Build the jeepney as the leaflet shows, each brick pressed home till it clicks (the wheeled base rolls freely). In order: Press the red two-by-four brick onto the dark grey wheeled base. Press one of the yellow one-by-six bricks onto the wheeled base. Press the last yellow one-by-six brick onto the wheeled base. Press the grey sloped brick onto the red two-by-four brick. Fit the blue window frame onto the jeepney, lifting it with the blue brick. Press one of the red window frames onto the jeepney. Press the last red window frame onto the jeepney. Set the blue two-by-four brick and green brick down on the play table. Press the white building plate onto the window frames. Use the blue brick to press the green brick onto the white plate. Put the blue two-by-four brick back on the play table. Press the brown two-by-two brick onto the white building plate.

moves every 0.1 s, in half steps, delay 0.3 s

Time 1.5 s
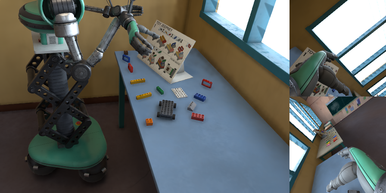C535 R516601493590537476471509405096t515488623i521606624m504606625r487607622l472604602e433649508 L490614647551488415416515448096t515512623i521394624m504394625r487393622l472396602e362617683

hold
B501497497
L500500500 B504491491
B508481482
B512471472
B516462463
B519454455
B521448449
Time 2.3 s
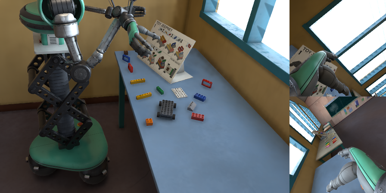C535 R516600485589536473467509406096t515488623i521606624m504606625r487607622l472604602e434649504 L496614641548488413414515451096t515512623i521394624m504394625r487393622l472396602e368617681

B522442443
B524438439
B525435436
B525434435
B525434436
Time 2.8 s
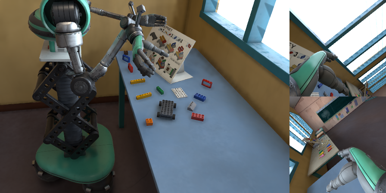C535 R519601442583536457451509413096t515488623i521606624m504606625r487607622l472604602e441649478 L527614599531488406407515467096t515512623i521394624m504394625r487393622l472396602e405617663

B524436438
B523440441
B521445445
B520451452
B517458459
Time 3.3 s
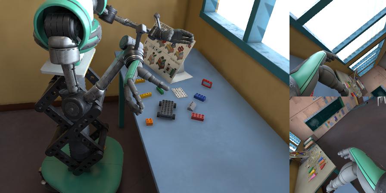C535 R512601392572537441434509425096t515488623i521606624m504606625r487607622l472604602e442649441 L553614544511488401402515487096t515512623i521394624m504394625r487393622l472396602e451617629

R497496505 B514467467
B510476476
B506486486
hold
hold
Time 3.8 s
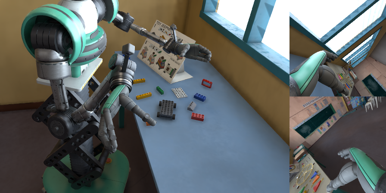C535 R498602352561537430422509438096t515488623i521606624m504606625r487607622l472604602e438649414 L564614494494489401401515505096t515512623i521394624m504394625r487393622l472396602e478617598

hold
hold
hold
hold
hold
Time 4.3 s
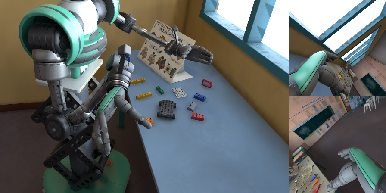C535 R496601350560536428421509439096t515488623i521606624m504606625r487607622l472604602e437649410 L564614491492488401401515506096t515512623i521394624m504394625r487393622l472396602e481617594

Li501500500r500513502l500503502
Li502500500m501500500r501546492l502524507
Lm502500500r502561468l506556494
Li502500500r502550450l507561465
Lr501520456l504538454
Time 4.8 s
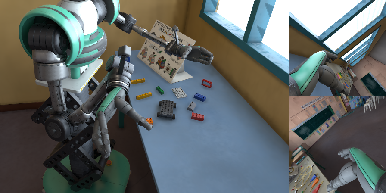C535 R496601350559537428421509439096t515488623i521606624m504606625r487607622l472604602e437649410 L564614491492488401401515506096t515512623i521394624m504394625r487396622l472396603e481617594

Lr501504475l501510464
Ll500500488
hold
L502502499r500500498l501500498
L510514492506496500500l501500498
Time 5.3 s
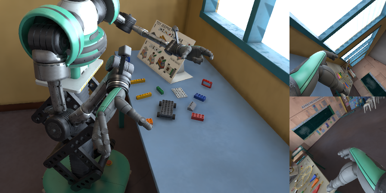C535 R496601350559537428421509439096t515488623i521606624m504606625r487607622l472604602e437649410 L564614491492488401401515506096t515512623i524395624m506394625r490459569l478462563e481617594

L520532483515492501500r500500499
L530550471524488502500l500499499e525502485
L538572462535486503500e535500480
L542592454547486503500e543500471
L537608452559488501500e550498466
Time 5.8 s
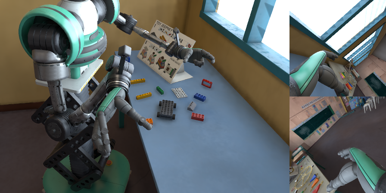C535 R496601350559537428421509439096t515488623i521606624m504606625r487607622l472604602e437649410 L567619488496495400401514504096t515512623i524395624m506394625r490460566l479462561e482618592

L531618456570492500500e555492462
L520630466580498500500e560484459
L515626482588504498500e562476458
L509618503592510498500e560470459
L506602525590514499500e556464460
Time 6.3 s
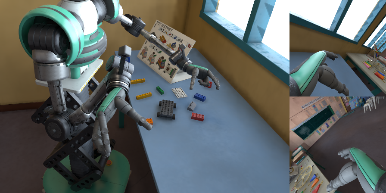C535 R496601350559537428421509439096t515488623i521606624m504606625r487607622l472604602e437649410 L577647477505543410401512500096t515512623i524395624m506394625r490460566l478461560e494618584

L509578546586514498500e549460464
L511558558580514498500e542460467
L511540558567512498500e533466472
L510522549551510500500e525472479
L506512536534506501500e516480486
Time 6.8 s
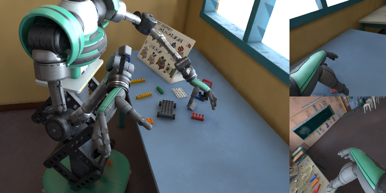C535 R496601350559537428421509439096t515488623i521606624m504606625r487607622l472604602e437649410 L580676484501594467402507518096t515512623i524395624m506394625r490460566l478461560e509610574

L502502518517504501500
hold
L501500502
hold
hold
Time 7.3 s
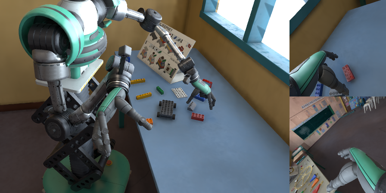C535 R496601350559537428421509439096t515488623i521606624m504606625r487607622l472604602e437649410 L582681495500600499403500526096t515512623i524395624m506394625r490460566l478461560e514603569

L499512498t500495501i500506501m500505500
L497524499
L498526501502498499500t500496501m500505500
L500516500t500495501i500502500m500501500l500500499
L500508500t500498500i499500500m500502500
Lt500499500i500499500
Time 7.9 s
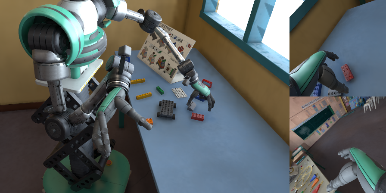C535 R496601350559537428421509439096t515488623i521606624m504606625r487607622l472604602e437649410 L582684495500600500403500526095t515508624i524400625m506398625r490460566l478461560e514605569

Li500499500
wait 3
L501510496t500495500i500505500m500505500
L504520492
L504530492498500501500t500495500i500505500m500505500
L505534496t500495500i500505500m500505500
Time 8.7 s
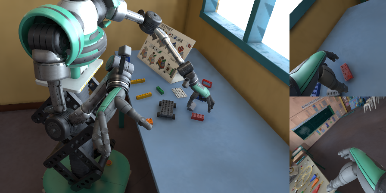C535 R496601350559537428421509439096t515488623i521606624m504606625r487607622l472604602e437649410 L582686495500600500403500525090t515506624i524400625m506401625r490460566l478461559e514606568

L502542499t500494500i500503500m500503500
L500544500t500481501i500509501m500509500r500500498l501500498
L497534499t500495500i500502500m500503500r500500499l501500500
L500518500t500504500i500499500m501500500r500500501
L500506500t500510499m501497500r500500501
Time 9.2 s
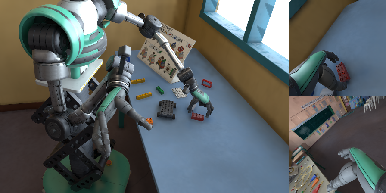C535 R496601350559537428421509439096t515488623i521606624m504606625r487607622l472604602e437649410 L583694494500600500403500525075t515498624i524408625m506408625r490460566l478461559e514610564

Ll500500501
Lt500502500m500499500
hold
Lt500499500
hold
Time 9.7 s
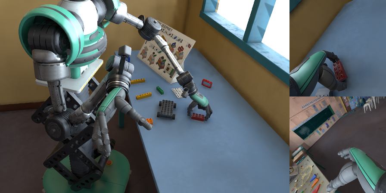C535 R496601350559537428421509439096t515488623i521606624m504606625r487607622l472604602e437649410 L583699494500600500403500525073t515497624i524409626m507409625r490460566l479461560e513612562

hold
L501500502
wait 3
Lt500494500i500504500m500506500
Lt500489500i500510500m500511500
Lt500488500i500511500m500512500
Lt500495500i500510500m500508500
Lt500493500i500501500m500503499
Lt501476497i499507499m499509498r500500497l500500498
Lt503460492i499514498m499515496
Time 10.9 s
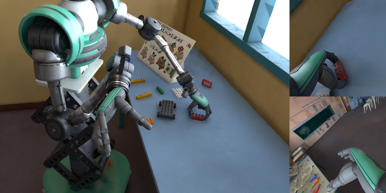C535 R496601350559537428421509439096t515488623i521606624m504606625r487607622l472604602e437649410 L583699494500600500403500525060t515491624i524416626m507417626r490460566l479461560e513612562

Lt503458490i498518498m499519495r500500497l501500497
L496486499t503458489i499521497m500522494r500500497l501499497
L492462501r500500497e506478517
L472444499500498500500r500500497l501500498
L441440499500494500500i498521497r500500497l500500498
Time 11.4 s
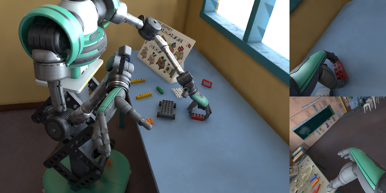C535 R496601350559537428421509439096t515488623i521606624m504606625r487607622l472604602e437649410 L583699494500600500403500525058t515489624i523416626m506417625r490460563l479461557e513612562

L410450497500492500500
L398464497500492500500r500499497l500500498
L391480495501494502500e481498532
L389494495501494502500l500499498e483504525
L399504496501494502500e484512514
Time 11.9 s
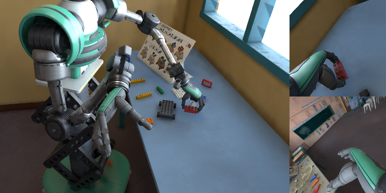C535 R496601350559537428421509439096t515488623i521606624m504606625r487607622l472604602e437649410 L569686494501600499402501521057t515489625i524417626m507417625r490460559l479460554e511608571

L417512497501494502500r499499499e485516507
L444512496
L466512499
L485508499r500498499l500499499
L494504500
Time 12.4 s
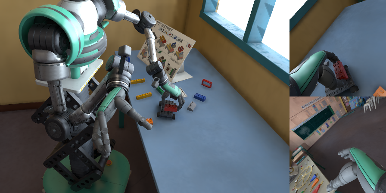C535 R496601350559536428421509439096t515488623i521606624m504606625r487607622l472604602e437649410 L544686493500600499401500516057t515489625i524417625m507417625r490458557l478459551e507609577

hold
L500500500
hold
L500504500503500501500
L498510501504502501500
L499510503
L501506502
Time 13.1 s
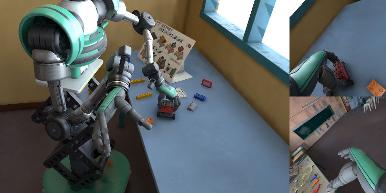C535 R496601350559537428421509439096t515488623i521606624m504606625r487607622l472604602e437649410 L541687492500600500401500516057t515489625i524417625m507417625r490457556l478458551e506611577

L500504500
L500504500
L500506500
L500506500
L502506499
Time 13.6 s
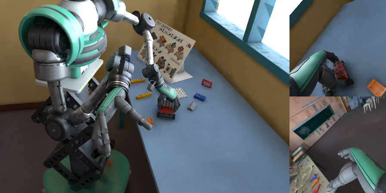C535 R496601350559537428421509439096t515488623i521606624m504606625r487607622l472604602e437649410 L541689493500600502401499517057t515489625i524417625m507417625r490457556l478458550e506612576

L506506500
L504508501
L500512500
L498518501
L499522503
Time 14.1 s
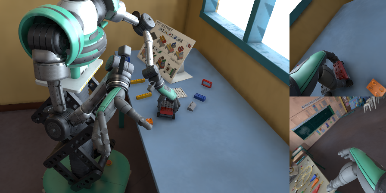C535 R496601350559537428421509439096t515488623i521606624m504606625r487607622l472604602e437649410 L541690493500600501401499517057t515489625i524417625m507417625r490457556l478458550e506612576

L497526503
L497526503
L497528505
L497528505
L497520505
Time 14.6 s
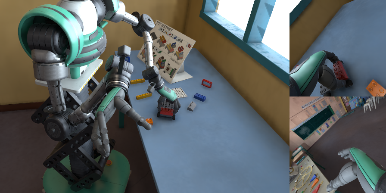C535 R495601350560536428421509439096t515488623i521606624m504606625r487607622l472604602e437649410 L541692492500600501401500517057t515490624i524417625m507418625r490457556l478458550e506613576

L498508507503500503500
L497504505
L497504503
L496504501
hold
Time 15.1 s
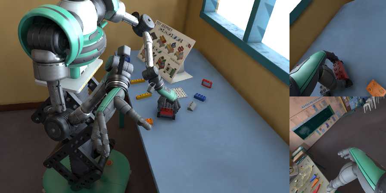C535 R496601350560537428421509439096t515488623i521606624m504606625r487607622l472604602e437649410 L542692492500600501401500517057t515490624i524418625m507418624r490457556l478458550e506613576

hold
hold
L496502501t503462491i499518498m499519496
L496500501t501482498i499508500m500509499
Lt500501500i499500500m500501500
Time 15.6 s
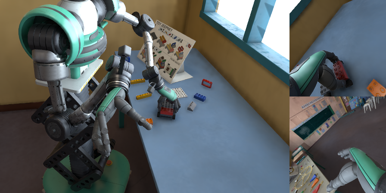C535 R496601350559537428421509439096t515488623i521606624m504606625r487607622l472604602e437649410 L542692493500600502401500517057t515490624i524418625m507418625r490457556l478458550e505613576

L497498499t500501500i500499500m500499500
L499496498t500501500i500498500m500499500
L499492498t500501500i500498500m500498500
L500478500t500503500i500496500m500496500e506486504
L499462503t500509499i500492500m500490500r500502504l500502504
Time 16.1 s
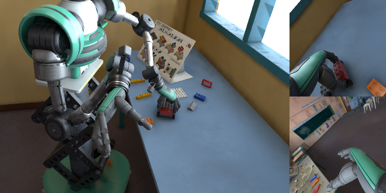C535 R496601350559537428421509439096t515488623i521606624m504606625r487607622l472604602e437649410 L541692493500600502401499517061t515493624i523416625m507417625r490457556l478458550e505613576

L494446513t500507500i500492500r500501503l500501503
L487442523t500504500i500496500m500496500r500502507l501502506
L481458530t501500500r500501504l501501502
L480480528r500500504l500500502
L487494519t500499500r500500502l500500502
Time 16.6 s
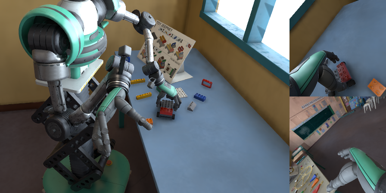C535 R496601350559537428421509439096t515488623i521606624m504606625r487607622l472604602e437649410 L541686493499600502401499517074t515498624i524409626m507409625r490458558l478459552e506609578

Lr500500502
L500500500r500500502
Lr500500502l501500502
Lr500501501
Lr500501501
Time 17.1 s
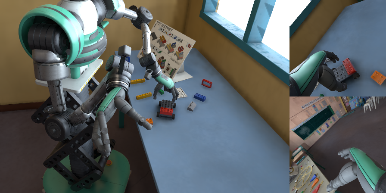C535 R496601350559537428421509439096t515488623i521606624m504606625r487607622l472604602e437649410 L537678499499600502401499517077t515499624i524407625m507407625r490459564l478461557e503606584

Le495506504
Le480526505
Le467542507
Le461548505
Le459548503
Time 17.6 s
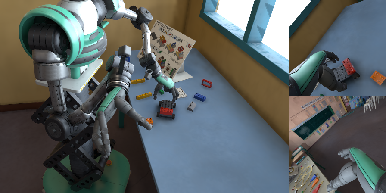C535 R496601350559537428421509439096t515488623i521606624m504606625r487607622l472604602e437649410 L537678499499600502401499517077t515499624i524407625m507407625r490460566l479461559e502606584

Le458548500
Le454550496
L500500500e451552493
Le447552488
Le446552484
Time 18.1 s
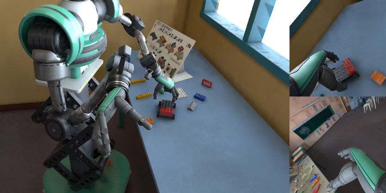C535 R496601350559537428421509439096t515488623i521606624m504606625r487607622l472604602e437649410 L537678499499600502401499517077t515499624i524407625m507407625r490460566l479461559e493618585

L500500500e442552477
Le438554472
Le435552465
Le432552455
L500500500e430550448
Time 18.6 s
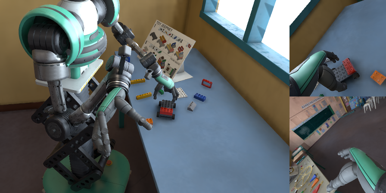C535 R496601350559537428421509439096t515488623i521606624m504606625r487607622l472604602e437649410 L537678499499600502401499517077t515499624i524407625m507407625r490460566l479461559e479632582

Le427546440
L501500502e428540431
Le428534425
L498500501e436528424
L498500501e460516450
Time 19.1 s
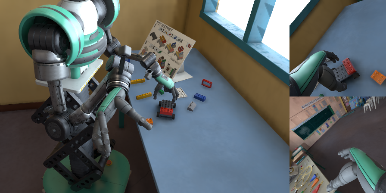C535 R496601350559537428421509439096t515488623i521606624m504606625r487607622l472604602e437649410 L537679499499600502401499517077t515499624i524407625m507407625r490460566l479461559e461645570

Le485504480
hold
hold
hold
L501490515500508500500
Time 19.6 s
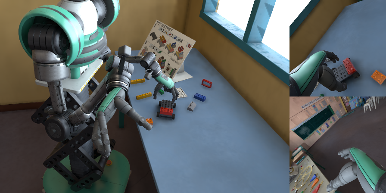C535 R496601350559537428421509439096t515488623i521606624m504606625r487607622l472604602e437649410 L537678499499600502401499517077t515499624i524407625m507407625r490460566l479461559e449650555

L498482532500518500500
L488490551498528501500
L477502563498534501500
L469510563498538501500
L465514558498540501500
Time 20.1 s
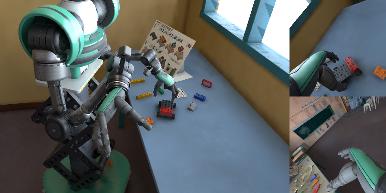C535 R496601349559537428421509439096t515488623i521606624m504606625r487607622l472604602e437649410 L537676503500600502403499525077t515499624i524407625m507407625r490460566l479461559e449649559

L463516553498540501500
L460518549500538500500
L459518548500538500500
L457520546498538501500
L455524547498538501500
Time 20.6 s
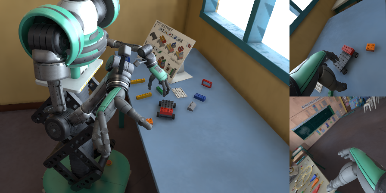C535 R496601350560537428421509439096t515488623i521606624m504606625r487607622l472604602e437649410 L528680519500600501418499557077t515499624i524407625m507407625r490460566l479461559e442636582

L453528548498538501500
L460526539498532501500
L470524529500524500500
L479520520501514502500
L489514512501508502500
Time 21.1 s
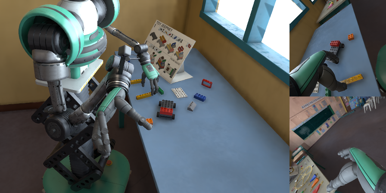C535 R496601350560537428421509439096t515488623i521606624m504606625r487607622l472604602e437649410 L516686531500600500441500581077t515499624i524407625m507407625r490460566l479461559e439616599

L495506504
L498502501500502500500
hold
hold
L497512503t500497500i500502500m500503500
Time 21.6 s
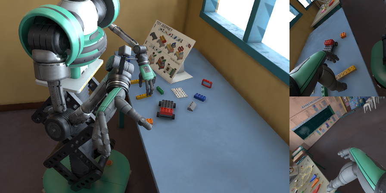C535 R496601350559537428421509439096t515488623i521606624m504606625r487607622l472604602e437649410 L513690535500600500450500586077t515499624i524407625m507407625r490460566l479461559e440610603

L493526504t500491500i500508500m500509500
L495534504t500487500i500512500m500512500
L498534501t500488500i500511500m500512500
L500526500t500489500i500512500m500512500
L500516500t500490500i500512500m500512500
Lt500491500i500512500m500511500
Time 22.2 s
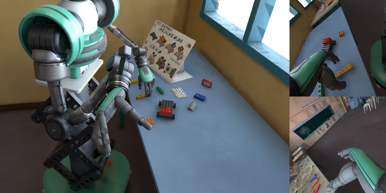C535 R496601350559537428421509439096t515488623i521606624m504606625r487607622l472604602e437649410 L512694535500600500450500586062t515492624i524415626m507415625r490460566l479461559e440611602

L498502501t500491500i500506500m500505500
Lt500497500i500504500m500503500
L500500500t500497500
Lt500496499i500505499m499504499r500500499
Lt500496500i500505500m500505500r500500501
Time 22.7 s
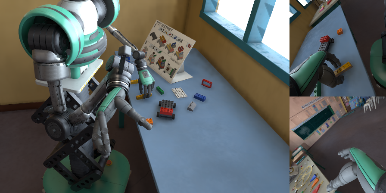C535 R496601350559537428421509439096t515488623i521606624m504606625r487607622l472604602e437649410 L512698535500600500450500586030t515477624i524432626m507432625r490460566l479461559e441613602

Lt500496500i500505500m500505500r500500501
Lt500497500i500504500m500504500
Lt500496500i500505500m500505500
Lt500496500i500505500m500505500
Lt500496500m500505500r500500499
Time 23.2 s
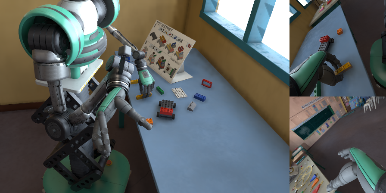C535 R496601350559537428421509439096t515488623i521606624m504606625r487607622l472604602e437649410 L512698535500600500450500586018t515471624i524438625m506438625r490460567l479461559e441613602

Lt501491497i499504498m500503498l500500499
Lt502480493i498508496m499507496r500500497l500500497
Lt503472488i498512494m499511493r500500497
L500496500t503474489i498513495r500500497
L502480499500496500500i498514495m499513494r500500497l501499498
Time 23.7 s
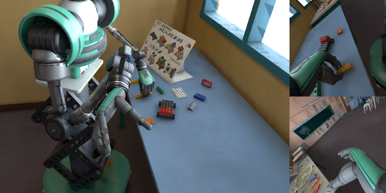C535 R496601350559537428421509439096t515488623i521606624m504606625r487607622l472604602e437649410 L512698535500600500450500586012t515469625i524442626m507441626r490460566l479461559e441613602

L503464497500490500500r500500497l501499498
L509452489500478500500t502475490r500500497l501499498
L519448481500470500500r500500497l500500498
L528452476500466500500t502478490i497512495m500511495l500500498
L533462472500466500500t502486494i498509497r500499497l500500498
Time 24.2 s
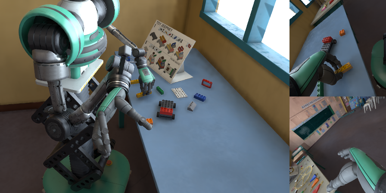C535 R496601350559537428421509439096t515488623i521606624m504606625r487607622l472604602e437649410 L512693535500600500446500584010t516466624i524441625m506441625r490460561l479460555e439612602

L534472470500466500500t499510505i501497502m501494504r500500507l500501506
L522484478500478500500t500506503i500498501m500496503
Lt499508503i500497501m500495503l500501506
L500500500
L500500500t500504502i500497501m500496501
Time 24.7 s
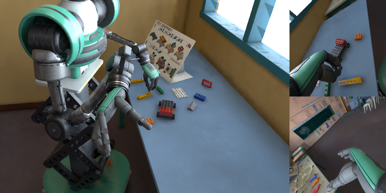C535 R496601350559537428421509439096t515488623i521606624m504606625r487607622l472604602e437649410 L520683528500600499423500564000t516457622i524446625m506448623r491460562l479460556e433622593

L496502506500506500500t500508501i500492500m500492500
L488504515500514500500t500513500i500487500m500487500
L480512523500522500500t500517500i500484500m500484500
L475522527500530500500i500487500m500487500
L479526524500530500500
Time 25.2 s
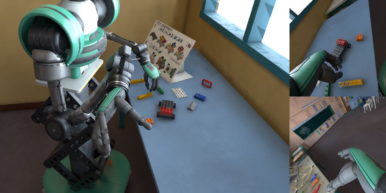C535 R496601350559537428421509439096t515488623i521606624m504606625r487607622l472604602e437649410 L520683528500600500424500564008t515464625i523442625m506441625r490460566l479461560e433624592

L486524520500526500500
L491518511500516500500
L494512506500510500500
L496506501
L498502501
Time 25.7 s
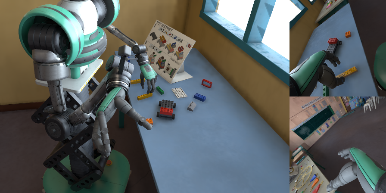C535 R496601350559537428421509439096t515488623i521606624m504606625r487607622l472604602e437649410 L515688534500600500440500580042t515481625i523425625m506424625r490460566l479461560e437613601

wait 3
L500500500
hold
L499500498
hold
hold
L500512500500504500500t500498500i500501500m500501500
L498524501t500494500i500505500m500505500
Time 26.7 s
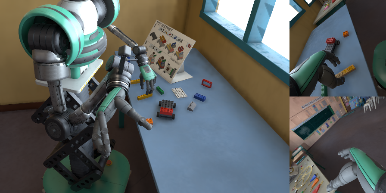C535 R496601350559537428421509439096t515488623i521606624m504606625r487607622l472604602e437649410 L514690535500600500444500583042t515481625i523424625m506424625r490460566l479461560e439611602

L498532501498504501500t500494500
L498532501t500495500i500505500m500505500
L501526502500500500500t500496500i500505500m500505500
L498516501t500497499i500501500m500501500
Lt501484496i499507499m500507498r500500498l500500498
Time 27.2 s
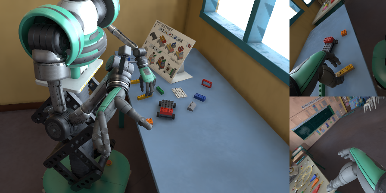C535 R496601350559537428421509439096t515488623i521606624m504606625r487607622l472604602e437649410 L513694535500600500445500584036t515478625i523427625m506427625r490460566l479461560e440612602

L500502500t500497499i500501500m500501500r499500500l501500500
Lt501489497i500507498m500506498r500500498l500500499
Lt499508502i501498500m500498501r500500501l500500501
Lt499504502i501500501m500501501
Lt499507502i500496501m500502501
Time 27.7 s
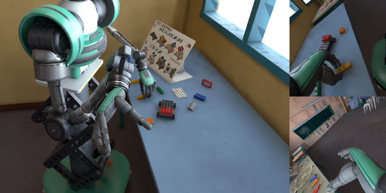C535 R496601350559537428421509439096t515488623i521606624m504606625r487607622l472604602e437649410 L513698535500600500446500584016t516465622i523435625m506435624r490460565l479461559e441614601

hold
Lm500505500
Lm500504500
Lm500504500
Lt500499500
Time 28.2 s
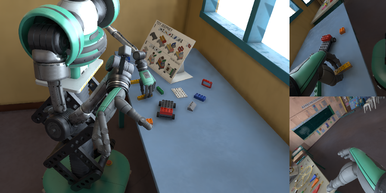C535 R496601350559537428421509439096t515488623i521606624m504606625r487607622l472604602e437649410 L513699535500600500446500584021t515471624i524433625m506436625r490460566l478461559e441614601

Lt501489497i500505499m500503498r500500499l501500499
Lt500498500i500502500m500501500r500500501l501500500
Lt500501500i500504500m500499500
Li500503501m500499501r500500501
Li500504500
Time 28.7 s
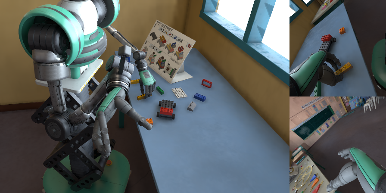C535 R496601350559537428421509439096t515488623i521606624m504606625r487607622l472604602e437649410 L513699535500600500446500584018t515470624i523433625m506442625r490460566l479461559e441614601

Li500505500
Li500505500
Li500505500
Lt501493499i500503499m500504499r500500499
Lt502481495i499506497m500509496r500500497l500500498
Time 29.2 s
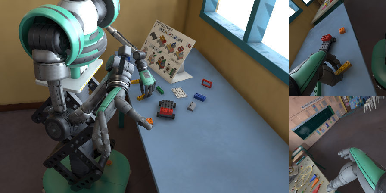C535 R496601350559537428421509439096t515488623i521606624m504606625r487607622l472604602e437649410 L513699535500600500446500584016t515471624i524439625m506440626r490460566l479461559e441614601

Lt503472490i498511495m500513494
Lm499512494r500500497l501500497
Lt503474490i497514495m499514494r500500497
L500496500m499514493r500500497l501500497
L502478499500494500500r500500497
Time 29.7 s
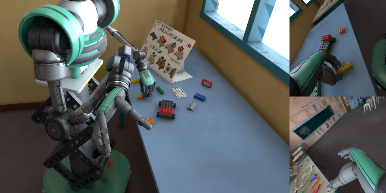C535 R496601350559537428421509439096t515488623i521606624m504606625r487607622l472604602e437649410 L513699535500600500446500584011t515467624i524442625m507442625r490460564l479461558e441614601

L503460497500488500500r500500497l500500498
L510448486500478500500i498513495r500500497l500500498
L522446478500468500500
L532450470500462500500
L537460466500462500500i498512495r499499499l500499499
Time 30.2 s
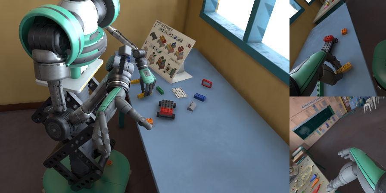C535 R496601350559537428421509439096t515488623i521606624m504606625r487607622l472604602e437649410 L514694535500600500442500582010t515468624i523442625m508443625r491460560l479461554e439613601

L538472464502464499500
L540480461502464499500
L541484459500462500500r500499499l500499499
L543488458500462500500
L544494456500462500500
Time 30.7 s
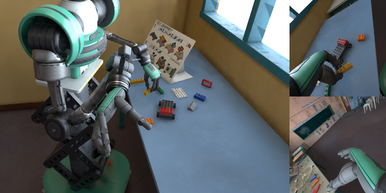C535 R496601350559537428421509439096t515488623i521606624m504606625r487607622l472604602e437649410 L521683527500600500420500560010t515468624i524443625m508443625r490460558l479460552e434626590

L546498455500464500500t503473489r500498499l500499499
L540502461500470500500
L532506468502478499500
L521508480501486497500
L511508488499492498500
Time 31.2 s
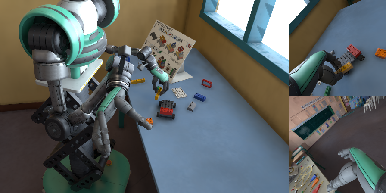C535 R496601350559537428421509439096t515488623i521606624m504606625r487607622l472604602e437649410 L533681516499600499405500530010t515468624i524443625m508443625r490459557l478459551e440643571

L503504495500496500500
hold
hold
hold
L499506496499502496500
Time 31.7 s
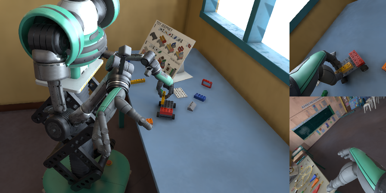C535 R496601350559537428421509439096t515488623i521606624m504606625r487607622l472604602e437649410 L538682510500600500402500518010t515468624i524443625m508443625r490457556l478458551e443648562

L497514492498502494500
L498526494
L499532496499500498500
L499526496
L501512496
L501504496
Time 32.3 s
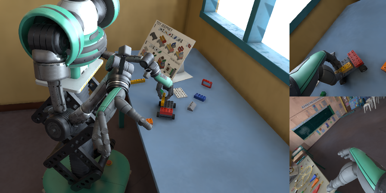C535 R496601350559537428421509439096t515488623i521606624m504606625r487607622l472604602e437649410 L538685509502600499402503519010t515468624i524443625m508443625r490457556l478458551e442647562

L499502496
L499504498
L500506500
L504504499
L506504500
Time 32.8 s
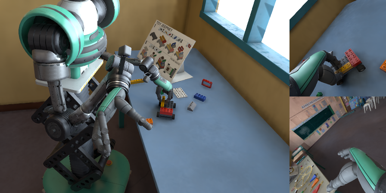C535 R496601350559537428421509439096t515488623i521606624m504606625r487607622l472604602e437649410 L538689508503600499402503519010t515468624i524443625m508443625r490457556l478458551e441648561

L504510501i498511496m497514493
L499516503
L496520501
L496526501
Lt504474489m500513493
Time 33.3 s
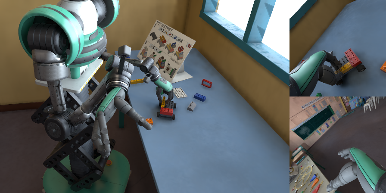C535 R496601350560537428421509439096t515488623i521606624m504606625r487607622l472604602e437649410 L538690508503600499402503519010t515468624i524443625m508443625r490457556l478458551e442648560

Lt503474489i497512495
L499512504
L499504503
L499502503
hold
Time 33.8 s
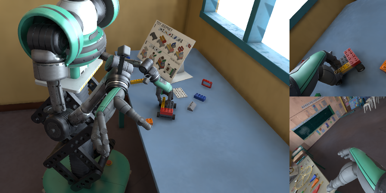C535 R495601350560536428421509439096t515488623i521606624m504606625r487607622l472604602e437649410 L538691508504600499402504519010t515467624i524443625m505443624r490457556l478458551e441648560

hold
hold
L498502501t502486496i499506498m500507497
Lt500501500i500501500m500501500
L498500501i500499500m500499500
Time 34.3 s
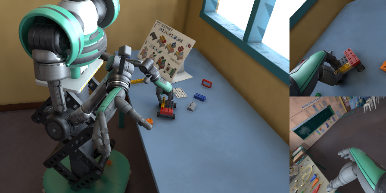C535 R496601350559537428421509439096t515488623i521606624m504606625r487607622l472604602e437649410 L538690508503600499402503519010t514467623i523442625m505443625r490457556l478458551e441648560

L498498501t500501500i500499500m500499500
L498496501t500501500i500498500m500498500
L501492502t500502500i500497500m500497500
L499474503500502500500t500508500i500490500m500490500r500500503l500501503
L495456510500506500500t501513500i500486500m501485500r500501504
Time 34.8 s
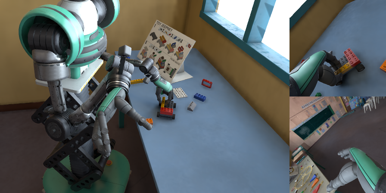C535 R496601350559537428421509439096t515488623i521606624m504606625r487607622l472604602e437649410 L538690508503600499402503519014t514470624i523440625m505441625r490457556l478458551e441648560

L481454538500516500500t501510500r500503504l501502506
L465462567501526502500r500502505l500501504
L456476582501534502500i501498500r500500504l500500503
L454486583500536500500r500500504l500500502
L455494580500536500500
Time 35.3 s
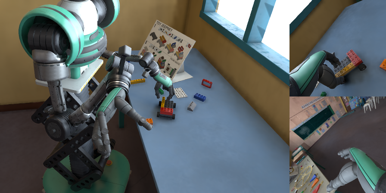C535 R496601350559537428421509439096t515488623i521606624m504606625r487607622l472604602e437649410 L537684510503600499402503522035t515479624i523429625m505429625r490458559l478459553e441646566

L457500578501536502500r500500502
L457504578501536502500l500500501e478400573
L458506575501536502500e481404557
L458508575501536502500e477426533
L460510577501536502500l501501501e467456509
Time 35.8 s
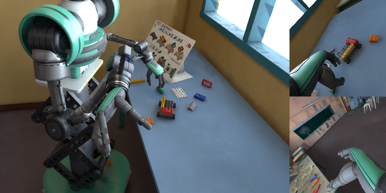C535 R496601350560536428421509439096t515488623i521606624m504606625r487607622l472604602e437649410 L525680533502600499415502553042t515482624i524425625m506425625r490460565l478460558e432624592

L459514579501536502500e454494484
L457514580501536502500e453520467
L454520581501536502500e458536457
L455526580501536502500e471542457
L461528566501530502500e487538467
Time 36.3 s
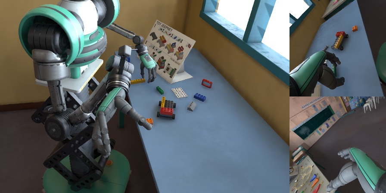C535 R496601350559537428421509439096t515488623i521606624m504606625r487607622l472604602e437649410 L514682553501600500436501577042t515482624i524425625m506425625r490459566l479461559e424609598

L472526548501522502500e499522484
L482520529501514502500
L491514518
hold
L500502500500502500500
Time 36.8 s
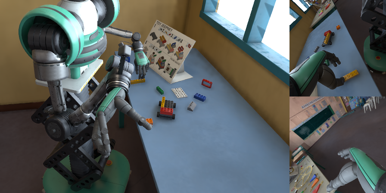C535 R496601350559537428421509439096t515488623i521606624m504606625r487607622l472604602e437649410 L504688572501600499459501591042t515482624i524425625m506425625r490460566l479461560e417617589

hold
hold
L499512503t500498501i500503500m500503500
L496524506501500502500t500495501i500505500m500505500
L497532505i500505500
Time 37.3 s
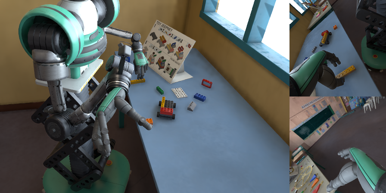C535 R496601350559537428421509439096t515488623i521606624m504606625r487607622l472604602e437649410 L503690574500600500462501593042t515482624i524425625m506425625r490460566l479461560e418617589

L499532503t500495500i500505500m500505500
L500526500i500501500m500501500
L500516500t501489498i499505499m500505499r500500499l500500499
L500508500t500498500i500502500m500502500r500500501l500500501
Lt500492498i499505499m500504499r499500500l500500499
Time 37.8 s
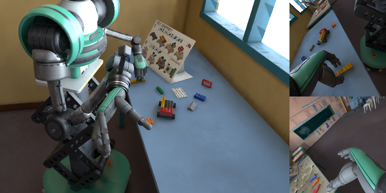C535 R496601350559537428421509439096t515488623i521606624m504606625r487607622l472604602e437649410 L502696575499600500462500593032t515477625i524431625m506430625r490460566l479461560e419619589

Lt501484495i499509498m500508497r500500497l500500498
Lt500502500i500499500m500500501r499500500l501500500
Li501497501m500500501r500500501l500500501
Lt500498500i500501500m500501500r500500501l500500501
Lt501483495i499509498m500508497r500500497l500500498
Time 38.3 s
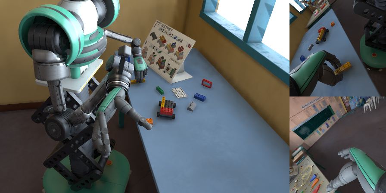C535 R496601350559537428421509439096t515488623i521606624m504606625r487607622l472604602e437649410 L502699575499600500462500593015t516466623i523437624m506436624r490460565l479461559e420620589

Lt503473490i498513496m500511495r500500497
Lt500504502i500498501m500499501r500500501l500500501
Lt500495499i500503499m500503499r500500501l500500501
Lt501485495i499509497m499508497r500499498l500499498
Lt502477490i499512496m499511495r500500497l501499497
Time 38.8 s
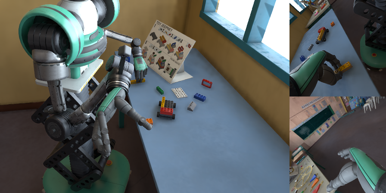C535 R496601350559537428421509439096t515488623i521606624m504606625r487607622l472604602e437649410 L502699575499600500462500593011t516464622i523438625m506438624r490460563l479461558e420620589

Lr500500497
Lt502477490i498512496m500512495r500500497l501499498
L500496500500498500500t502478491l500499498
L503476497500494500500i498513496r500500497l500500498
L507454489500490500500r500499497l500500498
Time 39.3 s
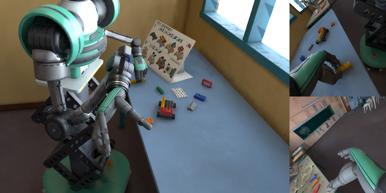C535 R496601350559537428421509439096t515488623i521606624m504606625r487607622l472604602e437649410 L502699575499600500462500593010t516464623i524439624m506439624r490460562l479460556e420620589

L521438468500482500500
L537432447500474500500r500499498l500499498
L548442431500468500500
L556456422500466500500
L560468416500464500500r500499499l500499499
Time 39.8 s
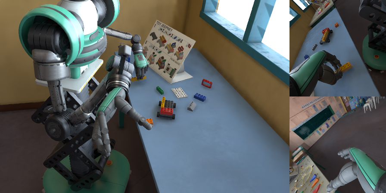C535 R496601350559537428421509439096t515488623i521606624m504606625r487607622l472604602e437649410 L504691572500600500455500589010t516464623i524439625m507439624r490459558l478459553e417618588

L562476416499462498500
L560482416499462498500
L560486416500462500500
L560492414500462500500e552568453
L560496416499460498500e554574435
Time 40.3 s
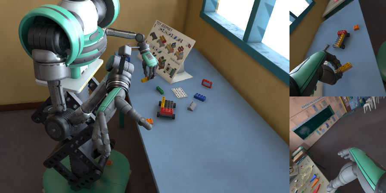C535 R496601350559537428421509439096t515488623i521606624m504606625r487607622l472604602e437649410 L518680552499600500430499572010t516464623i524439625m507439624r490458556l478458551e422623587

L562498414499462498500e557572424
L562502414500462500500
L562508414500464500500
L559514419501468497500
L550516430501474497500
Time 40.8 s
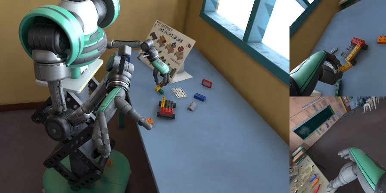C535 R496601350559537428421509439096t515488623i521606624m504606625r487607622l472604602e437650410 L533678532499600500412500547010t516464623i524439625m507439624r490458556l478458551e436641574

L537518447500480500500e539514453
L523516467500488500500e528504484
L512510485e518500502
L504506494499498498500e506500504
hold
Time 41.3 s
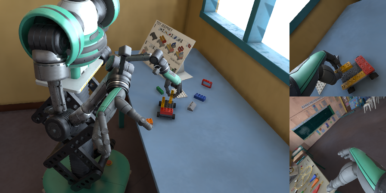C535 R496601350559537428421509439096t515488623i521606624m504606625r487607622l472604602e437649410 L548681510499600499402499520010t516464623i524439625m507439624r490458556l478458551e451650554

hold
hold
L498506501497498499500
L496514499495496497500
L496524499495496497500t503477490r499499500
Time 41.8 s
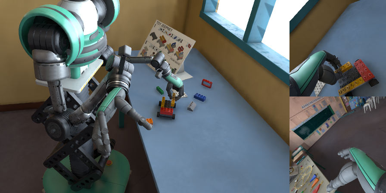C535 R496601350559537428421509439096t515488623i521606624m504606625r487607622l472604602e437649410 L550682508500600499401500517010t516464623i524439625m507439624r490458556l478458551e453650554

L497528499
L499522498
L499512496
L499504496
L499502496
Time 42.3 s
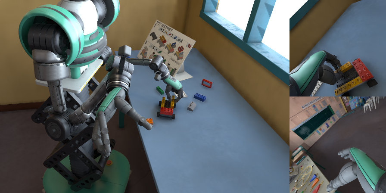C535 R496601350559537428421509439096t515488623i521606624m504606625r487607622l472604602e437649410 L549686508501600497401502515010t516464623i524439625m507439624r490457556l478458551e450650554

L499504498
L499504498
L496504501
L494504502
L496510501
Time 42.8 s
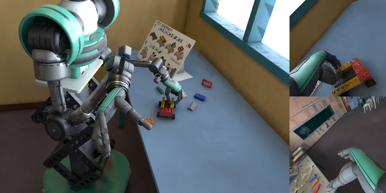C535 R496601350559537428421509439096t515488623i521606624m504606625r487607622l472604602e437649410 L549689507502600497401502515010t516464623i524439625m507439624r490457556l478458551e450651554

L500516500
L500522500
L500526500
hold
hold
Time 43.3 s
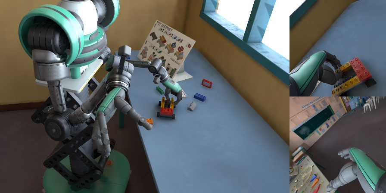C535 R496601350560537428421509439096t515488623i521606624m504606625r487607622l472604602e437649410 L549690507502600496401503515010t516464623i524439625m507439624r490457556l478458551e449650554

L499512504
L499504504
L501504502
L500504500
hold
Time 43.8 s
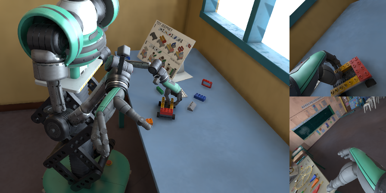C535 R495601350560537428421509439096t515488623i521606624m504606625r487607622l472604602e437649410 L549690506503600496401503515010t516464623i524439625m506440624r490457556l478458551e449650554

hold
hold
hold
L500502500t501486495i499507498m499507498
Lt500498500i500501500m500501500
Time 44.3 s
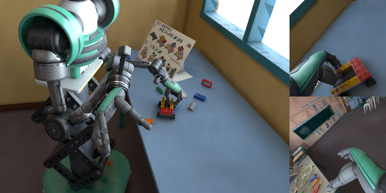C535 R496601350559537428421509439096t515488623i521606624m504606625r487607622l472604602e437649410 L549690507502600497401502515010t516464623i524439625m507439624r490457556l478458551e449651554

L500500500t500501500i500499500m500499500
L500498500t500501500i500499500m500499500
Lt500501500i500498500m500498500
L500492500t500502500i500498500m500498500
L501476502500496500500t500509500i500492500m500492500r500501502l500501502
L505464503500492500500t500515500i500487500m500487500r500503504
L516466505501480502500t499519501i500483500m500483501r500502507l501502505e523502492
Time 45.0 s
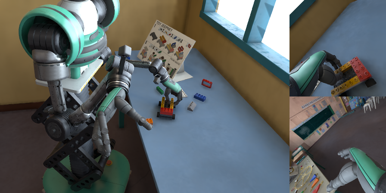C535 R496601350559537428421509439096t515488623i521606624m504606625r487607622l472604602e437649410 L549690507502600497401502515015t516467623i524437625m506437625r490457556l478458551e450651554

L528476509501470502500t499519501i500482500m500481501l501503504e538502494
L536488513501464502500t500519500i500482500m500481500r500500504l501502505e544500494
L536494513501462502500t500519500i500484500m500482500l501501504e546500493
L535496511503462501500i500488500r500500502l501500502e546498493
L534500512503462501500r500500502l500500501e545496489
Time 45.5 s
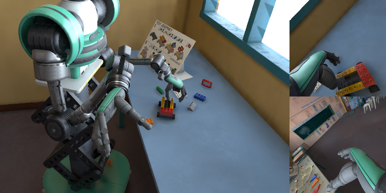C535 R496601350559537428421509439096t515488623i521606624m504606625r487607622l472604602e437649410 L551683507501600497400501505047t515483624i524422625m506422625r490460561l478460555e454651552

L534502512501464502500l500500501e540496480
L531502511501464502500t500501500e539496478
L531504511502462499500e544494485
L531506511502462499500e547490490
L532508513501462502500e549488490
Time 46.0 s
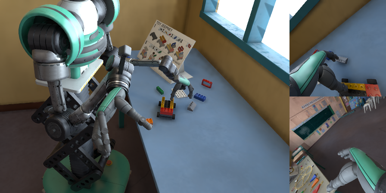C535 R496601350559537428421509439096t515488623i521606624m504606625r487607622l472604602e437649410 L561682511500600498405500468090t515505624i524401625m506401626r490460566l478461559e465650549

L531510511501464502500e549486488
L531512511502464499500e549484488
L530514509502464499500e548482486
L531518511501462502500e549480483
L528522509501464502500e549478481
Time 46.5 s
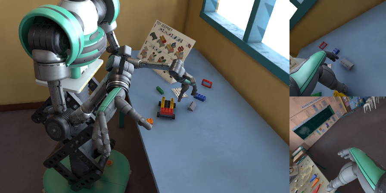C535 R496601350559537428421509439096t515488623i521606624m504606625r487607622l472604602e437649410 L569684514500600499421499438090t515506624i524401626m506401625r490460566l479461560e477648546

L522522508502470499500e540480487
L514520504502478499500e527484485
L508514504500486500500
L503508501500492500500
L502504499500496500500
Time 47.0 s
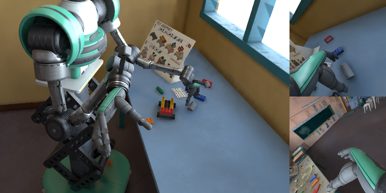C535 R496601350559537428421509439096t515488623i521606624m504606625r487607622l472604602e437649410 L576689517500600500443500418090t515506624i524401626m506401625r490460566l479461560e489643542

hold
L501500502
hold
hold
hold
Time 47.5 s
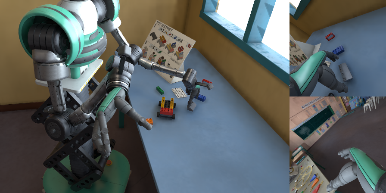C535 R496601350559537428421509439096t515488623i521606624m504606625r487607622l472604602e437649410 L578692517500600500452500413090t515506624i524401626m506401625r490460566l479461560e492641539

L505512496t500495500i500505500m500505500
L508522493
L506530494t500495500
L503530497t500495500i500504500m500505500
L500524500t500495501i500502500m500503500
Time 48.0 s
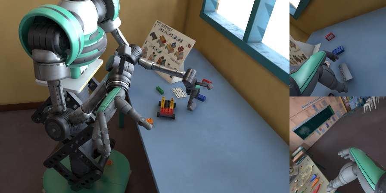C535 R496601350559537428421509439096t515488623i521606624m504606625r487607622l472604602e437649410 L578693517500600500451500413088t515505624i524402626m506402625r490460566l479461560e492641539

L500514500t501481500i499509500m500509499r500500498l500499498
Lt500498500i500501500m500501500r501500500l501500500
L500502500t500487499i499507500m500507499r500500499l501500499
Lt499509499i500497500m500497500r500500501l500500501
hold
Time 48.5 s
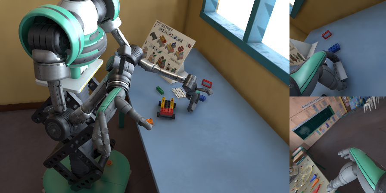C535 R496601350559537428421509439096t515488623i521606624m504606625r487607622l472604602e437649410 L579699516500600500451500413070t515494625i524409626m506410625r490459565l478461559e492641537

Lt500510500
Lt500497500i500502500m500504500
Lt500488500i500509500m500510500
Lt500489500i500511500m500512500
Lt500489500i500511500m500512500
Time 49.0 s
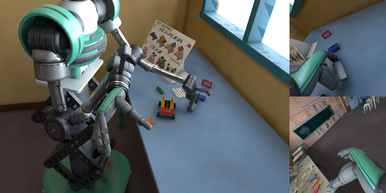C535 R496601350559537428421509439096t515488623i521606624m504606625r487607622l472604602e437649410 L579700516500600500451500413073t515497624i524409626m506409625r490459566l478461560e492641537

Lt501493500i500501500m500502500
Lt502476497i499506499m500508498r500500498l501500498
Lt503461491i499514498m499515496r500500497
Lt503459490i499519498m499519495l501499497
Lt503459489i499522497m499523494r500500497
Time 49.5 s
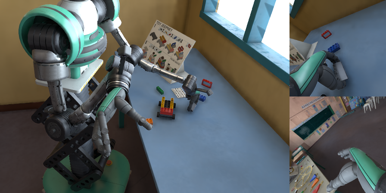C535 R496601350559537428421509439096t515488623i521606624m504606625r487607622l472604602e437649410 L579700516500600500451500413060t515492625i524417626m507418626r490459566l478461560e492641537

Lr500500497l501500498
L500496500l500500498
L498480501500506500500r500500497l500500498
L496462499500512500500
L487452492500522500500r500499497l500499498e489506542
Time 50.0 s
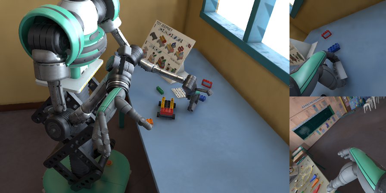C535 R496601350559537428421509439096t515488623i521606624m504606625r487607622l472604602e437649410 L579700516500600500451500413057t515488625i524416625m506416625r490459562l479460556e492641537

L478450484500532500500
L470456481500536500500
L465464478498538501500r500499498l500499498
L460470475498536501500
L460476475500536500500
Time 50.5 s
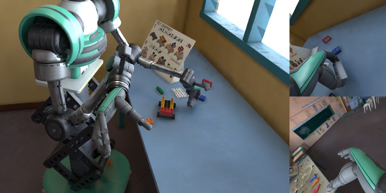C535 R496601350559537428421509439096t515488623i521606624m504606625r487607622l472604602e437649410 L577690515500600500439500421057t515488625i524416625m506416625r490459558l478459553e490642544

L460482475500536500500
L459484474501538502500
L458486474501538502500
L458490474498536501500
L458494474498536501500e482494535
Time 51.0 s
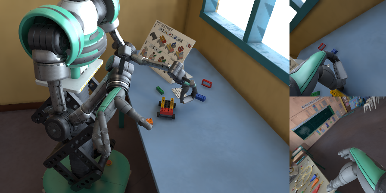C535 R496601350559537428421509439096t515488623i521606624m504606625r487607622l472604602e437649410 L567683508501600500416501445057t515488625i524416625m506416625r490458556l478458551e483644553

L457494472498536501500e486492534
L457496472500536500500
L454500471500536500500
L454502469500536500500
L454506469498536501500
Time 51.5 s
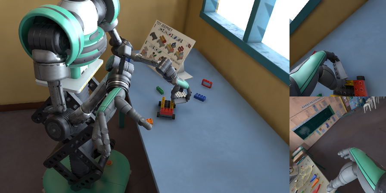C535 R496601350559537428421509439096t515488623i521606624m504606625r487607622l472604602e437649410 L556681501500600500403500476057t515488625i524416625m506416625r490458556l478458551e478643562

L459508474498530501500
L466510480501522502500t502459488i498522497r499499500
L479510488500514500500
L489508493498508501500
L495504497498504501500
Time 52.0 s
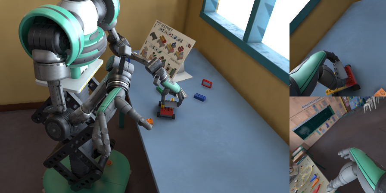C535 R496601350559537428421509439096t515488623i521606624m504606625r487607622l472604602e437649410 L545682494500600500400500505057t515488625i524416625m506416625r490458556l478458551e474642569

hold
L500500500
hold
L500500500502500499500
L498506501506502498500
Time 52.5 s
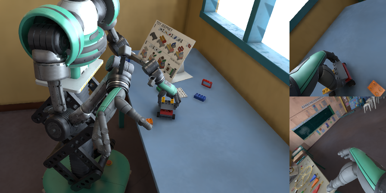C535 R496601350559537428421509439096t515488623i521606624m504606625r487607622l472604602e437649410 L541683492500600500401500515057t514488624i523416625m506416625r490457556l478458551e473642570

L499512503509502495500
L499512503
L498508501
L500506500
L500506500
L504506499
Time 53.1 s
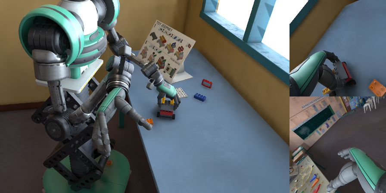C535 R496601350559537428421509439096t515488623i521606624m504606625r487607622l472604602e437649410 L541686493502600504401502516057t514488624i523416625m506416625r490457556l478458551e472642570

L506506500
L504510501
L501516502502500499500
L498520501
L498524501
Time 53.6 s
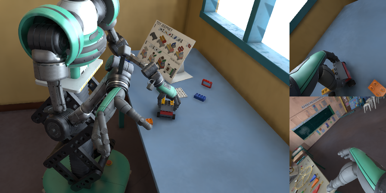C535 R496601350560536428421509439096t515488623i521606624m504606625r487607622l472604602e437649410 L541686492502600504401502516057t514489624i523417625m506417625r490457556l478458551e472642569

L499526503501500502500
L497528505
hold
L497526505
L497516505
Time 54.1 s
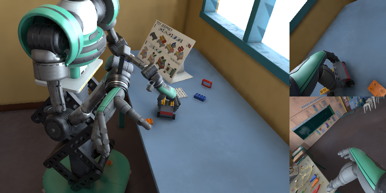C535 R495601350560536428421510439096t515488623i521606624m504606625r487607622l472604602e437649410 L541688492503600504401502516057t513489624i523417625m506417625r490457556l478458551e472643569

L497506505
L497504503
hold
hold
hold
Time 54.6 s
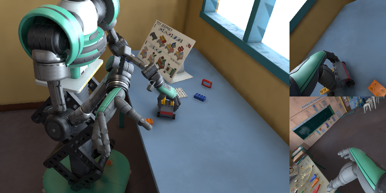C535 R496601350559537428421509439096t515488623i521606624m504606625r487607622l472604602e437649410 L541688492502600504401502516057t513489624i523417625m506417625r490457556l478458551e472643569

hold
hold
L498502501t503468494i499515499m500516497
L498500501t501489499i500505500m500506499
Lt500501500i500499500m500499500
L500498500t500501500i500499500
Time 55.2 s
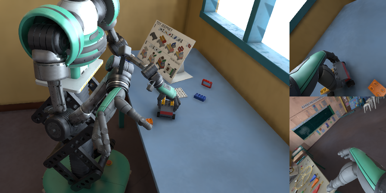C535 R496601350559537428421509439096t515488623i521606624m504606625r487607622l472604602e437649410 L541687492502600504401502516057t513489624i523417625m506417625r490457556l478458551e472643569

L501496502t500501500i500498500m500499500
L501490502t500501500i500498500m500498500e508496504
L501472502t500505500i500495500m500495500r500501501l500501501e511494507
L501454508500498500500t501511500i500490500m500489500r500501504l500500503e510492509
L506452542500494500500t501507500i500493500m500492500l500501503e499482534
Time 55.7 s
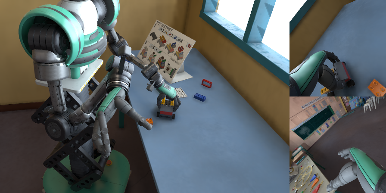C535 R496601350559537428421509439096t515488623i521606624m504606625r487607622l472604602e437649410 L541687492502600504401501516062t513492624i523415625m506415625r490457556l478458551e472643569

L509462583500488500500t501503500i500498500m500497500r500501507l501502506e487468561
L507476607500484500500t501499500m500502500e476456578
L504484611500484500500r500501505l500500503
L499490610500484500500t501499500l500500502
L495492611500482500500
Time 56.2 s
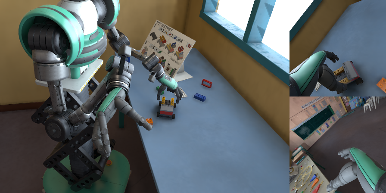C535 R496601349559537428421509439096t515488623i521606624m504606625r487607622l472604602e437649410 L542678501502600504401502511080t514501624i524406626m506406625r490459561l478460555e472638576

L489494611500482500500
L486496610500482500500l501500501
L481498608500482500500e471396565
L480498602498482501500e459414548
L475500601498480501500e425456523
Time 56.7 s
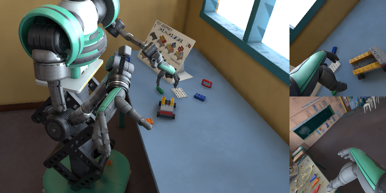C535 R496601350560537428421509439096t515488623i521606624m504606625r487607622l472604602e437649410 L541675530502600504400502496077t515499624i523407626m506408625r490460566l478461559e463622596

L471502607500480500500
L466500611502480499500e385504486
L461500610502478499500e377524466
L459502609502478499500e381538447
L455504606501478502500e396544436
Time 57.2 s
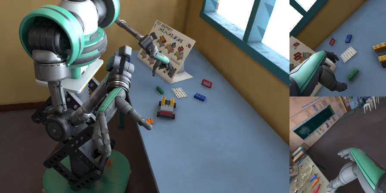C535 R496601350560537428421509439096t515488623i521606624m504606625r487607622l472604602e437650410 L536675557501600501402501479077t515499624i523407626m506408625r490460566l479461560e448605606

L452506603501478502500e408544428
L449506599500480500500e422540425
L444506597500480500500e436538424
L442506596500480500500e451540424
L439508594500480500500e466542425
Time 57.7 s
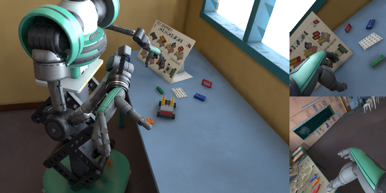C535 R496601350559537428421509439096t515488623i521606624m504606625r487607622l472604602e437649410 L525676585501600501408501461077t515499624i523407626m506408625r490460566l479461560e419614593

L438508591501480502500e476534436
L435510589501480502500e484528446
L433510588500482500500e486512465
L428512586500482500500e482494483
L427512584501482502500
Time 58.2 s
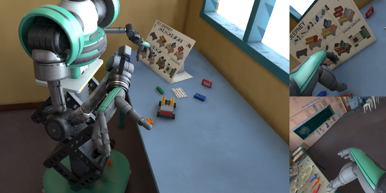C535 R496601350559537428421509439096t515488623i521606624m504606625r487607622l472604602e437649410 L510678610500600500417501445077t515499624i523407626m506408625r490460566l479461560e407623574

L426514582501482502500
L429518579500484500500
L441518569500486500500
L457516553502490499500
L472512537502494499500
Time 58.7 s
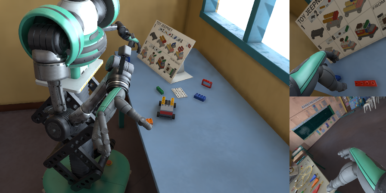C535 R496601350559537428421509439096t515488623i521606624m504606625r487607622l472604602e437649410 L491681632500600500427500432077t515499624i523407626m506408625r490460566l479461560e403622570

L486508522
L494504508
hold
L500500500
hold
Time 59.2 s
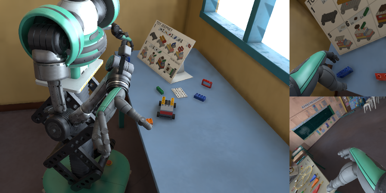C535 R496601350559537428421509439096t515488623i521606624m504606625r487607622l472604602e437649410 L481685645500600500432500426077t515499624i523407626m506408625r490460566l479461560e403621571

Lt500496500i500501500m500502500
L503510501t500491500i500507500m500508500
L504524501t500487500i500511500m500512500e514518497
L504532501t500487500i500511500m500512500e517522494
L501534502t500488500i500511500m500512500e513518496
L500528500t500490500i500512500m500512500
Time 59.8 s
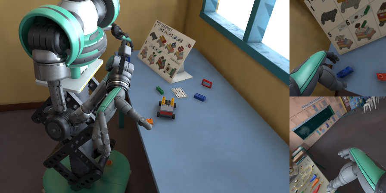C535 R496601350559537428421509439096t515488623i521606624m504606625r487607622l472604602e437649410 L481687646500600500432500426067t515494624i523412626m506412626r490460566l479461560e403621571

L500518500501500502500t500491500i500512500m500511500
L500508500t500493500i500506500m500506500
L500502500t500498500i500505500m500503500
Lt500498500
Lt500496499i500505499m500504499l500500499
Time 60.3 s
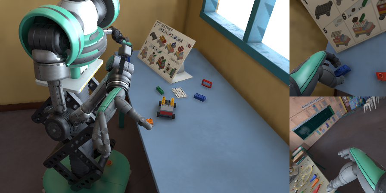C535 R496601350559537428421509439096t515488623i521606624m504606625r487607622l472604602e437649410 L481693646500600500432500427034t515478624i524428626m506430626r490460566l479461560e406625571

Lt500499500i500503500m500503500l500501500
Lt500496500i500505500m500505500
Li500504500m500505500
Li500506500m500505500
Lt500496500i500505500m500505500l500499500
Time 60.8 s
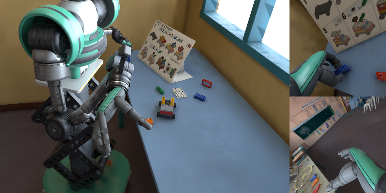C535 R496601350559537428421509439096t515488623i521606624m504606625r487607622l472604602e437649410 L481694646499600500432500427023t515473624i524435625m506435625r490460566l478461559e406625571

Li500505500m500504500
Lt499500500i500502500m500501500
Lt501490497i499505498m500505497r500500499l501500499
Lt502479493i498510496m499509495r500500497l501500497
Lt503472489i498513495m499512494
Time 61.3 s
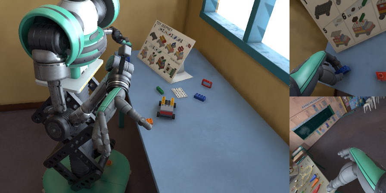C535 R496601350559537428421509439096t515488623i521606624m504606625r487607622l472604602e437649410 L481694646499600500432500427013t515470625i524442626m506442626r490460566l478461560e406625571

Lr500500497
Lt503473489i497514494m500513494r500500497l501499498
L500498500l501499498
L503480495500506500500t503474490r500500497l501499498
L506456487500512500500r500499497l500500498
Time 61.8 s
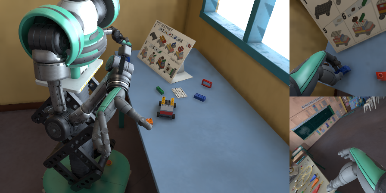C535 R496601350559537428421509439096t515488623i521606624m504606625r487607622l472604602e437649410 L481694646499600500432500426010t515467624i524443625m506442625r490460563l479461557e406625571

L516442465500524500500i498514495m498512495l500500498
L526440440500532500500
L531448424498538501500i499509497r500499498l500499498
L533458417498540501500t503484493i499506497m499509494r500499498e484492484
L535468416497540499500t502488496i499503499m500507496l500499498e491504480
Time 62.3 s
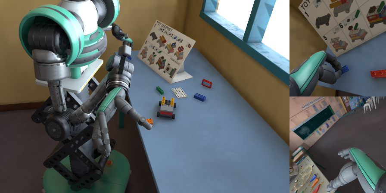C535 R496601350559537428421509439096t515488623i521606624m504606625r487607622l472604602e437649410 L483685641499600500424500435000t515460622i523450623m507446625r490459559l479460553e403621571

L536476418497538499500t502492498i499501500m500505497r500499499
L534480419498540501500t502495498i499500500m500504497
L533484421498540501500t500505503i501495501m500495502r500501507l501502506e498498501
L533486423497540499500i501495501m500495502r500502507e504514492
L527488436499532498500e507512496
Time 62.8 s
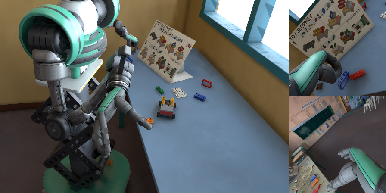C535 R496601350559537428421509439096t515488623i521606624m504606625r487607622l472604602e437649410 L492675620499600500406500465000t515458622i523449624m506449623r490458556l478458551e398617568

L516492465500518500500e503504501
L503498491r500500502l500500502
L500500500
L500500500500500500500r500500502l500500502
hold
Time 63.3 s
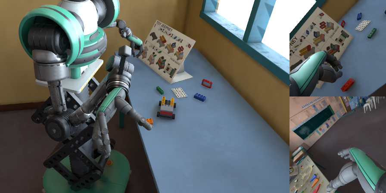C535 R496601350559537428421509439096t515488623i521606624m504606625r487607622l472604602e437649410 L498672605500600501400500490003t515462624i524444625m506444625r490460563l479461557e398618568

Lr500500501
hold
hold
hold
R500500500
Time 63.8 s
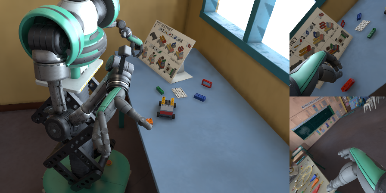C535 R496601350559537428421509439096t515488623i521606624m504606625r487607622l472604602e437650410 L498672605500600501400500491004t515463625i524444625m506444625r490460566l479461559e399618568

hold
hold
L478496503498496507500
L454492507494490515500e488496483
L428488512492484522500e485502469
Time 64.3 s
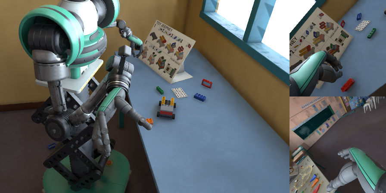C535 R496601350559537428421509439096t515488623i521606624m504606625r487607622l472604602e437650410 L498672605500600501400500491004t515463625i524444625m506444625r490460566l479461559e399618568

L412486515492480526500e490514459
L404488516491480528500e494518458
L404488516491480530500e500520464
L402486516492480532500e499512473
L402486516494480534500e494500483
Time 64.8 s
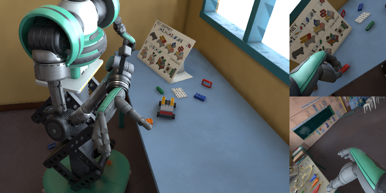C535 R496601350559537428421509439096t515488623i521606624m504606625r487607622l472604602e437650410 L481670607484599494404483479004t515463625i524444625m506444625r490460566l479461559e396618562

L402488516494480534500e485482494
L402488516496480533500e479468501
L404486516497482535500e474458505
L406488515498482532500e475450508
L422490514499486528500
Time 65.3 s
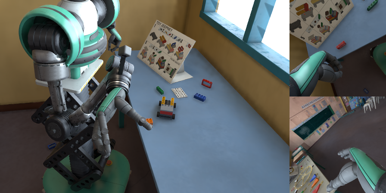C535 R496601350559537428421509439096t515488623i521606624m504606625r487607622l472604602e437650410 L455667611460590483417456465004t515463625i524444625m506444625r490460566l479461559e394619555

L444492508499490522500
L472496505
hold
L500500500
hold
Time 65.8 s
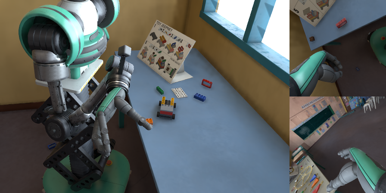C535 R496601350559537428421509439096t515488623i521606624m504606625r487607622l472604602e437650410 L435664614443578476434439456004t515463625i524444625m506444625r490460566l479461559e389609556

hold
Le512528492
Le522550484
L500500500e531564479
Le534560482
Le537558483
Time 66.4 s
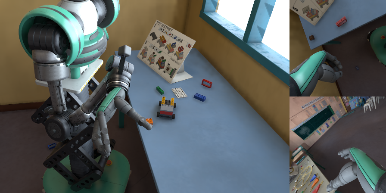C535 R496601350559537428421509439096t515488623i521606624m504606625r487607622l472604602e437650410 L434664614442578476435438456004t515463625i524444625m506444625r490460566l479461559e389611556

Le528540489
hold
L500498500501500502500
hold
hold
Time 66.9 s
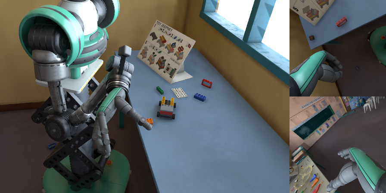C535 R496601350559537428421509439096t515488623i521606624m504606625r487607622l472604602e437650410 L434664614442578476435438456004t515463625i524444625m506444625r490460566l479461559e397625551

L519486506501500497500t500501500i500499500m500499500e492484520
L542472511503498495500t500507500i500493500m500493500e496480539
L571462516504496494500t500512500i500488500m500488500
L589458521506496492500t500516500i500484500m500483500
L600458521508496491500t500513500i500487500m500486500
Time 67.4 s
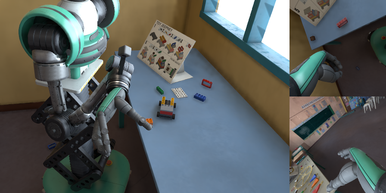C535 R496601350559537428421509439096t515488623i521606624m504606625r487607622l472604602e437650410 L437662615442578476435439456005t515463625i524444625m506444625r490460566l479461559e397624552

L604460520507496489500i500492500m500492500e560526564
L603462518507496489500t500504500e567524562
L603462518509494489500
L604462515509494489500
L604464514509494489500
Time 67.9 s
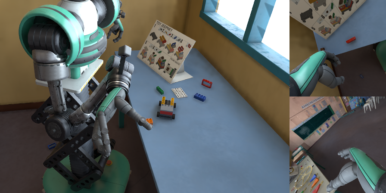C535 R496601350559537428421509439096t515488623i521606624m504606625r487607622l472604602e437650410 L461652620450584479432446450040t515480625i524425625m506425625r490460566l479461559e406626569

L603464512509496489500
L605464511509496489500
L606464508508494487500
L605466505508494487500
L604466503508494487500
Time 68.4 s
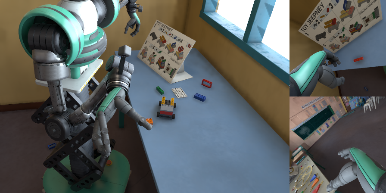C535 R496601350559537428421509439096t515488623i521606624m504606625r487607622l472604602e437649410 L486643623458589483430456443042t515482625i524425625m506425625r490460566l479461559e424628584

L606468500508494487500
L606468500508494485500e562470534
L605468498508494485500
L606470494508494485500
L606472489508494485500
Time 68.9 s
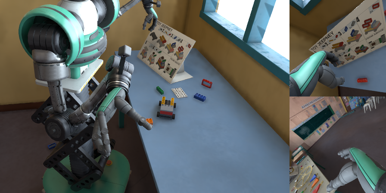C535 R496601350559537428421509439096t515488623i521606624m504606625r487607622l472604602e437649410 L517633625470594488429469436042t515482625i524425625m506425625r490460566l479461559e443623595

L607472485508494485500
L606474483508492485500
L607476479508492485500e555440519
L607480474508494485500e553430518
L602484470506496485500e549424515
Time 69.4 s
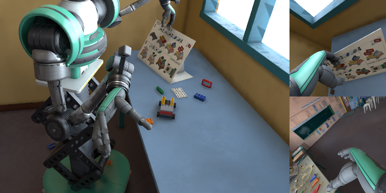C535 R496601350559537428421509439096t515488623i521606624m504606625r487607622l472604602e437649410 L545625623482598493430482431042t515482625i524425625m506425625r490460566l479461559e459613602

L596488465506496485500e546410512
L576492468504496488500e534412507
L549496481501496491500e524432502
L532500487500498494500e518478496
L530502488500498494500e524514490
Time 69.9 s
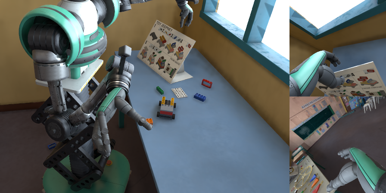C535 R496601350559537428421509439096t515488623i521606624m504606625r487607622l472604602e437650410 L571621616493600499433494426042t515482625i524425625m506425625r490460566l479461559e474593607

L532500483
L530500483501498496500
L536502482503498495500
L555506469
L578516448
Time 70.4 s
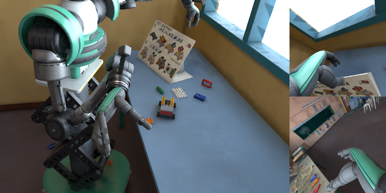C535 R496601350559537428421509439096t515488623i521606624m504606625r487607622l472604602e437649410 L580620613498600499435498424042t515482625i524425625m506425625r490460566l479461559e480589605

L585528433
L581540426
L566554427
L552566430
L540580436
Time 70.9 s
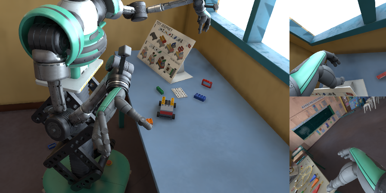C535 R496601350559537428421509439096t515488623i521606624m504606625r487607622l472604602e437649410 L597625601499600500435499424042t515482625i524425625m506425625r490460566l479461559e497600592

L531590441
L523598448
L514602455
L509606463
L505608471
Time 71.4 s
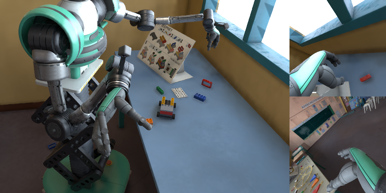C535 R496601350559537428421509439096t515488623i521606624m504606625r487607622l472604602e437649410 L609641586499600500435500424042t515482625i524425625m506425625r490460566l479461559e508607577

L501610478
L499608485
L499590492
L501570496
L501544497
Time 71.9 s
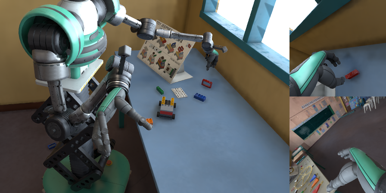C535 R496601350559537428421509439096t515488623i521606624m504606625r487607622l472604602e437649410 L611672576499600500435500424042t515482625i524425625m506425625r490460566l479461559e510615567

L499524498
L500508500
hold
hold
hold
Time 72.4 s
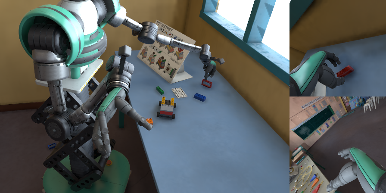C535 R496601350559537428421509439096t515488623i521606624m504606625r487607622l472604602e437649410 L611686575500600500435500424042t515482625i524425625m506425625r490460566l479461559e512617560

hold
L503512501t500495500i500502500m500502500
L505524503t500493500i500504500m500505500
L504532501i500504500
L502532499t500495500i500504500m500504500
L500524500i500504500m500504500e521480463
L500514500t500499499i500499500m501500500e517480469
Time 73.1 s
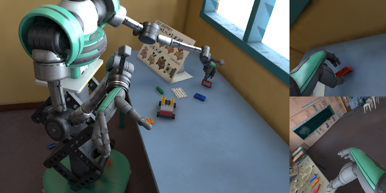C535 R496601350559537428421509439096t515488623i521606624m504606625r487607622l472604602e437649410 L612689575500600500435500424036t515478625i524427625m506427625r490460566l479461559e513616557

L500506500t501491498i499504499m500504499r500500499l500500499
Lt500500499i500502500m500502500r500500501l500501500
Lt500495499i500503500m500503500r499500500
L500498500498500501500t501488497i500506499m500506498r500500498l500500498
Lt502481494i499509498m499509497r500500497l501499497
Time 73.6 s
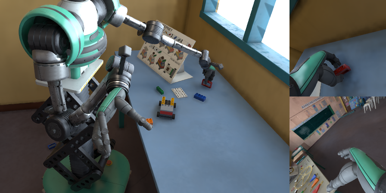C535 R496601350559537428421509439096t515488623i521606624m504606625r487607622l472604602e437650410 L612694575500600500435500424028t515473624i524430625m507431625r490460566l479461559e518612549

Lt500506502i500499501m500498501r500500501l501500501
L500500500t499512503m500496502r500500502l500500502
Lt499514503i500497501m500495502
Lt499506501m500498501l500500501
Lt500501500
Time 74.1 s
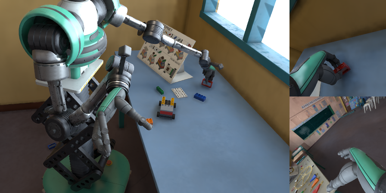C535 R496601350559537428421509439096t515488623i521606624m504606625r487607622l472604602e437650410 L612694575500600500435499424012t516463622i523436625m506436624r490460564l479461557e518611548

L500496500t500501499i500497499m500498499e494508513
L503484501t500507499i500492499m500492499e482522534
L501472502502500499500t500507500i500492500e474528549
L501460502e475520551
L497460499e483508537
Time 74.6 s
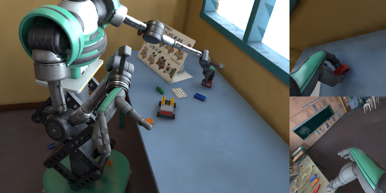C535 R496601350559537428421509439096t515488623i521606624m504606625r487607622l472604602e437650410 L612694575500600499435499424028t515475625i523432626m506432626r490460566l479461560e518612549

L497476499e491502518
Le497500505
hold
L502500499
hold
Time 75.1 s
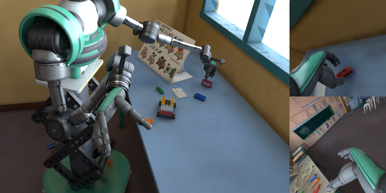C535 R496601350559536428421509439096t515488623i521606624m504606625r487607622l472604602e437649410 L612686575500600500435500424043t515482625i523425626m506424625r490460566l479461560e513616559

hold
L500510500500494500500t500493500i500505500m500504500
L499524498500490500500
L499532498500492500500t500493500i500505500m500505500
L499532498t500496500i500505500m500505500
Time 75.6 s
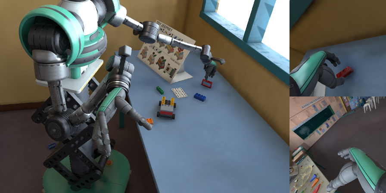C535 R496601350559537428421509439096t515488623i521606624m504606625r487607622l472604602e437649410 L612686575500600500435500424043t515482625i523425626m506424625r490460566l479461560e513616559

L497524499m500504500
L496512499t500496499m500501500
Lt501488497i500506499m500505499r500500498l500499498
Lt500501500i500501500m500501500r500500501l501500500
L500500500t500503501i500499500r500500501l500500501
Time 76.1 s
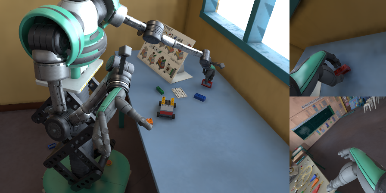C535 R496601350559537428421509439096t515488623i521606624m504606625r487607622l472604602e437649410 L612693575500600500439500421028t515474625i523431626m506431625r490460566l479461560e518611548

Lr500500501l500500501
hold
Lt500501500
hold
Lt500494500i500505500m500504500
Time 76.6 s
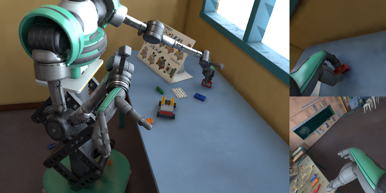C535 R496601350559537428421509439096t515488623i521606624m504606625r487607622l472604602e437649410 L612694575500600500439500421023t515472624i523434625m506433625r490460566l479461560e518611547

Lt500494500
Li500505500m500504500
Lt500495500i500505500m500504500
Lt500495500i500505500m500504500
Lt500500499i500501500m500505500
Lt500495498i500502499m500501499
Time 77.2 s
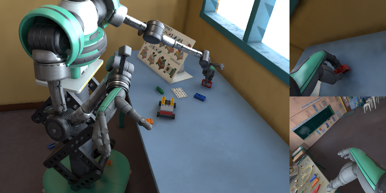C535 R496601350559537428421509439096t515488623i521606624m504606625r487607622l472604602e437649410 L612694575500600500439500421015t515467625i523438626m506437625r490460566l479461560e518611547

Lt501489496i499505498m500503498r500500497l500500498
Lt501483495i499507497m500504497l501500497
Lm500506497r500500497
Lt502486496i499507498r500500497l501499497
Lr500500497
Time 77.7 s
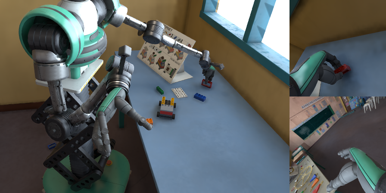C535 R496601350559537428421509439096t515488623i521606624m504606625r487607622l472604602e437649410 L612694575500600500439500421012t515466624i524440625m506439625r490460565l478461559e518611547

L503488501r500500497l500500498e492510520
L505464503500498500500r500500497l500500498e476526553
L499434503500496500500t501489496i499507498l500500498e464530575
L490408501498494501500r500499497l500499498e464518580
L480392498497492499500
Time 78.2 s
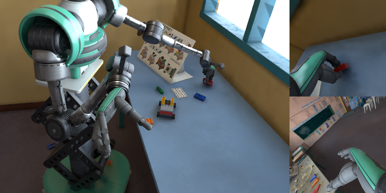C535 R496601350559537428421509439096t515488623i521606624m504606625r487607622l472604602e437649410 L612692575500600500439500421007t516462624i524441625m507441624r490460560l479460555e518612549

L472390497500492500500
L460394494500490500500r499499499l500499498
L447402495499490503500
L430414494499490503500
L416428495499490503500r500499499
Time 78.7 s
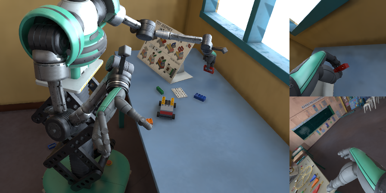C535 R496601350559537428421509439096t515488623i521606624m504606625r487607622l472604602e437650410 L608668575501600500444501417006t515463624i524442625m507441624r490459557l479459552e509616568

L403446495500488500500e447494562
L395464495500488500500e443490562
L391484497499490503500
L389502497499490503500
L392518499499488503500
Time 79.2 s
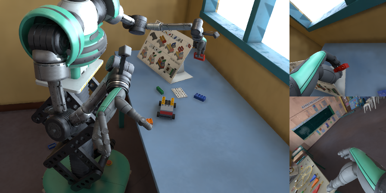C535 R496601350559537428421509439096t515488623i521606624m504606625r487607622l472604602e437650410 L587649573502600501452501412006t515463624i524442625m507441624r490458556l478458551e498616583

L395532502499488503500
L398544505499488503500e434474543
L401556508499488503500e438468540
L408564508499488503500
L415572510501490502500
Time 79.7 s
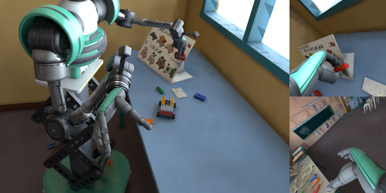C535 R496601350559537428421509439096t515488623i521606624m504606625r487607622l472604602e437649410 L562651572501600500460501408006t515463624i524442625m507441624r490458556l478458551e480612597

L422578514501490502500
L427584514500490500500
L431588515500490500500e457506504
L438590517500490500500e464510500
L448582515500492500500
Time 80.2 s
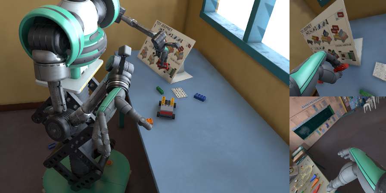C535 R496601350559537428421509439096t515488623i521606624m504606625r487607622l472604602e437650410 L536671575500600500469500405006t515463624i524442625m507441624r490458556l478458551e465607605

L459566510500494500500
L474544505
L488524502
L498512501
L500508500
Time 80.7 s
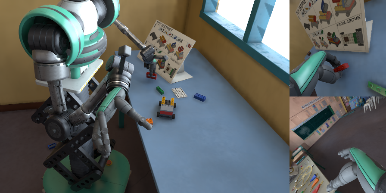C535 R496601350559537428421509439096t515488623i521606624m504606625r487607622l472604602e437650410 L523691578501600500476500403006t515463624i524442625m507441624r490458556l478458551e455610604

L500506500
hold
hold
hold
Lt501494499i499504499m500502500
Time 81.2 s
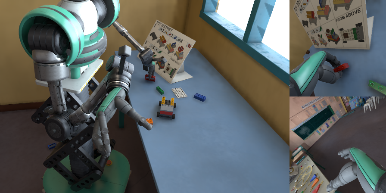C535 R496601350559537428421509439096t515488623i521606624m504606625r487607622l472604602e437650410 L522694579501600500476500403006t515463624i524442625m507441624r490458556l478458551e454612603

L500496500t500501500i500501500m500501500
Li500499500m500499500
L500496500t500501500i500498500m500498500
L500496500t500501500i500497500m500497500
L500492500t500502500i500497500m500497500
L500482500t500510500i500491500m500491500r500500503l500501503
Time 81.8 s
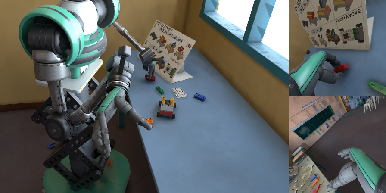C535 R496601350559537428421509439096t515488623i521606624m504606625r487607622l472604602e437650410 L522694579501600500476500403009t515465624i524441625m507440624r490458556l478458551e454612603

L500472500t500515500i500486500m500486501r500501504
L500468500t500514500m500489501r500503504l501502506
L500470500r500501505l500501503e505478509
L500480500
Lr500500504l500500502
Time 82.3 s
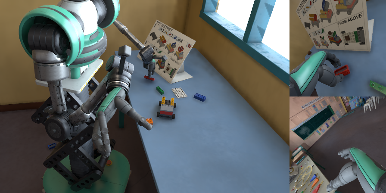C535 R496601350559537428421509439096t515488623i521606624m504606625r487607622l472604602e437650410 L522690579501600500476500403033t515476624i524429625m507428625r490458559l478459553e454610604

Lr500500502
Lr500500502
L502498499t500503500i500497500m500497500r500500502l501500502
L509486495500508500500t500508500i500492500m500492500
L520476489500518500500t500514500i500487500m500487500
L533472480500528500500t500517500i500484500m500484500l500501501
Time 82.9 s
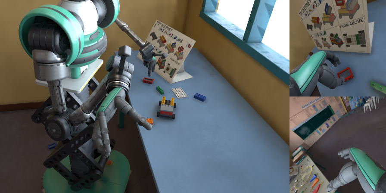C535 R496601350559537428421509439096t515488623i521606624m504606625r487607622l472604602e437649410 L522686579501600500476500403042t515482624i524425625m507425625r490460565l478460558e455607605

L548476473501534502500t500517500i500483500m500483500
L554482471501538502500
L556486471500538500500
L552492472497538499500
L550494473497538499500
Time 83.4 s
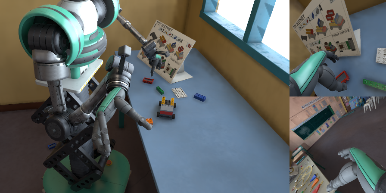C535 R496601350559537428421509439096t515488623i521606624m504606625r487607622l472604602e437649410 L530681574500600501456501410084t515502624i524403626m507404625r490460566l479461560e459604606

L548496473500538500500
L550496473500538500500
L548498473500538500500
L546498474499536498500
L547500476499536498500
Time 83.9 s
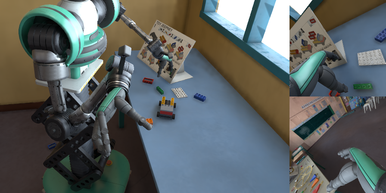C535 R496601350559537428421509439096t515488623i521606624m504606625r487607622l472604602e437649410 L543679567500600500428500431091t515506624i524400626m507400625r490460566l478461560e465604606

L547500476497538499500
L544502475498538501500
L544502475500538500500
L546502474500538500500
L547504476500538500500
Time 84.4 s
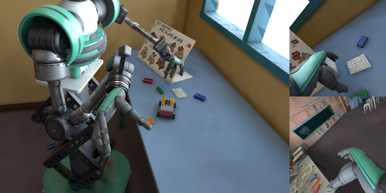C535 R496601350559537428421509439096t515488623i521606624m504606625r487607622l472604602e437649410 L554679561500600500410500455091t515506624i524400626m507400625r490460566l478461560e469607603

L545506476497538499500
L545508476497536499500
L547506476500536500500
L546508474500538500500
L548510473499538498500
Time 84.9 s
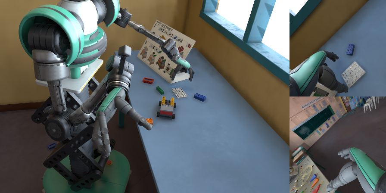C535 R496601350559537428421509439096t515488623i521606624m504606625r487607622l472604602e437649410 L568680554500600500400500492091t515506624i524400626m507400625r490460566l478461560e474612600

L548512473499538498500
L548514473500538500500
L550516473500538500500
L550522473500538500500
L550526473499538498500
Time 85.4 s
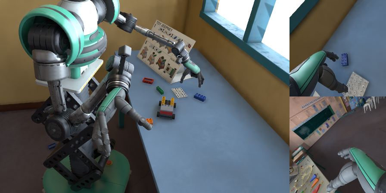C535 R496601350559537428421509439096t515488623i521606624m504606625r487607622l472604602e437649410 L580683547500600500403500526091t515506624i524400626m507400625r490460566l478461560e482617593

L541526478499532498500
L530524483499524498500
L518520490500516500500
L509512495500508500500
L504504499499504498500
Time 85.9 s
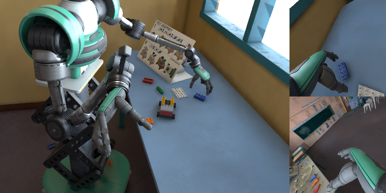C535 R496601350559537428421509439096t515488623i521606624m504606625r487607622l472604602e437649410 L592689540500600500416500554091t515506624i524400626m507400625r490460566l478461560e494621581

hold
hold
hold
L498510501t500494500i500504500m500505500
L496520499
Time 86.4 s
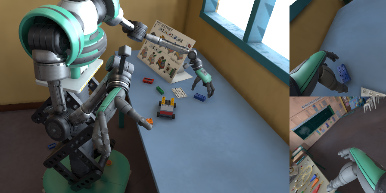C535 R496601350559537428421509439096t515488623i521606624m504606625r487607622l472604602e437649410 L594691539500600500419500559091t515506624i524400626m507400625r490460566l478461560e497622577

L496530499501502502500i500504500m500505500
L499532498t500496500i500501500
L502526499t500499500i500502500
L500518500t500501500
Lt500501500
hold
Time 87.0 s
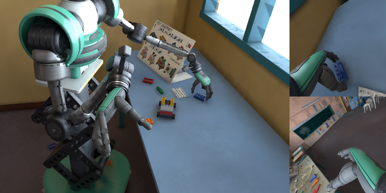C535 R496601350559537428421509439096t515488623i521606624m504606625r487607622l472604602e437649410 L594697539499600500420499560079t515499624i524405626m507406625r490460566l478461560e498624574

L500500500
hold
Lt500496500i500502500m500503500
Lt500491500i500508500m500508500
Lt500487500i500511500m500512500
Lt500488500i500511500m500512500
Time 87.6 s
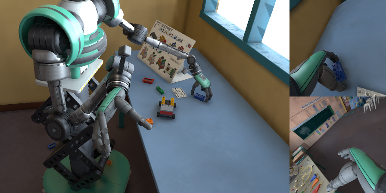C535 R496601350559537428421509439096t515488623i521606624m504606625r487607622l472604602e437649410 L594699539499600500420499560079t515500624i524406626m507406625r490460566l478461560e498625573

Lt500489500i500511500m500512500
Lt500492500i499502500m499502500r500500499
Lt502476497i499508499m499508498r500500497l501499498
Lt503460491i498515498m499515495
Lt503459490i499519498m500519495r500500497l501500497
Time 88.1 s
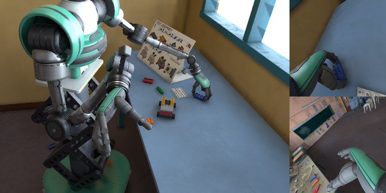C535 R496601350559537428421509439096t515488623i521606624m504606625r487607622l472604602e437649410 L594699539499600500420499560060t515491624i524416626m507416626r490460566l478461560e498625573

Lt503459489i498522497m500522495r500500497l501500497
Lr500500497
Lr500500497l500500498
L498496501r500500497l500500498
L494478502500502500500
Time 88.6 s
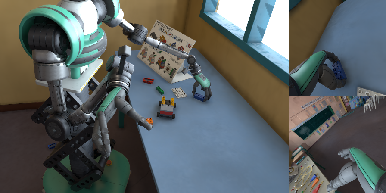C535 R496601350559537428421509439096t515488623i521606624m504606625r487607622l472604602e437649410 L594699539499600500420499560057t515488624i524416626m507416625r490460563l479461557e498625573

L487458504500506500500i499522497r500499497l500499498
L460446513500510500500
L431448521500516500500
L412460526500520500500r500499499l500499498e442458585
L404472528498524501500
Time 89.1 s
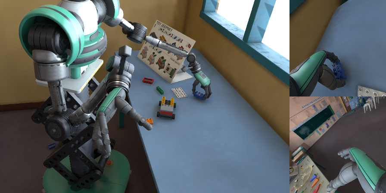C535 R496601350559537428421509439096t515488623i521606624m504606625r487607622l472604602e437649410 L593695539500600500421499561057t515488625i524416625m507416625r490460559l479460553e497624576

L400484529499524503500
L402490529499524503500r499499499l500499500
L401496527498524501500
L400502529498524501500
L400508529501524502500
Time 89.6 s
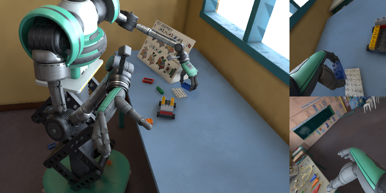C535 R496601350560537428421509439096t515488623i521606624m504606625r487607622l472604602e437650410 L571686546500600501433500574057t515488625i524416626m507416625r490458557l478459551e482613596

L404514528501522502500
L421518522499516503500
L443518517498512501500
L464516512
L479512507501504502500
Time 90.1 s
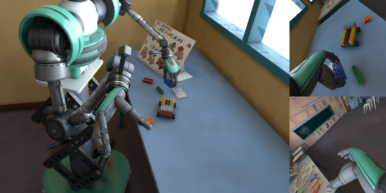C535 R496601350559536428421509439096t515488623i521606624m504606625r487607622l472604602e437650410 L545687553500600501450499586057t515488625i524416626m507416625r490458556l478458551e473593607

hold
L498502501
hold
hold
L497504503
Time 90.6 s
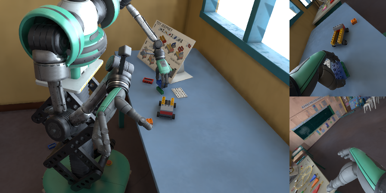C535 R496601350559537428421509439096t515488623i521606624m504606625r487607622l472604602e437650410 L536691556500600501455499589057t515488625i524416626m507416625r490458556l478458551e473587608

L494510506503498501500
L494512506
L499510503502498499500
L500508500
L500506500
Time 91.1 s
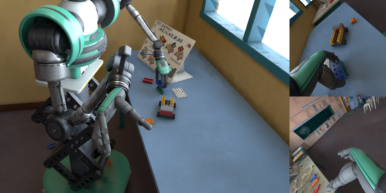C535 R496601350559537428421509439096t515488623i521606624m504606625r487607622l472604602e437650410 L536692557499600501455498589057t515488625i524416626m507416625r490458556l478458551e473587608

L500506500
hold
L500504500
hold
Lt504459488r500499499
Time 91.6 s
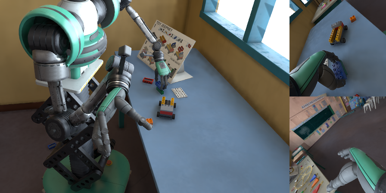C535 R496601350559537428421509439096t515488623i521606624m504606625r487607622l472604602e437650410 L535694557499600502454498589057t515488625i524416625m507416625r490458556l478458551e472589608

hold
hold
L501506502
L499510503
L498514501
L499516503
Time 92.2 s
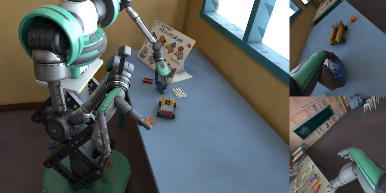C535 R496601350559537428421509439096t515488623i521606624m504606625r487607622l472604602e437650410 L536694557500600502454498589057t515489624i524417625m507416625r490457556l478458551e472590608

L499516503
hold
L497510503
L497504503
L499504503
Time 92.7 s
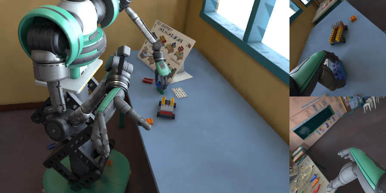C535 R495601349560537428421510439096t515488623i521606624m504606625r487607622l472604602e437650410 L536694557500600502454498589057t515490624i524418625m507418625r490457556l478458551e472591608

hold
hold
L499502503
L499500503
L500500500
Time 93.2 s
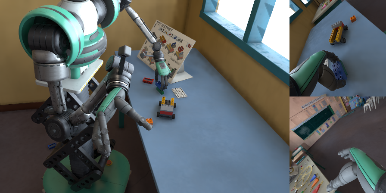C535 R496601350559537428421509439096t515488623i521606624m504606625r487607622l472604602e437650410 L536694557500600502454498589057t515490624i524417625m507417625r490457556l478458551e472590608

hold
L502500499
L503500501
L501502504
L499502504
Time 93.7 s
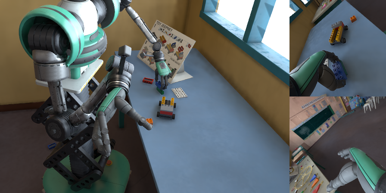C535 R496601350559537428421509439096t515488623i521606624m504606625r487607622l472604602e437650410 L536694557500600502454498589057t515489624i524417625m507417625r490457556l478458551e472590608

L497500503
L497500503
L496502501
L499502498
L499504498
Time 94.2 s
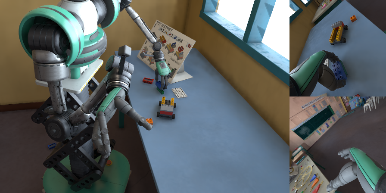C535 R496601350559537428421509439096t515488623i521606624m504606625r487607622l472604602e437650410 L536694557500600502454498589057t515489624i524417625m507417625r490457556l478458551e472590608

L499508498
L498512501
L498516501
hold
hold
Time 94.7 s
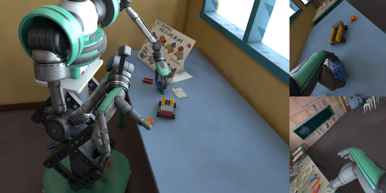C535 R496601350560537428421509439096t515488623i521606624m504606625r487607622l472604602e437650410 L536694557500600502454498589057t515490624i524418625m507417625r490457556l478458551e472590608

L498508501
L498502501
L498502501
hold
hold
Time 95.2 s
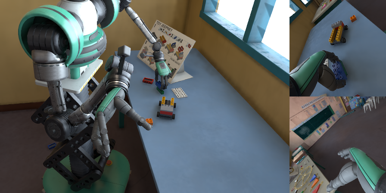C535 R496601350560537428421509439096t515488623i521606624m504606625r487607622l472604602e437650410 L536694557500600502454498589057t515490624i524418625m507418625r490457556l478458551e472590608

L498498501
L498494501
L502494499501500502500
L506496498503500503500
L506502500
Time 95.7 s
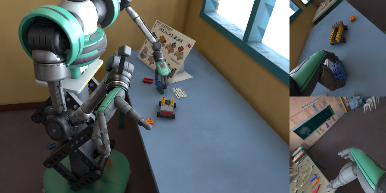C535 R496601350559537428421509439096t515488623i521606624m504606625r487607622l472604602e437650410 L536694557499600502454498589057t515490624i524417625m507417625r490457556l478458551e472590608

L503506501
L500508500
L499510498
L498512501
L498514501
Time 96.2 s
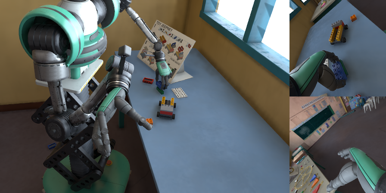C535 R496601350559537428421509439096t515488623i521606624m504606625r487607622l472604602e437650410 L536694557498600503454496589057t515490624i524417625m507417625r490457556l478458551e472591607

L496514501
hold
L496508501
L496502501
L496502501
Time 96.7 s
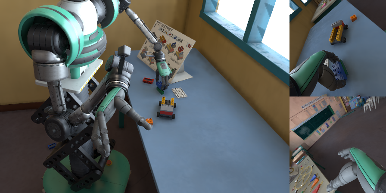C535 R496601350560537428421509439096t515488623i521606624m504606625r487607622l472604602e437650410 L537694557499600503454497589057t515490624i524418625m507418625r490457556l478458551e472592607

hold
hold
L498496501
L496492501502500499500
L495492497504500492500
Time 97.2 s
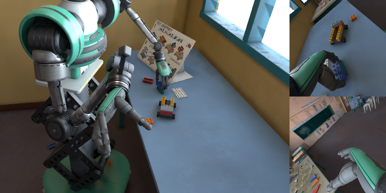C535 R496601350559537428421509439096t515488623i521606624m504606625r487607622l472604602e437650410 L537694557498600503454497589057t515490624i524418625m507418625r490457556l478458551e472592607

L492496494508502485500
L492502496506502487500
L497506499
L500508500
L500510500
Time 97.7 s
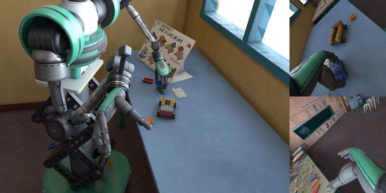C535 R496601350559537428421509439096t515488623i521606624m504606625r487607622l472604602e437650410 L536693556505600507454496589057t515490624i524418625m507418625r490457556l478458551e473587608

L500510500
L498512501500500500500
hold
L499512503
L499506503
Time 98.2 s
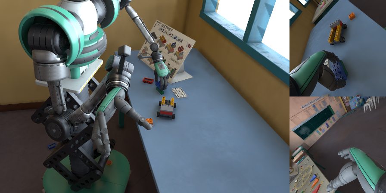C535 R496601350560536428421509439096t515488623i521606624m504606625r487607622l472604602e437650410 L536694556506600507454497589057t515490624i524418625m507418625r490457556l478458551e472588608

L499500503
hold
hold
hold
L499496503
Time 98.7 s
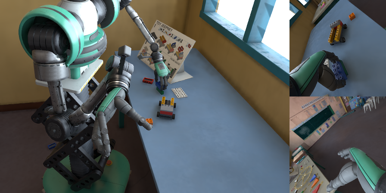C535 R496601350559537428421509439096t515488623i521606624m504606625r487607622l472604602e437650410 L536694556506600506454497589057t515490624i524418625m507418625r490457556l478458551e472588608

L499494503
L502494499499500503500
L504498499496500506500
L506502498
L502506499
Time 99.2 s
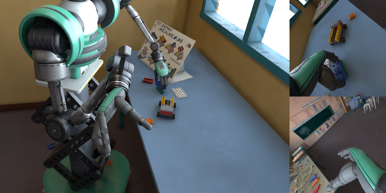C535 R496601350559537428421509439096t515488623i521606624m504606625r487607622l472604602e437650410 L536694556506600507454497589057t515490624i524418625m507418625r490457556l478458551e473587608

L500508500
L500508500
L500510500
L501512502
L499512503
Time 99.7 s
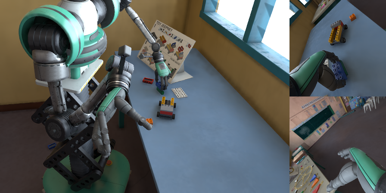C535 R496601350560537428421509439096t515488623i521606624m504606625r487607622l472604602e437650410 L536694556504600504454498589057t515490624i524418625m507418625r490457556l478458551e472590608

L499512503
L499508503
L499502503
hold
hold
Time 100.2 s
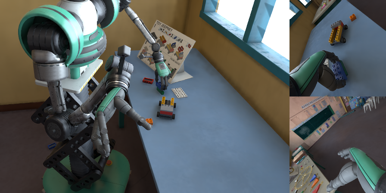C535 R496601350560537428421509439096t515488623i521606624m504606625r487607622l472604602e437650410 L536694556504600504454499589057t515490624i524418625m507418625r490457556l478458551e472591608

hold
L499496503
L499492503
hold
hold
L500502500500498500500
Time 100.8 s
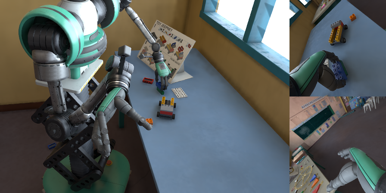C535 R496601350559537428421509439096t515488623i521606624m504606625r487607622l472604602e437650410 L536694556504600504454498589057t515490624i524418625m507418625r490457556l478458551e472590608

L500504500
L500508500
L500510500
L500510500
L499512503
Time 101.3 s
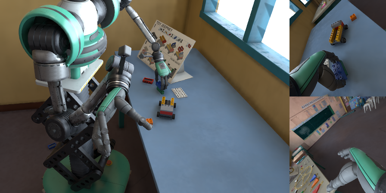C535 R496601350559537428421509439096t515488623i521606624m504606625r487607622l472604602e437650410 L536694556504600504454498589057t515490624i524418625m507418625r490457556l478458551e472589608

L499512503501500502500
hold
L499506503
L499502503
L498502501
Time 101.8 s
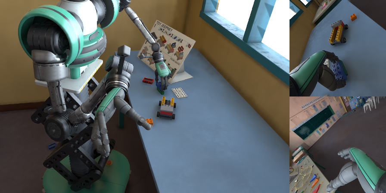C535 R495601350560536428421509439096t515488623i521606624m504606625r487607622l472604602e437650410 L536694556504600504454499589057t515490624i524418625m507418625r490457556l478458551e472591608

hold
hold
L499496503
L499490503
L500486500
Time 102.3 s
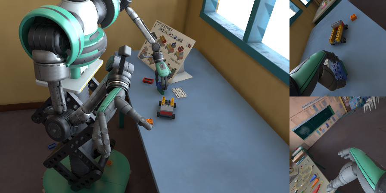C535 R496601350559537428421509439096t515488623i521606624m504606625r487607622l472604602e437650410 L537694556504600504454498589057t515490624i524418625m507418625r490457556l478458551e472590608

L501486497
L505490490
L511496482
L510502480
L508504487
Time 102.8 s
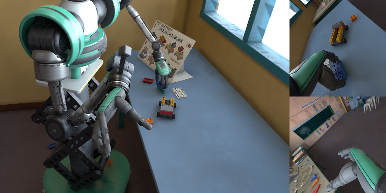C535 R496601350559537428421509439096t515488623i521606624m504606625r487607622l472604602e437650410 L536692556503600504454498589057t515490624i524418625m507418625r490457556l478458551e473587608

hold
hold
hold
L500504500498498501500
L500510500m499520494
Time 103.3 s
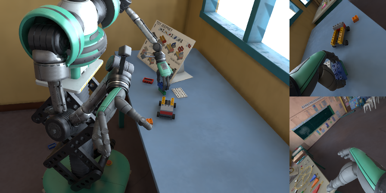C535 R496601350559537428421509439096t515488623i521606624m504606625r487607622l472604602e437650410 L538692552503600504454498589057t515490624i524418625m507418625r490457556l478458551e472592607

L498512501499498503500
L498510501
L500506500
hold
hold
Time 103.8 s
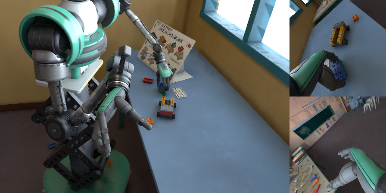C535 R496601350559537428421509439096t515488623i521606624m504606625r487607622l472604602e437650410 L538694552502600503452498588057t515490624i524418625m507418625r490457556l478458551e471594607

hold
Lt502477497i499510499m499511498
Lt500499500i500500501m500501500
Lt500501500i500499500m500499500
Lt500501500i500498500m500499500
Lt500501500i500498500m500498500
Lt500502500i500497500m500497500
Lt500508500i500490500m500492500r500502504l501502502
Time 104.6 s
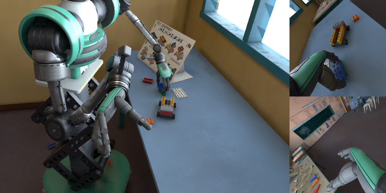C535 R496601350559537428421509439096t515488623i521606624m504606625r487607622l472604602e437650410 L538694552502600503452498588060t515492624i524417626m507417625r490457556l478458551e471595607

Lt500506500i500488500r500501504l500501503
Lt500503500i500488499m500497500r500502507l501502506
Lt500499500i500498500l500500504
L500498500t500498500i500504500r500500503l500500502
Li500506500r500500502l500500502
L500498500r500500502
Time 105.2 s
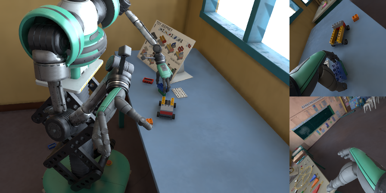C535 R496601350559537428421509439096t515488623i521606624m504606625r487607622l472604602e437650410 L538695552502600503452498588077t515499624i524406626m507409625r490458559l478459553e471595607

L500498500
L500496500498500501500t500499500r500500502l501500501
L499496503494500502500
L499496503492500503500
L499496503l500501501
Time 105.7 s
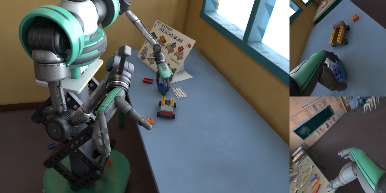C535 R496601350559537428421509439096t515488623i521606624m504606625r487607622l472604602e437650410 L538695552502600503452498588073t515497624i524410625m507409625r490459565l478460558e471595607

L498496501
hold
hold
hold
Lt500493500i500507500m500506500
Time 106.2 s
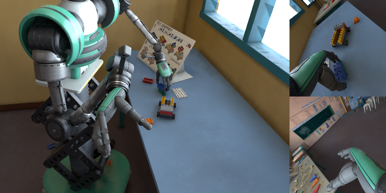C535 R496601350559537428421509439096t515488623i521606624m504606625r487607622l472604602e437650410 L538694553501600499452501588072t515497624i524410625m507409625r490459566l479461560e471594607

L503498501t500487500i500513500m500511500
Lt500487500i500513500m500512500
Lt500501500i499500500
Lt501484499i499506500m499505499r500500499l501500499
Lt502468495i498513499m499511497r500500497l501500497
Lt503455489i499519497m499516495
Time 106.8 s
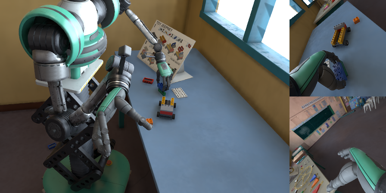C535 R496601350559537428421509439096t515488623i521606624m504606625r487607622l472604602e437650410 L538693553501600500452501588060t515492624i524418625m507417626r490459566l478461560e471594607

L500502500t503459490i498520497m500518495r500500497l501500497
L500506500t503458489i498523496m500521494r500500497l501500497
L500510500
L498514501m499520495r500500497l500500498
L498514501r500500497l500500498
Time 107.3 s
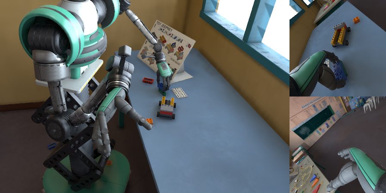C535 R496601350559537428421509439096t515488623i521606624m504606625r487607622l472604602e437650410 L538694553501600499452501588057t515489624i524417625m506417625r490459563l479461557e471594607

L498514501
L498512501501500502500i499521497r500499497l500499498
L499506503
L498502501
L498500501
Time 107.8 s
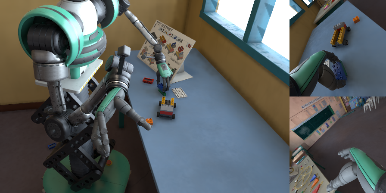C535 R495601350560537428421509439096t515488623i521606624m504606625r487607622l472604602e437650410 L538694553501600500452501588057t515490624i523418625m506417625r490460559l479461553e471596607

Lr499499499l500499499
hold
hold
hold
Le489514499
Le478526499
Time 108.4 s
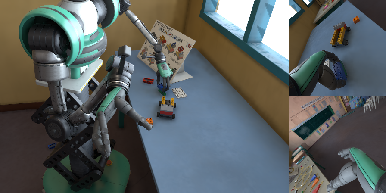C535 R496601350559537428421509439096t515488623i521606624m504606625r487607622l472604602e437650410 L538694553500600500452500588057t514489624i524418625m506417625r490458556l478459551e471595607

Le470534498
Le466542494
Le461550490
Le459556484
L501500502e460554482
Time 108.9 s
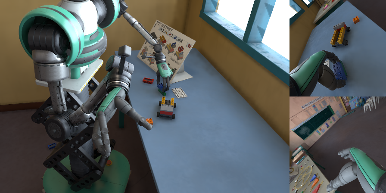C535 R496601350559537428421509439096t515488623i521606624m504606625r487607622l472604602e437650410 L538694553500600500452500588057t514489624i524418625m506417625r490458556l478459551e467599607

Le477536487
hold
hold
hold
L497476503
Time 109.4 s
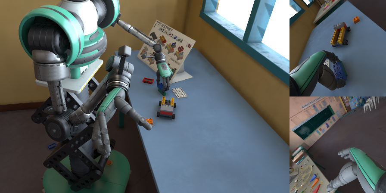C535 R496601350559537428421509439096t515488623i521606624m504606625r487607622l472604602e437650410 L538694553500600500452500588057t514489624i524418625m506417625r490458556l478459551e458611603

L491452511
L475436532500502500500
L455436553500504500500
L442446572502506499500t505458488r500499499l500499500e404504492
L435460583e392538469
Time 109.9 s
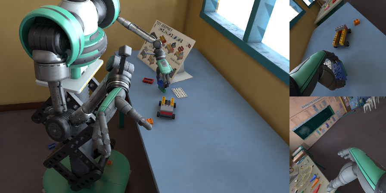C535 R496601350559537428421509439096t515488623i521606624m504606625r487607622l472604602e437650410 L537689554500600500452500588057t514489624i524418625m506417625r490458556l478459551e457608605

L432472586501504502500e400554454
L429482589501506502500e418546452
L429488589501506502500e436536454
L428494588503506503500e450532458
L430500587e461524465
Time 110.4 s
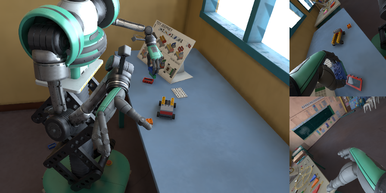C535 R496601350560536428421509439096t515488623i521606624m504606625r487607622l472604602e437650410 L523677572501600500456500590057t515489624i524417625m506417625r490457556l478458551e434611601

L430504587501504502500e468512475
L430508587501506502500e480514477
L431516584e486510484
L443520570501504502500
L457520553
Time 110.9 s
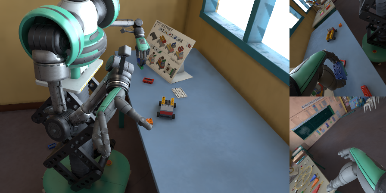C535 R496601350560537428421509439096t515488623i521606624m504606625r487607622l472604602e437650410 L503676597501600501460499592057t516489624i524417625m506417625r490457556l478458551e420617591

L473518532
L487514517
L496506506
L499502503
hold
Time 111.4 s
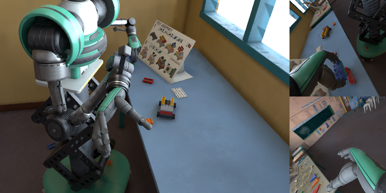C535 R496601350559537428421509439096t515488623i521606624m504606625r487607622l472604602e437650410 L491680611500600501462499593057t516489624i524417625m506417625r490457556l478458551e418618589

hold
L497506503498502501500t503458489i498522497
L496512508496502499500
L497512505
L499510503
L500508500
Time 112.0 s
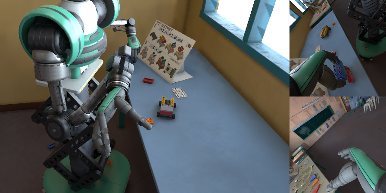C535 R496601350559537428421509439096t515488623i521606624m504606625r487607622l472604602e437650410 L490681612500600501463499593057t516489624i524417625m506417625r490457556l478458551e419618589

L500506500
L500504500
L500504500
hold
hold
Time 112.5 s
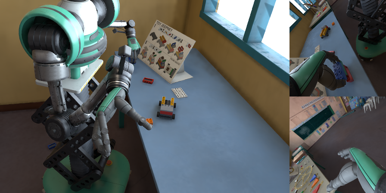C535 R496601350559537428421509439096t515488623i521606624m504606625r487607622l472604602e437650410 L490684613500600500463500593057t515489624i524417625m506417625r490457556l478458551e420619590

L497508499
L497510499
L498514501t502458489m500519496
L500516500
hold
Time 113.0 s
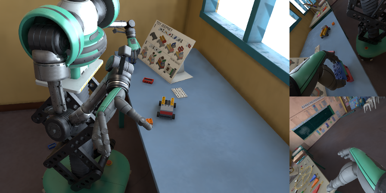C535 R496601350559537428421509439096t515488623i521606624m504606625r487607622l472604602e437650410 L490684613500600500463500593057t515489624i524417625m506417625r490457556l478458551e420619590

hold
L496510499t503458489m499520495
L496506499
L497506499
hold
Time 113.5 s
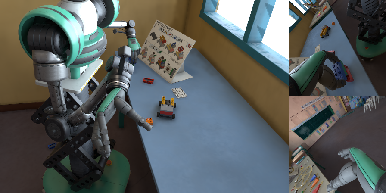C535 R496601349559537428421509439096t515488623i521606624m504606625r487607622l472604602e437650410 L491684613501600500463501593057t515489624i524417625m507417625r490457556l478458551e420619590

hold
L497498499
L497492499502502499500
L497494499503502497500
L497496499504504492500
hold
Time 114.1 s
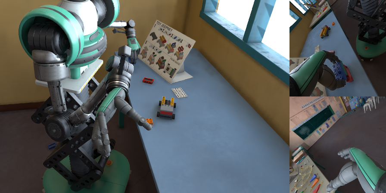C535 R496601350559537428421509439096t515488623i521606624m504606625r487607622l472604602e437650410 L490684613500600499463501593057t515489624i524417625m506417625r490457556l478458551e420619589

hold
hold
hold
L502500499497500503500
L502502499496500506500
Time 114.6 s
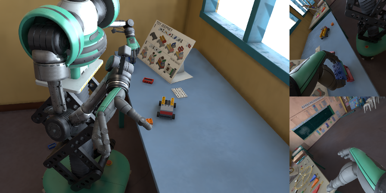C535 R496601350559537428421509439096t515488623i521606624m504606625r487607622l472604602e437650410 L490683613504600502465500594057t515489624i524417625m506417625r490457556l478458551e418619588

L502504499
L500506500
hold
L498504501
hold
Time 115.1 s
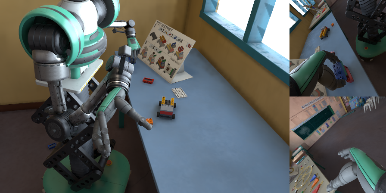C535 R496601350559537428421509439096t515488623i521606624m504606625r487607622l472604602e437650410 L490684613501600500465501594057t515489624i524417625m506417625r490457556l478458551e420619589

hold
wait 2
L497502503
hold
L497502503
L499502503
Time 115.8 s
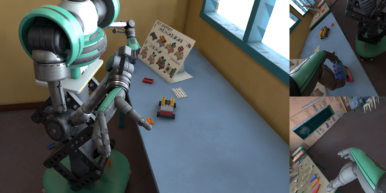C535 R496601350559537428421509439096t515488623i521606624m504606625r487607622l472604602e437650410 L490684613501600500465501594057t515489624i524417625m506417625r490457556l478458551e420619589

L500502500
hold
hold
hold
L500504500
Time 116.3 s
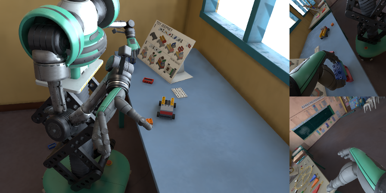C535 R496601350559537428421509439096t515488623i521606624m504606625r487607622l472604602e437650410 L490684613501600500465501594057t515489624i524417625m506417625r490457556l478458551e420619589

L500508500
L500510500
L500512500
L500512500
L500514500
hold
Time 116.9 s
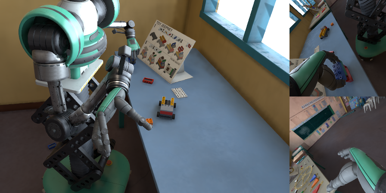C535 R496601350559537428421509439096t515488623i521606624m504606625r487607622l472604602e437650410 L490685613501600500465501594057t515489624i524417625m506417625r490457556l478458551e420619589

L498512501
L498506501
L500500500
L500500500
hold
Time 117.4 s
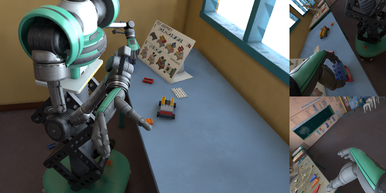C535 R496601349559537428421509439096t515488623i521606624m504606625r487607622l472604602e437650410 L490685613502600500465501594057t514489624i524417625m506417625r490457556l478458551e420620589

hold
L500486500500496500500
L502474499500488500500
L505468496500478500500
L508474493500468500500
L513478489500462500500
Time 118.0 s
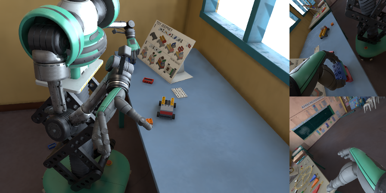C535 R496601350559537428421509439096t515488623i521606624m504606625r487607622l472604602e437650410 L490684613501600500464501593057t515489624i524417625m506417625r490457556l478458551e419619589

L515482489500460500500
L517486488500462500500
L519488487500462500500e480504479
L519490487500462500500
L517492488500462500500
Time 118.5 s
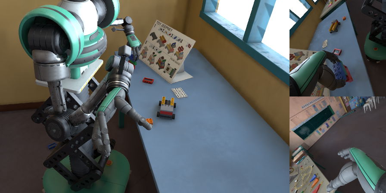C535 R496601350559537428421509439096t515488623i521606624m504606625r487607622l472604602e437650410 L492678611501600500440500580057t515489624i524417625m506417625r490457556l478458551e414621584

L517494488499462498500
L517494488499462498500
L517496488500462500500
L517496488500462500500
L517496488502462499500
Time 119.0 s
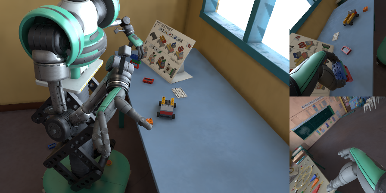C535 R496601350559537428421509439096t515488623i521606624m504606625r487607622l472604602e437650410 L497675608501600500416501555057t515489624i524417625m506417625r490457556l478458551e409623578

L517496488502462499500
L516496486500462500500
L516498486500462500500
L517498488500462500500
L517498488500462500500
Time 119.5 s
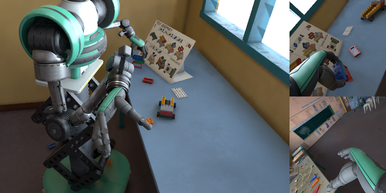C535 R496601350559537428421509439096t515488623i521606624m504606625r487607622l472604602e437650410 L501674605501600500403501526057t515489624i524417625m506417625r490457556l478458551e406625571

L517498488500462500500
L515498489502462499500
L517498488502462499500
L517498488500462500500e512518479
L517500488500462500500e510510492
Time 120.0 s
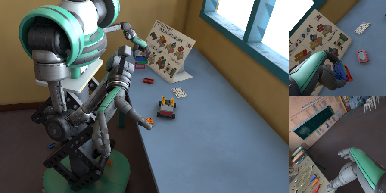C535 R496601350559537428421509439096t515488623i521606624m504606625r487607622l472604602e437650410 L505674602500600500400500492057t515489624i524417625m506417625r490457556l478458551e407630564

L517500488500462500500e509508497
L517502488500462500500e514512497
L519500487500462500500e517512501
L519500487500462500500e522514503
L519500487502462499500e525514506
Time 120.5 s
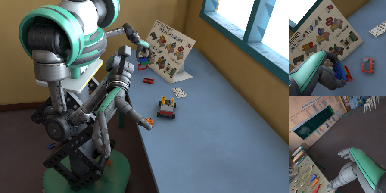C535 R496601350559537428421509439096t515488623i521606624m504606625r487607622l472604602e437650410 L510674598500600500411500455057t515489624i524417625m506417625r490457556l478458551e409634559

L519502487503462501500e528516507
L519502487500462500500e532516513
L519504487500462500500e535516516
L518506485500462500500e539516516
L522506484500462500500e544514519
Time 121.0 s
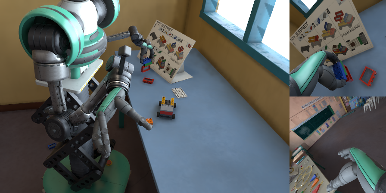C535 R496601350559537428421509439096t515488623i521606624m504606625r487607622l472604602e437650410 L515674595500600501431501428057t515489624i524417625m506417625r490457556l478458551e415638559

L520508485500462500500e546514518
L517508488501468502500e542516507
L512506492500476500500
L509504495500486500500
L503504497500492500500
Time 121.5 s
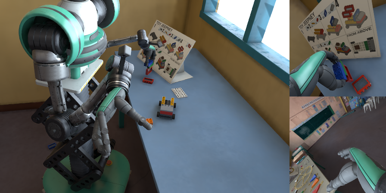C535 R496601350559537428421509439096t515488623i521606624m504606625r487607622l472604602e437650410 L520676591500600501460501409057t515489624i524417625m506417625r490457556l478458551e425642563

L502502499
hold
hold
hold
L501510497
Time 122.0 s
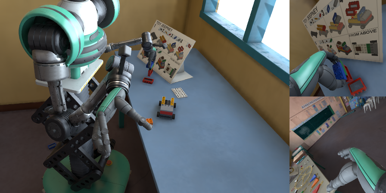C535 R496601350559537428421509439096t515488623i521606624m504606625r487607622l472604602e437650410 L522677590500600501472501404057t515489624i524417625m506417625r490457556l478458551e430645562

L501520497
L501520497
L500514500
L500508500
Lt505458489i498523496m500520495
L500502500
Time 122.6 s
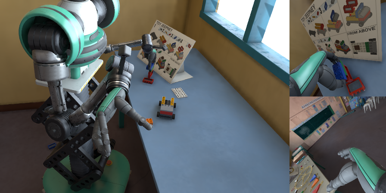C535 R496601350559537428421509439096t515488623i521606624m504606625r487607622l472604602e437650410 L523680590500600501472501404057t515489624i524417625m506417625r490457556l478458551e430645561

hold
hold
L503502508
L503502514
L502502512
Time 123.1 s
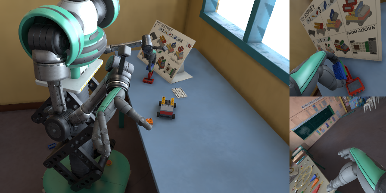C535 R496601350559537428421509439096t515488623i521606624m504606625r487607622l472604602e437650410 L523681590500600501471501404057t515489624i524417625m507417625r490457556l478458551e430645561

hold
hold
hold
L501498502500498500500
L501496502
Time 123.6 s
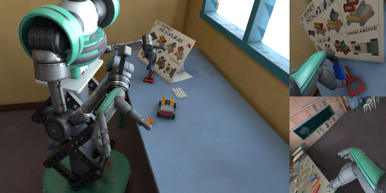C535 R496601350559537428421509439096t515488623i521606624m504606625r487607622l472604602e437650410 L523681591500600500471500404057t516489624i524417625m507417625r490457556l478458551e431645562

hold
L502500499
L502502499
L500504500
L501502504t502458489
L502502506
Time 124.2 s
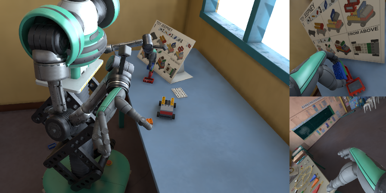C535 R496601350559537428421509439096t515488623i521606624m504606625r487607622l472604602e437650410 L523681592500600500472500404057t516489624i524417625m507417625r490457556l478458551e431645562

hold
hold
hold
L500498500
L499496498
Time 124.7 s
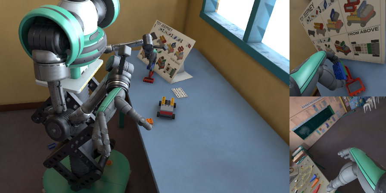C535 R496601350559537428421509439096t515488623i521606624m504606625r487607622l472604602e437650410 L524681592500600500472500404057t514489624i524417625m507417625r490457556l478458551e431645562

hold
L499500503
L499502503
L501504502
L501502504t505458489
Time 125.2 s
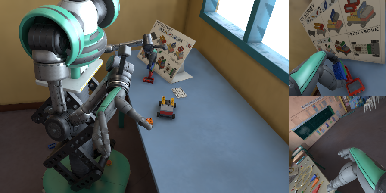C535 R496601350559537428421509439096t515488623i521606624m504606625r487607622l472604602e437650410 L524681592500600500472500404057t514489624i524417625m507417625r490457556l478458551e431645562

L502502506
L502502506
hold
hold
hold
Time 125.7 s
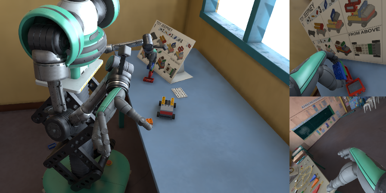C535 R496601350559537428421509439096t515488623i521606624m504606625r487607622l472604602e437650410 L524681593500600500472500404057t514489624i524417625m507417625r490457556l478458551e432645562

L503512508
L505522515
L504520513
hold
hold
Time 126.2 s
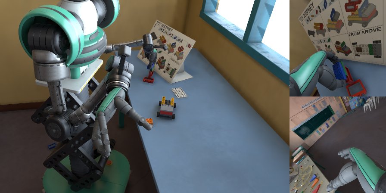C535 R496601350559537428421509439096t515488623i521606624m504606625r487607622l472604602e437650410 L524682594500600500472500404057t515489624i524417625m507417625r490457556l478458551e432645562

hold
L498508501e496496506
L498504501
L501506502
L501508504
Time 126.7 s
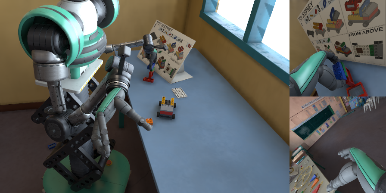C535 R496601349560537428421509439096t515488623i521606624m504606625r487607622l472604602e437650410 L525682595500600500472500404057t514489624i524418625m507417625r490457556l478458551e432645562

L501514502
L499518498
L499518496
hold
hold
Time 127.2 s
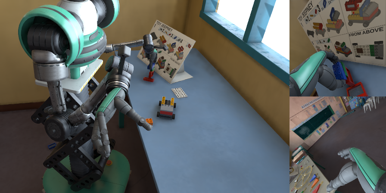C535 R496601349560537428421509439096t515488623i521606624m504606625r487607622l472604602e437649410 L525683596500600500472500404057t515489624i524418625m507417625r490457556l478458551e432645563

hold
L497514499
hold
L499516504
L500518506
Lt504458489i498521497
hold
L502504499
hold
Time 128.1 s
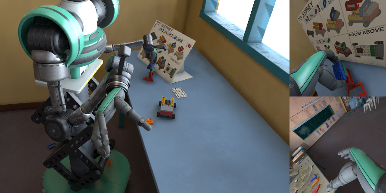C535 R496601349560537428421510439096t515488623i521606624m504606625r487607622l472604602e437649410 L525683596500600500472500404057t514489624i524418625m507417625r490457556l478458551e432645563

L499502498
hold
hold
hold
hold
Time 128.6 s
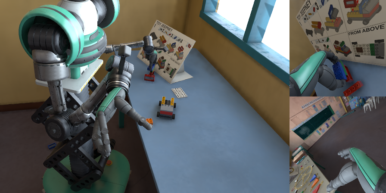C535 R496601350559537428421509439096t515488623i521606624m504606625r487607622l472604602e437649410 L525685596500600500472500404057t515489624i523417625m507417625r490457556l478458551e432645563

hold
hold
L500498500
L500494500
L500492500
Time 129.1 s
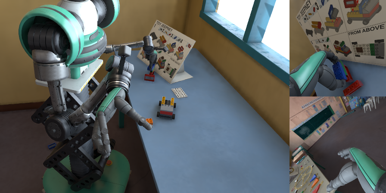C535 R496601350559537428421509439096t515488623i521606624m504606625r487607622l472604602e437649410 L525685596500600501472500404057t515489624i523417625m507417625r490457556l478458551e432645563

L500490500
L500488500
L500488500
L500492500
hold
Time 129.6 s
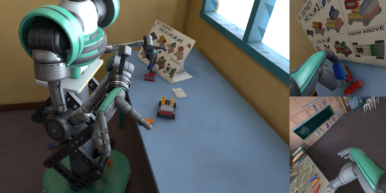C535 R496601350559537428421509439096t515488623i521606624m504606625r487607622l472604602e437649410 L525683596500600500472500404057t515489624i523417625m507417625r490457556l478458551e432645563

hold
hold
L499506498506498500500
L499514496511496502500
L497516497509496501500t502458489
L500512500
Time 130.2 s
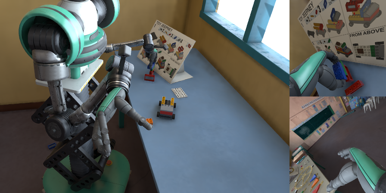C535 R496601350559537428421509439096t515488623i521606624m504606625r487607622l472604602e437649410 L525682596500600501472501404057t515489624i523417625m507417625r490457556l478458551e432645563

L500508500502500499500
hold
hold
hold
L500504506
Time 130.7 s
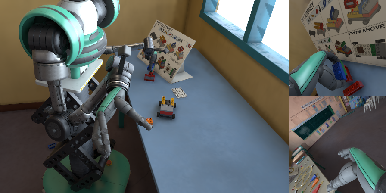C535 R496601350559537428421509439096t515488623i521606624m504606625r487607622l472604602e437649410 L525685596500600507474506404057t513489624i523417625m507417625r490457556l478458551e432645562

L501502510
hold
L501502504
Lt505458489
hold
hold
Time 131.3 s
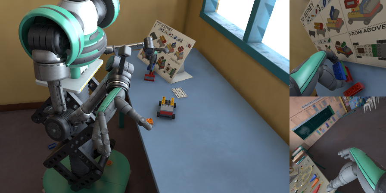C535 R496601350559537428421509439096t515488623i521606624m504606625r487607622l472604602e437649410 L525685597499600506474506404057t513489624i523417625m507417625r490457556l478458551e433645563

L501502502497500503500
L501504502494500506500
L501506502493500504500
L501510502
L500514500
L500518500501500502500
hold
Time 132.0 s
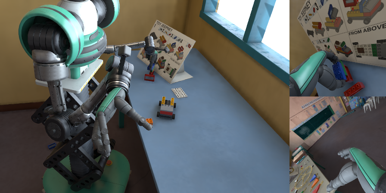C535 R496601350560537428421509439096t515488623i521606624m504606625r487607622l472604602e437649410 L525685597497600503474502403057t513489624i523417625m507417625r490457556l478458551e434645563

L498516501t506458489
L498510501
L498502501
L500502500
L500502500
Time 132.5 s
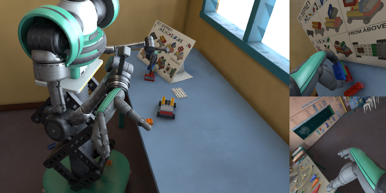C535 R496601349560537428421510439096t515488623i521606624m504606625r487607622l472604602e437649410 L525685597497600503474502403057t513489624i523417625m507417625r490457556l478458551e435645563

Lt504458489
hold
L498498501
L500478500e499496511
L500454500500502500500
L502438499500510500500
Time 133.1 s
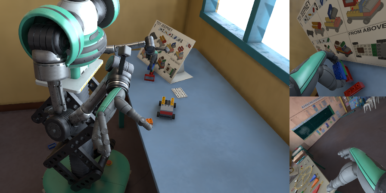C535 R496601350559537428421509439096t515488623i521606624m504606625r487607622l472604602e437649410 L525685597496600503474502404057t514489624i523417625m507417625r490457556l478458551e435645563

L499440498500518500500
L499456496499528498500t503458489
L496474495497536499500
L496484493498538501500
L494488489498538501500e463474521
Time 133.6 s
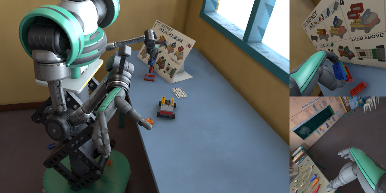C535 R496601350559537428421509439096t515488623i521606624m504606625r487607622l472604602e437649410 L525674597496600503468502405057t514489624i523417625m507417625r490457556l478458551e434644567

L496490487500538500500
L494494487499540498500
L493496485497540499500
L492498488498538501500
L494500487500538500500
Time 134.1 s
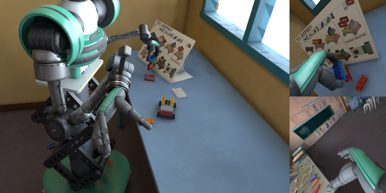C535 R496601350559537428421509439096t515488623i521606624m504606625r487607622l472604602e437649410 L524669595497600503438501421057t514489624i523417625m507417625r490457556l478458551e425638571

L494502487499538498500
L493502485497540499500
L494502487498540501500
L494502487500538500500t502458489
L494504487499538498500
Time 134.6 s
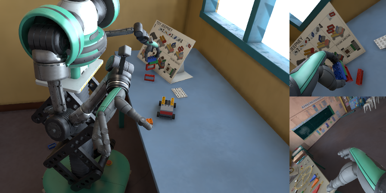C535 R496601350559537428421509439096t515488623i521606624m504606625r487607622l472604602e437649410 L522669592499600503415501448057t514489624i523417625m507417625r490457556l478458551e416631575

L493504485499538498500e484478510
L493506485500538500500e491488503
L493506485500540500500e494500494
L493506485500538500500e497498497
L494508489500532500500e499504496
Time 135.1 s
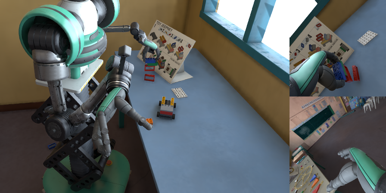C535 R496601350559537428421509439096t515488623i521606624m504606625r487607622l472604602e437650410 L520670588501600503402501480057t512489624i523417625m507416625r490457556l478458551e411623579

L495506491500524500500e501510491
L496504495498516501500e501510491
L499502496498510501500t505459489
hold
hold
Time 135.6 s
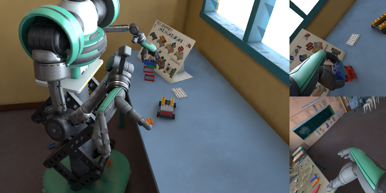C535 R496601350559537428421509439096t515488623i521606624m504606625r487607622l472604602e437650410 L519672585502600503401502511057t512489624i523417625m507416625r490457556l478458551e411623578

hold
L496502499498496501500t505461491i499520497m499519496
L493506498494492502500t505463491
Lt505464492i499519497m499518496
L497502499t504465492i498518497m499517496
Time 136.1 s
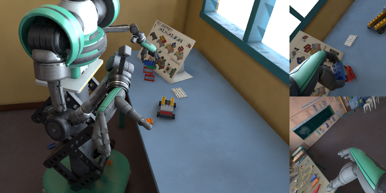C535 R496601350559537428421509439096t515488623i521606624m504606625r487607622l472604602e437649410 L519672584502600502401501515057t512489624i523417625m507416625r490457556l478458551e411624578

Lt503466493i498518498
hold
Lt503467493m500516496
hold
Li499517498
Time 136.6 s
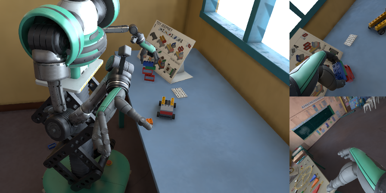C535 R496601350559537428421509439096t515488623i521606624m504606625r487607622l472604602e437649410 L518673584501600500401501511058t514489624i523417625m506417625r490457556l478458551e410624577

L501502502500502500500
L501504502500504500500
L500506500
L500506500
L500506500
L500504500
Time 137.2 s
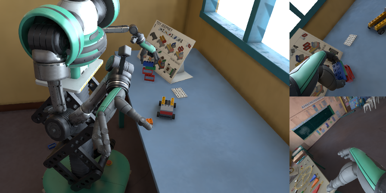C535 R496601350559537428421509439096t515488623i521606624m504606625r487607622l472604602e437649410 L518673584501600500401501512058t514489624i524417625m507416625r490457556l478458551e410624577

Lt502468494m500516497
hold
hold
L500508500
L500512500
L500512500
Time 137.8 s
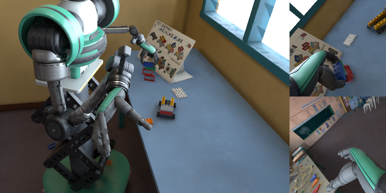C535 R496601350559537428421509439096t515488623i521606624m504606625r487607622l472604602e437649410 L518674584501600500401501513058t513490624i524417625m507417625r490457556l478458551e410624577

L500512500
L500512500501500502500
hold
L500506500
L500500500
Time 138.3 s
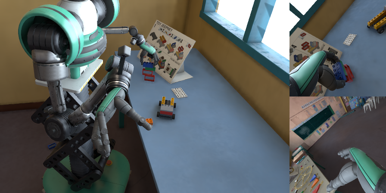C535 R496601350560537428421509439096t515488623i521606624m504606625r487607622l472604602e437649410 L518675584501600500401501513058t513490624i524418625m507417625r490457556l478458551e411624577

hold
hold
hold
L500492500
L500480500
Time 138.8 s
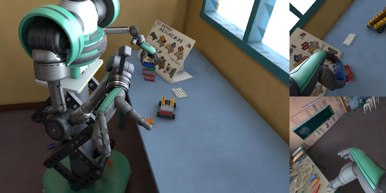C535 R496601350559537428421509439096t515488623i521606624m504606625r487607622l472604602e437649410 L518675584501600500401501513058t513490624i524418625m507417625r490457556l478458551e411624577

L500464500
L500454500t504467494m499515497
L500456500
L500464500
L500480500
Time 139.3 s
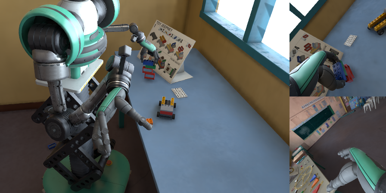C535 R496601350559537428421509439096t515488623i521606624m504606625r487607622l472604602e437649410 L518670584501600500401501513058t513490624i524418625m507417625r490457556l478458551e410623578

hold
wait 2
B496501504
B488502510
L498498501 B478504517
B469506524
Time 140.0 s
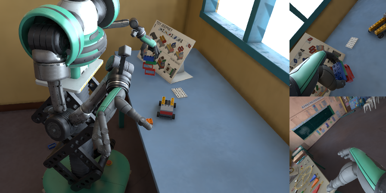C535 R496601350559537428421509439096t515488623i521606624m504606625r487607622l472604602e437649410 L518664584500600500401500513058t513490624i524418625m507417625r490457556l478458551e411622579

B460508532
B453508538
B446509543
B441510547
B436511551
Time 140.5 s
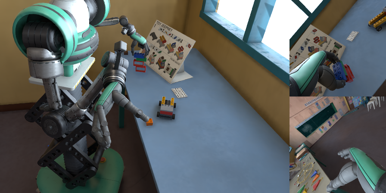C535 R494601359564537433426509434096t515488623i521606624m504606625r487607622l472604602e431649415 L499664594500600500400500506058t513490624i524418625m507417625r490457556l478458551e393622582

B432510554
B430511557
B429511558
B429511557
B429511556
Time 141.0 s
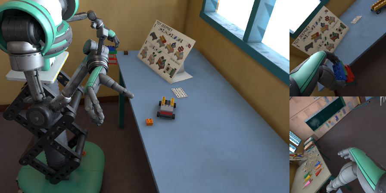C535 R485601382575537445438509422096t515488623i521606624m504606625r487607622l472604602e413649426 L449664615500600500401500489058t513490624i524418625m507417625r490457556l478458551e346622584

B432511554
B436510552
B441509548
B446509543
B453509537
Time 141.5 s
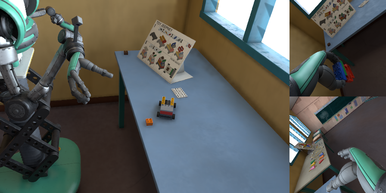C535 R469601406585536461455509411096t515488623i521606624m504606625r487607622l472604602e390649434 L386664626500600500405501469058t513490624i524418625m507417625r490457556l478458551e292622575

B461507531
B470506525
B478504518
B488503510
hold
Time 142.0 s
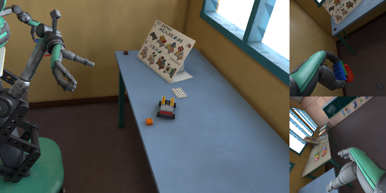C535 R454601421590536475469509405096t515488623i521606624m504606625r487607622l472604602e372649437 L340664626501600500411501455058t513490624i524418625m507417625r490457556l478458551e255622562

hold
hold
hold
hold
hold
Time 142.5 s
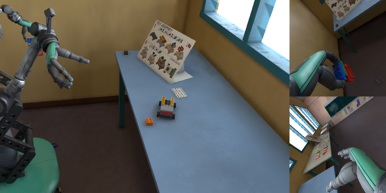C535 R452601424590537478473509404096t515488623i521606624m504606625r487607622l472604602e368649438 L330664626500600500412501452058t513490624i524418625m507417625r490457556l478458551e247622558

hold
hold
hold
hold
hold
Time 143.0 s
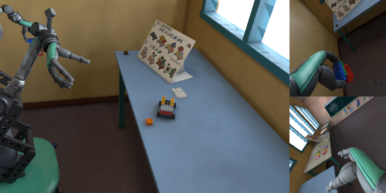C535 R451601424590536478473509404096t515488623i521606624m504606625r487607622l472604602e368649438 L330664626500600500412500452058t513490624i524418625m507417625r490457556l478458551e247622558

R500502500 L500502500
R500510500e497514516 L500510500e502510499
R502520499e496526527 L500518500e503520497
R503528501e499536530 L500528500e503528497
R503532501e498542545 L500532500e503532497
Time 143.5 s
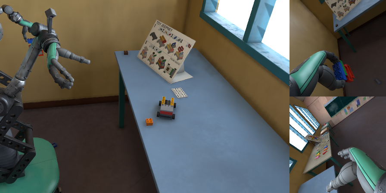C535 R452601424590536478473509404096t515488623i521606624m504606625r487607622l472604602e368649438 L330664626500600500412500452058t513490624i524418625m507417625r490457556l478458551e247622558

R503542501e493550572 L500540500e505538496
R505556503499500503500e489552561 L500548500e505542496
R510570505497500505500e486552528 L500554500e507542496
R510572505496500506500e491550503 L502552499500500500500e507542496
R509568503497500505500e496550499 L501548497e507540496
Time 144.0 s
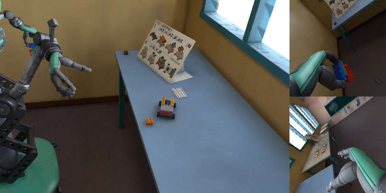C535 R452609424590537478473509404096t515488623i521606624m504606625r487607622l472604602e366659449 L330672626500600500412500452058t513490624i524418625m507417625r490457556l478458551e248629557

R508562504497500505500e502548499 L499542498e507538496
R508560504497500505500e502548499 L500542500e507538496
R508562504497500505500e502548499 L501544502499500503500e508538497
R509566503497500505500e500548500 L500544500e508538497
R509564503498500507500e503548501 L500542500e506536494
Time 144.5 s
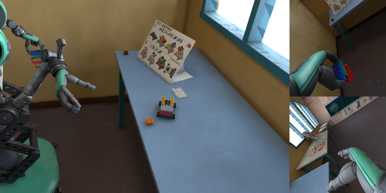C535 R454628425588541477472506404096t515488623i521606624m504606625r487607622l472604602e364672452 L330686625500600500412500452058t513490624i524418625m507417625r490457556l478458551e249640556

R508560504498500507500e504548501 L500540500e506534492
R508564504497500505500e500548500 L500542500e506534494
R509566503497500505500e500550500 L500542500e506534494
R509572503496500508500e499550498 L500544500e508536493
R508570504496500508500e502550499 L500542500e508536493
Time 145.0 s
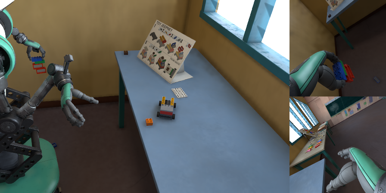C535 R457646426586545476472502404096t515488623i521606624m504606625r487607622l472604602e364685452 L330698626499600500412499452058t513490624i524418625m507417625r490457556l478458551e251650555

R508574506496500508500e498552501 L500544500e510536492
R508570504496500508500e502552499 L500542500e510536492
R509574503496500508500e500552500 L500544500e510536492
R508570504496500508500e502552499 L500542500e510534492
R508574504496500508500e500552500 L500542500e512534492
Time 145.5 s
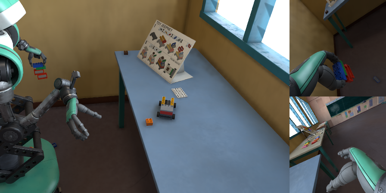C535 R459663427583549474472497404096t515488623i521606624m504606625r487607622l472604602e364698452 L330709626499600500412499452058t513490624i524418625m507417625r490457556l478458551e253659553

R507576502496500508500e499552498 L500542500e512536492
R507578502497500509500e500554500 L500544500e514536491
R508580504497500509500e498554501 L500544500e514536491
R506578504496500508500e498552501 L500542500e513536489
R505578503496500508500e497552499 L500540500e515536489
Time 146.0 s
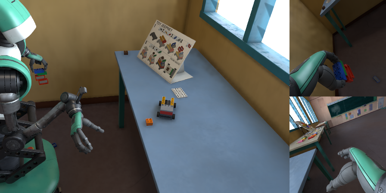C535 R461683428579554472472492404096t515488623i521606624m504606625r487607622l472604602e364712452 L330720626499600500412499452058t513490624i524418625m507417625r490457556l478458551e256668551

R504580501497500509500e497552499 L502542499e515538489
R504580501495500510500e499552498 L500542500e517538488
R505580503495500510500e499554498 L500540500e517538488
R503576503497500509500e501554497 L500538500e519538487
R503568501496500508500e504554499 L502534499e521538487
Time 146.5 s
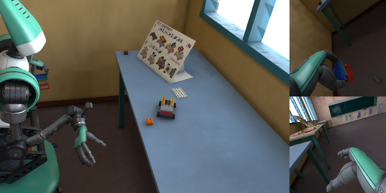C535 R462706429574560470473486405096t515488623i521606624m504606625r487607622l472604602e363726452 L330733626499600500413499452058t513490624i524418625m507417625r490457556l478458551e260678548

R502554499496500508500e506550498 L500526500499500498500e519534487
R502540499e504534499 L500518500e515526489
R500522500499500503500e500516500 L500510500501500497500e508516493
Le505510496
hold
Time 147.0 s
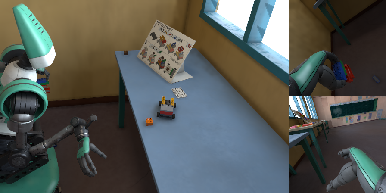C535 R463723429570564468475481405096t515488623i521606624m504606625r487607622l472604602e364740451 L330741626499600500413499452058t513490624i524418625m507417625r490457556l478458551e265687545

R500504500 L500500500
hold
hold
hold
L502524493500508500500
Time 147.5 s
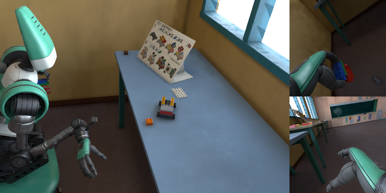C535 R463725429569565468475480405096t515488623i521606624m504606625r487607622l472604602e364742451 L330742626501600500413501451058t513490624i524418625m507417625r490457556l478458551e266690544

L504548486500518500500
L506574481500528500500
L509588478500534500500
L509598476500536500500
L510598473500536500500e499516534
L510598473500536500500e486492553
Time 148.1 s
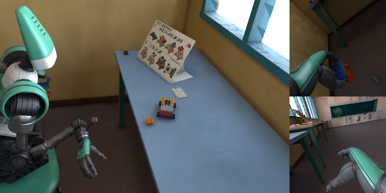C535 R463726429569565468475480405096t515488623i521606624m504606625r487607622l472604602e364742451 L331748624501600500409501459058t513490624i524418625m507417625r490457556l478458551e266692544

L510598473500536500500e490500558
L508598474500536500500t502467494i498517498m500515497
L510596473500536500500
L510596473500536500500
L511596475500536500500
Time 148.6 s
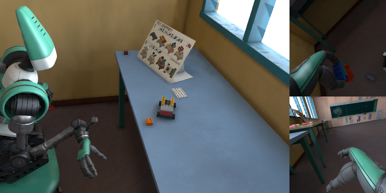C535 R463726429569565468475480405096t515488623i521606624m504606625r487607622l472604602e364742451 L334777616501600500400501494058t513490624i524418625m507417625r490457556l478458551e266696555

L511596475500536500500
L510596473500538500500
L510596473500538500500
L510598473500536500500
L510598473500536500500
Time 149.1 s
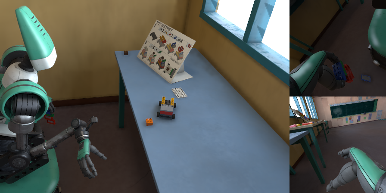C535 R463726429569565468475480405096t515488623i521606624m504606625r487607622l472604602e364742451 L337802610501600500404501526058t513490624i523418625m507417625r490457556l478458551e271708565

L510596473500536500500
L510596473500536500500
L511594475500534500500
L508578478500530500500
L505558484500522500500
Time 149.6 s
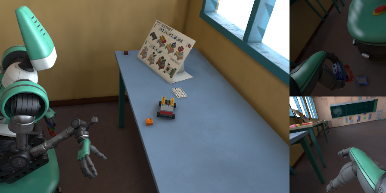C535 R463726429569565468475480405096t515488623i521606624m504606625r487607622l472604602e364742451 L339826603501600500416501554058t513490624i523418625m507417625r490457556l478458551e283722574

L502538489500514500500t504467494
L504522492500508500500
hold
hold
L498500501
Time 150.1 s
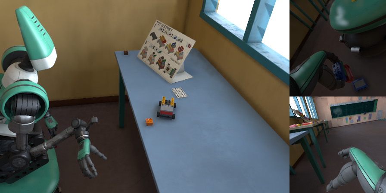C535 R463726429569565468475480405096t515488623i521606624m504606625r487607622l472604602e364742451 L342847598501600500434501575058t513490624i523418625m507417625r490457556l478458551e297732579

hold
hold
L494516500501502502500
L486532503
L489532504
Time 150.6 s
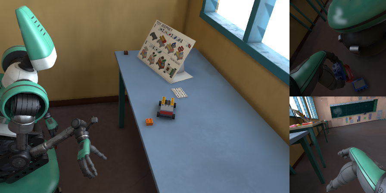C535 R463726429569565468475480405096t515488623i521606624m504606625r487607622l472604602e364742451 L342848597501600500435501576058t513490624i523418625m507417625r490457556l478458551e299733579

L495522504
hold
hold
hold
hold
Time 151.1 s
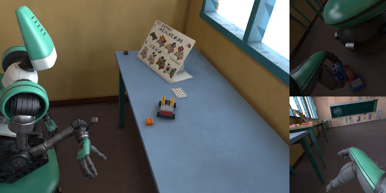C535 R463726429569565468475480405096t515488623i521606624m504606625r487607622l472604602e364742451 L340854598500600500435500576058t513490624i523418625m507417625r490457556l478458551e305736581

L498504501502502499500
L500508500
L499510498
L500506500
L500504500
hold
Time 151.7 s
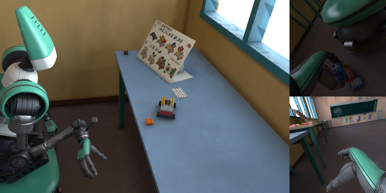C535 R463726429569565468475480405096t515488623i521606624m504606625r487607622l472604602e364742451 L340855598500600501436500577058t513490624i523418625m507417625r490457556l478458551e306736581

hold
hold
L499498498
L501498497
L501502497
hold
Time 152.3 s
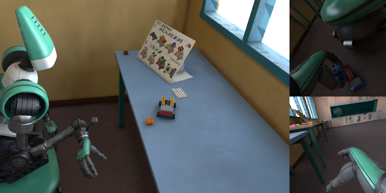C535 R463726429569565468475480405096t515488623i521606624m504606625r487607622l472604602e364742451 L340856598500600501436500577058t513490624i523418625m507417625r490457556l478458551e308737581

L500502500
hold
hold
L503502497
L506502492
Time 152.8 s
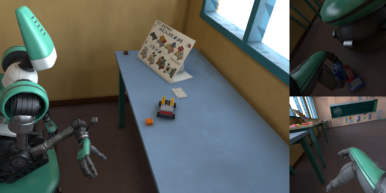C535 R463726429569565468475480405096t515488623i521606624m504606625r487607622l472604602e364742451 L340856598500600501436500577058t513490624i523418625m507417625r490457556l478458551e308737581

hold
hold
hold
L501500497497500499500
L497500503494500496500
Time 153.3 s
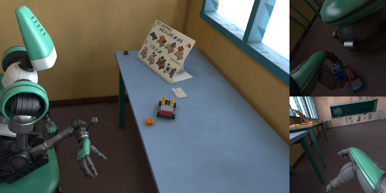C535 R463726429569565468475480405096t515488623i521606624m504606625r487607622l472604602e364742451 L341857597500600501436499577058t513490624i523418625m507417625r490457556l478458551e307737581

L490500514488500489500
L488498515486500490500
L497498503
L503500497497500497500
hold
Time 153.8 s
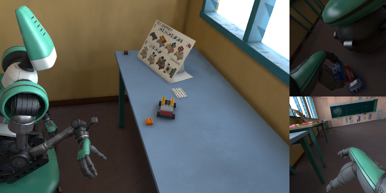C535 R463726429569565468475480405096t515488623i521606624m504606625r487607622l472604602e364742451 L340856599504600496436506577058t513490624i523418625m507417625r490457556l478458551e310737583

hold
hold
hold
hold
hold
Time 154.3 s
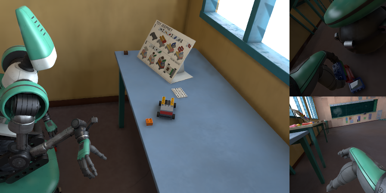C535 R463726429569565468475480405096t515488623i521606624m504606625r487607622l472604602e364742451 L340856598506600493436509577058t513490624i523418625m507417625r490457556l478458551e314738585

L500496500
L498494501
L497494503
L496498506
L495502504
L499506503
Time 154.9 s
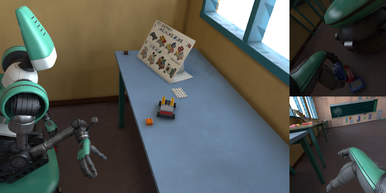C535 R463726429569565468475480405096t515488623i521606624m504606625r487607622l472604602e364742451 L340856598506600493436509577058t513490624i523418625m507417625r490457556l478458551e313738584

L502504499
L503502497
L500502494
L503500495
hold
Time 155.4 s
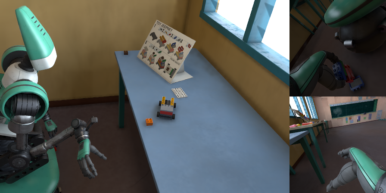C535 R463726429569565468475480405096t515488623i521606624m504606625r487607622l472604602e364742451 L340856599507600494436509577058t513490624i523418625m507417625r490457556l478458551e314738585

hold
hold
Lt505467494
L499496498
hold
hold
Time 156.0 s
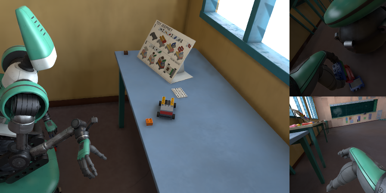C535 R463726429569565468475480405096t515488623i521606624m504606625r487607622l472604602e364742451 L340856598506600494436509577058t513490624i523418625m507417625r490457556l478458551e313738585

hold
hold
L502500499t502467493
hold
L502502499
L502502499
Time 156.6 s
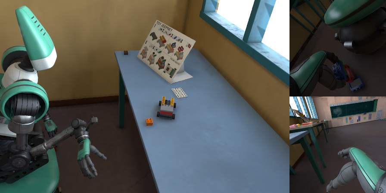C535 R463726429569565468475480405096t515488623i521606624m504606625r487607622l472604602e364742451 L340856598506600493436509577058t515490624i523418625m507417625r490457556l478458551e313738584

L503502497
L503502495
hold
hold
L501500497t501467494
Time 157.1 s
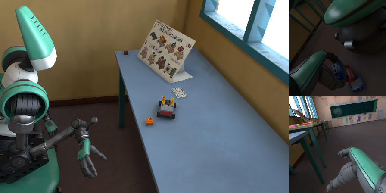C535 R463726429569565468475480405096t515488623i521606624m504606625r487607622l472604602e364742451 L340856598506600494436509577058t515490624i523417625m507417625r490457556l478458551e313738584

hold
hold
hold
hold
L501502497
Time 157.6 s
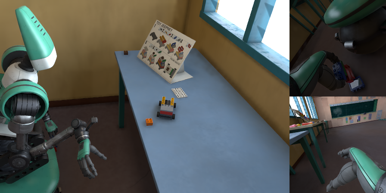C535 R463726429569565468475480405096t515488623i521606624m504606625r487607622l472604602e364742451 L340856598506600494436509577058t513490624i523418625m507417625r490457556l478458551e313738584

L504510494
L507518489
L506514487
L504502492
L503500495t505467494
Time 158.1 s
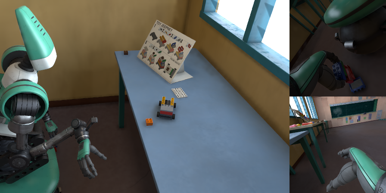C535 R463726429569565468475480405096t515488623i521606624m504606625r487607622l472604602e364742451 L341857597506600494436509577058t513490624i523418625m507417625r490457556l478458551e314738584

hold
hold
hold
hold
hold
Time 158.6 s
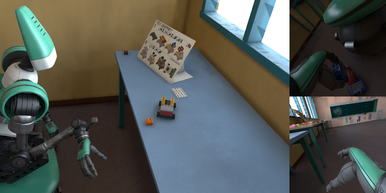C535 R463726429569565468475480405096t515488623i521606624m504606625r487607622l472604602e364742451 L342858596506600494436509577058t513490624i523417625m507417625r490457556l478458551e315739583

hold
hold
hold
hold
hold
hold
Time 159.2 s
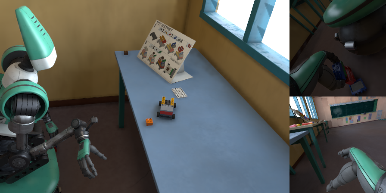C535 R463726429569565468475480405096t515488623i521606624m504606625r487607622l472604602e364742451 L342858596506600494436509577058t513490624i523417625m507417625r490457556l478458551e315739583

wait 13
Lt505467494
hold
hold
hold
hold
hold
hold
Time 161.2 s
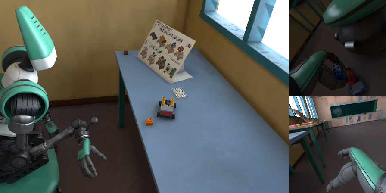C535 R463726429569565468475480405096t515488623i521606624m504606625r487607622l472604602e364742451 L342858596506600494436509577058t515490624i523417625m507417625r490457556l478458551e315739583

hold
Lt502467494i499517498m499515497
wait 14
Lt502467494
hold
hold
hold
hold
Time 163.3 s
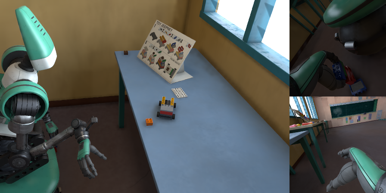C535 R463726429569565468475480405096t515488623i521606624m504606625r487607622l472604602e364742451 L342858596506600494436509577058t514490624i524417625m507417625r490457556l478458551e315739583

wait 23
Lt504467494
hold
hold
hold
hold
hold
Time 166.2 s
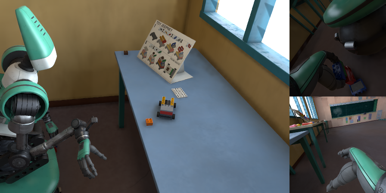C535 R463726429569565468475480405096t515488623i521606624m504606625r487607622l472604602e364742451 L342858596506600494436509577058t513490624i524417625m507417625r490457556l478458551e315739583

hold
hold
hold
hold
hold
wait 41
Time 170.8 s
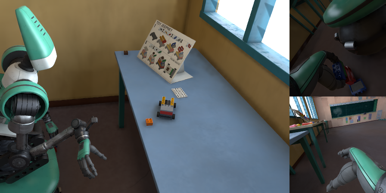C535 R463726429569565468475480405096t515488623i521606624m504606625r487607622l472604602e364742451 L342858596506600494436509577058t513490624i523417625m507417625r490457556l478458551e315739583

hold
hold
hold
hold
hold
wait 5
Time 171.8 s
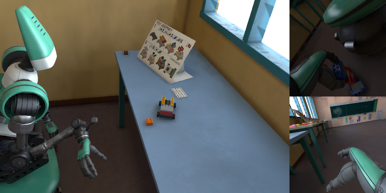C535 R463726429569565468475480405096t515488623i521606624m504606625r487607622l472604602e364742451 L342858596506600494436509577058t513490624i523417625m507417625r490457556l478458551e315739583

hold
hold
hold
hold
hold
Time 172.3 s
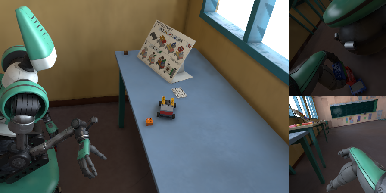C535 R463726429569565468475480405096t515488623i521606624m504606625r487607622l472604602e364742451 L342858596506600494436509577058t513490624i523417625m507417625r490457556l478458551e315739583

hold
hold
hold
hold
hold
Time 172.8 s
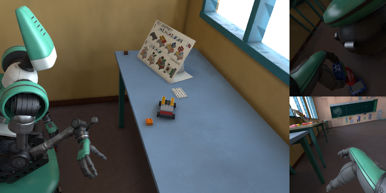C535 R463726429569565468475480405096t515488623i521606624m504606625r487607622l472604602e364742451 L342858596506600494436509577058t513490624i523417625m507417625r490457556l478458551e315739583

hold
hold
hold
hold
hold
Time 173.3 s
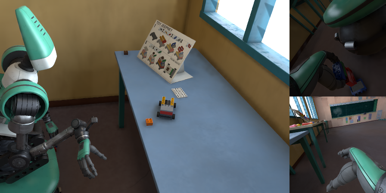C535 R463726429569565468475480405096t515488623i521606624m504606625r487607622l472604602e364742451 L342858596506600494436509577058t513490624i523417625m507417625r490457556l478458551e315739583

hold
L497502499
hold
hold
hold
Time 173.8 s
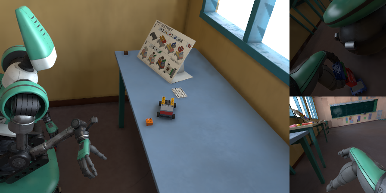C535 R463726429569565468475480405096t515488623i521606624m504606625r487607622l472604602e364742451 L342857596506600494436509577058t513490624i523417625m507417625r490457556l478458551e315739583

hold
L494502506
L487502513501502497500
L486504515498502494500
L489502510494500494500
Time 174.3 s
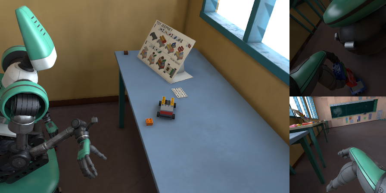C535 R463726429569565468475480405096t515488623i521606624m504606625r487607622l472604602e364742451 L342857596506600494436509577058t513490624i523417625m507417625r490457556l478458551e314739583

hold
hold
hold
Le516504497
L499504498e527502506
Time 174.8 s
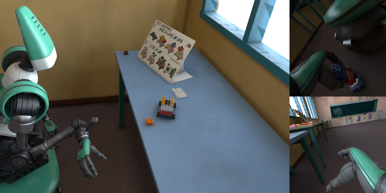C535 R463726429569565468475480405096t515488623i521606624m504606625r487607622l472604602e364742451 L340857599509599492437512577058t513490624i523418625m507417625r490457556l478458551e321738589

Le546496529
L501504496e547490539
Le529494524
L501504496
L499500498e454514458
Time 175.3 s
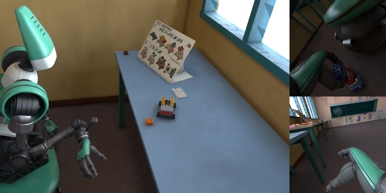C535 R463726429569565468475480405096t515488623i521606624m504606625r487607622l472604602e364742451 L339858599510599492437513577058t513490624i523417625m507417625r490457556l478458551e326738591

L502494493e436518441
L504490488e450510453
L504492494e476502479
Le489500493
L499498498499500498500
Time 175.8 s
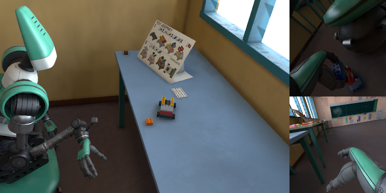C535 R463726429569565468475480405096t515488623i521606624m504606625r487607622l472604602e363742451 L340857598509599491437512577058t513490624i523417625m507417625r490457556l478458551e322739587

hold
hold
hold
L501496489498500501500
L500494475496500501500
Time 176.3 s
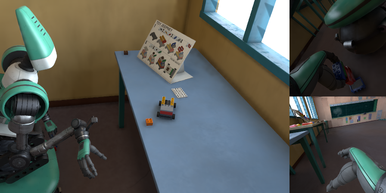C535 R463726429569565468475480405096t515488623i521606624m504606625r487607622l472604602e364742451 L340857598510599491437513577058t513490624i523417625m507417625r490457556l478458551e319739585

L490498457
L483502451
L480510458
L485516473
L492520488
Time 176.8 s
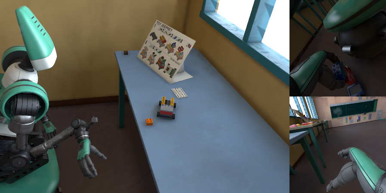C535 R463726429569565468475480405096t515488623i521606624m504606625r487607622l472604602e364742451 L339856592509599489437514577058t513490624i523417625m507417625r490457556l478458551e315740580

L499518496
L500512500
L500508500
hold
hold
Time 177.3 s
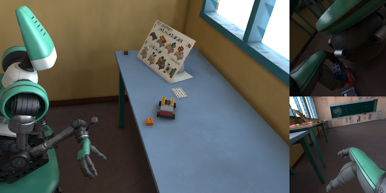C535 R463726429569565468475480405096t515488623i521606624m504606625r487607622l472604602e364742451 L336860587510599490437514577058t513490624i523417625m507417625r490457556l478458551e318741579

hold
L500500500t502470495i499514498m499513497
L500502500t501476497i500512499m499511498
Lt501480498i500510500m499509499
Lt501483499i500508500m500507499
Lt501485499i500507500m500506499
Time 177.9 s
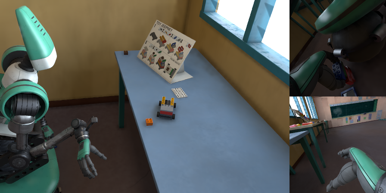C535 R463726429569565468475480405096t515488623i521606624m504606625r487607622l472604602e364742451 L336861587509599490437514577058t513490624i523417625m507417625r490457556l478458551e321741582

Lt501486499i500506499
Lt501487499m499505499
Lt501488499i499505499
Lt501491500i500504500m499504500
Lt500497500i500502500m500501500
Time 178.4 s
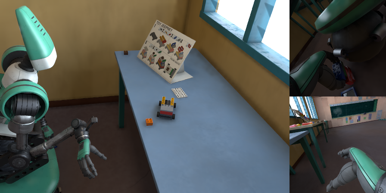C535 R463726429569565468475480405096t515488623i521606624m504606625r487607622l472604602e364742451 L336861587510599489437514577059t513491624i524417625m507416625r490457556l478458551e322740583

Lt500501500i501500500m501500500
Lt500501500i500499500m501499500
Lt500501500i500498500m500498500
Lt500502500i500497500m500497500
Lt500504500i500496500m500496500
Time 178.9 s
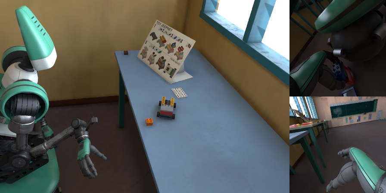C535 R463726429569565468475480405096t515488623i521606624m504606625r487607622l472604602e364742451 L336861587509599490437514577062t513493624i524416625m507415625r490457556l478458551e322740583

Lt500503500m500497500r500501501l500501501
Lt501501500r500501502
Lt502499500m499500500r500500505l501502505
Lr500501504l501501503
Lr500501507l501501506
hold
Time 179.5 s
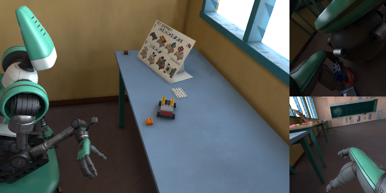C535 R463726429569565468475480405096t515488623i521606624m504606625r487607622l472604602e364742451 L336861587509599490437514577070t513496624i524412625m507411625r490458557l478459552e322740583

Lr500501505l501501504
Lr500500502
L500500500501500502500t500502500i500498500m500498500r500500501
L500498500506502506500
L499496498511502509500
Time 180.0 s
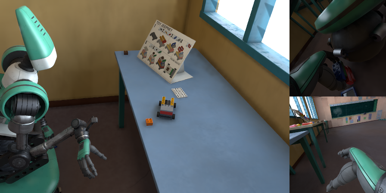C535 R463726429569565468475480405096t515488623i521606624m504606625r487607622l472604602e364742451 L336861587509599490437514577069t515495624i524412625m506411625r490460565l479461559e322740583

L500494494516502511500
L503494497516502511500
L503494497511500509500
hold
hold
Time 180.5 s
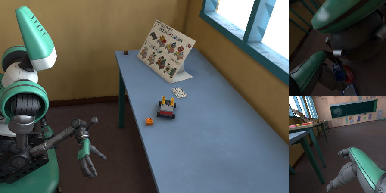C535 R463726429569565468475480405096t515488623i521606624m504606625r487607622l472604602e364742451 L336861586502600498438503578072t515497624i524410625m506409625r490460566l479461559e312740574

L500500500
Lt500498500i500502500m500502500
Lt500493500i500508500m500507500
L501498502497500499500t500488500i500513500m500512500
Lt500488500i500513500m500512500
Lt501498500i499501500m500502500
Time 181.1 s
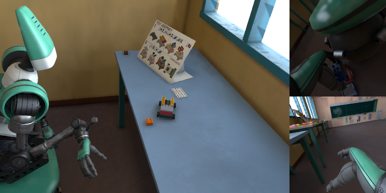C535 R463726429569565468475480405096t515488623i521606624m504606625r487607622l472604602e364742451 L336860586500600502437498578071t515496624i524411625m506410625r490460566l479461559e309739570

Lt501485499i499505499m500504498r500500498l500500499
Lt502473497i498510499m499509497r500500497l500500497
Lt502467495i499515499m499513497l501500497
Lt502469495r500500497
Lt502468494i499518498m500516497r500500497l501499497
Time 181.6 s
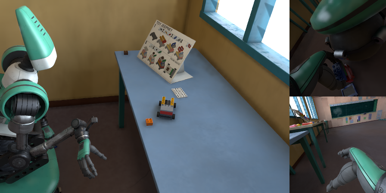C535 R463726429569565468475480405096t515488623i521606624m504606625r487607622l472604602e364742451 L337860587500600500437500578060t515492624i524417625m507417626r490460566l479461559e309740570

hold
Lr500500497
L502498499501500504500r500499497l500500498
L506496498503500508500
L508498497503500508500
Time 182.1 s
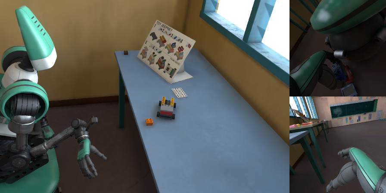C535 R463726429569565468475480405096t515488623i521606624m504606625r487607622l472604602e364742451 L337860587500600500438500578058t515490625i524417626m506417625r490460561l479460554e309740570

L504504499r500499498l500499499
L500508500
L497510499
L499510498r499499499l500499499
L500514500
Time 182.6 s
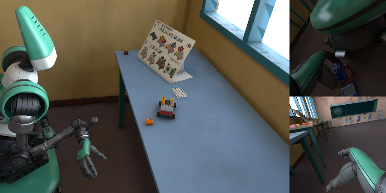C535 R463726429569565468475480405096t515488623i521606624m504606625r487607622l472604602e364742451 L338860586496600502438496578058t515490625i524418626m506417625r490459558l479460552e308739570

hold
hold
L500508500
L500502500
L500496500
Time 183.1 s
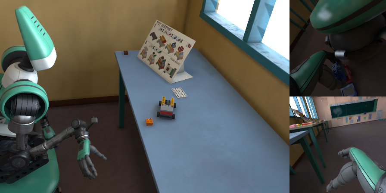C535 R463726429569565468475480405096t515488623i521606624m504606625r487607622l472604602e363742451 L337861586496600501438497578058t515491624i524418625m506418625r490458556l478458551e310740571

L500492500
hold
hold
hold
L501486510497500497500
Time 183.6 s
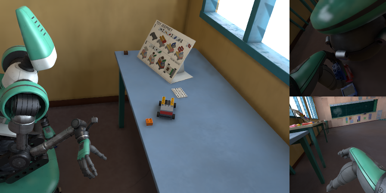C535 R463726429569565468475480405096t515488623i521606624m504606625r487607622l472604602e364742451 L338860586496600502438496578058t515491625i524418625m506418625r489458556l478458551e308739569

L504474524494498494500
L508474542490498491500
L511482551490500489500
L508490550490500491500
L503498539492500494500
L501504523
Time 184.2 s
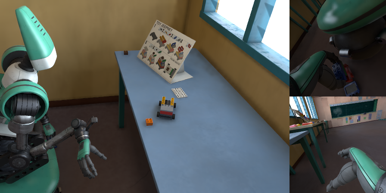C535 R463726429569565468475480405096t515488623i521606624m504606625r487607622l472604602e364742451 L338856591500600498437501578058t515491625i524418625m506417625r489458556l478458551e307739572

L501506508
hold
hold
L500500500
hold
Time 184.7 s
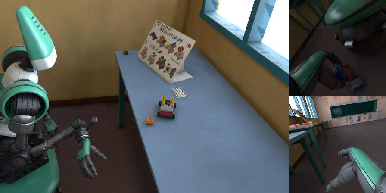C535 R463726429569565468475480405096t515488623i521606624m504606625r487607622l472604602e364742451 L340855599504600492437509577058t515491625i524418625m506417625r489458556l478458551e315739582

hold
L500502500
L500504500
L500508500
L500510500
hold
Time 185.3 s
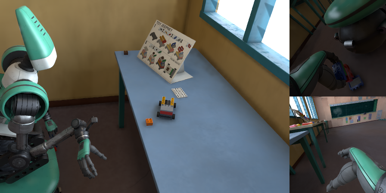C535 R463726429569565468475480405096t515488623i521606624m504606625r487607622l472604602e364742451 L340856599504600493437508577058t515491625i524418625m506417625r489458556l478458551e316739582

hold
hold
hold
L499506498
L501506497
hold
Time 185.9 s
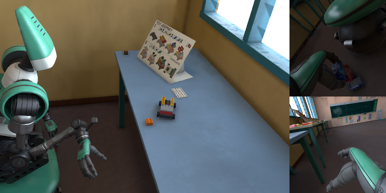C535 R463726429569565468475480405096t515488623i521606624m504606625r487607622l472604602e363742451 L340856599504600492437509577058t515490624i524418625m506417625r489458556l478458551e318739584

hold
hold
L508504487
L514504478
L513504481
hold
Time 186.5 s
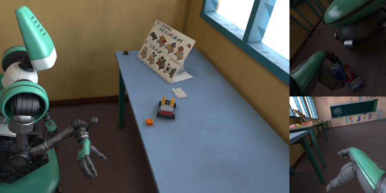C535 R463726429569565468475480405096t515488623i521606624m504606625r487607622l472604602e364742451 L340856599504600493437508577058t515490624i524418625m506417625r489458556l478458551e317739583

hold
hold
hold
L499494498
L497490499
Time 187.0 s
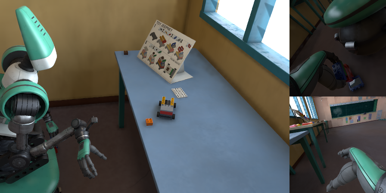C535 R463726429569565468475480405096t515488623i521606624m504606625r487607622l472604602e364742451 L342857596504600493437508577058t515490624i524418625m506417625r489458556l478458551e316740581

L496492501
L497498505
L499504504
L498506501
hold
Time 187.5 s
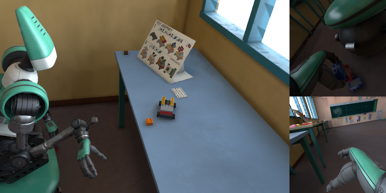C535 R463726429569565468475480405096t515488623i521606624m504606625r487607622l472604602e364742451 L342856596504600493437508577058t515490624i524418625m506417625r489458556l478458551e314740579

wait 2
L499502498
L501504497
hold
L501502496
hold
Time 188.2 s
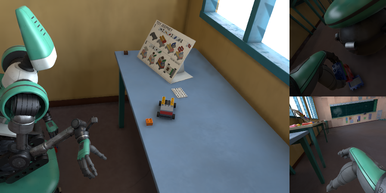C535 R463726429569565468475480405096t515488623i521606624m504606625r487607622l472604602e364742451 L342856596504600493437509577058t515490624i524418625m506417625r489458556l478458551e316740581

hold
hold
hold
L501502497
L501500497
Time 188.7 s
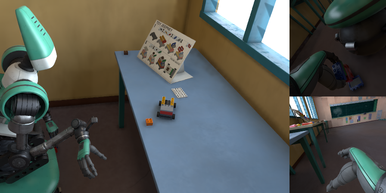C535 R463726429569565468475480405096t515488623i521606624m504606625r487607622l472604602e364742451 L342856596504600493437508577058t515490624i524418625m506417625r489458556l478458551e315740580

hold
hold
hold
hold
hold
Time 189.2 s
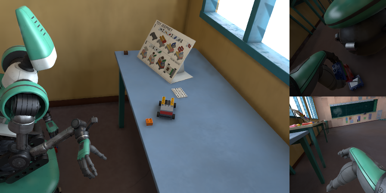C535 R463726429569565468475480405096t515488623i521606624m504606625r487607622l472604602e364742451 L342856596504600493437508578058t515490624i524418625m506417625r489458556l478458551e315740580

hold
L504510492
L508516487
L508512487
L509500490
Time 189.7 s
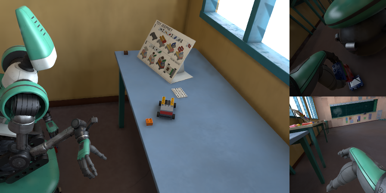C535 R463726429569565468475480405096t515488623i521606624m504606625r487607622l472604602e364742451 L342856596504600493437508577058t515490624i524418625m506417625r489458556l478458551e315740580

hold
L501496497
L500498500
hold
hold
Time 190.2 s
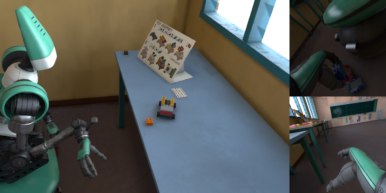C535 R463726429569565468475480405096t515488623i521606624m504606625r487607622l472604602e364742451 L344858593504600493437508577058t515490624i524418625m506417625r489458556l478458551e317740579

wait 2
L499490503499490498500
L497482505499482498500
L492486509497486499500
L489494512497494497500
L491500511
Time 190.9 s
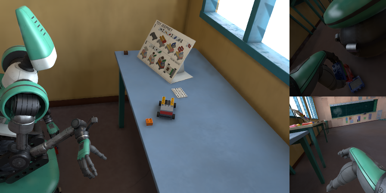C535 R463726429569565468475480405096t515488623i521606624m504606625r487607622l472604602e364742451 L344857594505600493436509576058t515490624i524418625m506417625r489458556l478458551e316740578

L496502506
L500502500
L499502498
hold
hold
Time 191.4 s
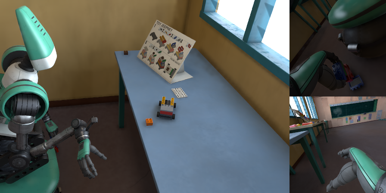C535 R463726429569565468475480405096t515488623i521606624m504606625r487607622l472604602e364742451 L342855596507599491431511571058t515490624i524418625m506417625r489458556l478458551e314740579

L500502500
L500504500
L504504499
L503502497
L503502495
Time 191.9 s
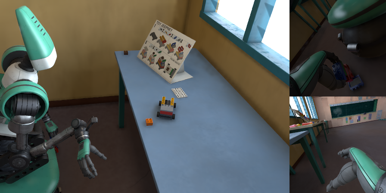C535 R463726429569565468475480405096t515488623i521606624m504606625r487607622l472604602e364742451 L342856596507599491431511571058t515490624i524418625m506417625r489458556l478458551e315740579

hold
hold
hold
L509512489
L517520482
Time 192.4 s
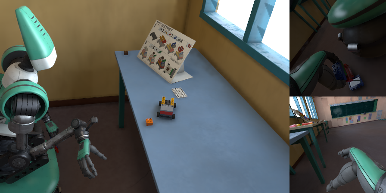C535 R463726429569565468475480405096t515488623i521606624m504606625r487607622l472604602e364742451 L343856595507599491431511571058t515490624i524418625m506417625r489458556l478458551e315740579

L513516483
L508500493
L501496496
hold
hold
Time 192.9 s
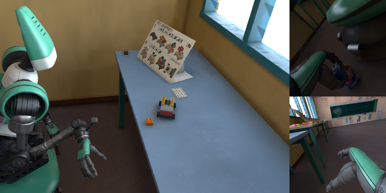C535 R463726429569565468475480405096t515488623i521606624m504606625r487607622l472604602e364742451 L345858593507599491431511571058t515490624i524418625m506417625r489458556l478458551e318741579

hold
L503496497
L508492491
L515496482
L520500477
L516502484
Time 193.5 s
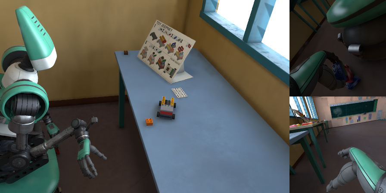C535 R463726429569565468475480405096t515488623i521606624m504606625r487607622l472604602e364742451 L346858592507599491431511571058t515490624i524418625m506417625r489458556l478458551e317741578

L506500492
hold
hold
L504500492506502506500
L510502486513502514500
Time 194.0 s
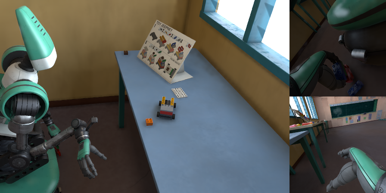C535 R463726429569565468475480405096t515488623i521606624m504606625r487607622l472604602e364742451 L349858588507599491431511571058t515490624i524418625m506417625r489458556l478458551e316741574

L514506485515500514500e476496479
L511508490512500511500e487496494
L505510496e497498503
L502508499e503502508
L500508500e505502509
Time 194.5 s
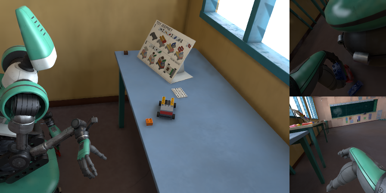C535 R463726429569565468475480405096t515488623i521606624m504606625r487607622l472604602e364742451 L351858586500600498431501572058t515490624i524418625m506417625r489458556l478458551e312741570

L500508500
L500510500
L499512498
hold
hold
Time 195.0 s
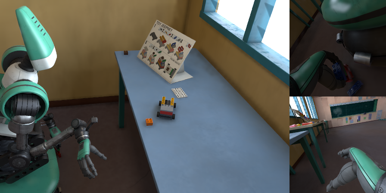C535 R463726429569565468475480405096t515488623i521606624m504606625r487607622l472604602e364742451 L351860586497600501431497572058t515490624i524418625m506417625r489458556l478458551e313741571

L498506501
L498500501
L500492500
L500488500
L500488500
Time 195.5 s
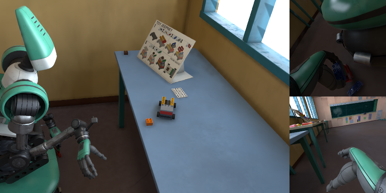C535 R463726429569565468475480405096t515488623i521606624m504606625r487607622l472604602e364742451 L351860586497600501431498572058t515490624i524418625m506417625r489458556l478458551e313741572

hold
hold
hold
L500482500503492501500
L500462500503482503500
L495448504501476502500e439474476
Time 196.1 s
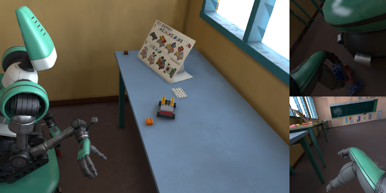C535 R463726429569565468475480405096t515488623i521606624m504606625r487607622l472604602e364742451 L351859586497600501431497572058t515490624i524418625m506417625r489458556l478458551e310740571

L491446511500472500500e439470487
L477456527500472500500e447472495
L464470537500474500500
L458486537500482500500
L459500529
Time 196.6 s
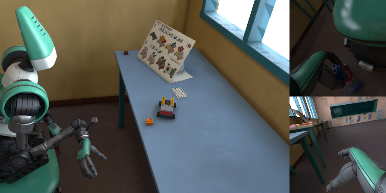C535 R463726429569565468475480405096t515488623i521606624m504606625r487607622l472604602e364742451 L350849587496600501421496561058t515490624i524418625m506417625r489458556l478458551e299735566

L470512518
L482516510
hold
L498504501
hold
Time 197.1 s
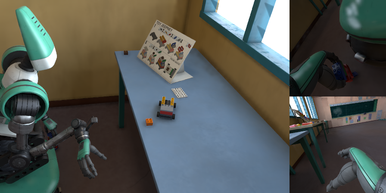C535 R463726429569565468475480405096t515488623i521606624m504606625r487607622l472604602e364742451 L341847595495600501413496550058t515490624i524418625m506417625r489458556l478458551e294732567

hold
hold
L499502503499498498500
L497504503499498496500
L497504503
L498504501
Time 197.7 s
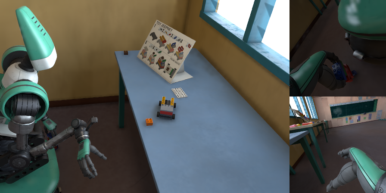C535 R463726429569565468475480405096t515488623i521606624m504606625r487607622l472604602e364742451 L340848595495600501413496550058t515490624i524418625m506417625r489458556l478458551e295733568

hold
hold
hold
L499502498
L497504499
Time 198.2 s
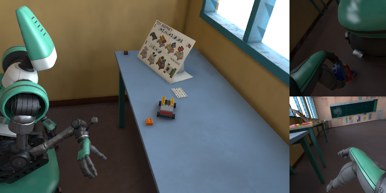C535 R463726429569565468475480405096t515488623i521606624m504606625r487607622l472604602e364742451 L340849596497600500413497549058t515490624i524418625m506417625r489458556l478458551e296734568

L500504500
L500504500
L500504500
hold
hold
hold
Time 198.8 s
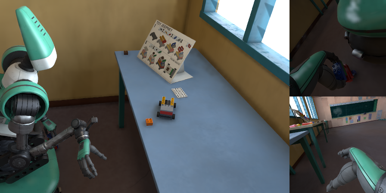C535 R463726429569565468475480405096t515488623i521606624m504606625r487607622l472604602e364742451 L340850596497600500413497549058t515490624i524418625m506417625r489458556l478458551e297734568

L500504500
L500508500
hold
hold
L499500498
L499498498
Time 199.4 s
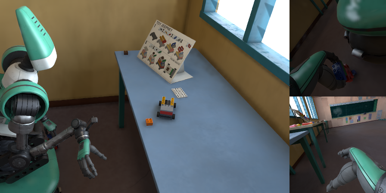C535 R463726429569565468475480405096t515488623i521606624m504606625r487607622l472604602e364742451 L340851596497600500413497549058t515490624i524418625m506417625r489458556l478458551e298735569

hold
L500498500
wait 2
L500492500
L500484500
L500470500
L500460500
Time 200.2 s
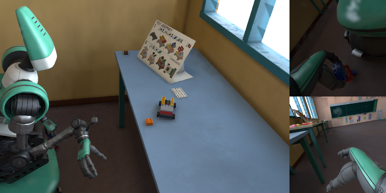C535 R463726429569565468475480405096t515488623i521606624m504606625r487607622l472604602e364742451 L340851596497600500413497549058t515490624i524418625m506417625r489458556l478458551e297734568

L498454501
L500454500
L500466500
L500480500
L500490500
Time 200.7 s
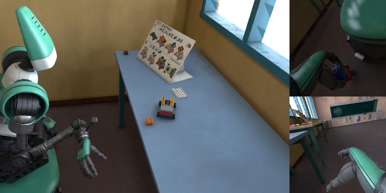C535 R463726429569565468475480405096t515488623i521606624m504606625r487607622l472604602e364742451 L340844595497600500413497549058t515490624i524418625m506417625r489458556l478458551e291730566

hold
hold
hold
R500498500 L501498502
R500492500e502490487 L503492501e501494502
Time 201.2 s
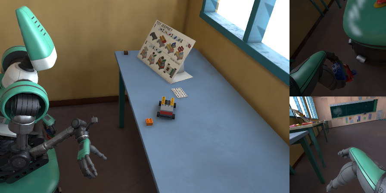C535 R463726429569565468475480405096t515488623i521606624m504606625r487607622l472604602e364742451 L340838595497600500413497549058t515490624i524418625m506417625r489458556l478458551e287728565

R500482500e504478473 L503484501e499486503
R497474499e503468472 L503476501501500497500e499476503
R497470499502500499500e498462482 L501472502e499472503
R500464500e496454489 L503466501e499464503
R500456500e497446486 L502458499e499458503
R497452499500500500500e501442478 L500452500e496454501
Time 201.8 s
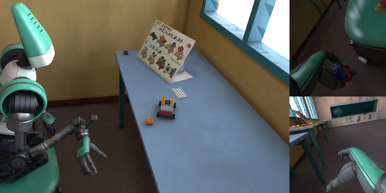C535 R463722429569565468475480405096t515488623i521606624m504606625r487607622l472604602e365738447 L340834596498600501413498549058t515490624i524418625m506417625r489458556l478458551e287725566

R497448499e505444477 L500446500e492452501
R500448500500500500500e505446484 L500446500e492452501
R500452500e500446494 L500454500500500500500e498454501
R500456500e496446499 L500456500e501456502
R500458500e496448499 L500456500e501456502
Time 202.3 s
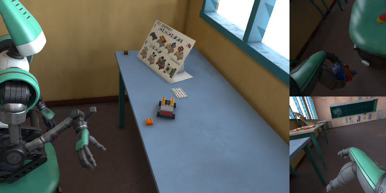C535 R463709429570564468475481405096t515488623i521606624m504606625r487607622l472604602e365725443 L341821596498600501413498549058t515490624i524418625m506417625r489458556l478458551e286714566

R500458500e496448499 L500456500e501456502
R500456500e496448499 L500458500e501456502
R500458500e496448499 L500458500e503456501
R500458500e496448499 L499458498e500456500
R500460500e494450500 L499458498e503456501
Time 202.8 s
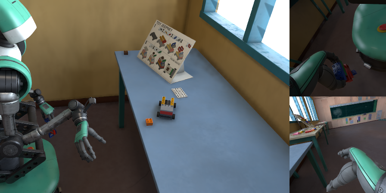C535 R463697429570564468474481405096t515488623i521606624m504606625r487607622l472604602e364711442 L341810596498600501413498549058t515490624i524418625m506417625r489458556l478458551e286702566

R500458500e496450501 L498456501e501456502
R498458501e496450499 L498456501e501456502
R498454501e497450499 L497456499e500456500
R500456500e497450499 L500458500e502456499
R500458500e498452501 L500458500e503458501
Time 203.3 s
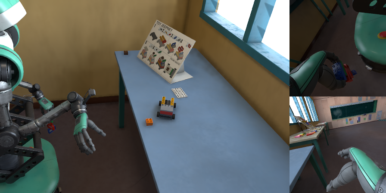C535 R463686429570564468474481405096t515488623i521606624m504606625r487607622l472604602e363698442 L341798596499600501413498549058t515490624i524418625m506417625r489458556l478458551e286691567

R500462500e496452501 L499460498e503458501
R500458500e498452501 L497456499e498456501
R499456498e497452499 L500456500e500456500
R499458498e497452499 L500458500e503458501
R500460500e497452499 L499460498e504458501
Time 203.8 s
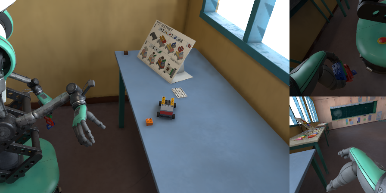C535 R463675429570564468474481405096t515488623i521606624m504606625r487607622l472604602e363685442 L341788596498600501413498549058t515490624i524418625m506417625r489458556l478458551e286679567

R501458502e498452501 L499456498e500456500
R500456500e498452501 L498454501e498456501
R498458501e499452498 L498456501e501456502
R500458500e502452493 L498458501e503456501
R500458500e502452489 L499456498e502456499
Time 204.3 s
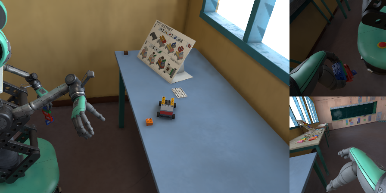C535 R463665429570564468474481405096t515488623i521606624m504606625r487607622l472604602e362673441 L341777596498600501413498549058t515490624i524418625m506417625r489458556l478458551e286668567

R500456500e504452488 L499456498e502456499
R500456500e504450486 L497456499498500501500e500456500
R500458500499500503500e504452488 L498458501e503456501
R500458500e503452491 L500456500e500456500
R500458500e501454496 L500456500501500502500e500456500
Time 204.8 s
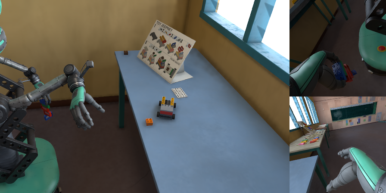C535 R463653429570564468474481405096t515488623i521606624m504606625r487607622l472604602e362660440 L341765596498600501413498549058t515490624i524418625m506417625r489458556l478458551e286656567

R499458498e499454498 L497456499e499456498
R500458500e497454499 L497458499e502456499
R500458500e498454501 L499458498e502456499
R500458500e498454501 L500458500e503456501
R500464500e497454499 L500462500e507458502
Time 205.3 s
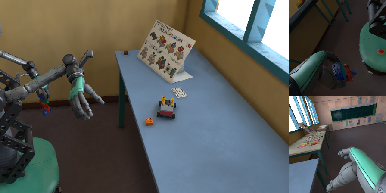C535 R463642429569565468475480405096t515488623i521606624m504606625r487607622l472604602e363648438 L340754596497600500413497549058t515490624i524418625m506417625r489458556l478458551e286645567

R500470500e496456499 L498468501e516458503
R500476500e496464499 L499476498e514468504
R500484500e498478501 L499484498e507478502
R500492500 L500492500e500492500
hold
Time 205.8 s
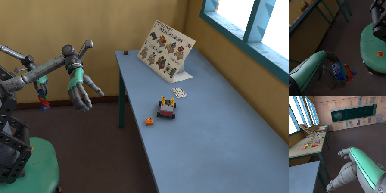C535 R463632429569565468475480405096t515488623i521606624m504606625r487607622l472604602e362636437 L340744596497600500413498549058t515490624i524418625m506417625r489458556l478458551e288634567

hold
L500476500500502500500
L502450499500504500500
L510420499500508500500
L517400494500512500500
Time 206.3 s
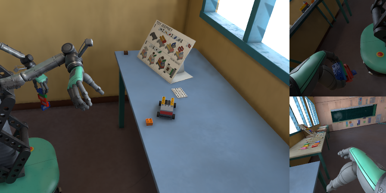C535 R463631429569565468475480405096t515488623i521606624m504606625r487607622l472604602e362633437 L340743596497600500413497549058t515490624i524418625m506417625r489458556l478458551e289631567

L527388491498514501500
L532388489498514501500
L540392487498514501500
L545396485498516501500
L550396485500516500500e496492520
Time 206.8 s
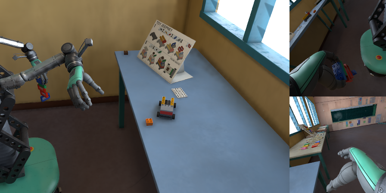C535 R463631429569565468475480405096t515488623i521606624m504606625r487607622l472604602e362633437 L343722595497600501417497556058t515490624i524418625m506417625r489458556l478458551e274627565

L554398484500516500500
L557402483498516501500
L561404481498516501500
L563406481497516499500
L565406480497516499500
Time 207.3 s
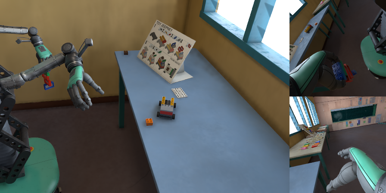C535 R463631429569565468475480405096t515488623i521606624m504606625r487607622l472604602e362633437 L356693590497600501426497568058t515490624i524418625m506417625r489458556l478458551e270623570

L566408478498516501500e560508533
L569410479500516500500
L570410476500516500500
L568410477500516500500
L569410479498514501500
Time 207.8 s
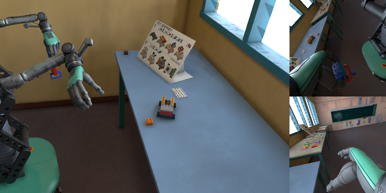C535 R463631429569565468475480405096t515488623i521606624m504606625r487607622l472604602e362633437 L373668585497600501437497578058t515490624i524418625m506417625r489458556l478458551e280624580

L567414480498512501500
L557424481500510500500
L544438485499508498500
L528456490499506498500
L515472495
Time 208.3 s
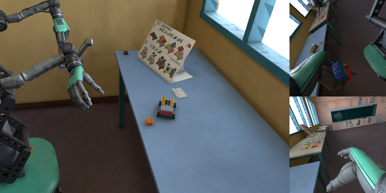C535 R463631429569565468475480405096t515488623i521606624m504606625r487607622l472604602e362633437 L390646579496600502448497585058t515490624i524418625m506417625r489458556l478458551e302623588

hold
L502496499
L500498500
hold
hold
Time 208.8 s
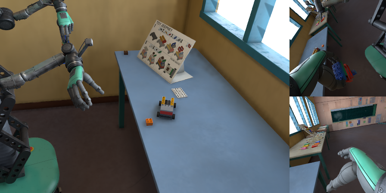C535 R463631429569565468475480405096t515488623i521606624m504606625r487607622l472604602e362633437 L396637577497600502451497587058t515490624i524418625m506417625r489458556l478458551e312621590

B502500498
B506499496
B510498493
B514497489
B518496486
B522495483
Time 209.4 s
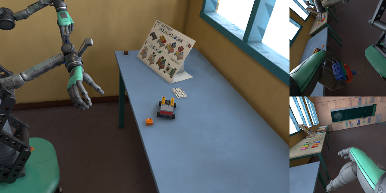C535 R463631428569565468474480405096t515488623i521606624m504606625r487607622l472604602e362633438 L396637577497600502451497587058t515490624i524418625m506417625r489458556l478458551e314621591

B525494481
B528493477
B532493475
B535492473
B537491471
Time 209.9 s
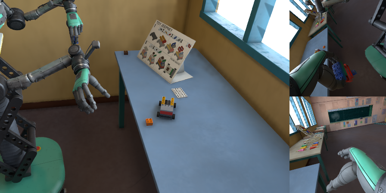C535 R470631423567565464469480407096t515488623i521606624m504606625r487607622l472604602e369633437 L411637575497600502456497590058t515490624i524418625m506417625r489458556l478458551e328621593

B539490468
B542490467
B544490466
B545489465
B546489463
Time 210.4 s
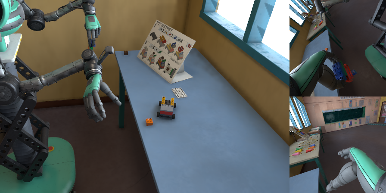C535 R480631412563565457460480411096t515488623i521606624m504606625r487607622l472604602e381633436 L437637569498600502465497594058t515490624i524418625m506417625r489458556l478458551e357621595

B547489463
B547489463
B547488463
B547488463
B546489464
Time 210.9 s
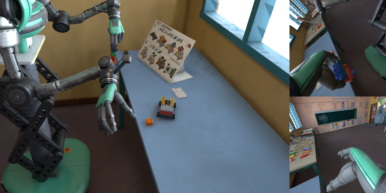C535 R492631396557565450449480416096t515488623i521606624m504606625r487607622l472604602e397633433 L469637557498600502478497597058t515490624i524418625m506417625r489458556l478458551e393621593

B545489465
B543490465
B542490467
B540491469
B537491471
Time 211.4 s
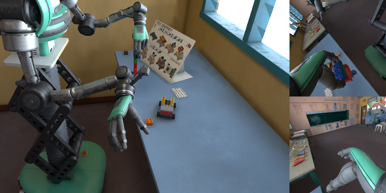C535 R502631378550565443438480424096t515488623i521606624m504606625r487607622l472604602e413633427 L501637541498600503491497600058t515490624i524418625m506417625r489458556l478458551e430621587

B534492472
B532492475
B529493478
B525494480
B521496483
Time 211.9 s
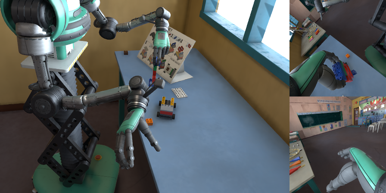C535 R508631363544565438431480431096t515488623i521606624m504606625r487607622l472604602e425633421 L524637525498600503501497600058t515490624i524418625m506417625r489458556l478458551e460621578

B518497486
B514497489
B510498492
B505499496
hold
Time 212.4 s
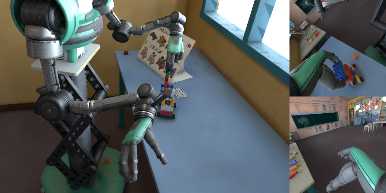C535 R511631352539565435426480436096t515488623i521606624m504606625r487607622l472604602e432633416 L539637513499600503508497600058t515490624i524418625m506417625r489458556l478458551e478621570

hold
hold
hold
hold
hold
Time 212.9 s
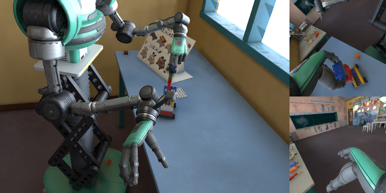C535 R511631349538565434424480438096t515488623i521606624m504606625r487607622l472604602e434633415 L542637509499600503510497599058t515490624i524418625m506417625r489458556l478458551e482621569

hold
hold
L497500499
L497504491500502500500
L495510480
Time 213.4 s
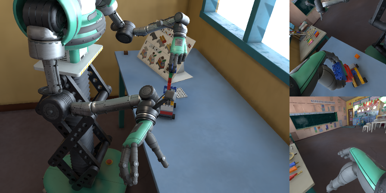C535 R511631349538565434424480438096t515488623i521606624m504606625r487607622l472604602e434633415 L542637509499600503510497599058t515490624i524418625m506417625r489458556l478458551e482621569

L495520474500504500500
L494528470
L495536474
L496538482
L497534491
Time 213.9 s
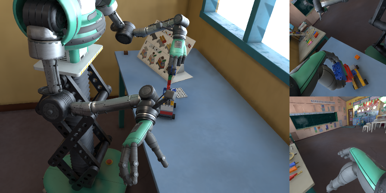C535 R511631350538565434424480438096t515488623i521606624m504606625r487607622l472604602e434633415 L542639507499600503511497599058t515490624i524418625m506417625r489458556l478458551e482622567

L498530494
L499520498
L499512498
hold
L500500500
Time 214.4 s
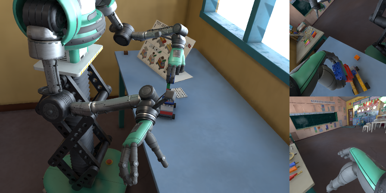C535 R511631350538565434424480438096t515488623i521606624m504606625r487607622l472604602e434633415 L541648502499600503513497599058t515490624i524418625m506417625r489458556l478458551e480624565

hold
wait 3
L499500496
L498502494
L500502494
L501504497
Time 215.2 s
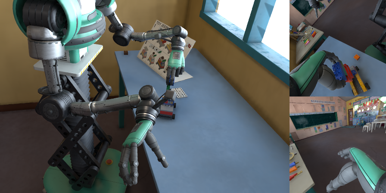C535 R511631350538565434424480438096t515488623i521606624m504606625r487607622l472604602e434633415 L541650502499600503513497599058t515490624i524418625m506417625r489458556l478458551e479624565

L500504500
L498504501
L500504500
L500504500
hold
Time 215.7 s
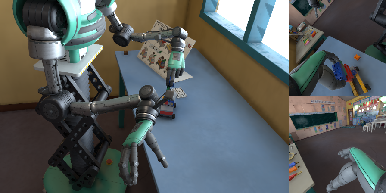C535 R511631350538565434424480438096t515488623i521606624m504606625r487607622l472604602e434633415 L541651501499600503513497599058t515490624i524418625m506417625r489458556l478458551e479624565

L498502501498500501500
hold
hold
hold
L500504500502500499500
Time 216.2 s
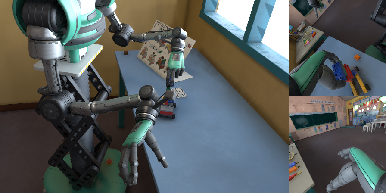C535 R511631350538565434424480438096t515488623i521606624m504606625r487607622l472604602e434633415 L540652501499600502513498599058t515490624i524418625m506417625r489458556l478458551e479624565

L499506498
L499508498
L500508500
L500506500
hold
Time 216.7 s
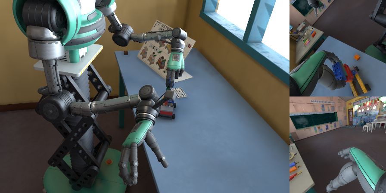C535 R511631350538565434424480438096t515488623i521606624m504606625r487607622l472604602e434633415 L540652501499600503513497599058t515490624i524418625m506417625r489458556l478458551e479624565

L500502500
L500500500
hold
hold
L501500504498500501500
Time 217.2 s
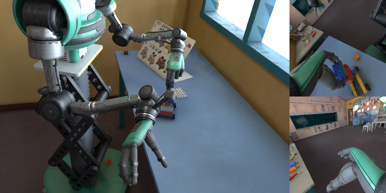C535 R511631350538565434424480438096t515488623i521606624m504606625r487607622l472604602e434633415 L540652500499600503513497599058t515490624i524418625m506417625r489458556l478458551e479624565

L501500508494500500500
L502500512490500501500
L503500514488500502500
L503500516486500503500
L503502514488500502500
L501500508
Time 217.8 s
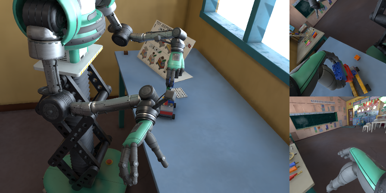C535 R511631350538565434424480438096t515488623i521606624m504606625r487607622l472604602e434633415 L541652502499600499513501599058t515490624i524418625m506417625r489458556l478458551e478624566

L501500502497500499500
hold
hold
hold
hold
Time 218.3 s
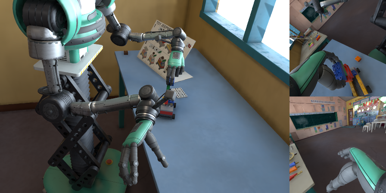C535 R511631350538565434424480438096t515488623i521606624m504606625r487607622l472604602e434633415 L541653504497600491512509599058t515490624i524418625m506417625r489458556l478458551e476625567

hold
L500498500
L500496500
L500492500
L500488500
L499482496503500501500
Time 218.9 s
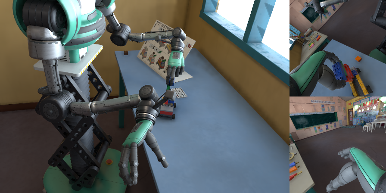C535 R511631350538565434424480438096t515488623i521606624m504606625r487607622l472604602e434633415 L541653504498600491513509599058t515490624i524418625m506417625r489458556l478458551e475625567

L498480494506500500500
L497482492
L498488494504500499500
hold
hold
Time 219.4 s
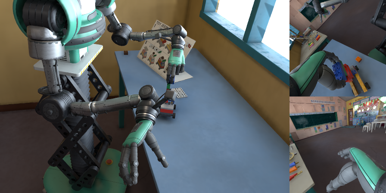C535 R511631350538565434424480438096t515488623i521606624m504606625r487607622l472604602e434633415 L541649503498600493513507599058t515490624i524418625m506417625r489458556l478458551e477624567

L500498500
hold
hold
hold
L501506502
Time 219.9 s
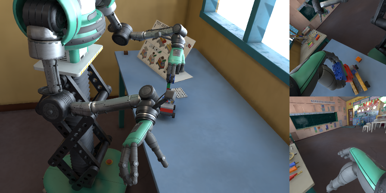C535 R511631350538565434424480438096t515488623i521606624m504606625r487607622l472604602e434633415 L541648503498600495513505599058t515490624i524418625m506417625r489458556l478458551e478624567

L499514504496500501500
L500518506494500502500
L501518508492500501500
L502514512490500501500
L501510516486500503500
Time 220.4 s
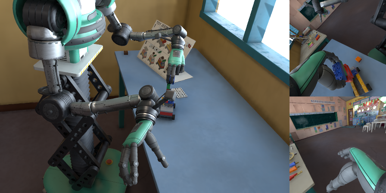C535 R511631350538565434424480438096t515488623i521606624m504606625r487607622l472604602e434633415 L541650503498600493513507599058t515490624i524418625m506417625r489458556l478458551e477624567

L503512527480500503500
L505514534472500505500e479508501
L505518539468500506500
L504520537468500506500
L504518530474500505500
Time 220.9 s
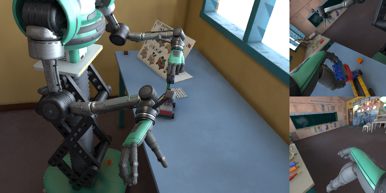C535 R511631349538565434424480438096t515488623i521606624m504606625r487607622l472604602e434633415 L541652506497598482512518597058t515490624i524418625m506417625r489458556l478458551e474625568

L503512522480502503500
L502502512490500501500
L499496504
L500492500
L500490500
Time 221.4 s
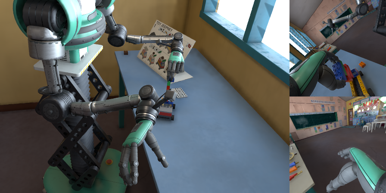C535 R511631350538565434424480438096t515488623i521606624m504606625r487607622l472604602e434633415 L543656514492590457512544589058t515490624i524418625m506417625r489458556l478458551e471626568

hold
hold
hold
L501482497506500500500
L505466496514502497500
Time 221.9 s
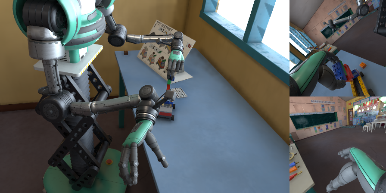C535 R511631350538565434424480438096t515488623i521606624m504606625r487607622l472604602e434633415 L543654514492590457511544589058t515490624i524418625m506417625r489458556l478458551e471626568

L511454494526502495500
L516454492534500495500
L524470490538500494500
L527494491539500495500
L520522491539500495500
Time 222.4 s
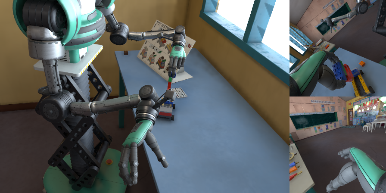C535 R511631350538565434424480438096t515488623i521606624m504606625r487607622l472604602e434633415 L544647514494595469513532594058t515490624i524418625m506417625r489458556l478458551e473624569

L513544494536500494500
L507556496521500495500
L504556499508500497500
L502544499
L500528500
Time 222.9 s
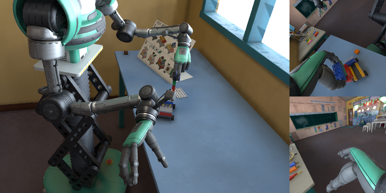C535 R511631350538565434424480438096t515488623i521606624m504606625r487607622l472604602e434633415 L549651513498600502513498599058t515490624i524418625m506417625r489458556l478458551e483620570

hold
hold
hold
hold
L500502500
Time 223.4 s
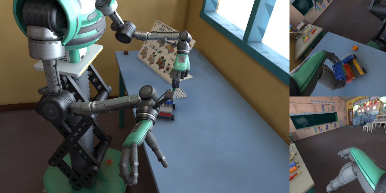C535 R511631350538565434424480438096t515488623i521606624m504606625r487607622l472604602e434633415 L550660513499600503513497599058t515490624i524418625m506417625r489458556l478458551e482621569

L501506502499500498500
L498506501
L498504501
L500504500
L500506500
hold
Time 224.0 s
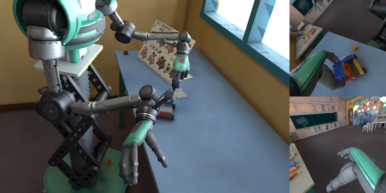C535 R511631350538565434424480438096t515488623i521606624m504606625r487607622l472604602e434633415 L550661513500600503513497599058t515490624i524418625m506417625r489458556l478458551e481621569

hold
hold
L500506500502500499500
L499508498
L497512497504500499500
L497514497
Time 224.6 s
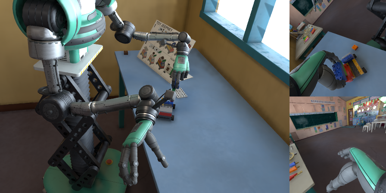C535 R511631350538565434424480438096t515488623i521606624m504606625r487607622l472604602e434633415 L550661513500600503513497599058t515490624i524418625m506417625r489458556l478458551e481621569

hold
hold
L501506504501500502500
L500502506498500501500
L500500506498500501500
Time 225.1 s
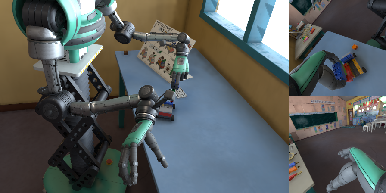C535 R511631350538565434424480438096t515488623i521606624m504606625r487607622l472604602e434633415 L549662512501600504513496599058t515490624i524418625m506417625r489458556l478458551e481622568

hold
hold
hold
hold
L500496494504500499500
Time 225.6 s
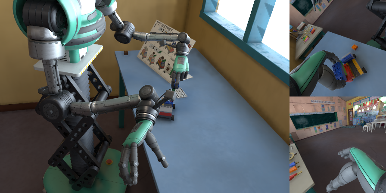C535 R511631350538565434424480438096t515488623i521606624m504606625r487607622l472604602e434633415 L549662513500600503513497599058t515490624i524418625m506417625r489458556l478458551e481622569

L500492487510500499500
L497486478518500498500
L497482472524500496500
L494480464528500495500
L494482464528500495500
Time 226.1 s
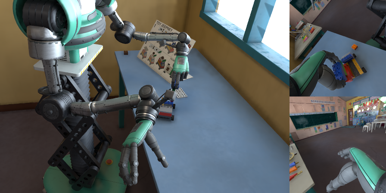C535 R511631350538565434424480438096t515488623i521606624m504606625r487607622l472604602e434633415 L549662512501600505513495599058t515490624i524418625m506417625r489458556l478458551e481621568

L495486468524500496500
L496490476520500497500
L497494486
hold
hold
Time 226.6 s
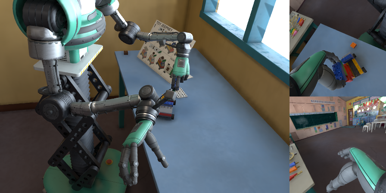C535 R511631349538565434424480438096t515488623i521606624m504606625r487607622l472604602e434633415 L548657504504596529512471595058t515490624i524418625m506417625r489458556l478458551e488620563

hold
hold
hold
hold
hold
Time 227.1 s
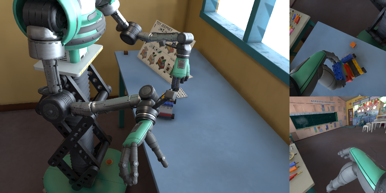C535 R511631350538565434424480438096t515488623i521606624m504606625r487607622l472604602e434633415 L548657503505594533512467593058t515490624i524418625m506417625r489458556l478458551e489620561

L499500496502500499500
L497502492506500498500
L496504489506500500500
L499504490506500500500
L500502494
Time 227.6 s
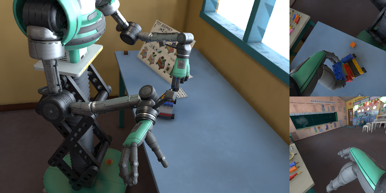C535 R511631350538565434424480438096t515488623i521606624m504606625r487607622l472604602e434633415 L548657503505594533512466593058t515490624i524418625m506417625r489458556l478458551e489620561

hold
hold
L500504506
L500508513
L501510516
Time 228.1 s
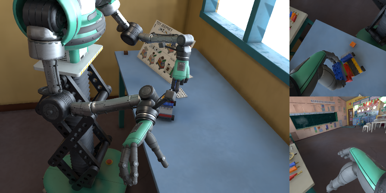C535 R511631350538565434424480438096t515488623i521606624m504606625r487607622l472604602e434633415 L548657501505593537512463592058t515490624i524418625m506417625r489458556l478458551e490620559

L503510516
L503510514502500499500
L501508508506500498500
L499506496514500497500
L497504486520500497500
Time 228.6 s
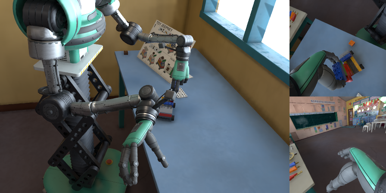C535 R511631350538565434424480438096t515488623i521606624m504606625r487607622l472604602e434633415 L548659504505593537512463592058t515490624i524418625m506417625r489458556l478458551e489620561

L499500485518500498500
L499498490512500498500
L499492496
L497488499
hold
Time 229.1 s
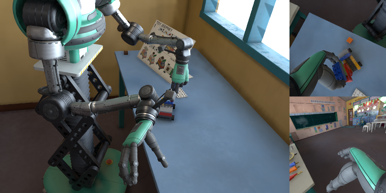C535 R511631350538565434424480438096t515488623i521606624m504606625r487607622l472604602e434633415 L548661503507588548511452587058t515490624i524418625m506417625r489458556l478458551e492619558

hold
hold
L493486504494500502500e491504505
L484476510488500502500
L468482519478500503500
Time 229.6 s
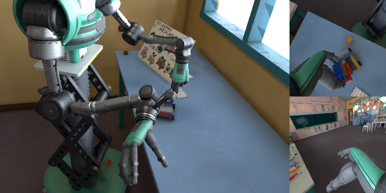C535 R511631350538565434424480438096t515488623i521606624m504606625r487607622l472604602e434633415 L548659503508586550511450586058t515490624i524418625m506417625r489458556l478458551e493619558

L458496527472498503500
L458510531468498505500
L463520529468498506500
L477534525468498506500
L489544518470498506500
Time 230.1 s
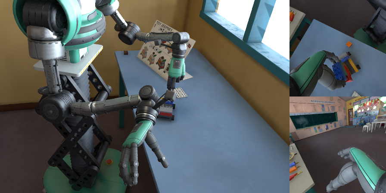C535 R511631349538565434424480437096t515488623i521606624m504606625r487607622l472604602e434633415 L543656505506592539512460591058t515490624i524418625m506417625r489458556l478458551e485621564

L503544514474498505500
L507534508480500503500
L506524504488500502500
L503516503494500502500
hold
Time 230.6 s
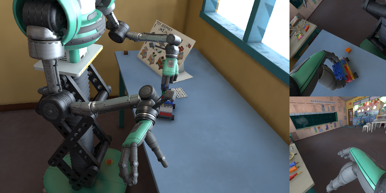C535 R511631350538565434424480437096t515488623i521606624m504606625r487607622l472604602e434633415 L537665510500599510511490599058t515490624i524418625m506417625r489458556l478458551e472623573

hold
Lt504468494m500516496
hold
L497500499
L496502499497500499500
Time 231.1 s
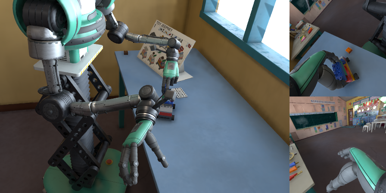C535 R511631350538565434424480438096t515488623i521606624m504606625r487607622l472604602e434633415 L538669511499600504511496599058t515490624i524418625m506417625r489458556l478458551e471624572

L495506497
L497506499
L499506498
L500504500t501467494
L500504500
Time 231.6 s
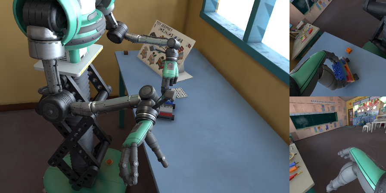C535 R511631350538565434424480438096t515488623i521606624m504606625r487607622l472604602e434633415 L537670511500600503511497599058t516491624i524418625m507418625r489458556l478458551e470624573

L500504500
hold
L498502501
hold
L500502500
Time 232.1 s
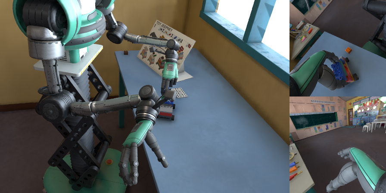C535 R511631350538565434424480438096t515488623i521606624m504606625r487607622l472604602e434633415 L537671511500600503511497599058t515491624i524418625m507418625r489458556l478458551e470624572

hold
hold
hold
L500506500
L500510500
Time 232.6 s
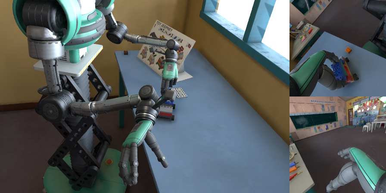C535 R511631350538565434424480438096t515488623i521606624m504606625r487607622l472604602e434633415 L537671510500600503511497599058t515491624i524418625m507418625r489458556l478458551e470624572

L500512500
L500514500
hold
hold
L499506503
L499502503
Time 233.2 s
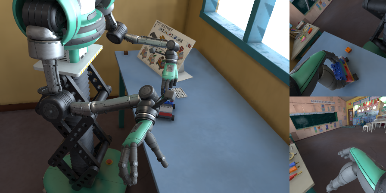C535 R511631350538565434424480438096t515488623i521606624m504606625r487607622l472604602e434633415 L537672510500600503511497599058t515491624i524418625m507418625r489458556l478458551e470624572

L498500501
hold
hold
L499498496506500500500
L499494492512500498500
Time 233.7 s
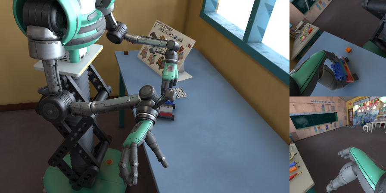C535 R511631350538565434424480438096t515488623i521606624m504606625r487607622l472604602e434633415 L537672510500600503511497599058t515491624i524418625m507418625r489458556l478458551e470624572

L499488485518500496500
L498484482522500497500
L497484478524500496500
L497488480522500497500
L497490486516500499500
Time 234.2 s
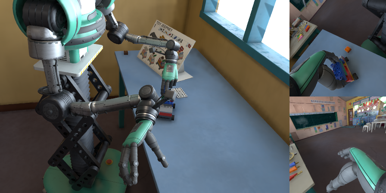C535 R511631350538565434424480438096t515488623i521606624m504606625r487607622l472604602e434633415 L537671509501599511511489599058t515491624i524418625m507418625r489458556l478458551e472624572

L499494490510500499500
hold
L499498498502500499500
hold
hold
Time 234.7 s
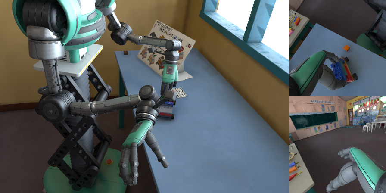C535 R511631349538565434424480438096t515488623i521606624m504606625r487607622l472604602e434633415 L536668506503596527510473596058t515491624i524418625m507418625r489458556l478458551e477624568

hold
hold
hold
L500504506498500501500
L502506512496500501500
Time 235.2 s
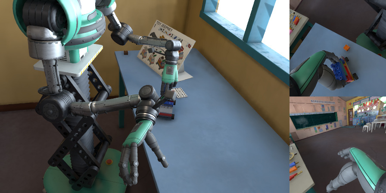C535 R511631350538565434424480438096t515488623i521606624m504606625r487607622l472604602e434633415 L536668505503596528510472595058t515491624i524418625m507418625r489458556l478458551e477624568

L501508516494500500500
L501510515e487504504
L501506510498500501500
Lt504467494i498516498
hold
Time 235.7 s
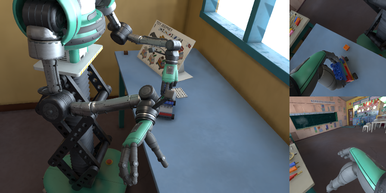C535 R511631350538565434424480438096t515488623i521606624m504606625r487607622l472604602e434633415 L537669507503597525511475596058t515491624i524418625m507418625r489458556l478458551e476623569

hold
hold
hold
hold
L500500500t501467494m499515496
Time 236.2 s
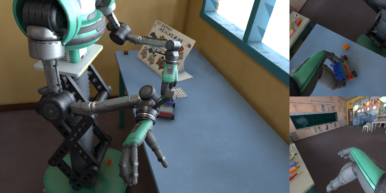C535 R511631350538565434424480438096t515488623i521606624m504606625r487607622l472604602e434633415 L537670508503597524511476596058t516491625i524418625m507418625r489458556l478458551e475624569

L499502503499500496500
L496504506499500492500
L492502507499500484500
L487500506495500474500
L482500504495500468500
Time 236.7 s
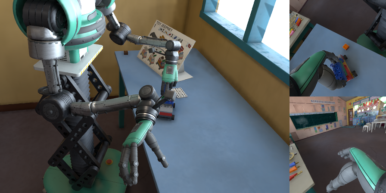C535 R511631350538565434424480438096t515488623i521606624m504606625r487607622l472604602e434633415 L537670508504597524510476596058t515491624i524418625m506418625r489458556l478458551e474624569

L480500505495500466500
L484500501496500470500
L488498502496500476500
L494494502
L498492501
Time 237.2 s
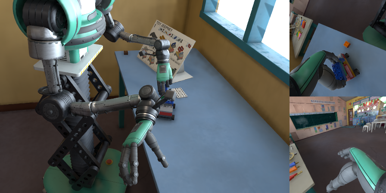C535 R511631350538565434424480438096t515488623i521606624m504606625r487607622l472604602e434633415 L534670510525594521505477597058t515491624i523418625m506418625r489458556l478458551e463623577

L500490500
L500490500
hold
hold
hold
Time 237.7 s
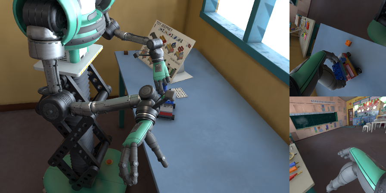C535 R511631350538565434424480438096t515488623i521606624m504606625r487607622l472604602e434633415 L533669510535592519503479598058t515491624i523418625m506418625r489458556l478458551e458622580

L509486501497494499500
L519476500494486500500
L535478499488476502500
L551488500484470503500t501468494i499516498
L555496500484466503500
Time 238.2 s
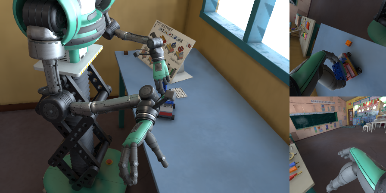C535 R511631350538565434424480438096t515488623i521606624m504606625r487607622l472604602e434633415 L533667510535592519501479598058t515491624i523418625m506418625r489458556l478458551e458622580

L555500500484464503500e506520462
L551504502485464505500
L549506502487464504500
L547506503487464504500
L546510504487462504500
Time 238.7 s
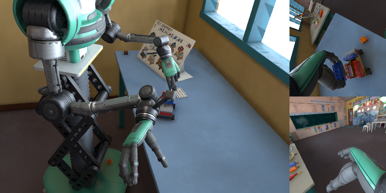C535 R511631350538565434424480438096t515488623i521606624m504606625r487607622l472604602e434633415 L545664510528595516475491597058t514491624i524418625m506418625r489458556l478458551e461626574

L544512504489462504500
L542516505489462504500
L542516505489464506500
L541520507489464506500
L539524508491462505500
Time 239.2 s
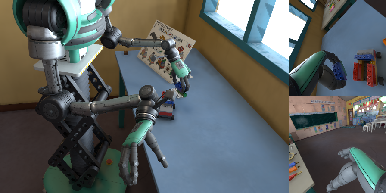C535 R511631350538565434424480438096t515488623i521606624m504606625r487607622l472604602e434633415 L556666510519598512448500585058t514491624i524418625m506418625r489458556l478458551e463629565

L536528507492462507500
L534530507492462507500
L530534509494462506500e518500477
L526538508494462508500e520496489
L524542509494462508500e523494494
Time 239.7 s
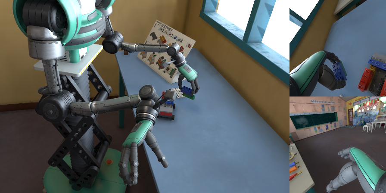C535 R511631350538565434424480438096t515488623i521606624m504606625r487607622l472604602e434633415 L568673512509599507420503560058t514491624i524418625m506418625r489458556l478458551e467631555

L522546508494462508500e521496489
L519548506496464508500e525494492
L514542504498470507500e524492496
L509534503499476504500e522492501
L505524503499484503500
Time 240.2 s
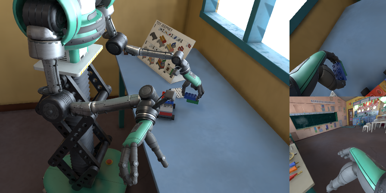C535 R511631350538565434424480438096t515488623i521606624m504606625r487607622l472604602e434633415 L574683514499600502405499530058t514491624i524418625m506418625r489458556l478458551e472631550

L503514501499492503500
L502504499498496501500
L500500500500498500500
hold
hold
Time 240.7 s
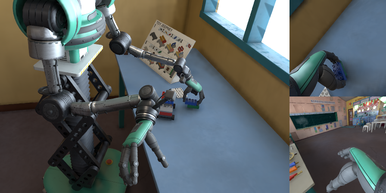C535 R511631350538565434424480438096t515488623i521606624m504606625r487607622l472604602e434633415 L577691515495600500401495512058t514491624i524418625m506418625r489458556l478458551e477629549

L500506500
L500510500499500498500
L498510501
L498510501
L500510500
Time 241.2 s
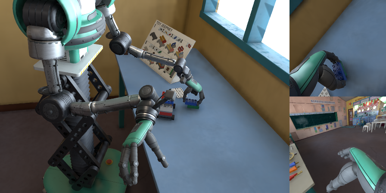C535 R511631350538565434424480438096t515488623i521606624m504606625r487607622l472604602e434633415 L577691515495600499401495510058t514491624i524418625m506418625r489458556l478458551e477629549

L500510500
hold
hold
L498506501
L498502501
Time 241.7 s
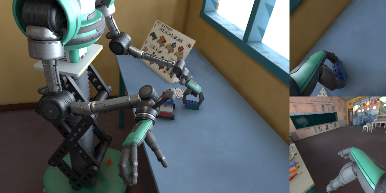C535 R511631350538565434424480438096t515488623i521606624m504606625r487607622l472604602e434633415 L577694514496600499401496510058t514491624i524418625m506418625r489458556l478458551e477629549

L498500501
hold
hold
Lt502471495i499514498m500513497r500499499
Lt502476497i500511499m500510498
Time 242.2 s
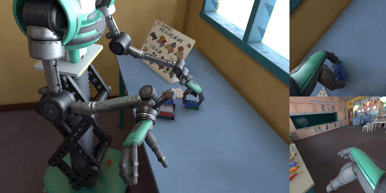C535 R511631350538565434424480438096t515488623i521606624m504606625r487607622l472604602e434633415 L577694514496600499401496510058t514491624i524418625m506418625r489458556l478458551e476629549

Lt501481498i500509499m500509499
Lt501484499i500508499m500507499
Lt501486499i499507499
Lt501487499i499506499m499506499
Lt501488500i499505500
Lt501489500m500505500
Lt501492500i500504500m500504500
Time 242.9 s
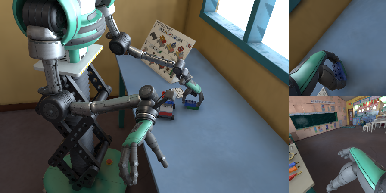C535 R511631350538565434424480438096t515488623i521606624m504606625r487607622l472604602e434633415 L577694515496600499401496510059t514491624i524418625m507417625r490457556l478458551e476629549

Lt500497500i500501500m500501500
Lt500500499i500499500m500499500
Lt500501500i500499500
Lt500502500i500498500m500498500
Lt500502500i500497500m500498500
Lt500505500i500493500m500494500r500501501l500501501
Li500490500m500494500r500501502
Lt501503500i500491500m500495500r500502506l501502505
Li500497500r500501504l501501504
Li500501500r500501507l501502504
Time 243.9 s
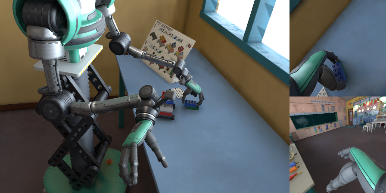C535 R511631350538565434424480438096t515488623i521606624m504606625r487607622l472604602e434633415 L577694514496600499401496510067t514495624i524414625m506413625r490457556l478459551e476629549

Li500502500r500501505l501500504
hold
Li500501500r500500502l500500502
L500496500l500500501
L500490500l500500501
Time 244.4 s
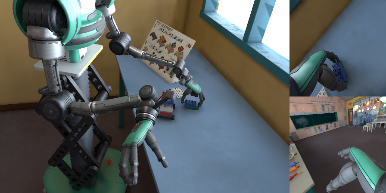C535 R511631350538565434424480438096t515488623i521606624m504606625r487607622l472604602e434633415 L577694515496600499401496510076t515498624i524407625m506408625r490459563l479461556e476629549

L501480502
L500468500
L500458500
L500460500
L502468499
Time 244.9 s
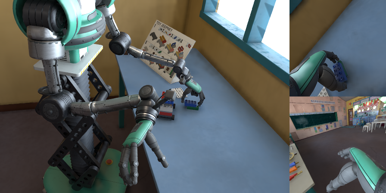C535 R511631350538565434424480438096t515488623i521606624m504606625r487607622l472604602e434633415 L577692515496600499401496510075t515498624i524408625m506408625r490460566l479461559e476629549

L500482500
L500492500
hold
hold
Li500499500m500501500
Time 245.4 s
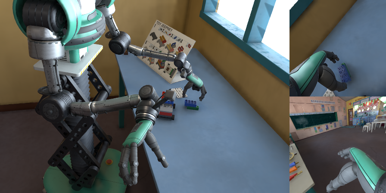C535 R511631350538565434424480438096t515488623i521606624m504606625r487607622l472604602e434633415 L577684514496600499401496510075t515498624i524408625m506408625r490460566l479461560e476629550

Lt500503501i498496501m499512499
Lt500508500i495491500m498532484
Lt500512499i493489499m499544461
Lt500510498i493491498m501533454
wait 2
Lm500501495
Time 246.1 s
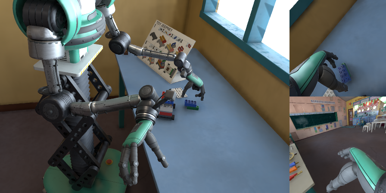C535 R511631350538565434424480438096t515488623i521606624m504606625r487607622l472604602e434633415 L577683515496600499401496510072t515504625i521401626m504432616r490460566l479461560e476629550

Lt500501500
hold
hold
hold
L495490516500496500500t500498501i500502501
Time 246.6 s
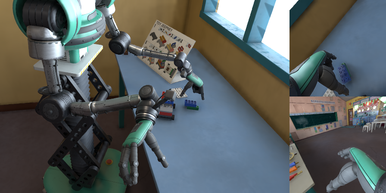C535 R511631350538565434424480438096t515488623i521606624m504606625r487607622l472604602e434633415 L577683515496600499401496510072t515512623i515395624m506456574r490460566l479461560e476629550

L491484535502490499500t500492501i500508501
L482490559501482497500t500489501i500512501
L475502576501474497500t500488501i500512500
L472512585501472497500t500489498i500512491
L472518585501470497500t500489491i500511487
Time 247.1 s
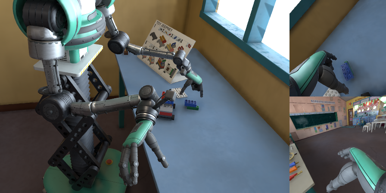C535 R511631349538565434424480438096t515488623i521606624m504606625r487607622l472604602e434633415 L575681519496600500400496506064t515507624i515401625m506456574r490460566l479461560e474630552

L473524583501470497500t500490488i500504492
L476530578501472497500t500497494i500502494
L479532564501478497500t500497494
L484528546502484499500t499499497
L492520526502490499500
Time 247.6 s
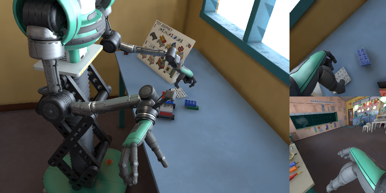C535 R511631350538565434424480438096t515488623i521606624m504606625r487607622l472604602e434633415 L569686541499600499402499480038t515489615i515417615m506456574r490460566l479461560e463631558

L496514512t500500499
L497508505
hold
hold
hold
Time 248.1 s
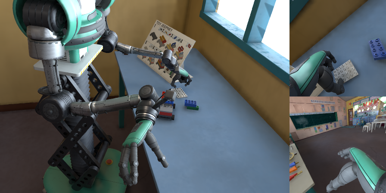C535 R511631350538565434424480438096t515488623i521606624m504606625r487607622l472604602e434633415 L566692550500600500405500470035t515488611i515419612m506456574r490460566l479461560e459632559

L502508499
L501516497
L501522497500498500500
L501526497
L502530499
L500532500
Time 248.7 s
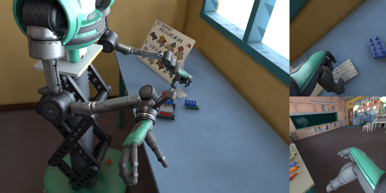C535 R511631350538565434424480438096t515488623i521606624m504606625r487607622l472604602e434633415 L566694550500600500405500470035t515488611i515419612m506456574r490460566l479461560e459632558

L498526501
L498516501
L500512500
L500510500
L499506498
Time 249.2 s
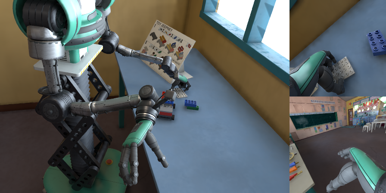C535 R511631350538565434424480438096t515488623i521606624m504606625r487607622l472604602e434633415 L566701550500600500405500469035t515488611i515419612m506456574r490460566l479461560e460632556

hold
L500504500
Lt500499500
Lt501497496i501504496
Lt501495495i501506496
Lt500499500i500502500
L500500500t499496502i501508501m501500499r500500499l500500499
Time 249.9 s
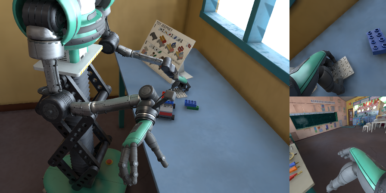C535 R511631350538565434424480438096t515488623i521606624m504606625r487607622l472604602e434633415 L566702549500600500405500469036t515488611i515418612m506456574r490460566l479461560e461632556

Lt498492501i501512500m501500497r500500497l501500497
Lt499488499i502514498
L498502501m500500497r500500497l501499497
L498496501m500500497r500500497l501500498
L498488501m500500497l500500498
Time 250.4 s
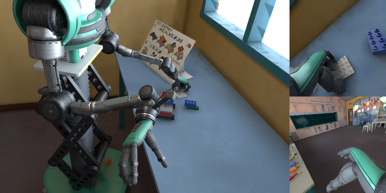C535 R511631349538565434424480438096t515488623i521606624m504606625r487607622l472604602e434633415 L566703549500600500405500469036t516488611i515418611m507456572r490460564l479461558e461632556

L500480500t500487498m500500497r500500497l500500498
L500480500
L500480500m500500497r500499497l500499498
L500482500
L500488500m500500497r500499498l500499498
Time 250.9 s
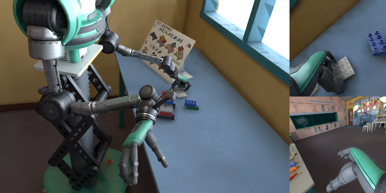C535 R511631350538565434424480438096t515488623i521606624m504606625r487607622l472604602e434633415 L566700549500600500405500469036t515488611i515419611m507456568r490460560l479460554e460632556

hold
Lt501487497m500499498r500499498
hold
L500494500
L499474496500504500500
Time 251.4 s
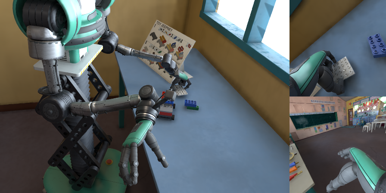C535 R511631350538565434424480438096t515488623i521606624m504606625r487607622l472604602e434633415 L566697549500600500405500469036t515488611i515419611m507456564r490459557l478459552e460632557

L494450489500510500500e489496523
L484428472500516500500e480494528
L471418451500522500500
L462422431500524500500
L455436418500526500500
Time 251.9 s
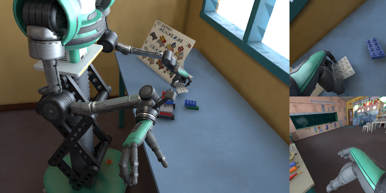C535 R511631350538565434424480438096t515488623i521606624m504606625r487607622l472604602e434633415 L565690548500600500404500473036t515488611i515419611m507455563r490458556l478459551e459632559

L450452409500526500500
L447464406499526503500
L446480402499526503500
L447496406498524501500
L457512422500518500500
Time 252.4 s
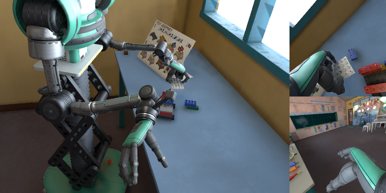C535 R511631350538565434424480438096t515488623i521606624m504606625r487607622l472604602e434633415 L554673528501600500400501495036t515488611i515419611m507455563r490458556l478459551e451631562

L468520443500514500500
L482522466
L490518482498504501500
hold
hold
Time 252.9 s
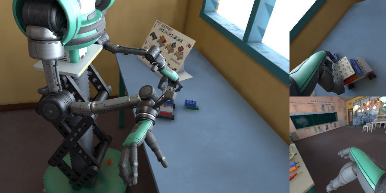C535 R511631349538565434424480438096t515488623i521606624m504606625r487607622l472604602e434633415 L543674508501600501401500512036t515488611i515419611m507455563r490458556l478459551e447632558

hold
hold
L501506496494502502500
L502510493489504504500
L501510497491504503500
L500508500
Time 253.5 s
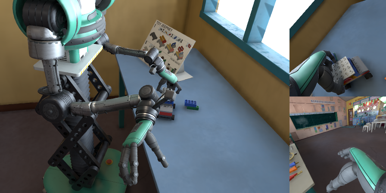C535 R511631350538565434424480438096t515488623i521606624m504606625r487607622l472604602e434633415 L542676507500600500401500513036t515488611i515419611m507455563r490458556l478459551e446632557

L500508500
L500508500
L504504501
L506502500
L504502499
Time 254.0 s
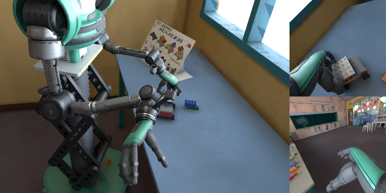C535 R511631350538565434424480438096t515488623i521606624m504606625r487607622l472604602e434633415 L542679506498600494401499515036t515488611i515419611m507455563r490458556l478459551e446632558

L498504501
hold
hold
hold
L498512501499500498500
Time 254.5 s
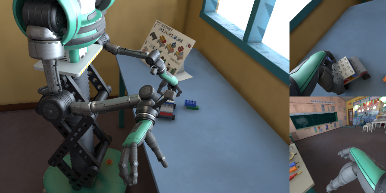C535 R511631350538565434424480438096t515488623i521606624m504606625r487607622l472604602e434633415 L543679506499600494401500515036t515488611i515419611m507455563r490458556l478459551e447632558

L500518500
L498524501499500496500
L499530503
L499536503501500497500
L499538503501500497500
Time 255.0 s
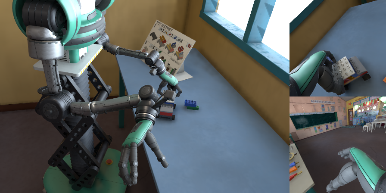C535 R511631350538565434424480438096t515488623i521606624m504606625r487607622l472604602e434633415 L543680506500600494401501515036t516488611i515419611m507455563r490458556l478459551e446632558

hold
hold
L501534504503498508500
L503534503503500514500
L503534503503500514500
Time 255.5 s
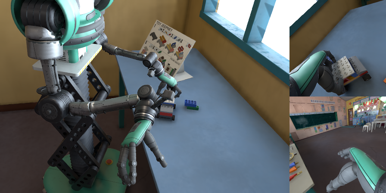C535 R510631349538565434424481438096t515488623i521606624m504606625r487607622l472604602e434633415 L543681505505600493401506516037t516488609i515418610m507455563r490458556l478459551e445632558

L501530504502500512500t499491501i500508501r499499500l500499500
L499516504502500506500t499493501i500505502m500500502r500500502l500500501
L499502504502500499500i500505501m500501503r500500503l501501502
L499500503m500501504r500501503l501501503
L499502503
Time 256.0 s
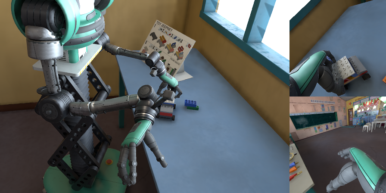C535 R510631349538565434424481438096t515488623i521606624m504606625r487607622l472604602e434633415 L543681505498600494401499516037t516489610i515419609m507455563r490458556l478459551e448633557

Lm500500502r500501502
Ll500500501
Li501506499m500500501
Lt500496500i501504500
Lt500499500i500502500
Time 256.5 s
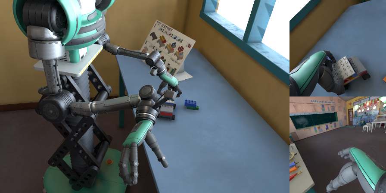C535 R511631350538565434424480438096t515488623i521606624m504606625r487607622l472604602e434633415 L543680506499600495401500516036t516489611i515419611m507456567r490459560l479460554e447632558

Lt500501501i500499501m500500499
Lt500502502i500498502
Lt500503504i500497504
Lt500502504i500497505
Lt499504508i500498508m500500501
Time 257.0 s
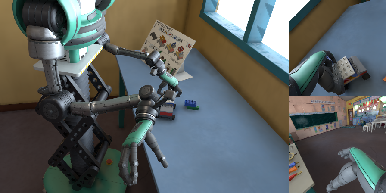C535 R511631350538565434424480438096t515488623i521606624m504606625r487607622l472604602e434633415 L543680506499600495401500516036t516489611i515419611m507456568r490459561l478460555e447632558

Lt498502507i500497508m500500504r500500502l500500502
Lt499501504i500498504m500500505r500501503
Lm500500505r500501503
L500498500i500501499r500500502l500500502
L500494500t501500499r500500502
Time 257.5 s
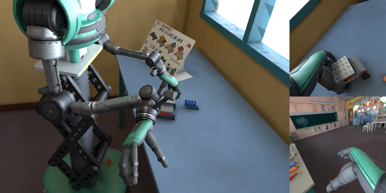C535 R511631350538565434424480438096t515488623i521606624m504606625r487607622l472604602e434633415 L543681506498600495401499516045t515494620i515413620m507456569r490459561l478460555e447632558

L500488500m500500501r500500502e504498507
L500480500l501501501
L502470499l501501501
L509458501
L516452505
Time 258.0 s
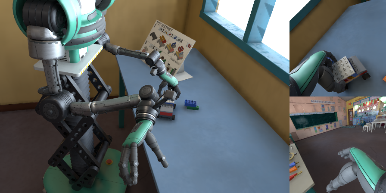C535 R511631350538565434424480438096t515488623i521606624m504606625r487607622l472604602e434633415 L543680506498600495401499516044t515493620i515413621m507456574r490460565l478460558e447632558

L523464507
L524482509
L516494505
hold
hold
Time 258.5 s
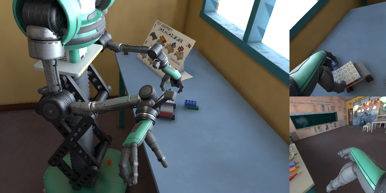C535 R511631350538565434424480438096t515488623i521606624m504606625r487607622l472604602e434633415 L546670507499600495401500516044t515494620i515413621m507456574r490460566l479461559e451632559

hold
Lt500501501i500499501m500500501
Lt500505503i502494503m499499512
Lt501510504i505491505m498486535
Lt500514502i507488503m499463546
Lt501513500i506490501m501443537
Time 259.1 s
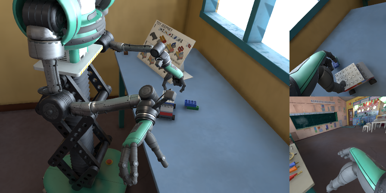C535 R511631350538565434424480438096t515488623i521606624m504606625r487607622l472604602e434633415 L548670507498600495401499516044t515494620i515413621m507457574r490460566l479461559e452632559

Lt499509499i504493499m502456516
Li502495499m501473502
Lm500488499
Lm500493500
hold
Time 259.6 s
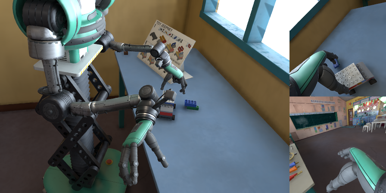C535 R511631350538565434424480438096t515488623i521606624m504606625r487607622l472604602e434633415 L548670507499600495401499516095t516511623i523396625m506406626r490460566l479461559e452632559

hold
hold
L523496501t500491502i500504501m500504500
L549494500502498499500t500490502i500509501m500509500
L575500504t500491501i500510500m500511500
L592516509504498499500t500495500i500504499m500505500
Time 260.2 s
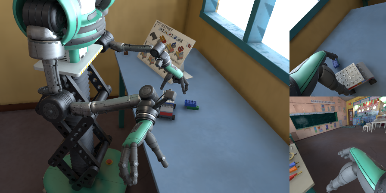C535 R511631350538565434424480438096t515488623i521606624m504606625r487607622l472604602e434633415 L548670507499600495401499516096t515512623i523394624m506394625r490460566l479461559e452632559

L595534519506498498500i500502499m500504500
L585548526506498498500t500491501i500503501m500505500r500500499
L558552529t500499500i500501500m500502500r500499500
L532548525501498497500t500501500
L514536516
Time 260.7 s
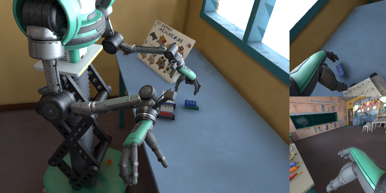C535 R511631350538565434424480438096t515488623i521606624m504606625r487607622l472604602e434633415 L567672509499600498401499515082t515501624i523405625m506404625r490460566l479461559e468631554

L507522508
L503510503501500497500r500501500
hold
hold
hold
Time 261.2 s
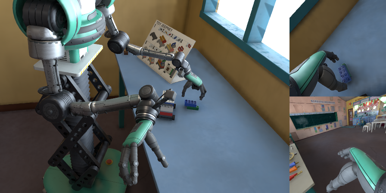C535 R511631350538565434424480438096t515488623i521606624m504606625r487607622l472604602e434633415 L576683515500600499401500513079t515500625i523406625m506406625r490459566l479461559e474630553

L499514498i500501500m500501500
L499530498t500490501i500506501m500506500r500499499l500500499
L500540500t500499500i500503500m500502500r500499500l500500501
L500538500t500492500i500505500m500504500l500501500
L500530500t501480499i500511500m500510499r500500498l500500498
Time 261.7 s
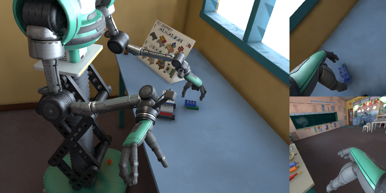C535 R511631350538565434424480438096t515488623i521606624m504606625r487607622l472604602e434633415 L576684515500600500401500513079t515500625i523406625m506406625r490460566l479461559e474630552

L500520500t500499500i500501500m500501500r500501500l501500500
L500510500t500507499i500496500m500497500l500500501
Lt500510499i500494500m500494501
L500502500t500506499m500497500
Lt500502500i500499500
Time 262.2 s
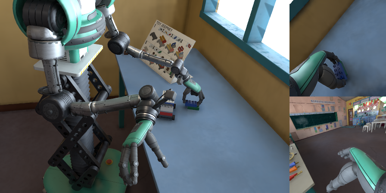C535 R511631350538565434424480438096t515488623i521606624m504606625r487607622l472604602e434633415 L577693514501600500401501513061t515489625i523414626m506414625r490460565l479461558e474630551

Lt500496500i500502500m500503500
Lt500490500i500508500m500508500
Lt500487500i500511500m500512500
Lt500488500i500511500m500512500
Lt500499500i500499500m500500499
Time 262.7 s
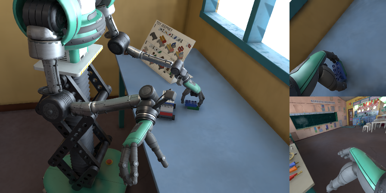C535 R511631350538565434424480438096t515488623i521606624m504606625r487607622l472604602e434633415 L576694514500600500401500513071t515496624i523410626m506410625r490460566l478461560e474630550

Lt501487500i500502500m500504499r500499499l501500499
Lt502475497i499508499m500509498r500500497l501500497
Lt502468494i499514498m500515497
Li499515499r500500497l501500497
Lt501469494i499517499m499517497r500500497l501500497
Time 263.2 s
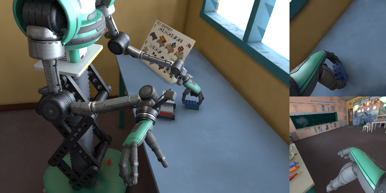C535 R511631350538565434424480438096t515488623i521606624m504606625r487607622l472604602e434633415 L576693514500600500401500513060t515490625i524415626m506415625r490460565l479461559e474630550

hold
Li499517498r500500497l500500498
L500498500r500500497l500500498
L500492500
L500486500
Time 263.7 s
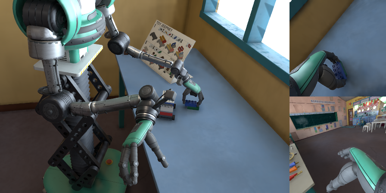C535 R511631350538565434424480438096t515488623i521606624m504606625r487607622l472604602e434633415 L576693514500600500401500513058t515488625i524416626m506416625r491460561l480461555e474630550

L500476500i499516498r499499499l500499499
L500470500
L501478502
L500490500501500502500r500499499l500499499
L500498500
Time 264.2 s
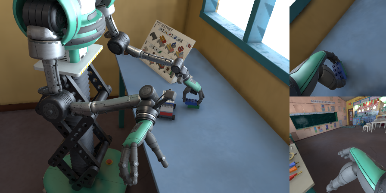C535 R511631350538565434424480438096t515488623i521606624m504606625r487607622l472604602e434633415 L576690514500600500401501513058t515489625i524416625m506416625r490460558l479460553e474630551

hold
L500496500r500499499l500499499
L497476499
L490454495
L475432489r499498499
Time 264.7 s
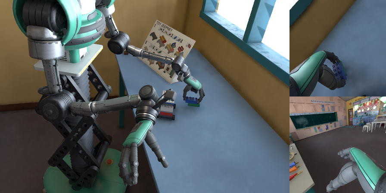C535 R511631350538565434424480438096t515488623i521606624m504606625r487607622l472604602e434633415 L576688515500600500401500513058t515489625i524416625m506416625r490459557l478459552e474630551

L458420481
L440424474503502501500
L428436467
L420450464
L413462460
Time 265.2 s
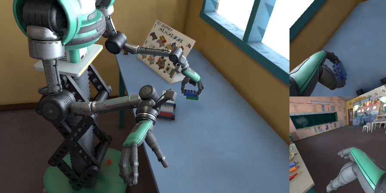C535 R511631350538565434424480438096t515488623i521606624m504606625r487607622l472604602e434633415 L570673512500600500401500514058t515489625i524416625m506416625r490457556l478458551e470630553

L408478459
L410492459501502504500e448506501
L425508466e456502502
L445518474e465502501
L468520486
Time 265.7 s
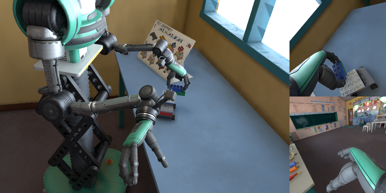C535 R511631350538565434424480438096t515488623i521606624m504606625r487607622l472604602e434633415 L548663502500600501401500514058t515489625i524416625m506416625r490457556l478458551e457633554

L485516492
L495508497
hold
hold
L500504500
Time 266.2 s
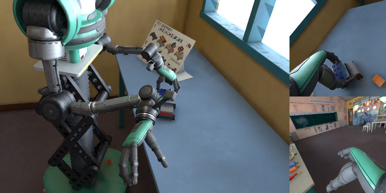C535 R511631350538565434424480438096t515488623i521606624m504606625r487607622l472604602e434633415 L538667497499600501401498515058t515489625i524416625m506416625r490457556l478458551e449633554

L500508500499500498500
L498510501
L499508503
L501506502
L500506500
hold
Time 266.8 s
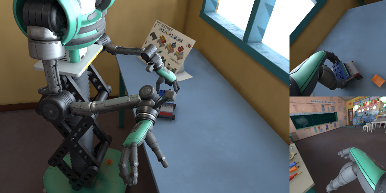C535 R511631350538565434424480438096t515488623i521606624m504606625r487607622l472604602e434633415 L538668497499600501401499515058t515489625i524416625m506416625r490457556l478458551e448633555

hold
hold
L501498502
L499494503
hold
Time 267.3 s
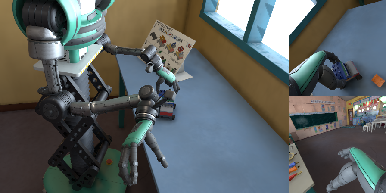C535 R511631350538565434424480438096t515488623i521606624m504606625r487607622l472604602e434633415 L537669497500600501401500515058t515489625i524416625m506416625r490457556l478458551e448633555

hold
L500502500
L500504500
L503504501
L503504501
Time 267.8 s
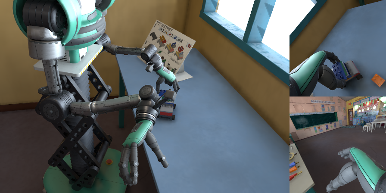C535 R511631350538565434424480438096t515488623i521606624m504606625r487607622l472604602e434633415 L537668497499600501401499515058t515489625i524416625m506416625r490457556l478458551e448633555

hold
L500504500
hold
hold
hold
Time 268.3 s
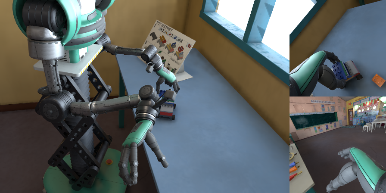C535 R511631350538565434424480438096t515488623i521606624m504606625r487607622l472604602e434633415 L538669497499600501401499515058t515489625i524416625m506416625r490457556l478458551e448633555

L500506500
L500510500501500502500
L500514500
L500514500501500504500
L500512500
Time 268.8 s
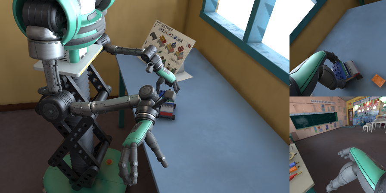C535 R511631350538565434424480438096t515488623i521606624m504606625r487607622l472604602e434633415 L538669497500600501401499515058t515489625i524416625m506416625r490457556l478458551e448633555

L501510502
L499506503500500500500
L498502501501500497500
L498500501
hold
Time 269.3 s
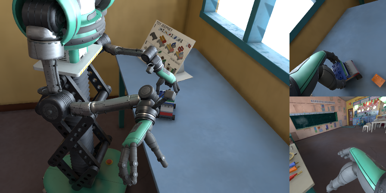C535 R511631350538565434424480438096t515488623i521606624m504606625r487607622l472604602e434633415 L538670497499600501401499515058t515489625i524417625m506417625r490457556l478458551e449633554

hold
hold
L498500501496500501500
L499500503490500501500
L499500504486500503500
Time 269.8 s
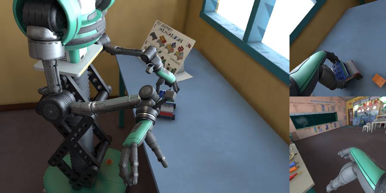C535 R511631350538565434424480438096t515488623i521606624m504606625r487607622l472604602e434633415 L538670498500600502401500515058t515489625i524417625m506417625r490457556l478458551e448633555

L502500506486500503500
L502500506486500503500
L501500504488500502500
L501500502492500501500
hold
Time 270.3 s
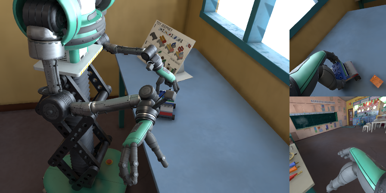C535 R511631350538565434424480438096t515488623i521606624m504606625r487607622l472604602e434633415 L538670498498600492401499515058t515489625i524417625m506417625r490457556l478458551e447633557

hold
hold
hold
L501502502494500500500
L501502504486500503500
L501502508476500504500t503468493i498515499m501515497
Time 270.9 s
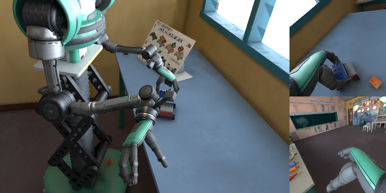C535 R511631350538565434424480438096t515488623i521606624m504606625r487607622l472604602e434633415 L538670498498599488401500515058t515489625i524417625m506417625r490457556l478458551e445632558

L501502510470500504500
L501504510466500505500
L501504510466500505500
L501504510470500506500
L501502508474500505500
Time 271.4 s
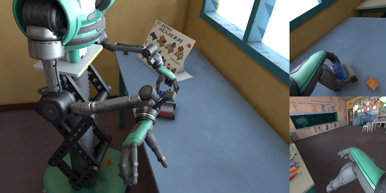C535 R511631349538565434424480438096t515488623i521606624m504606625r487607622l472604602e434633415 L538670499496597476401500515058t515489624i523416625m507417625r490457556l478458551e443631562

L502498506484500501500
L501494502
L500488500498500501500
L500488500
L500492500
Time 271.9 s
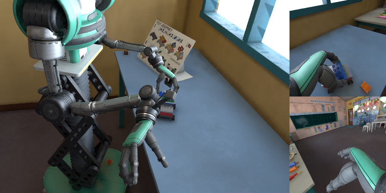C535 R511631350538565434424480438096t515488623i521606624m504606625r487607622l472604602e434633415 L538670500492587451401500516058t515489624i523416626m507416625r490457556l478458551e442629567

hold
hold
hold
L508480506502502499500
L524466515505504496500
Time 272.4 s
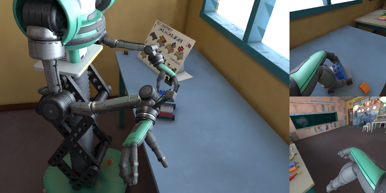C535 R511631350538565434424480438096t515488623i521606624m504606625r487607622l472604602e434633415 L538668500492586450401500516058t515489624i523416626m507416625r490457556l478458551e442629568

L551476533510510492500
L575498548516514490500
L587516557520516491500
L587526557522518490500
L584534556521520489500
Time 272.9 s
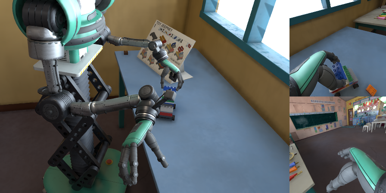C535 R511631349538565434424480438096t515488623i521606624m504606625r487607622l472604602e434633415 L545664505493589455402502521058t515489624i523416626m507416625r490457556l478458551e447628570

L584536554521520489500
L581542553522520490500
L581546551525520492500
L578554550523522492500
L575558547523520492500
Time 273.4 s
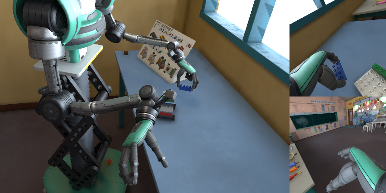C535 R511631350538565434424480438096t515488623i521606624m504606625r487607622l472604602e434633415 L568672521495597475408505538058t515489624i523416626m507416625r490457556l478458551e468624575

L570564544521518493500
L564568540520518495500
L548564530516514497500
L529552518511510496500
L513536506508506497500
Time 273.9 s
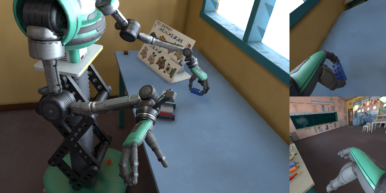C535 R511631350538565434424480438096t515488623i521606624m504606625r487607622l472604602e434633415 L586685533497600493415501553058t515489624i523416626m507416625r490457556l478458551e488618567

L503520501
L499512498
L500508500
L499506498
hold
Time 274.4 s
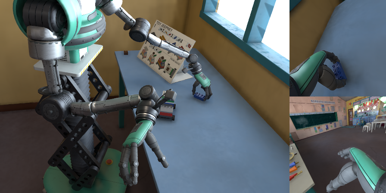C535 R511631350538565434424480438096t515488623i521606624m504606625r487607622l472604602e434633415 L593697538499600503420497560058t515489624i523416626m507416625r490457556l478458551e501612556

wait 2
L500498500t501476496i500512499m499512498
Lt500492500i500504500m500504500
L500496500t500501500i500499500m500499500
L500494500t500501500i499498500
Lt500501500i499498500m500498500
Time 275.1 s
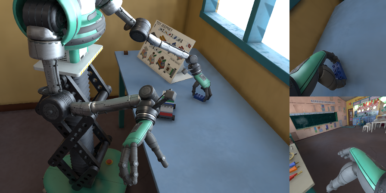C535 R511631350538565434424480438096t515488623i521606624m504606625r487607622l472604602e434633415 L593698538499600503420498560058t515489624i523416626m507416625r490457556l478458551e501612555

L500490500t500501500i500498500m500498500
L499470503500498500500t500506500i500495500m500494500r500501501l500501501
L491452505500496500500t500509500i500492500m500492500r500501502
L463454517500486500500t500507500i500494500m500495500r500502506l501502505
L434464529500478500500t500503500i501498500r500501504l501501504
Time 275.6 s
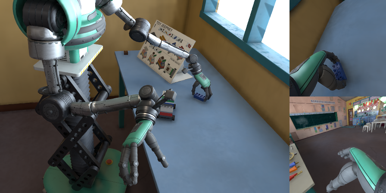C535 R511631350538565434424480438096t515488623i521606624m504606625r487607622l472604602e434633415 L593697538499600503420498560063t515492624i523414626m507414625r490457556l478458551e500612556

L412474538500470500500r500501507l501502504
L403480545499466498500t500499500l501501503
L400486553499462498500r500501504
L402488559500462500500r500500502l500500502
L407490561500460500500e393498534
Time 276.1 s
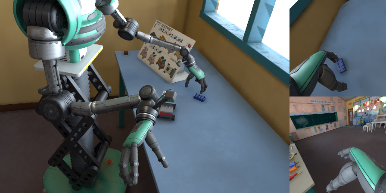C535 R511631350538565434424480438096t515488623i521606624m504606625r487607622l472604602e434633415 L582687543499600503412498547078t515500624i524407626m507407626r490459561l478461556e482618574

L410494564500460500500r500500501l500500501e396498518
L413496567500460500500l501500501
L417498568501460502500
L420498569501458502500
L422500570502458499500
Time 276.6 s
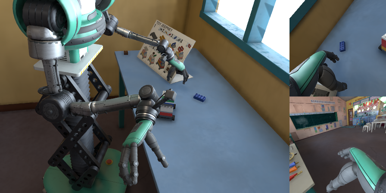C535 R511631350538565434424480438096t515488623i521606624m504606625r487607622l472604602e434633415 L557684557500600502401500515077t515499624i524407626m507407626r490460566l478461559e454618586

L425500572502460499500
L428502573503460501500
L430502574501460502500
L433502576500458500500
L435502577500460500500
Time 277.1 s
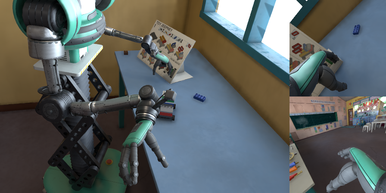C535 R511631350538565434424480438096t515488623i521606624m504606625r487607622l472604602e434633415 L537683575500600501402500479077t515499624i524407626m507407626r490460566l479462559e430617583

L439502575502460499500
L441502577502460499500
L442502579501460502500
L443502581501460502500e482498483
L445502582500460500500
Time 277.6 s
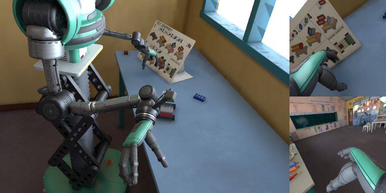C535 R511631350538565434424480438096t515488623i521606624m504606625r487607622l472604602e434633415 L520683594500600501416500446077t515499624i524407626m507407626r490460566l479462559e415615575

L448502585502460499500
L449504587502460499500
L452504588502460499500
L452504590500460500500
L453504592500460500500e518508511
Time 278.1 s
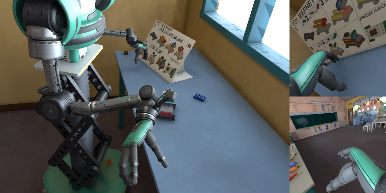C535 R511631350538565434424480437096t515488623i521606624m504606625r487607622l472604602e434633415 L505684615500600500441500419077t515499624i524407626m507407626r490460566l479461559e411615570

L454506596500460500500e523506520
L455508599502462499500
L457508603502462499500
L457510605501462502500
L459512605501462502500
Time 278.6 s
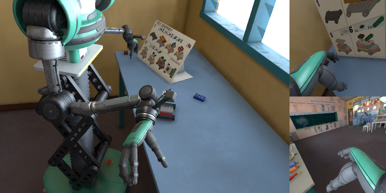C535 R511631350538565434424480437096t515488623i521606624m504606625r487607622l472604602e434633415 L493686637500600500470500405077t515499624i524407626m507407626r490460566l479461559e415618571

L464512592502468499500
L470512573502476499500
L478510548501484502500
L486506528501492502500
L492504513503496501500
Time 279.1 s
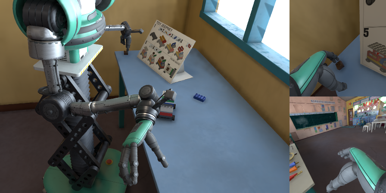C535 R511631350538565434424480437096t515488623i521606624m504606625r487607622l472604602e434633415 L481689666500600500506500400077t515499624i524407626m507407626r490460566l479461559e427619579

hold
hold
L502500499500500500500i500499500m499500500
L505506503t500494500i500505500m499506500
L508512506t500488500i500511500m500512500
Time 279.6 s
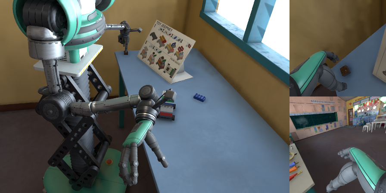C535 R511631350538565434424480438096t515488623i521606624m504606625r487607622l472604602e434633415 L478691673500600500514500401077t515499624i524407626m507407626r490460566l479461559e431618583

L508518506t500488500m500512500
L506520506t500489500i500511500m500511500
L503524503t500497500i500504500m500505500
L502526499t500498500i500505500m500504500
L499522498t500501500i500501500
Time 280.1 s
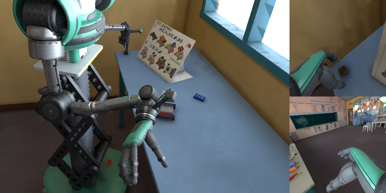C535 R511631350538565434424480438096t515488623i521606624m504606625r487607622l472604602e434633415 L479693674500600500514500401061t515491625i524415626m506415626r490460566l479461559e434618584

L500514500t500492499i499506499m500505499r500500499l500499499
Lt500499500i500501500m500500499r501500500l500499500
L500502500t500494499i500504499m500502499r500500499
Lt500502500i500499500m500498500r500500501l500500501
Li500499500
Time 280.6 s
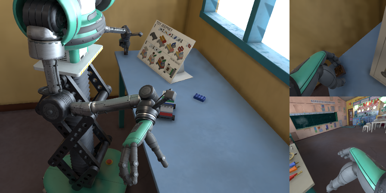C535 R511631350538565434424480438096t515488623i521606624m504606625r487607622l472604602e434633415 L480699674500600500514500401045t515484624i524423626m506425625r490460566l479461559e438619584

Lt500499501i500502501m500502501
Lt500496500i500504500m500504500
Lt500495500i500505500
Lt500495500i500506500m500505500r500500499
Lt500496500i500505500m500504500
Lt500496500i500506500m500504500
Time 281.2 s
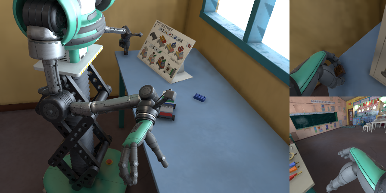C535 R511631350538565434424480438096t515488623i521606624m504606625r487607622l472604602e434633415 L480699674500600500514500401039t515480624i524427626m506427625r490460567l478461560e438619584

Lt500501500i500503500m500505500
Lt500497499i500502499m500501499
Lt501489498i499505499m500503499r500500498l500500498
Lt501481495i499507498m500505498r500500497l501500497
Lt501480495i499509498m500507498r500500497
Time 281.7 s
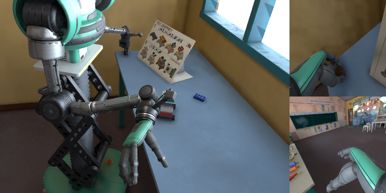C535 R511631350538565434424480438096t515488623i521606624m504606625r487607622l472604602e434633415 L480699674500600500514500401029t515477625i524433626m506432625r490460566l478461560e438619584

Li499511497m499509497r500500497l501499497
Lr500500497
Lt502482495r500500497l500500498
L500498500m500509497r500500497l500500498
L500494500
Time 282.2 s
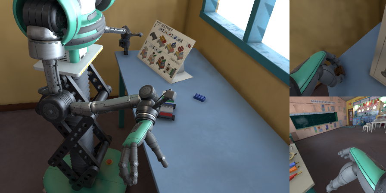C535 R511631350538565434424480438096t515488623i521606624m504606625r487607622l472604602e434633415 L480699674500600500514500401027t515474624i524433626m506432625r490460562l479461556e438619584

L500486500r500499497l500499498
L500478500
L500476500
L500484500r499499499l500499499e489494504
hold
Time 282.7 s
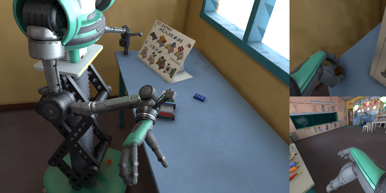C535 R511631350538565434424480438096t515488623i521606624m504606625r487607622l472604602e434633415 L480698674500600500514500401027t515475624i524434626m506432625r490460558l479460553e437619584

L500498500
Lr500499499l500500499
L499496498
L504476494500506500500
L509454484500512500500
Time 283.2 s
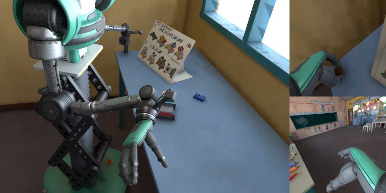C535 R511631350538565434424480438096t515488623i521606624m504606625r487607622l472604602e434633415 L480695674500600500514500401027t515475624i524434626m506432625r490458557l478458552e435618584

L521438463500518500500
L535432440499522498500
L543438422499526498500
L547448414498528501500e456494477
L548460410498530501500e462494481
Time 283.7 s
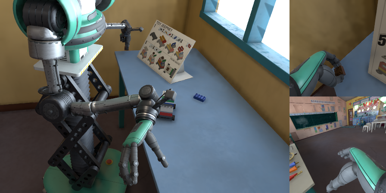C535 R511631350538565434424480438096t515488623i521606624m504606625r487607622l472604602e434633415 L482687671500600500507500400027t515475624i524434626m506432625r490458556l478458551e429617583

L548466406498530501500e466494482
L548472404498530501500t503482495r500499500e472496480
L549474401498532501500e475494483
L546478400497532499500e478494486
L546482400497532499500
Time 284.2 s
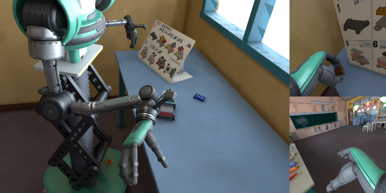C535 R511631350538565434424480438096t515488623i521606624m504606625r487607622l472604602e434633415 L493673649500600501482501402027t515475624i524434626m506432625r490458556l478459551e418616576

L545484401500534500500
L544484399500534500500
L542486399497534499500
L541488397497534499500e495494504
L541490397500536500500
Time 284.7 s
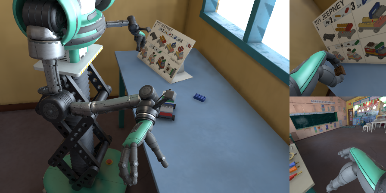C535 R511631350538565434424480438096t515488623i521606624m504606625r487607622l472604602e434633415 L505668623500600501455501411027t516475624i524434626m506433625r490457556l478459551e413615572

L539490398500536500500
L539492398497534499500
L539492396497534499500
L537494397500534500500e523508513
L536494395500534500500e530510515
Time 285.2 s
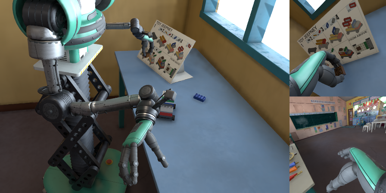C535 R511631350538565434424480438096t515488623i521606624m504606625r487607622l472604602e434633415 L515664599501600501432501427027t516475624i524434626m506433625r490457556l478459551e412615573

L536496395498532501500e535514511
L534498396498532501500e541518507
L533498396500532500500
L533500396499532498500
L534500396499532498500
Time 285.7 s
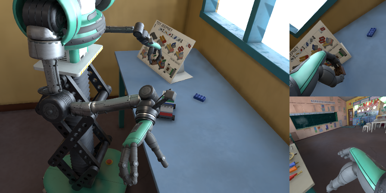C535 R511631350538565434424480438096t515488623i521606624m504606625r487607622l472604602e434633415 L526663569501600500412501453027t516475624i524434626m506433625r490457556l478459551e419618575

L532502394498530501500
L530504395498530501500
L529504393498528501500
L530508395500528500500
L529510397499526498500
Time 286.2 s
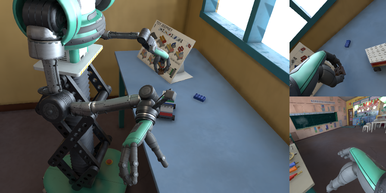C535 R511631350538565434424480438096t515488623i521606624m504606625r487607622l472604602e434633415 L534663541501600501402501480027t516475624i524434626m506433625r490457556l478459551e433624574

L526512413497520499500
L520510434498516501500
L512508460498510501500
L506506479
L503504491499502498500
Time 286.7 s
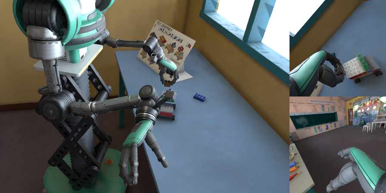C535 R511631350538565434424480438096t515488623i521606624m504606625r487607622l472604602e434633415 L542665515502600501400502504027t516475624i524434626m506433625r490457556l478459551e447630565

hold
L500500500
Lt501482495i498511497
hold
hold
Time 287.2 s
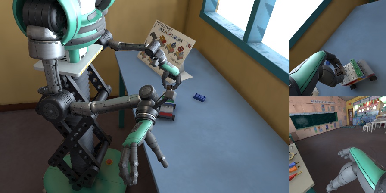C535 R511631350538565434424480438096t515488623i521606624m504606625r487607622l472604602e434633415 L544666509502600500400502509027t516475624i524434626m506433625r490457556l478459551e450631562

L499506503501502502500
L497514503499506504500
L499526503
L498532501501502502500
L497526499
L499514498
L500508500
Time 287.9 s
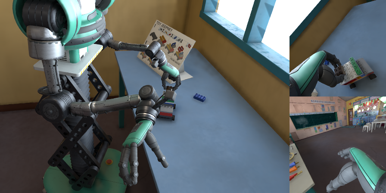C535 R511631350538565434424480438096t515488623i521606624m504606625r487607622l472604602e434633415 L543668509500600500401500511027t516475624i524434626m506433625r490457556l478459551e450631563

L502506499
L504504501
L506504500
L504506501
L498504501
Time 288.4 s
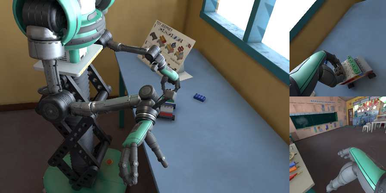C535 R511631350538565434424480438096t515488623i521606624m504606625r487607622l472604602e434633415 L543673509500600501401500512027t516475624i524434625m506433625r490457556l478459551e450631562

hold
hold
hold
L499508503497500499500t502473491i498514495m500511496
L499514503t502471490i498515495m499512495
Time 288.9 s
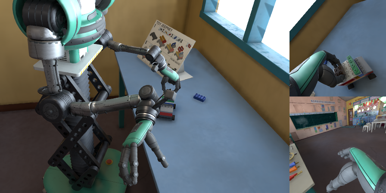C535 R511631350538565434424480438096t515488623i521606624m504606625r487607622l472604602e434633415 L544674509500600500401500512027t516475624i524434625m506433625r490457556l478459551e450631562

L499518503t502470490
L500516500
L500516500
hold
L499508503m500511496
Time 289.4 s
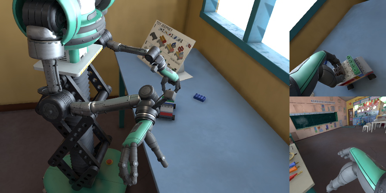C535 R511631350538565434424480438096t515488623i521606624m504606625r487607622l472604602e434633415 L544675509501600499401501512026t515475624i524435625m506434624r490457556l478459551e449631563

L499502503e503498509
Le503498508
hold
hold
hold
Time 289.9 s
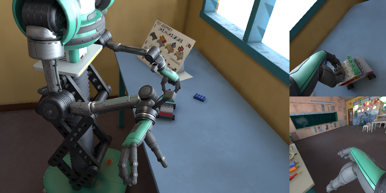C535 R511631350538565434424480437096t515488623i521606624m504606625r487607622l472604602e434633415 L544674509501600499401501512026t515475624i524435625m506434624r490457556l478459551e450631563

L500502500t502477493i499511497m500509497
L501500502t500492498i500504499m500503499
L501498502t500501500i500499500m500499500
Lt500501500
L500496500t500502500i500498500m500498500
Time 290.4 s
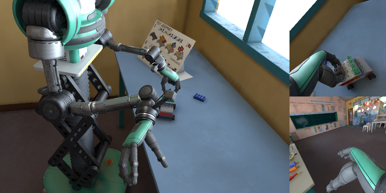C535 R511631350538565434424480438096t515488623i521606624m504606625r487607622l472604602e434633415 L544674509501600499401501512026t515475624i524434625m506434624r490457556l478459551e450631563

L500490500t500502500i500498500m500498500
L500472500499502498500t500505500i500493500m500494500r500501501l500501501
L499454503499504496500t500509500i500489500m500489500r500500503
L498438513496508487500t500512500i500486500m500487500r500501504l501502505
L498430526492514477500t500509500r500503505l501501504
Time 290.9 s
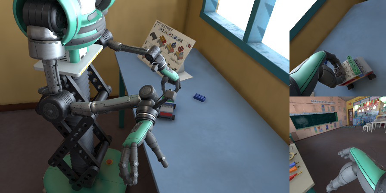C535 R511631350538565434424480438096t515488623i521606624m504606625r487607622l472604602e434633415 L544674509501600499401501512032t515478624i524432625m506431625r490457556l478459551e450631564

L499434540493520473500r500502506
L500446551495520472500t500501500l500500502
L502458556497520472500r500499503
L501468561496520470500r500500502l500500502
L503478565496518470500
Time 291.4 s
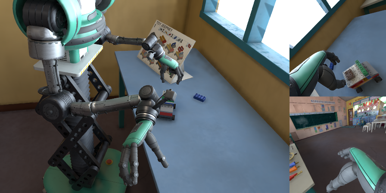C535 R511631349538565434424480437096t515488623i521606624m504606625r487607622l472604602e434633415 L544658514514599495403515521059t515490624i524417625m506417625r490460562l478460555e446626574

L502484569497518472500l501500502
L503492573499518471500
L504498575501516470500
L503506565500514475500l500500501
L501512548500510481500
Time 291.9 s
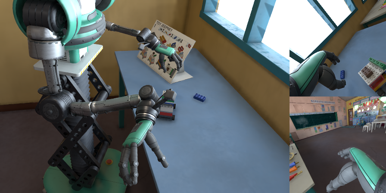C535 R511631350538565434424480437096t515488623i521606624m504606625r487607622l472604602e434633415 L545651528536592488414538534059t515490624i524416625m506417625r490460566l478460558e436611592

L501508527
L501504508
hold
hold
hold
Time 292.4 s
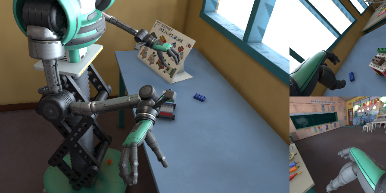C535 R511631350538565434424480438096t515488623i521606624m504606625r487607622l472604602e434633415 L546651544553583482429555544059t515490624i524416625m506417625r490460566l479461559e432599600

hold
hold
hold
hold
hold
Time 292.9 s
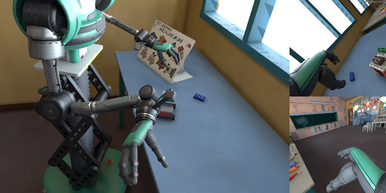C535 R511631350538565434424480438096t515488623i521606624m504606625r487607622l472604602e434633415 L546651544553583482429555544059t515490624i524416625m506417625r490460566l479461559e432599600

hold
hold
hold
hold
hold
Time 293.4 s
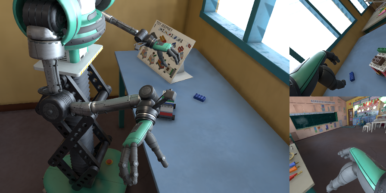C535 R511631350538565434424480438096t515488623i521606624m504606625r487607622l472604602e434633415 L546651544553583482429555544059t515490624i524416625m506417625r490460566l479461559e432599600

done
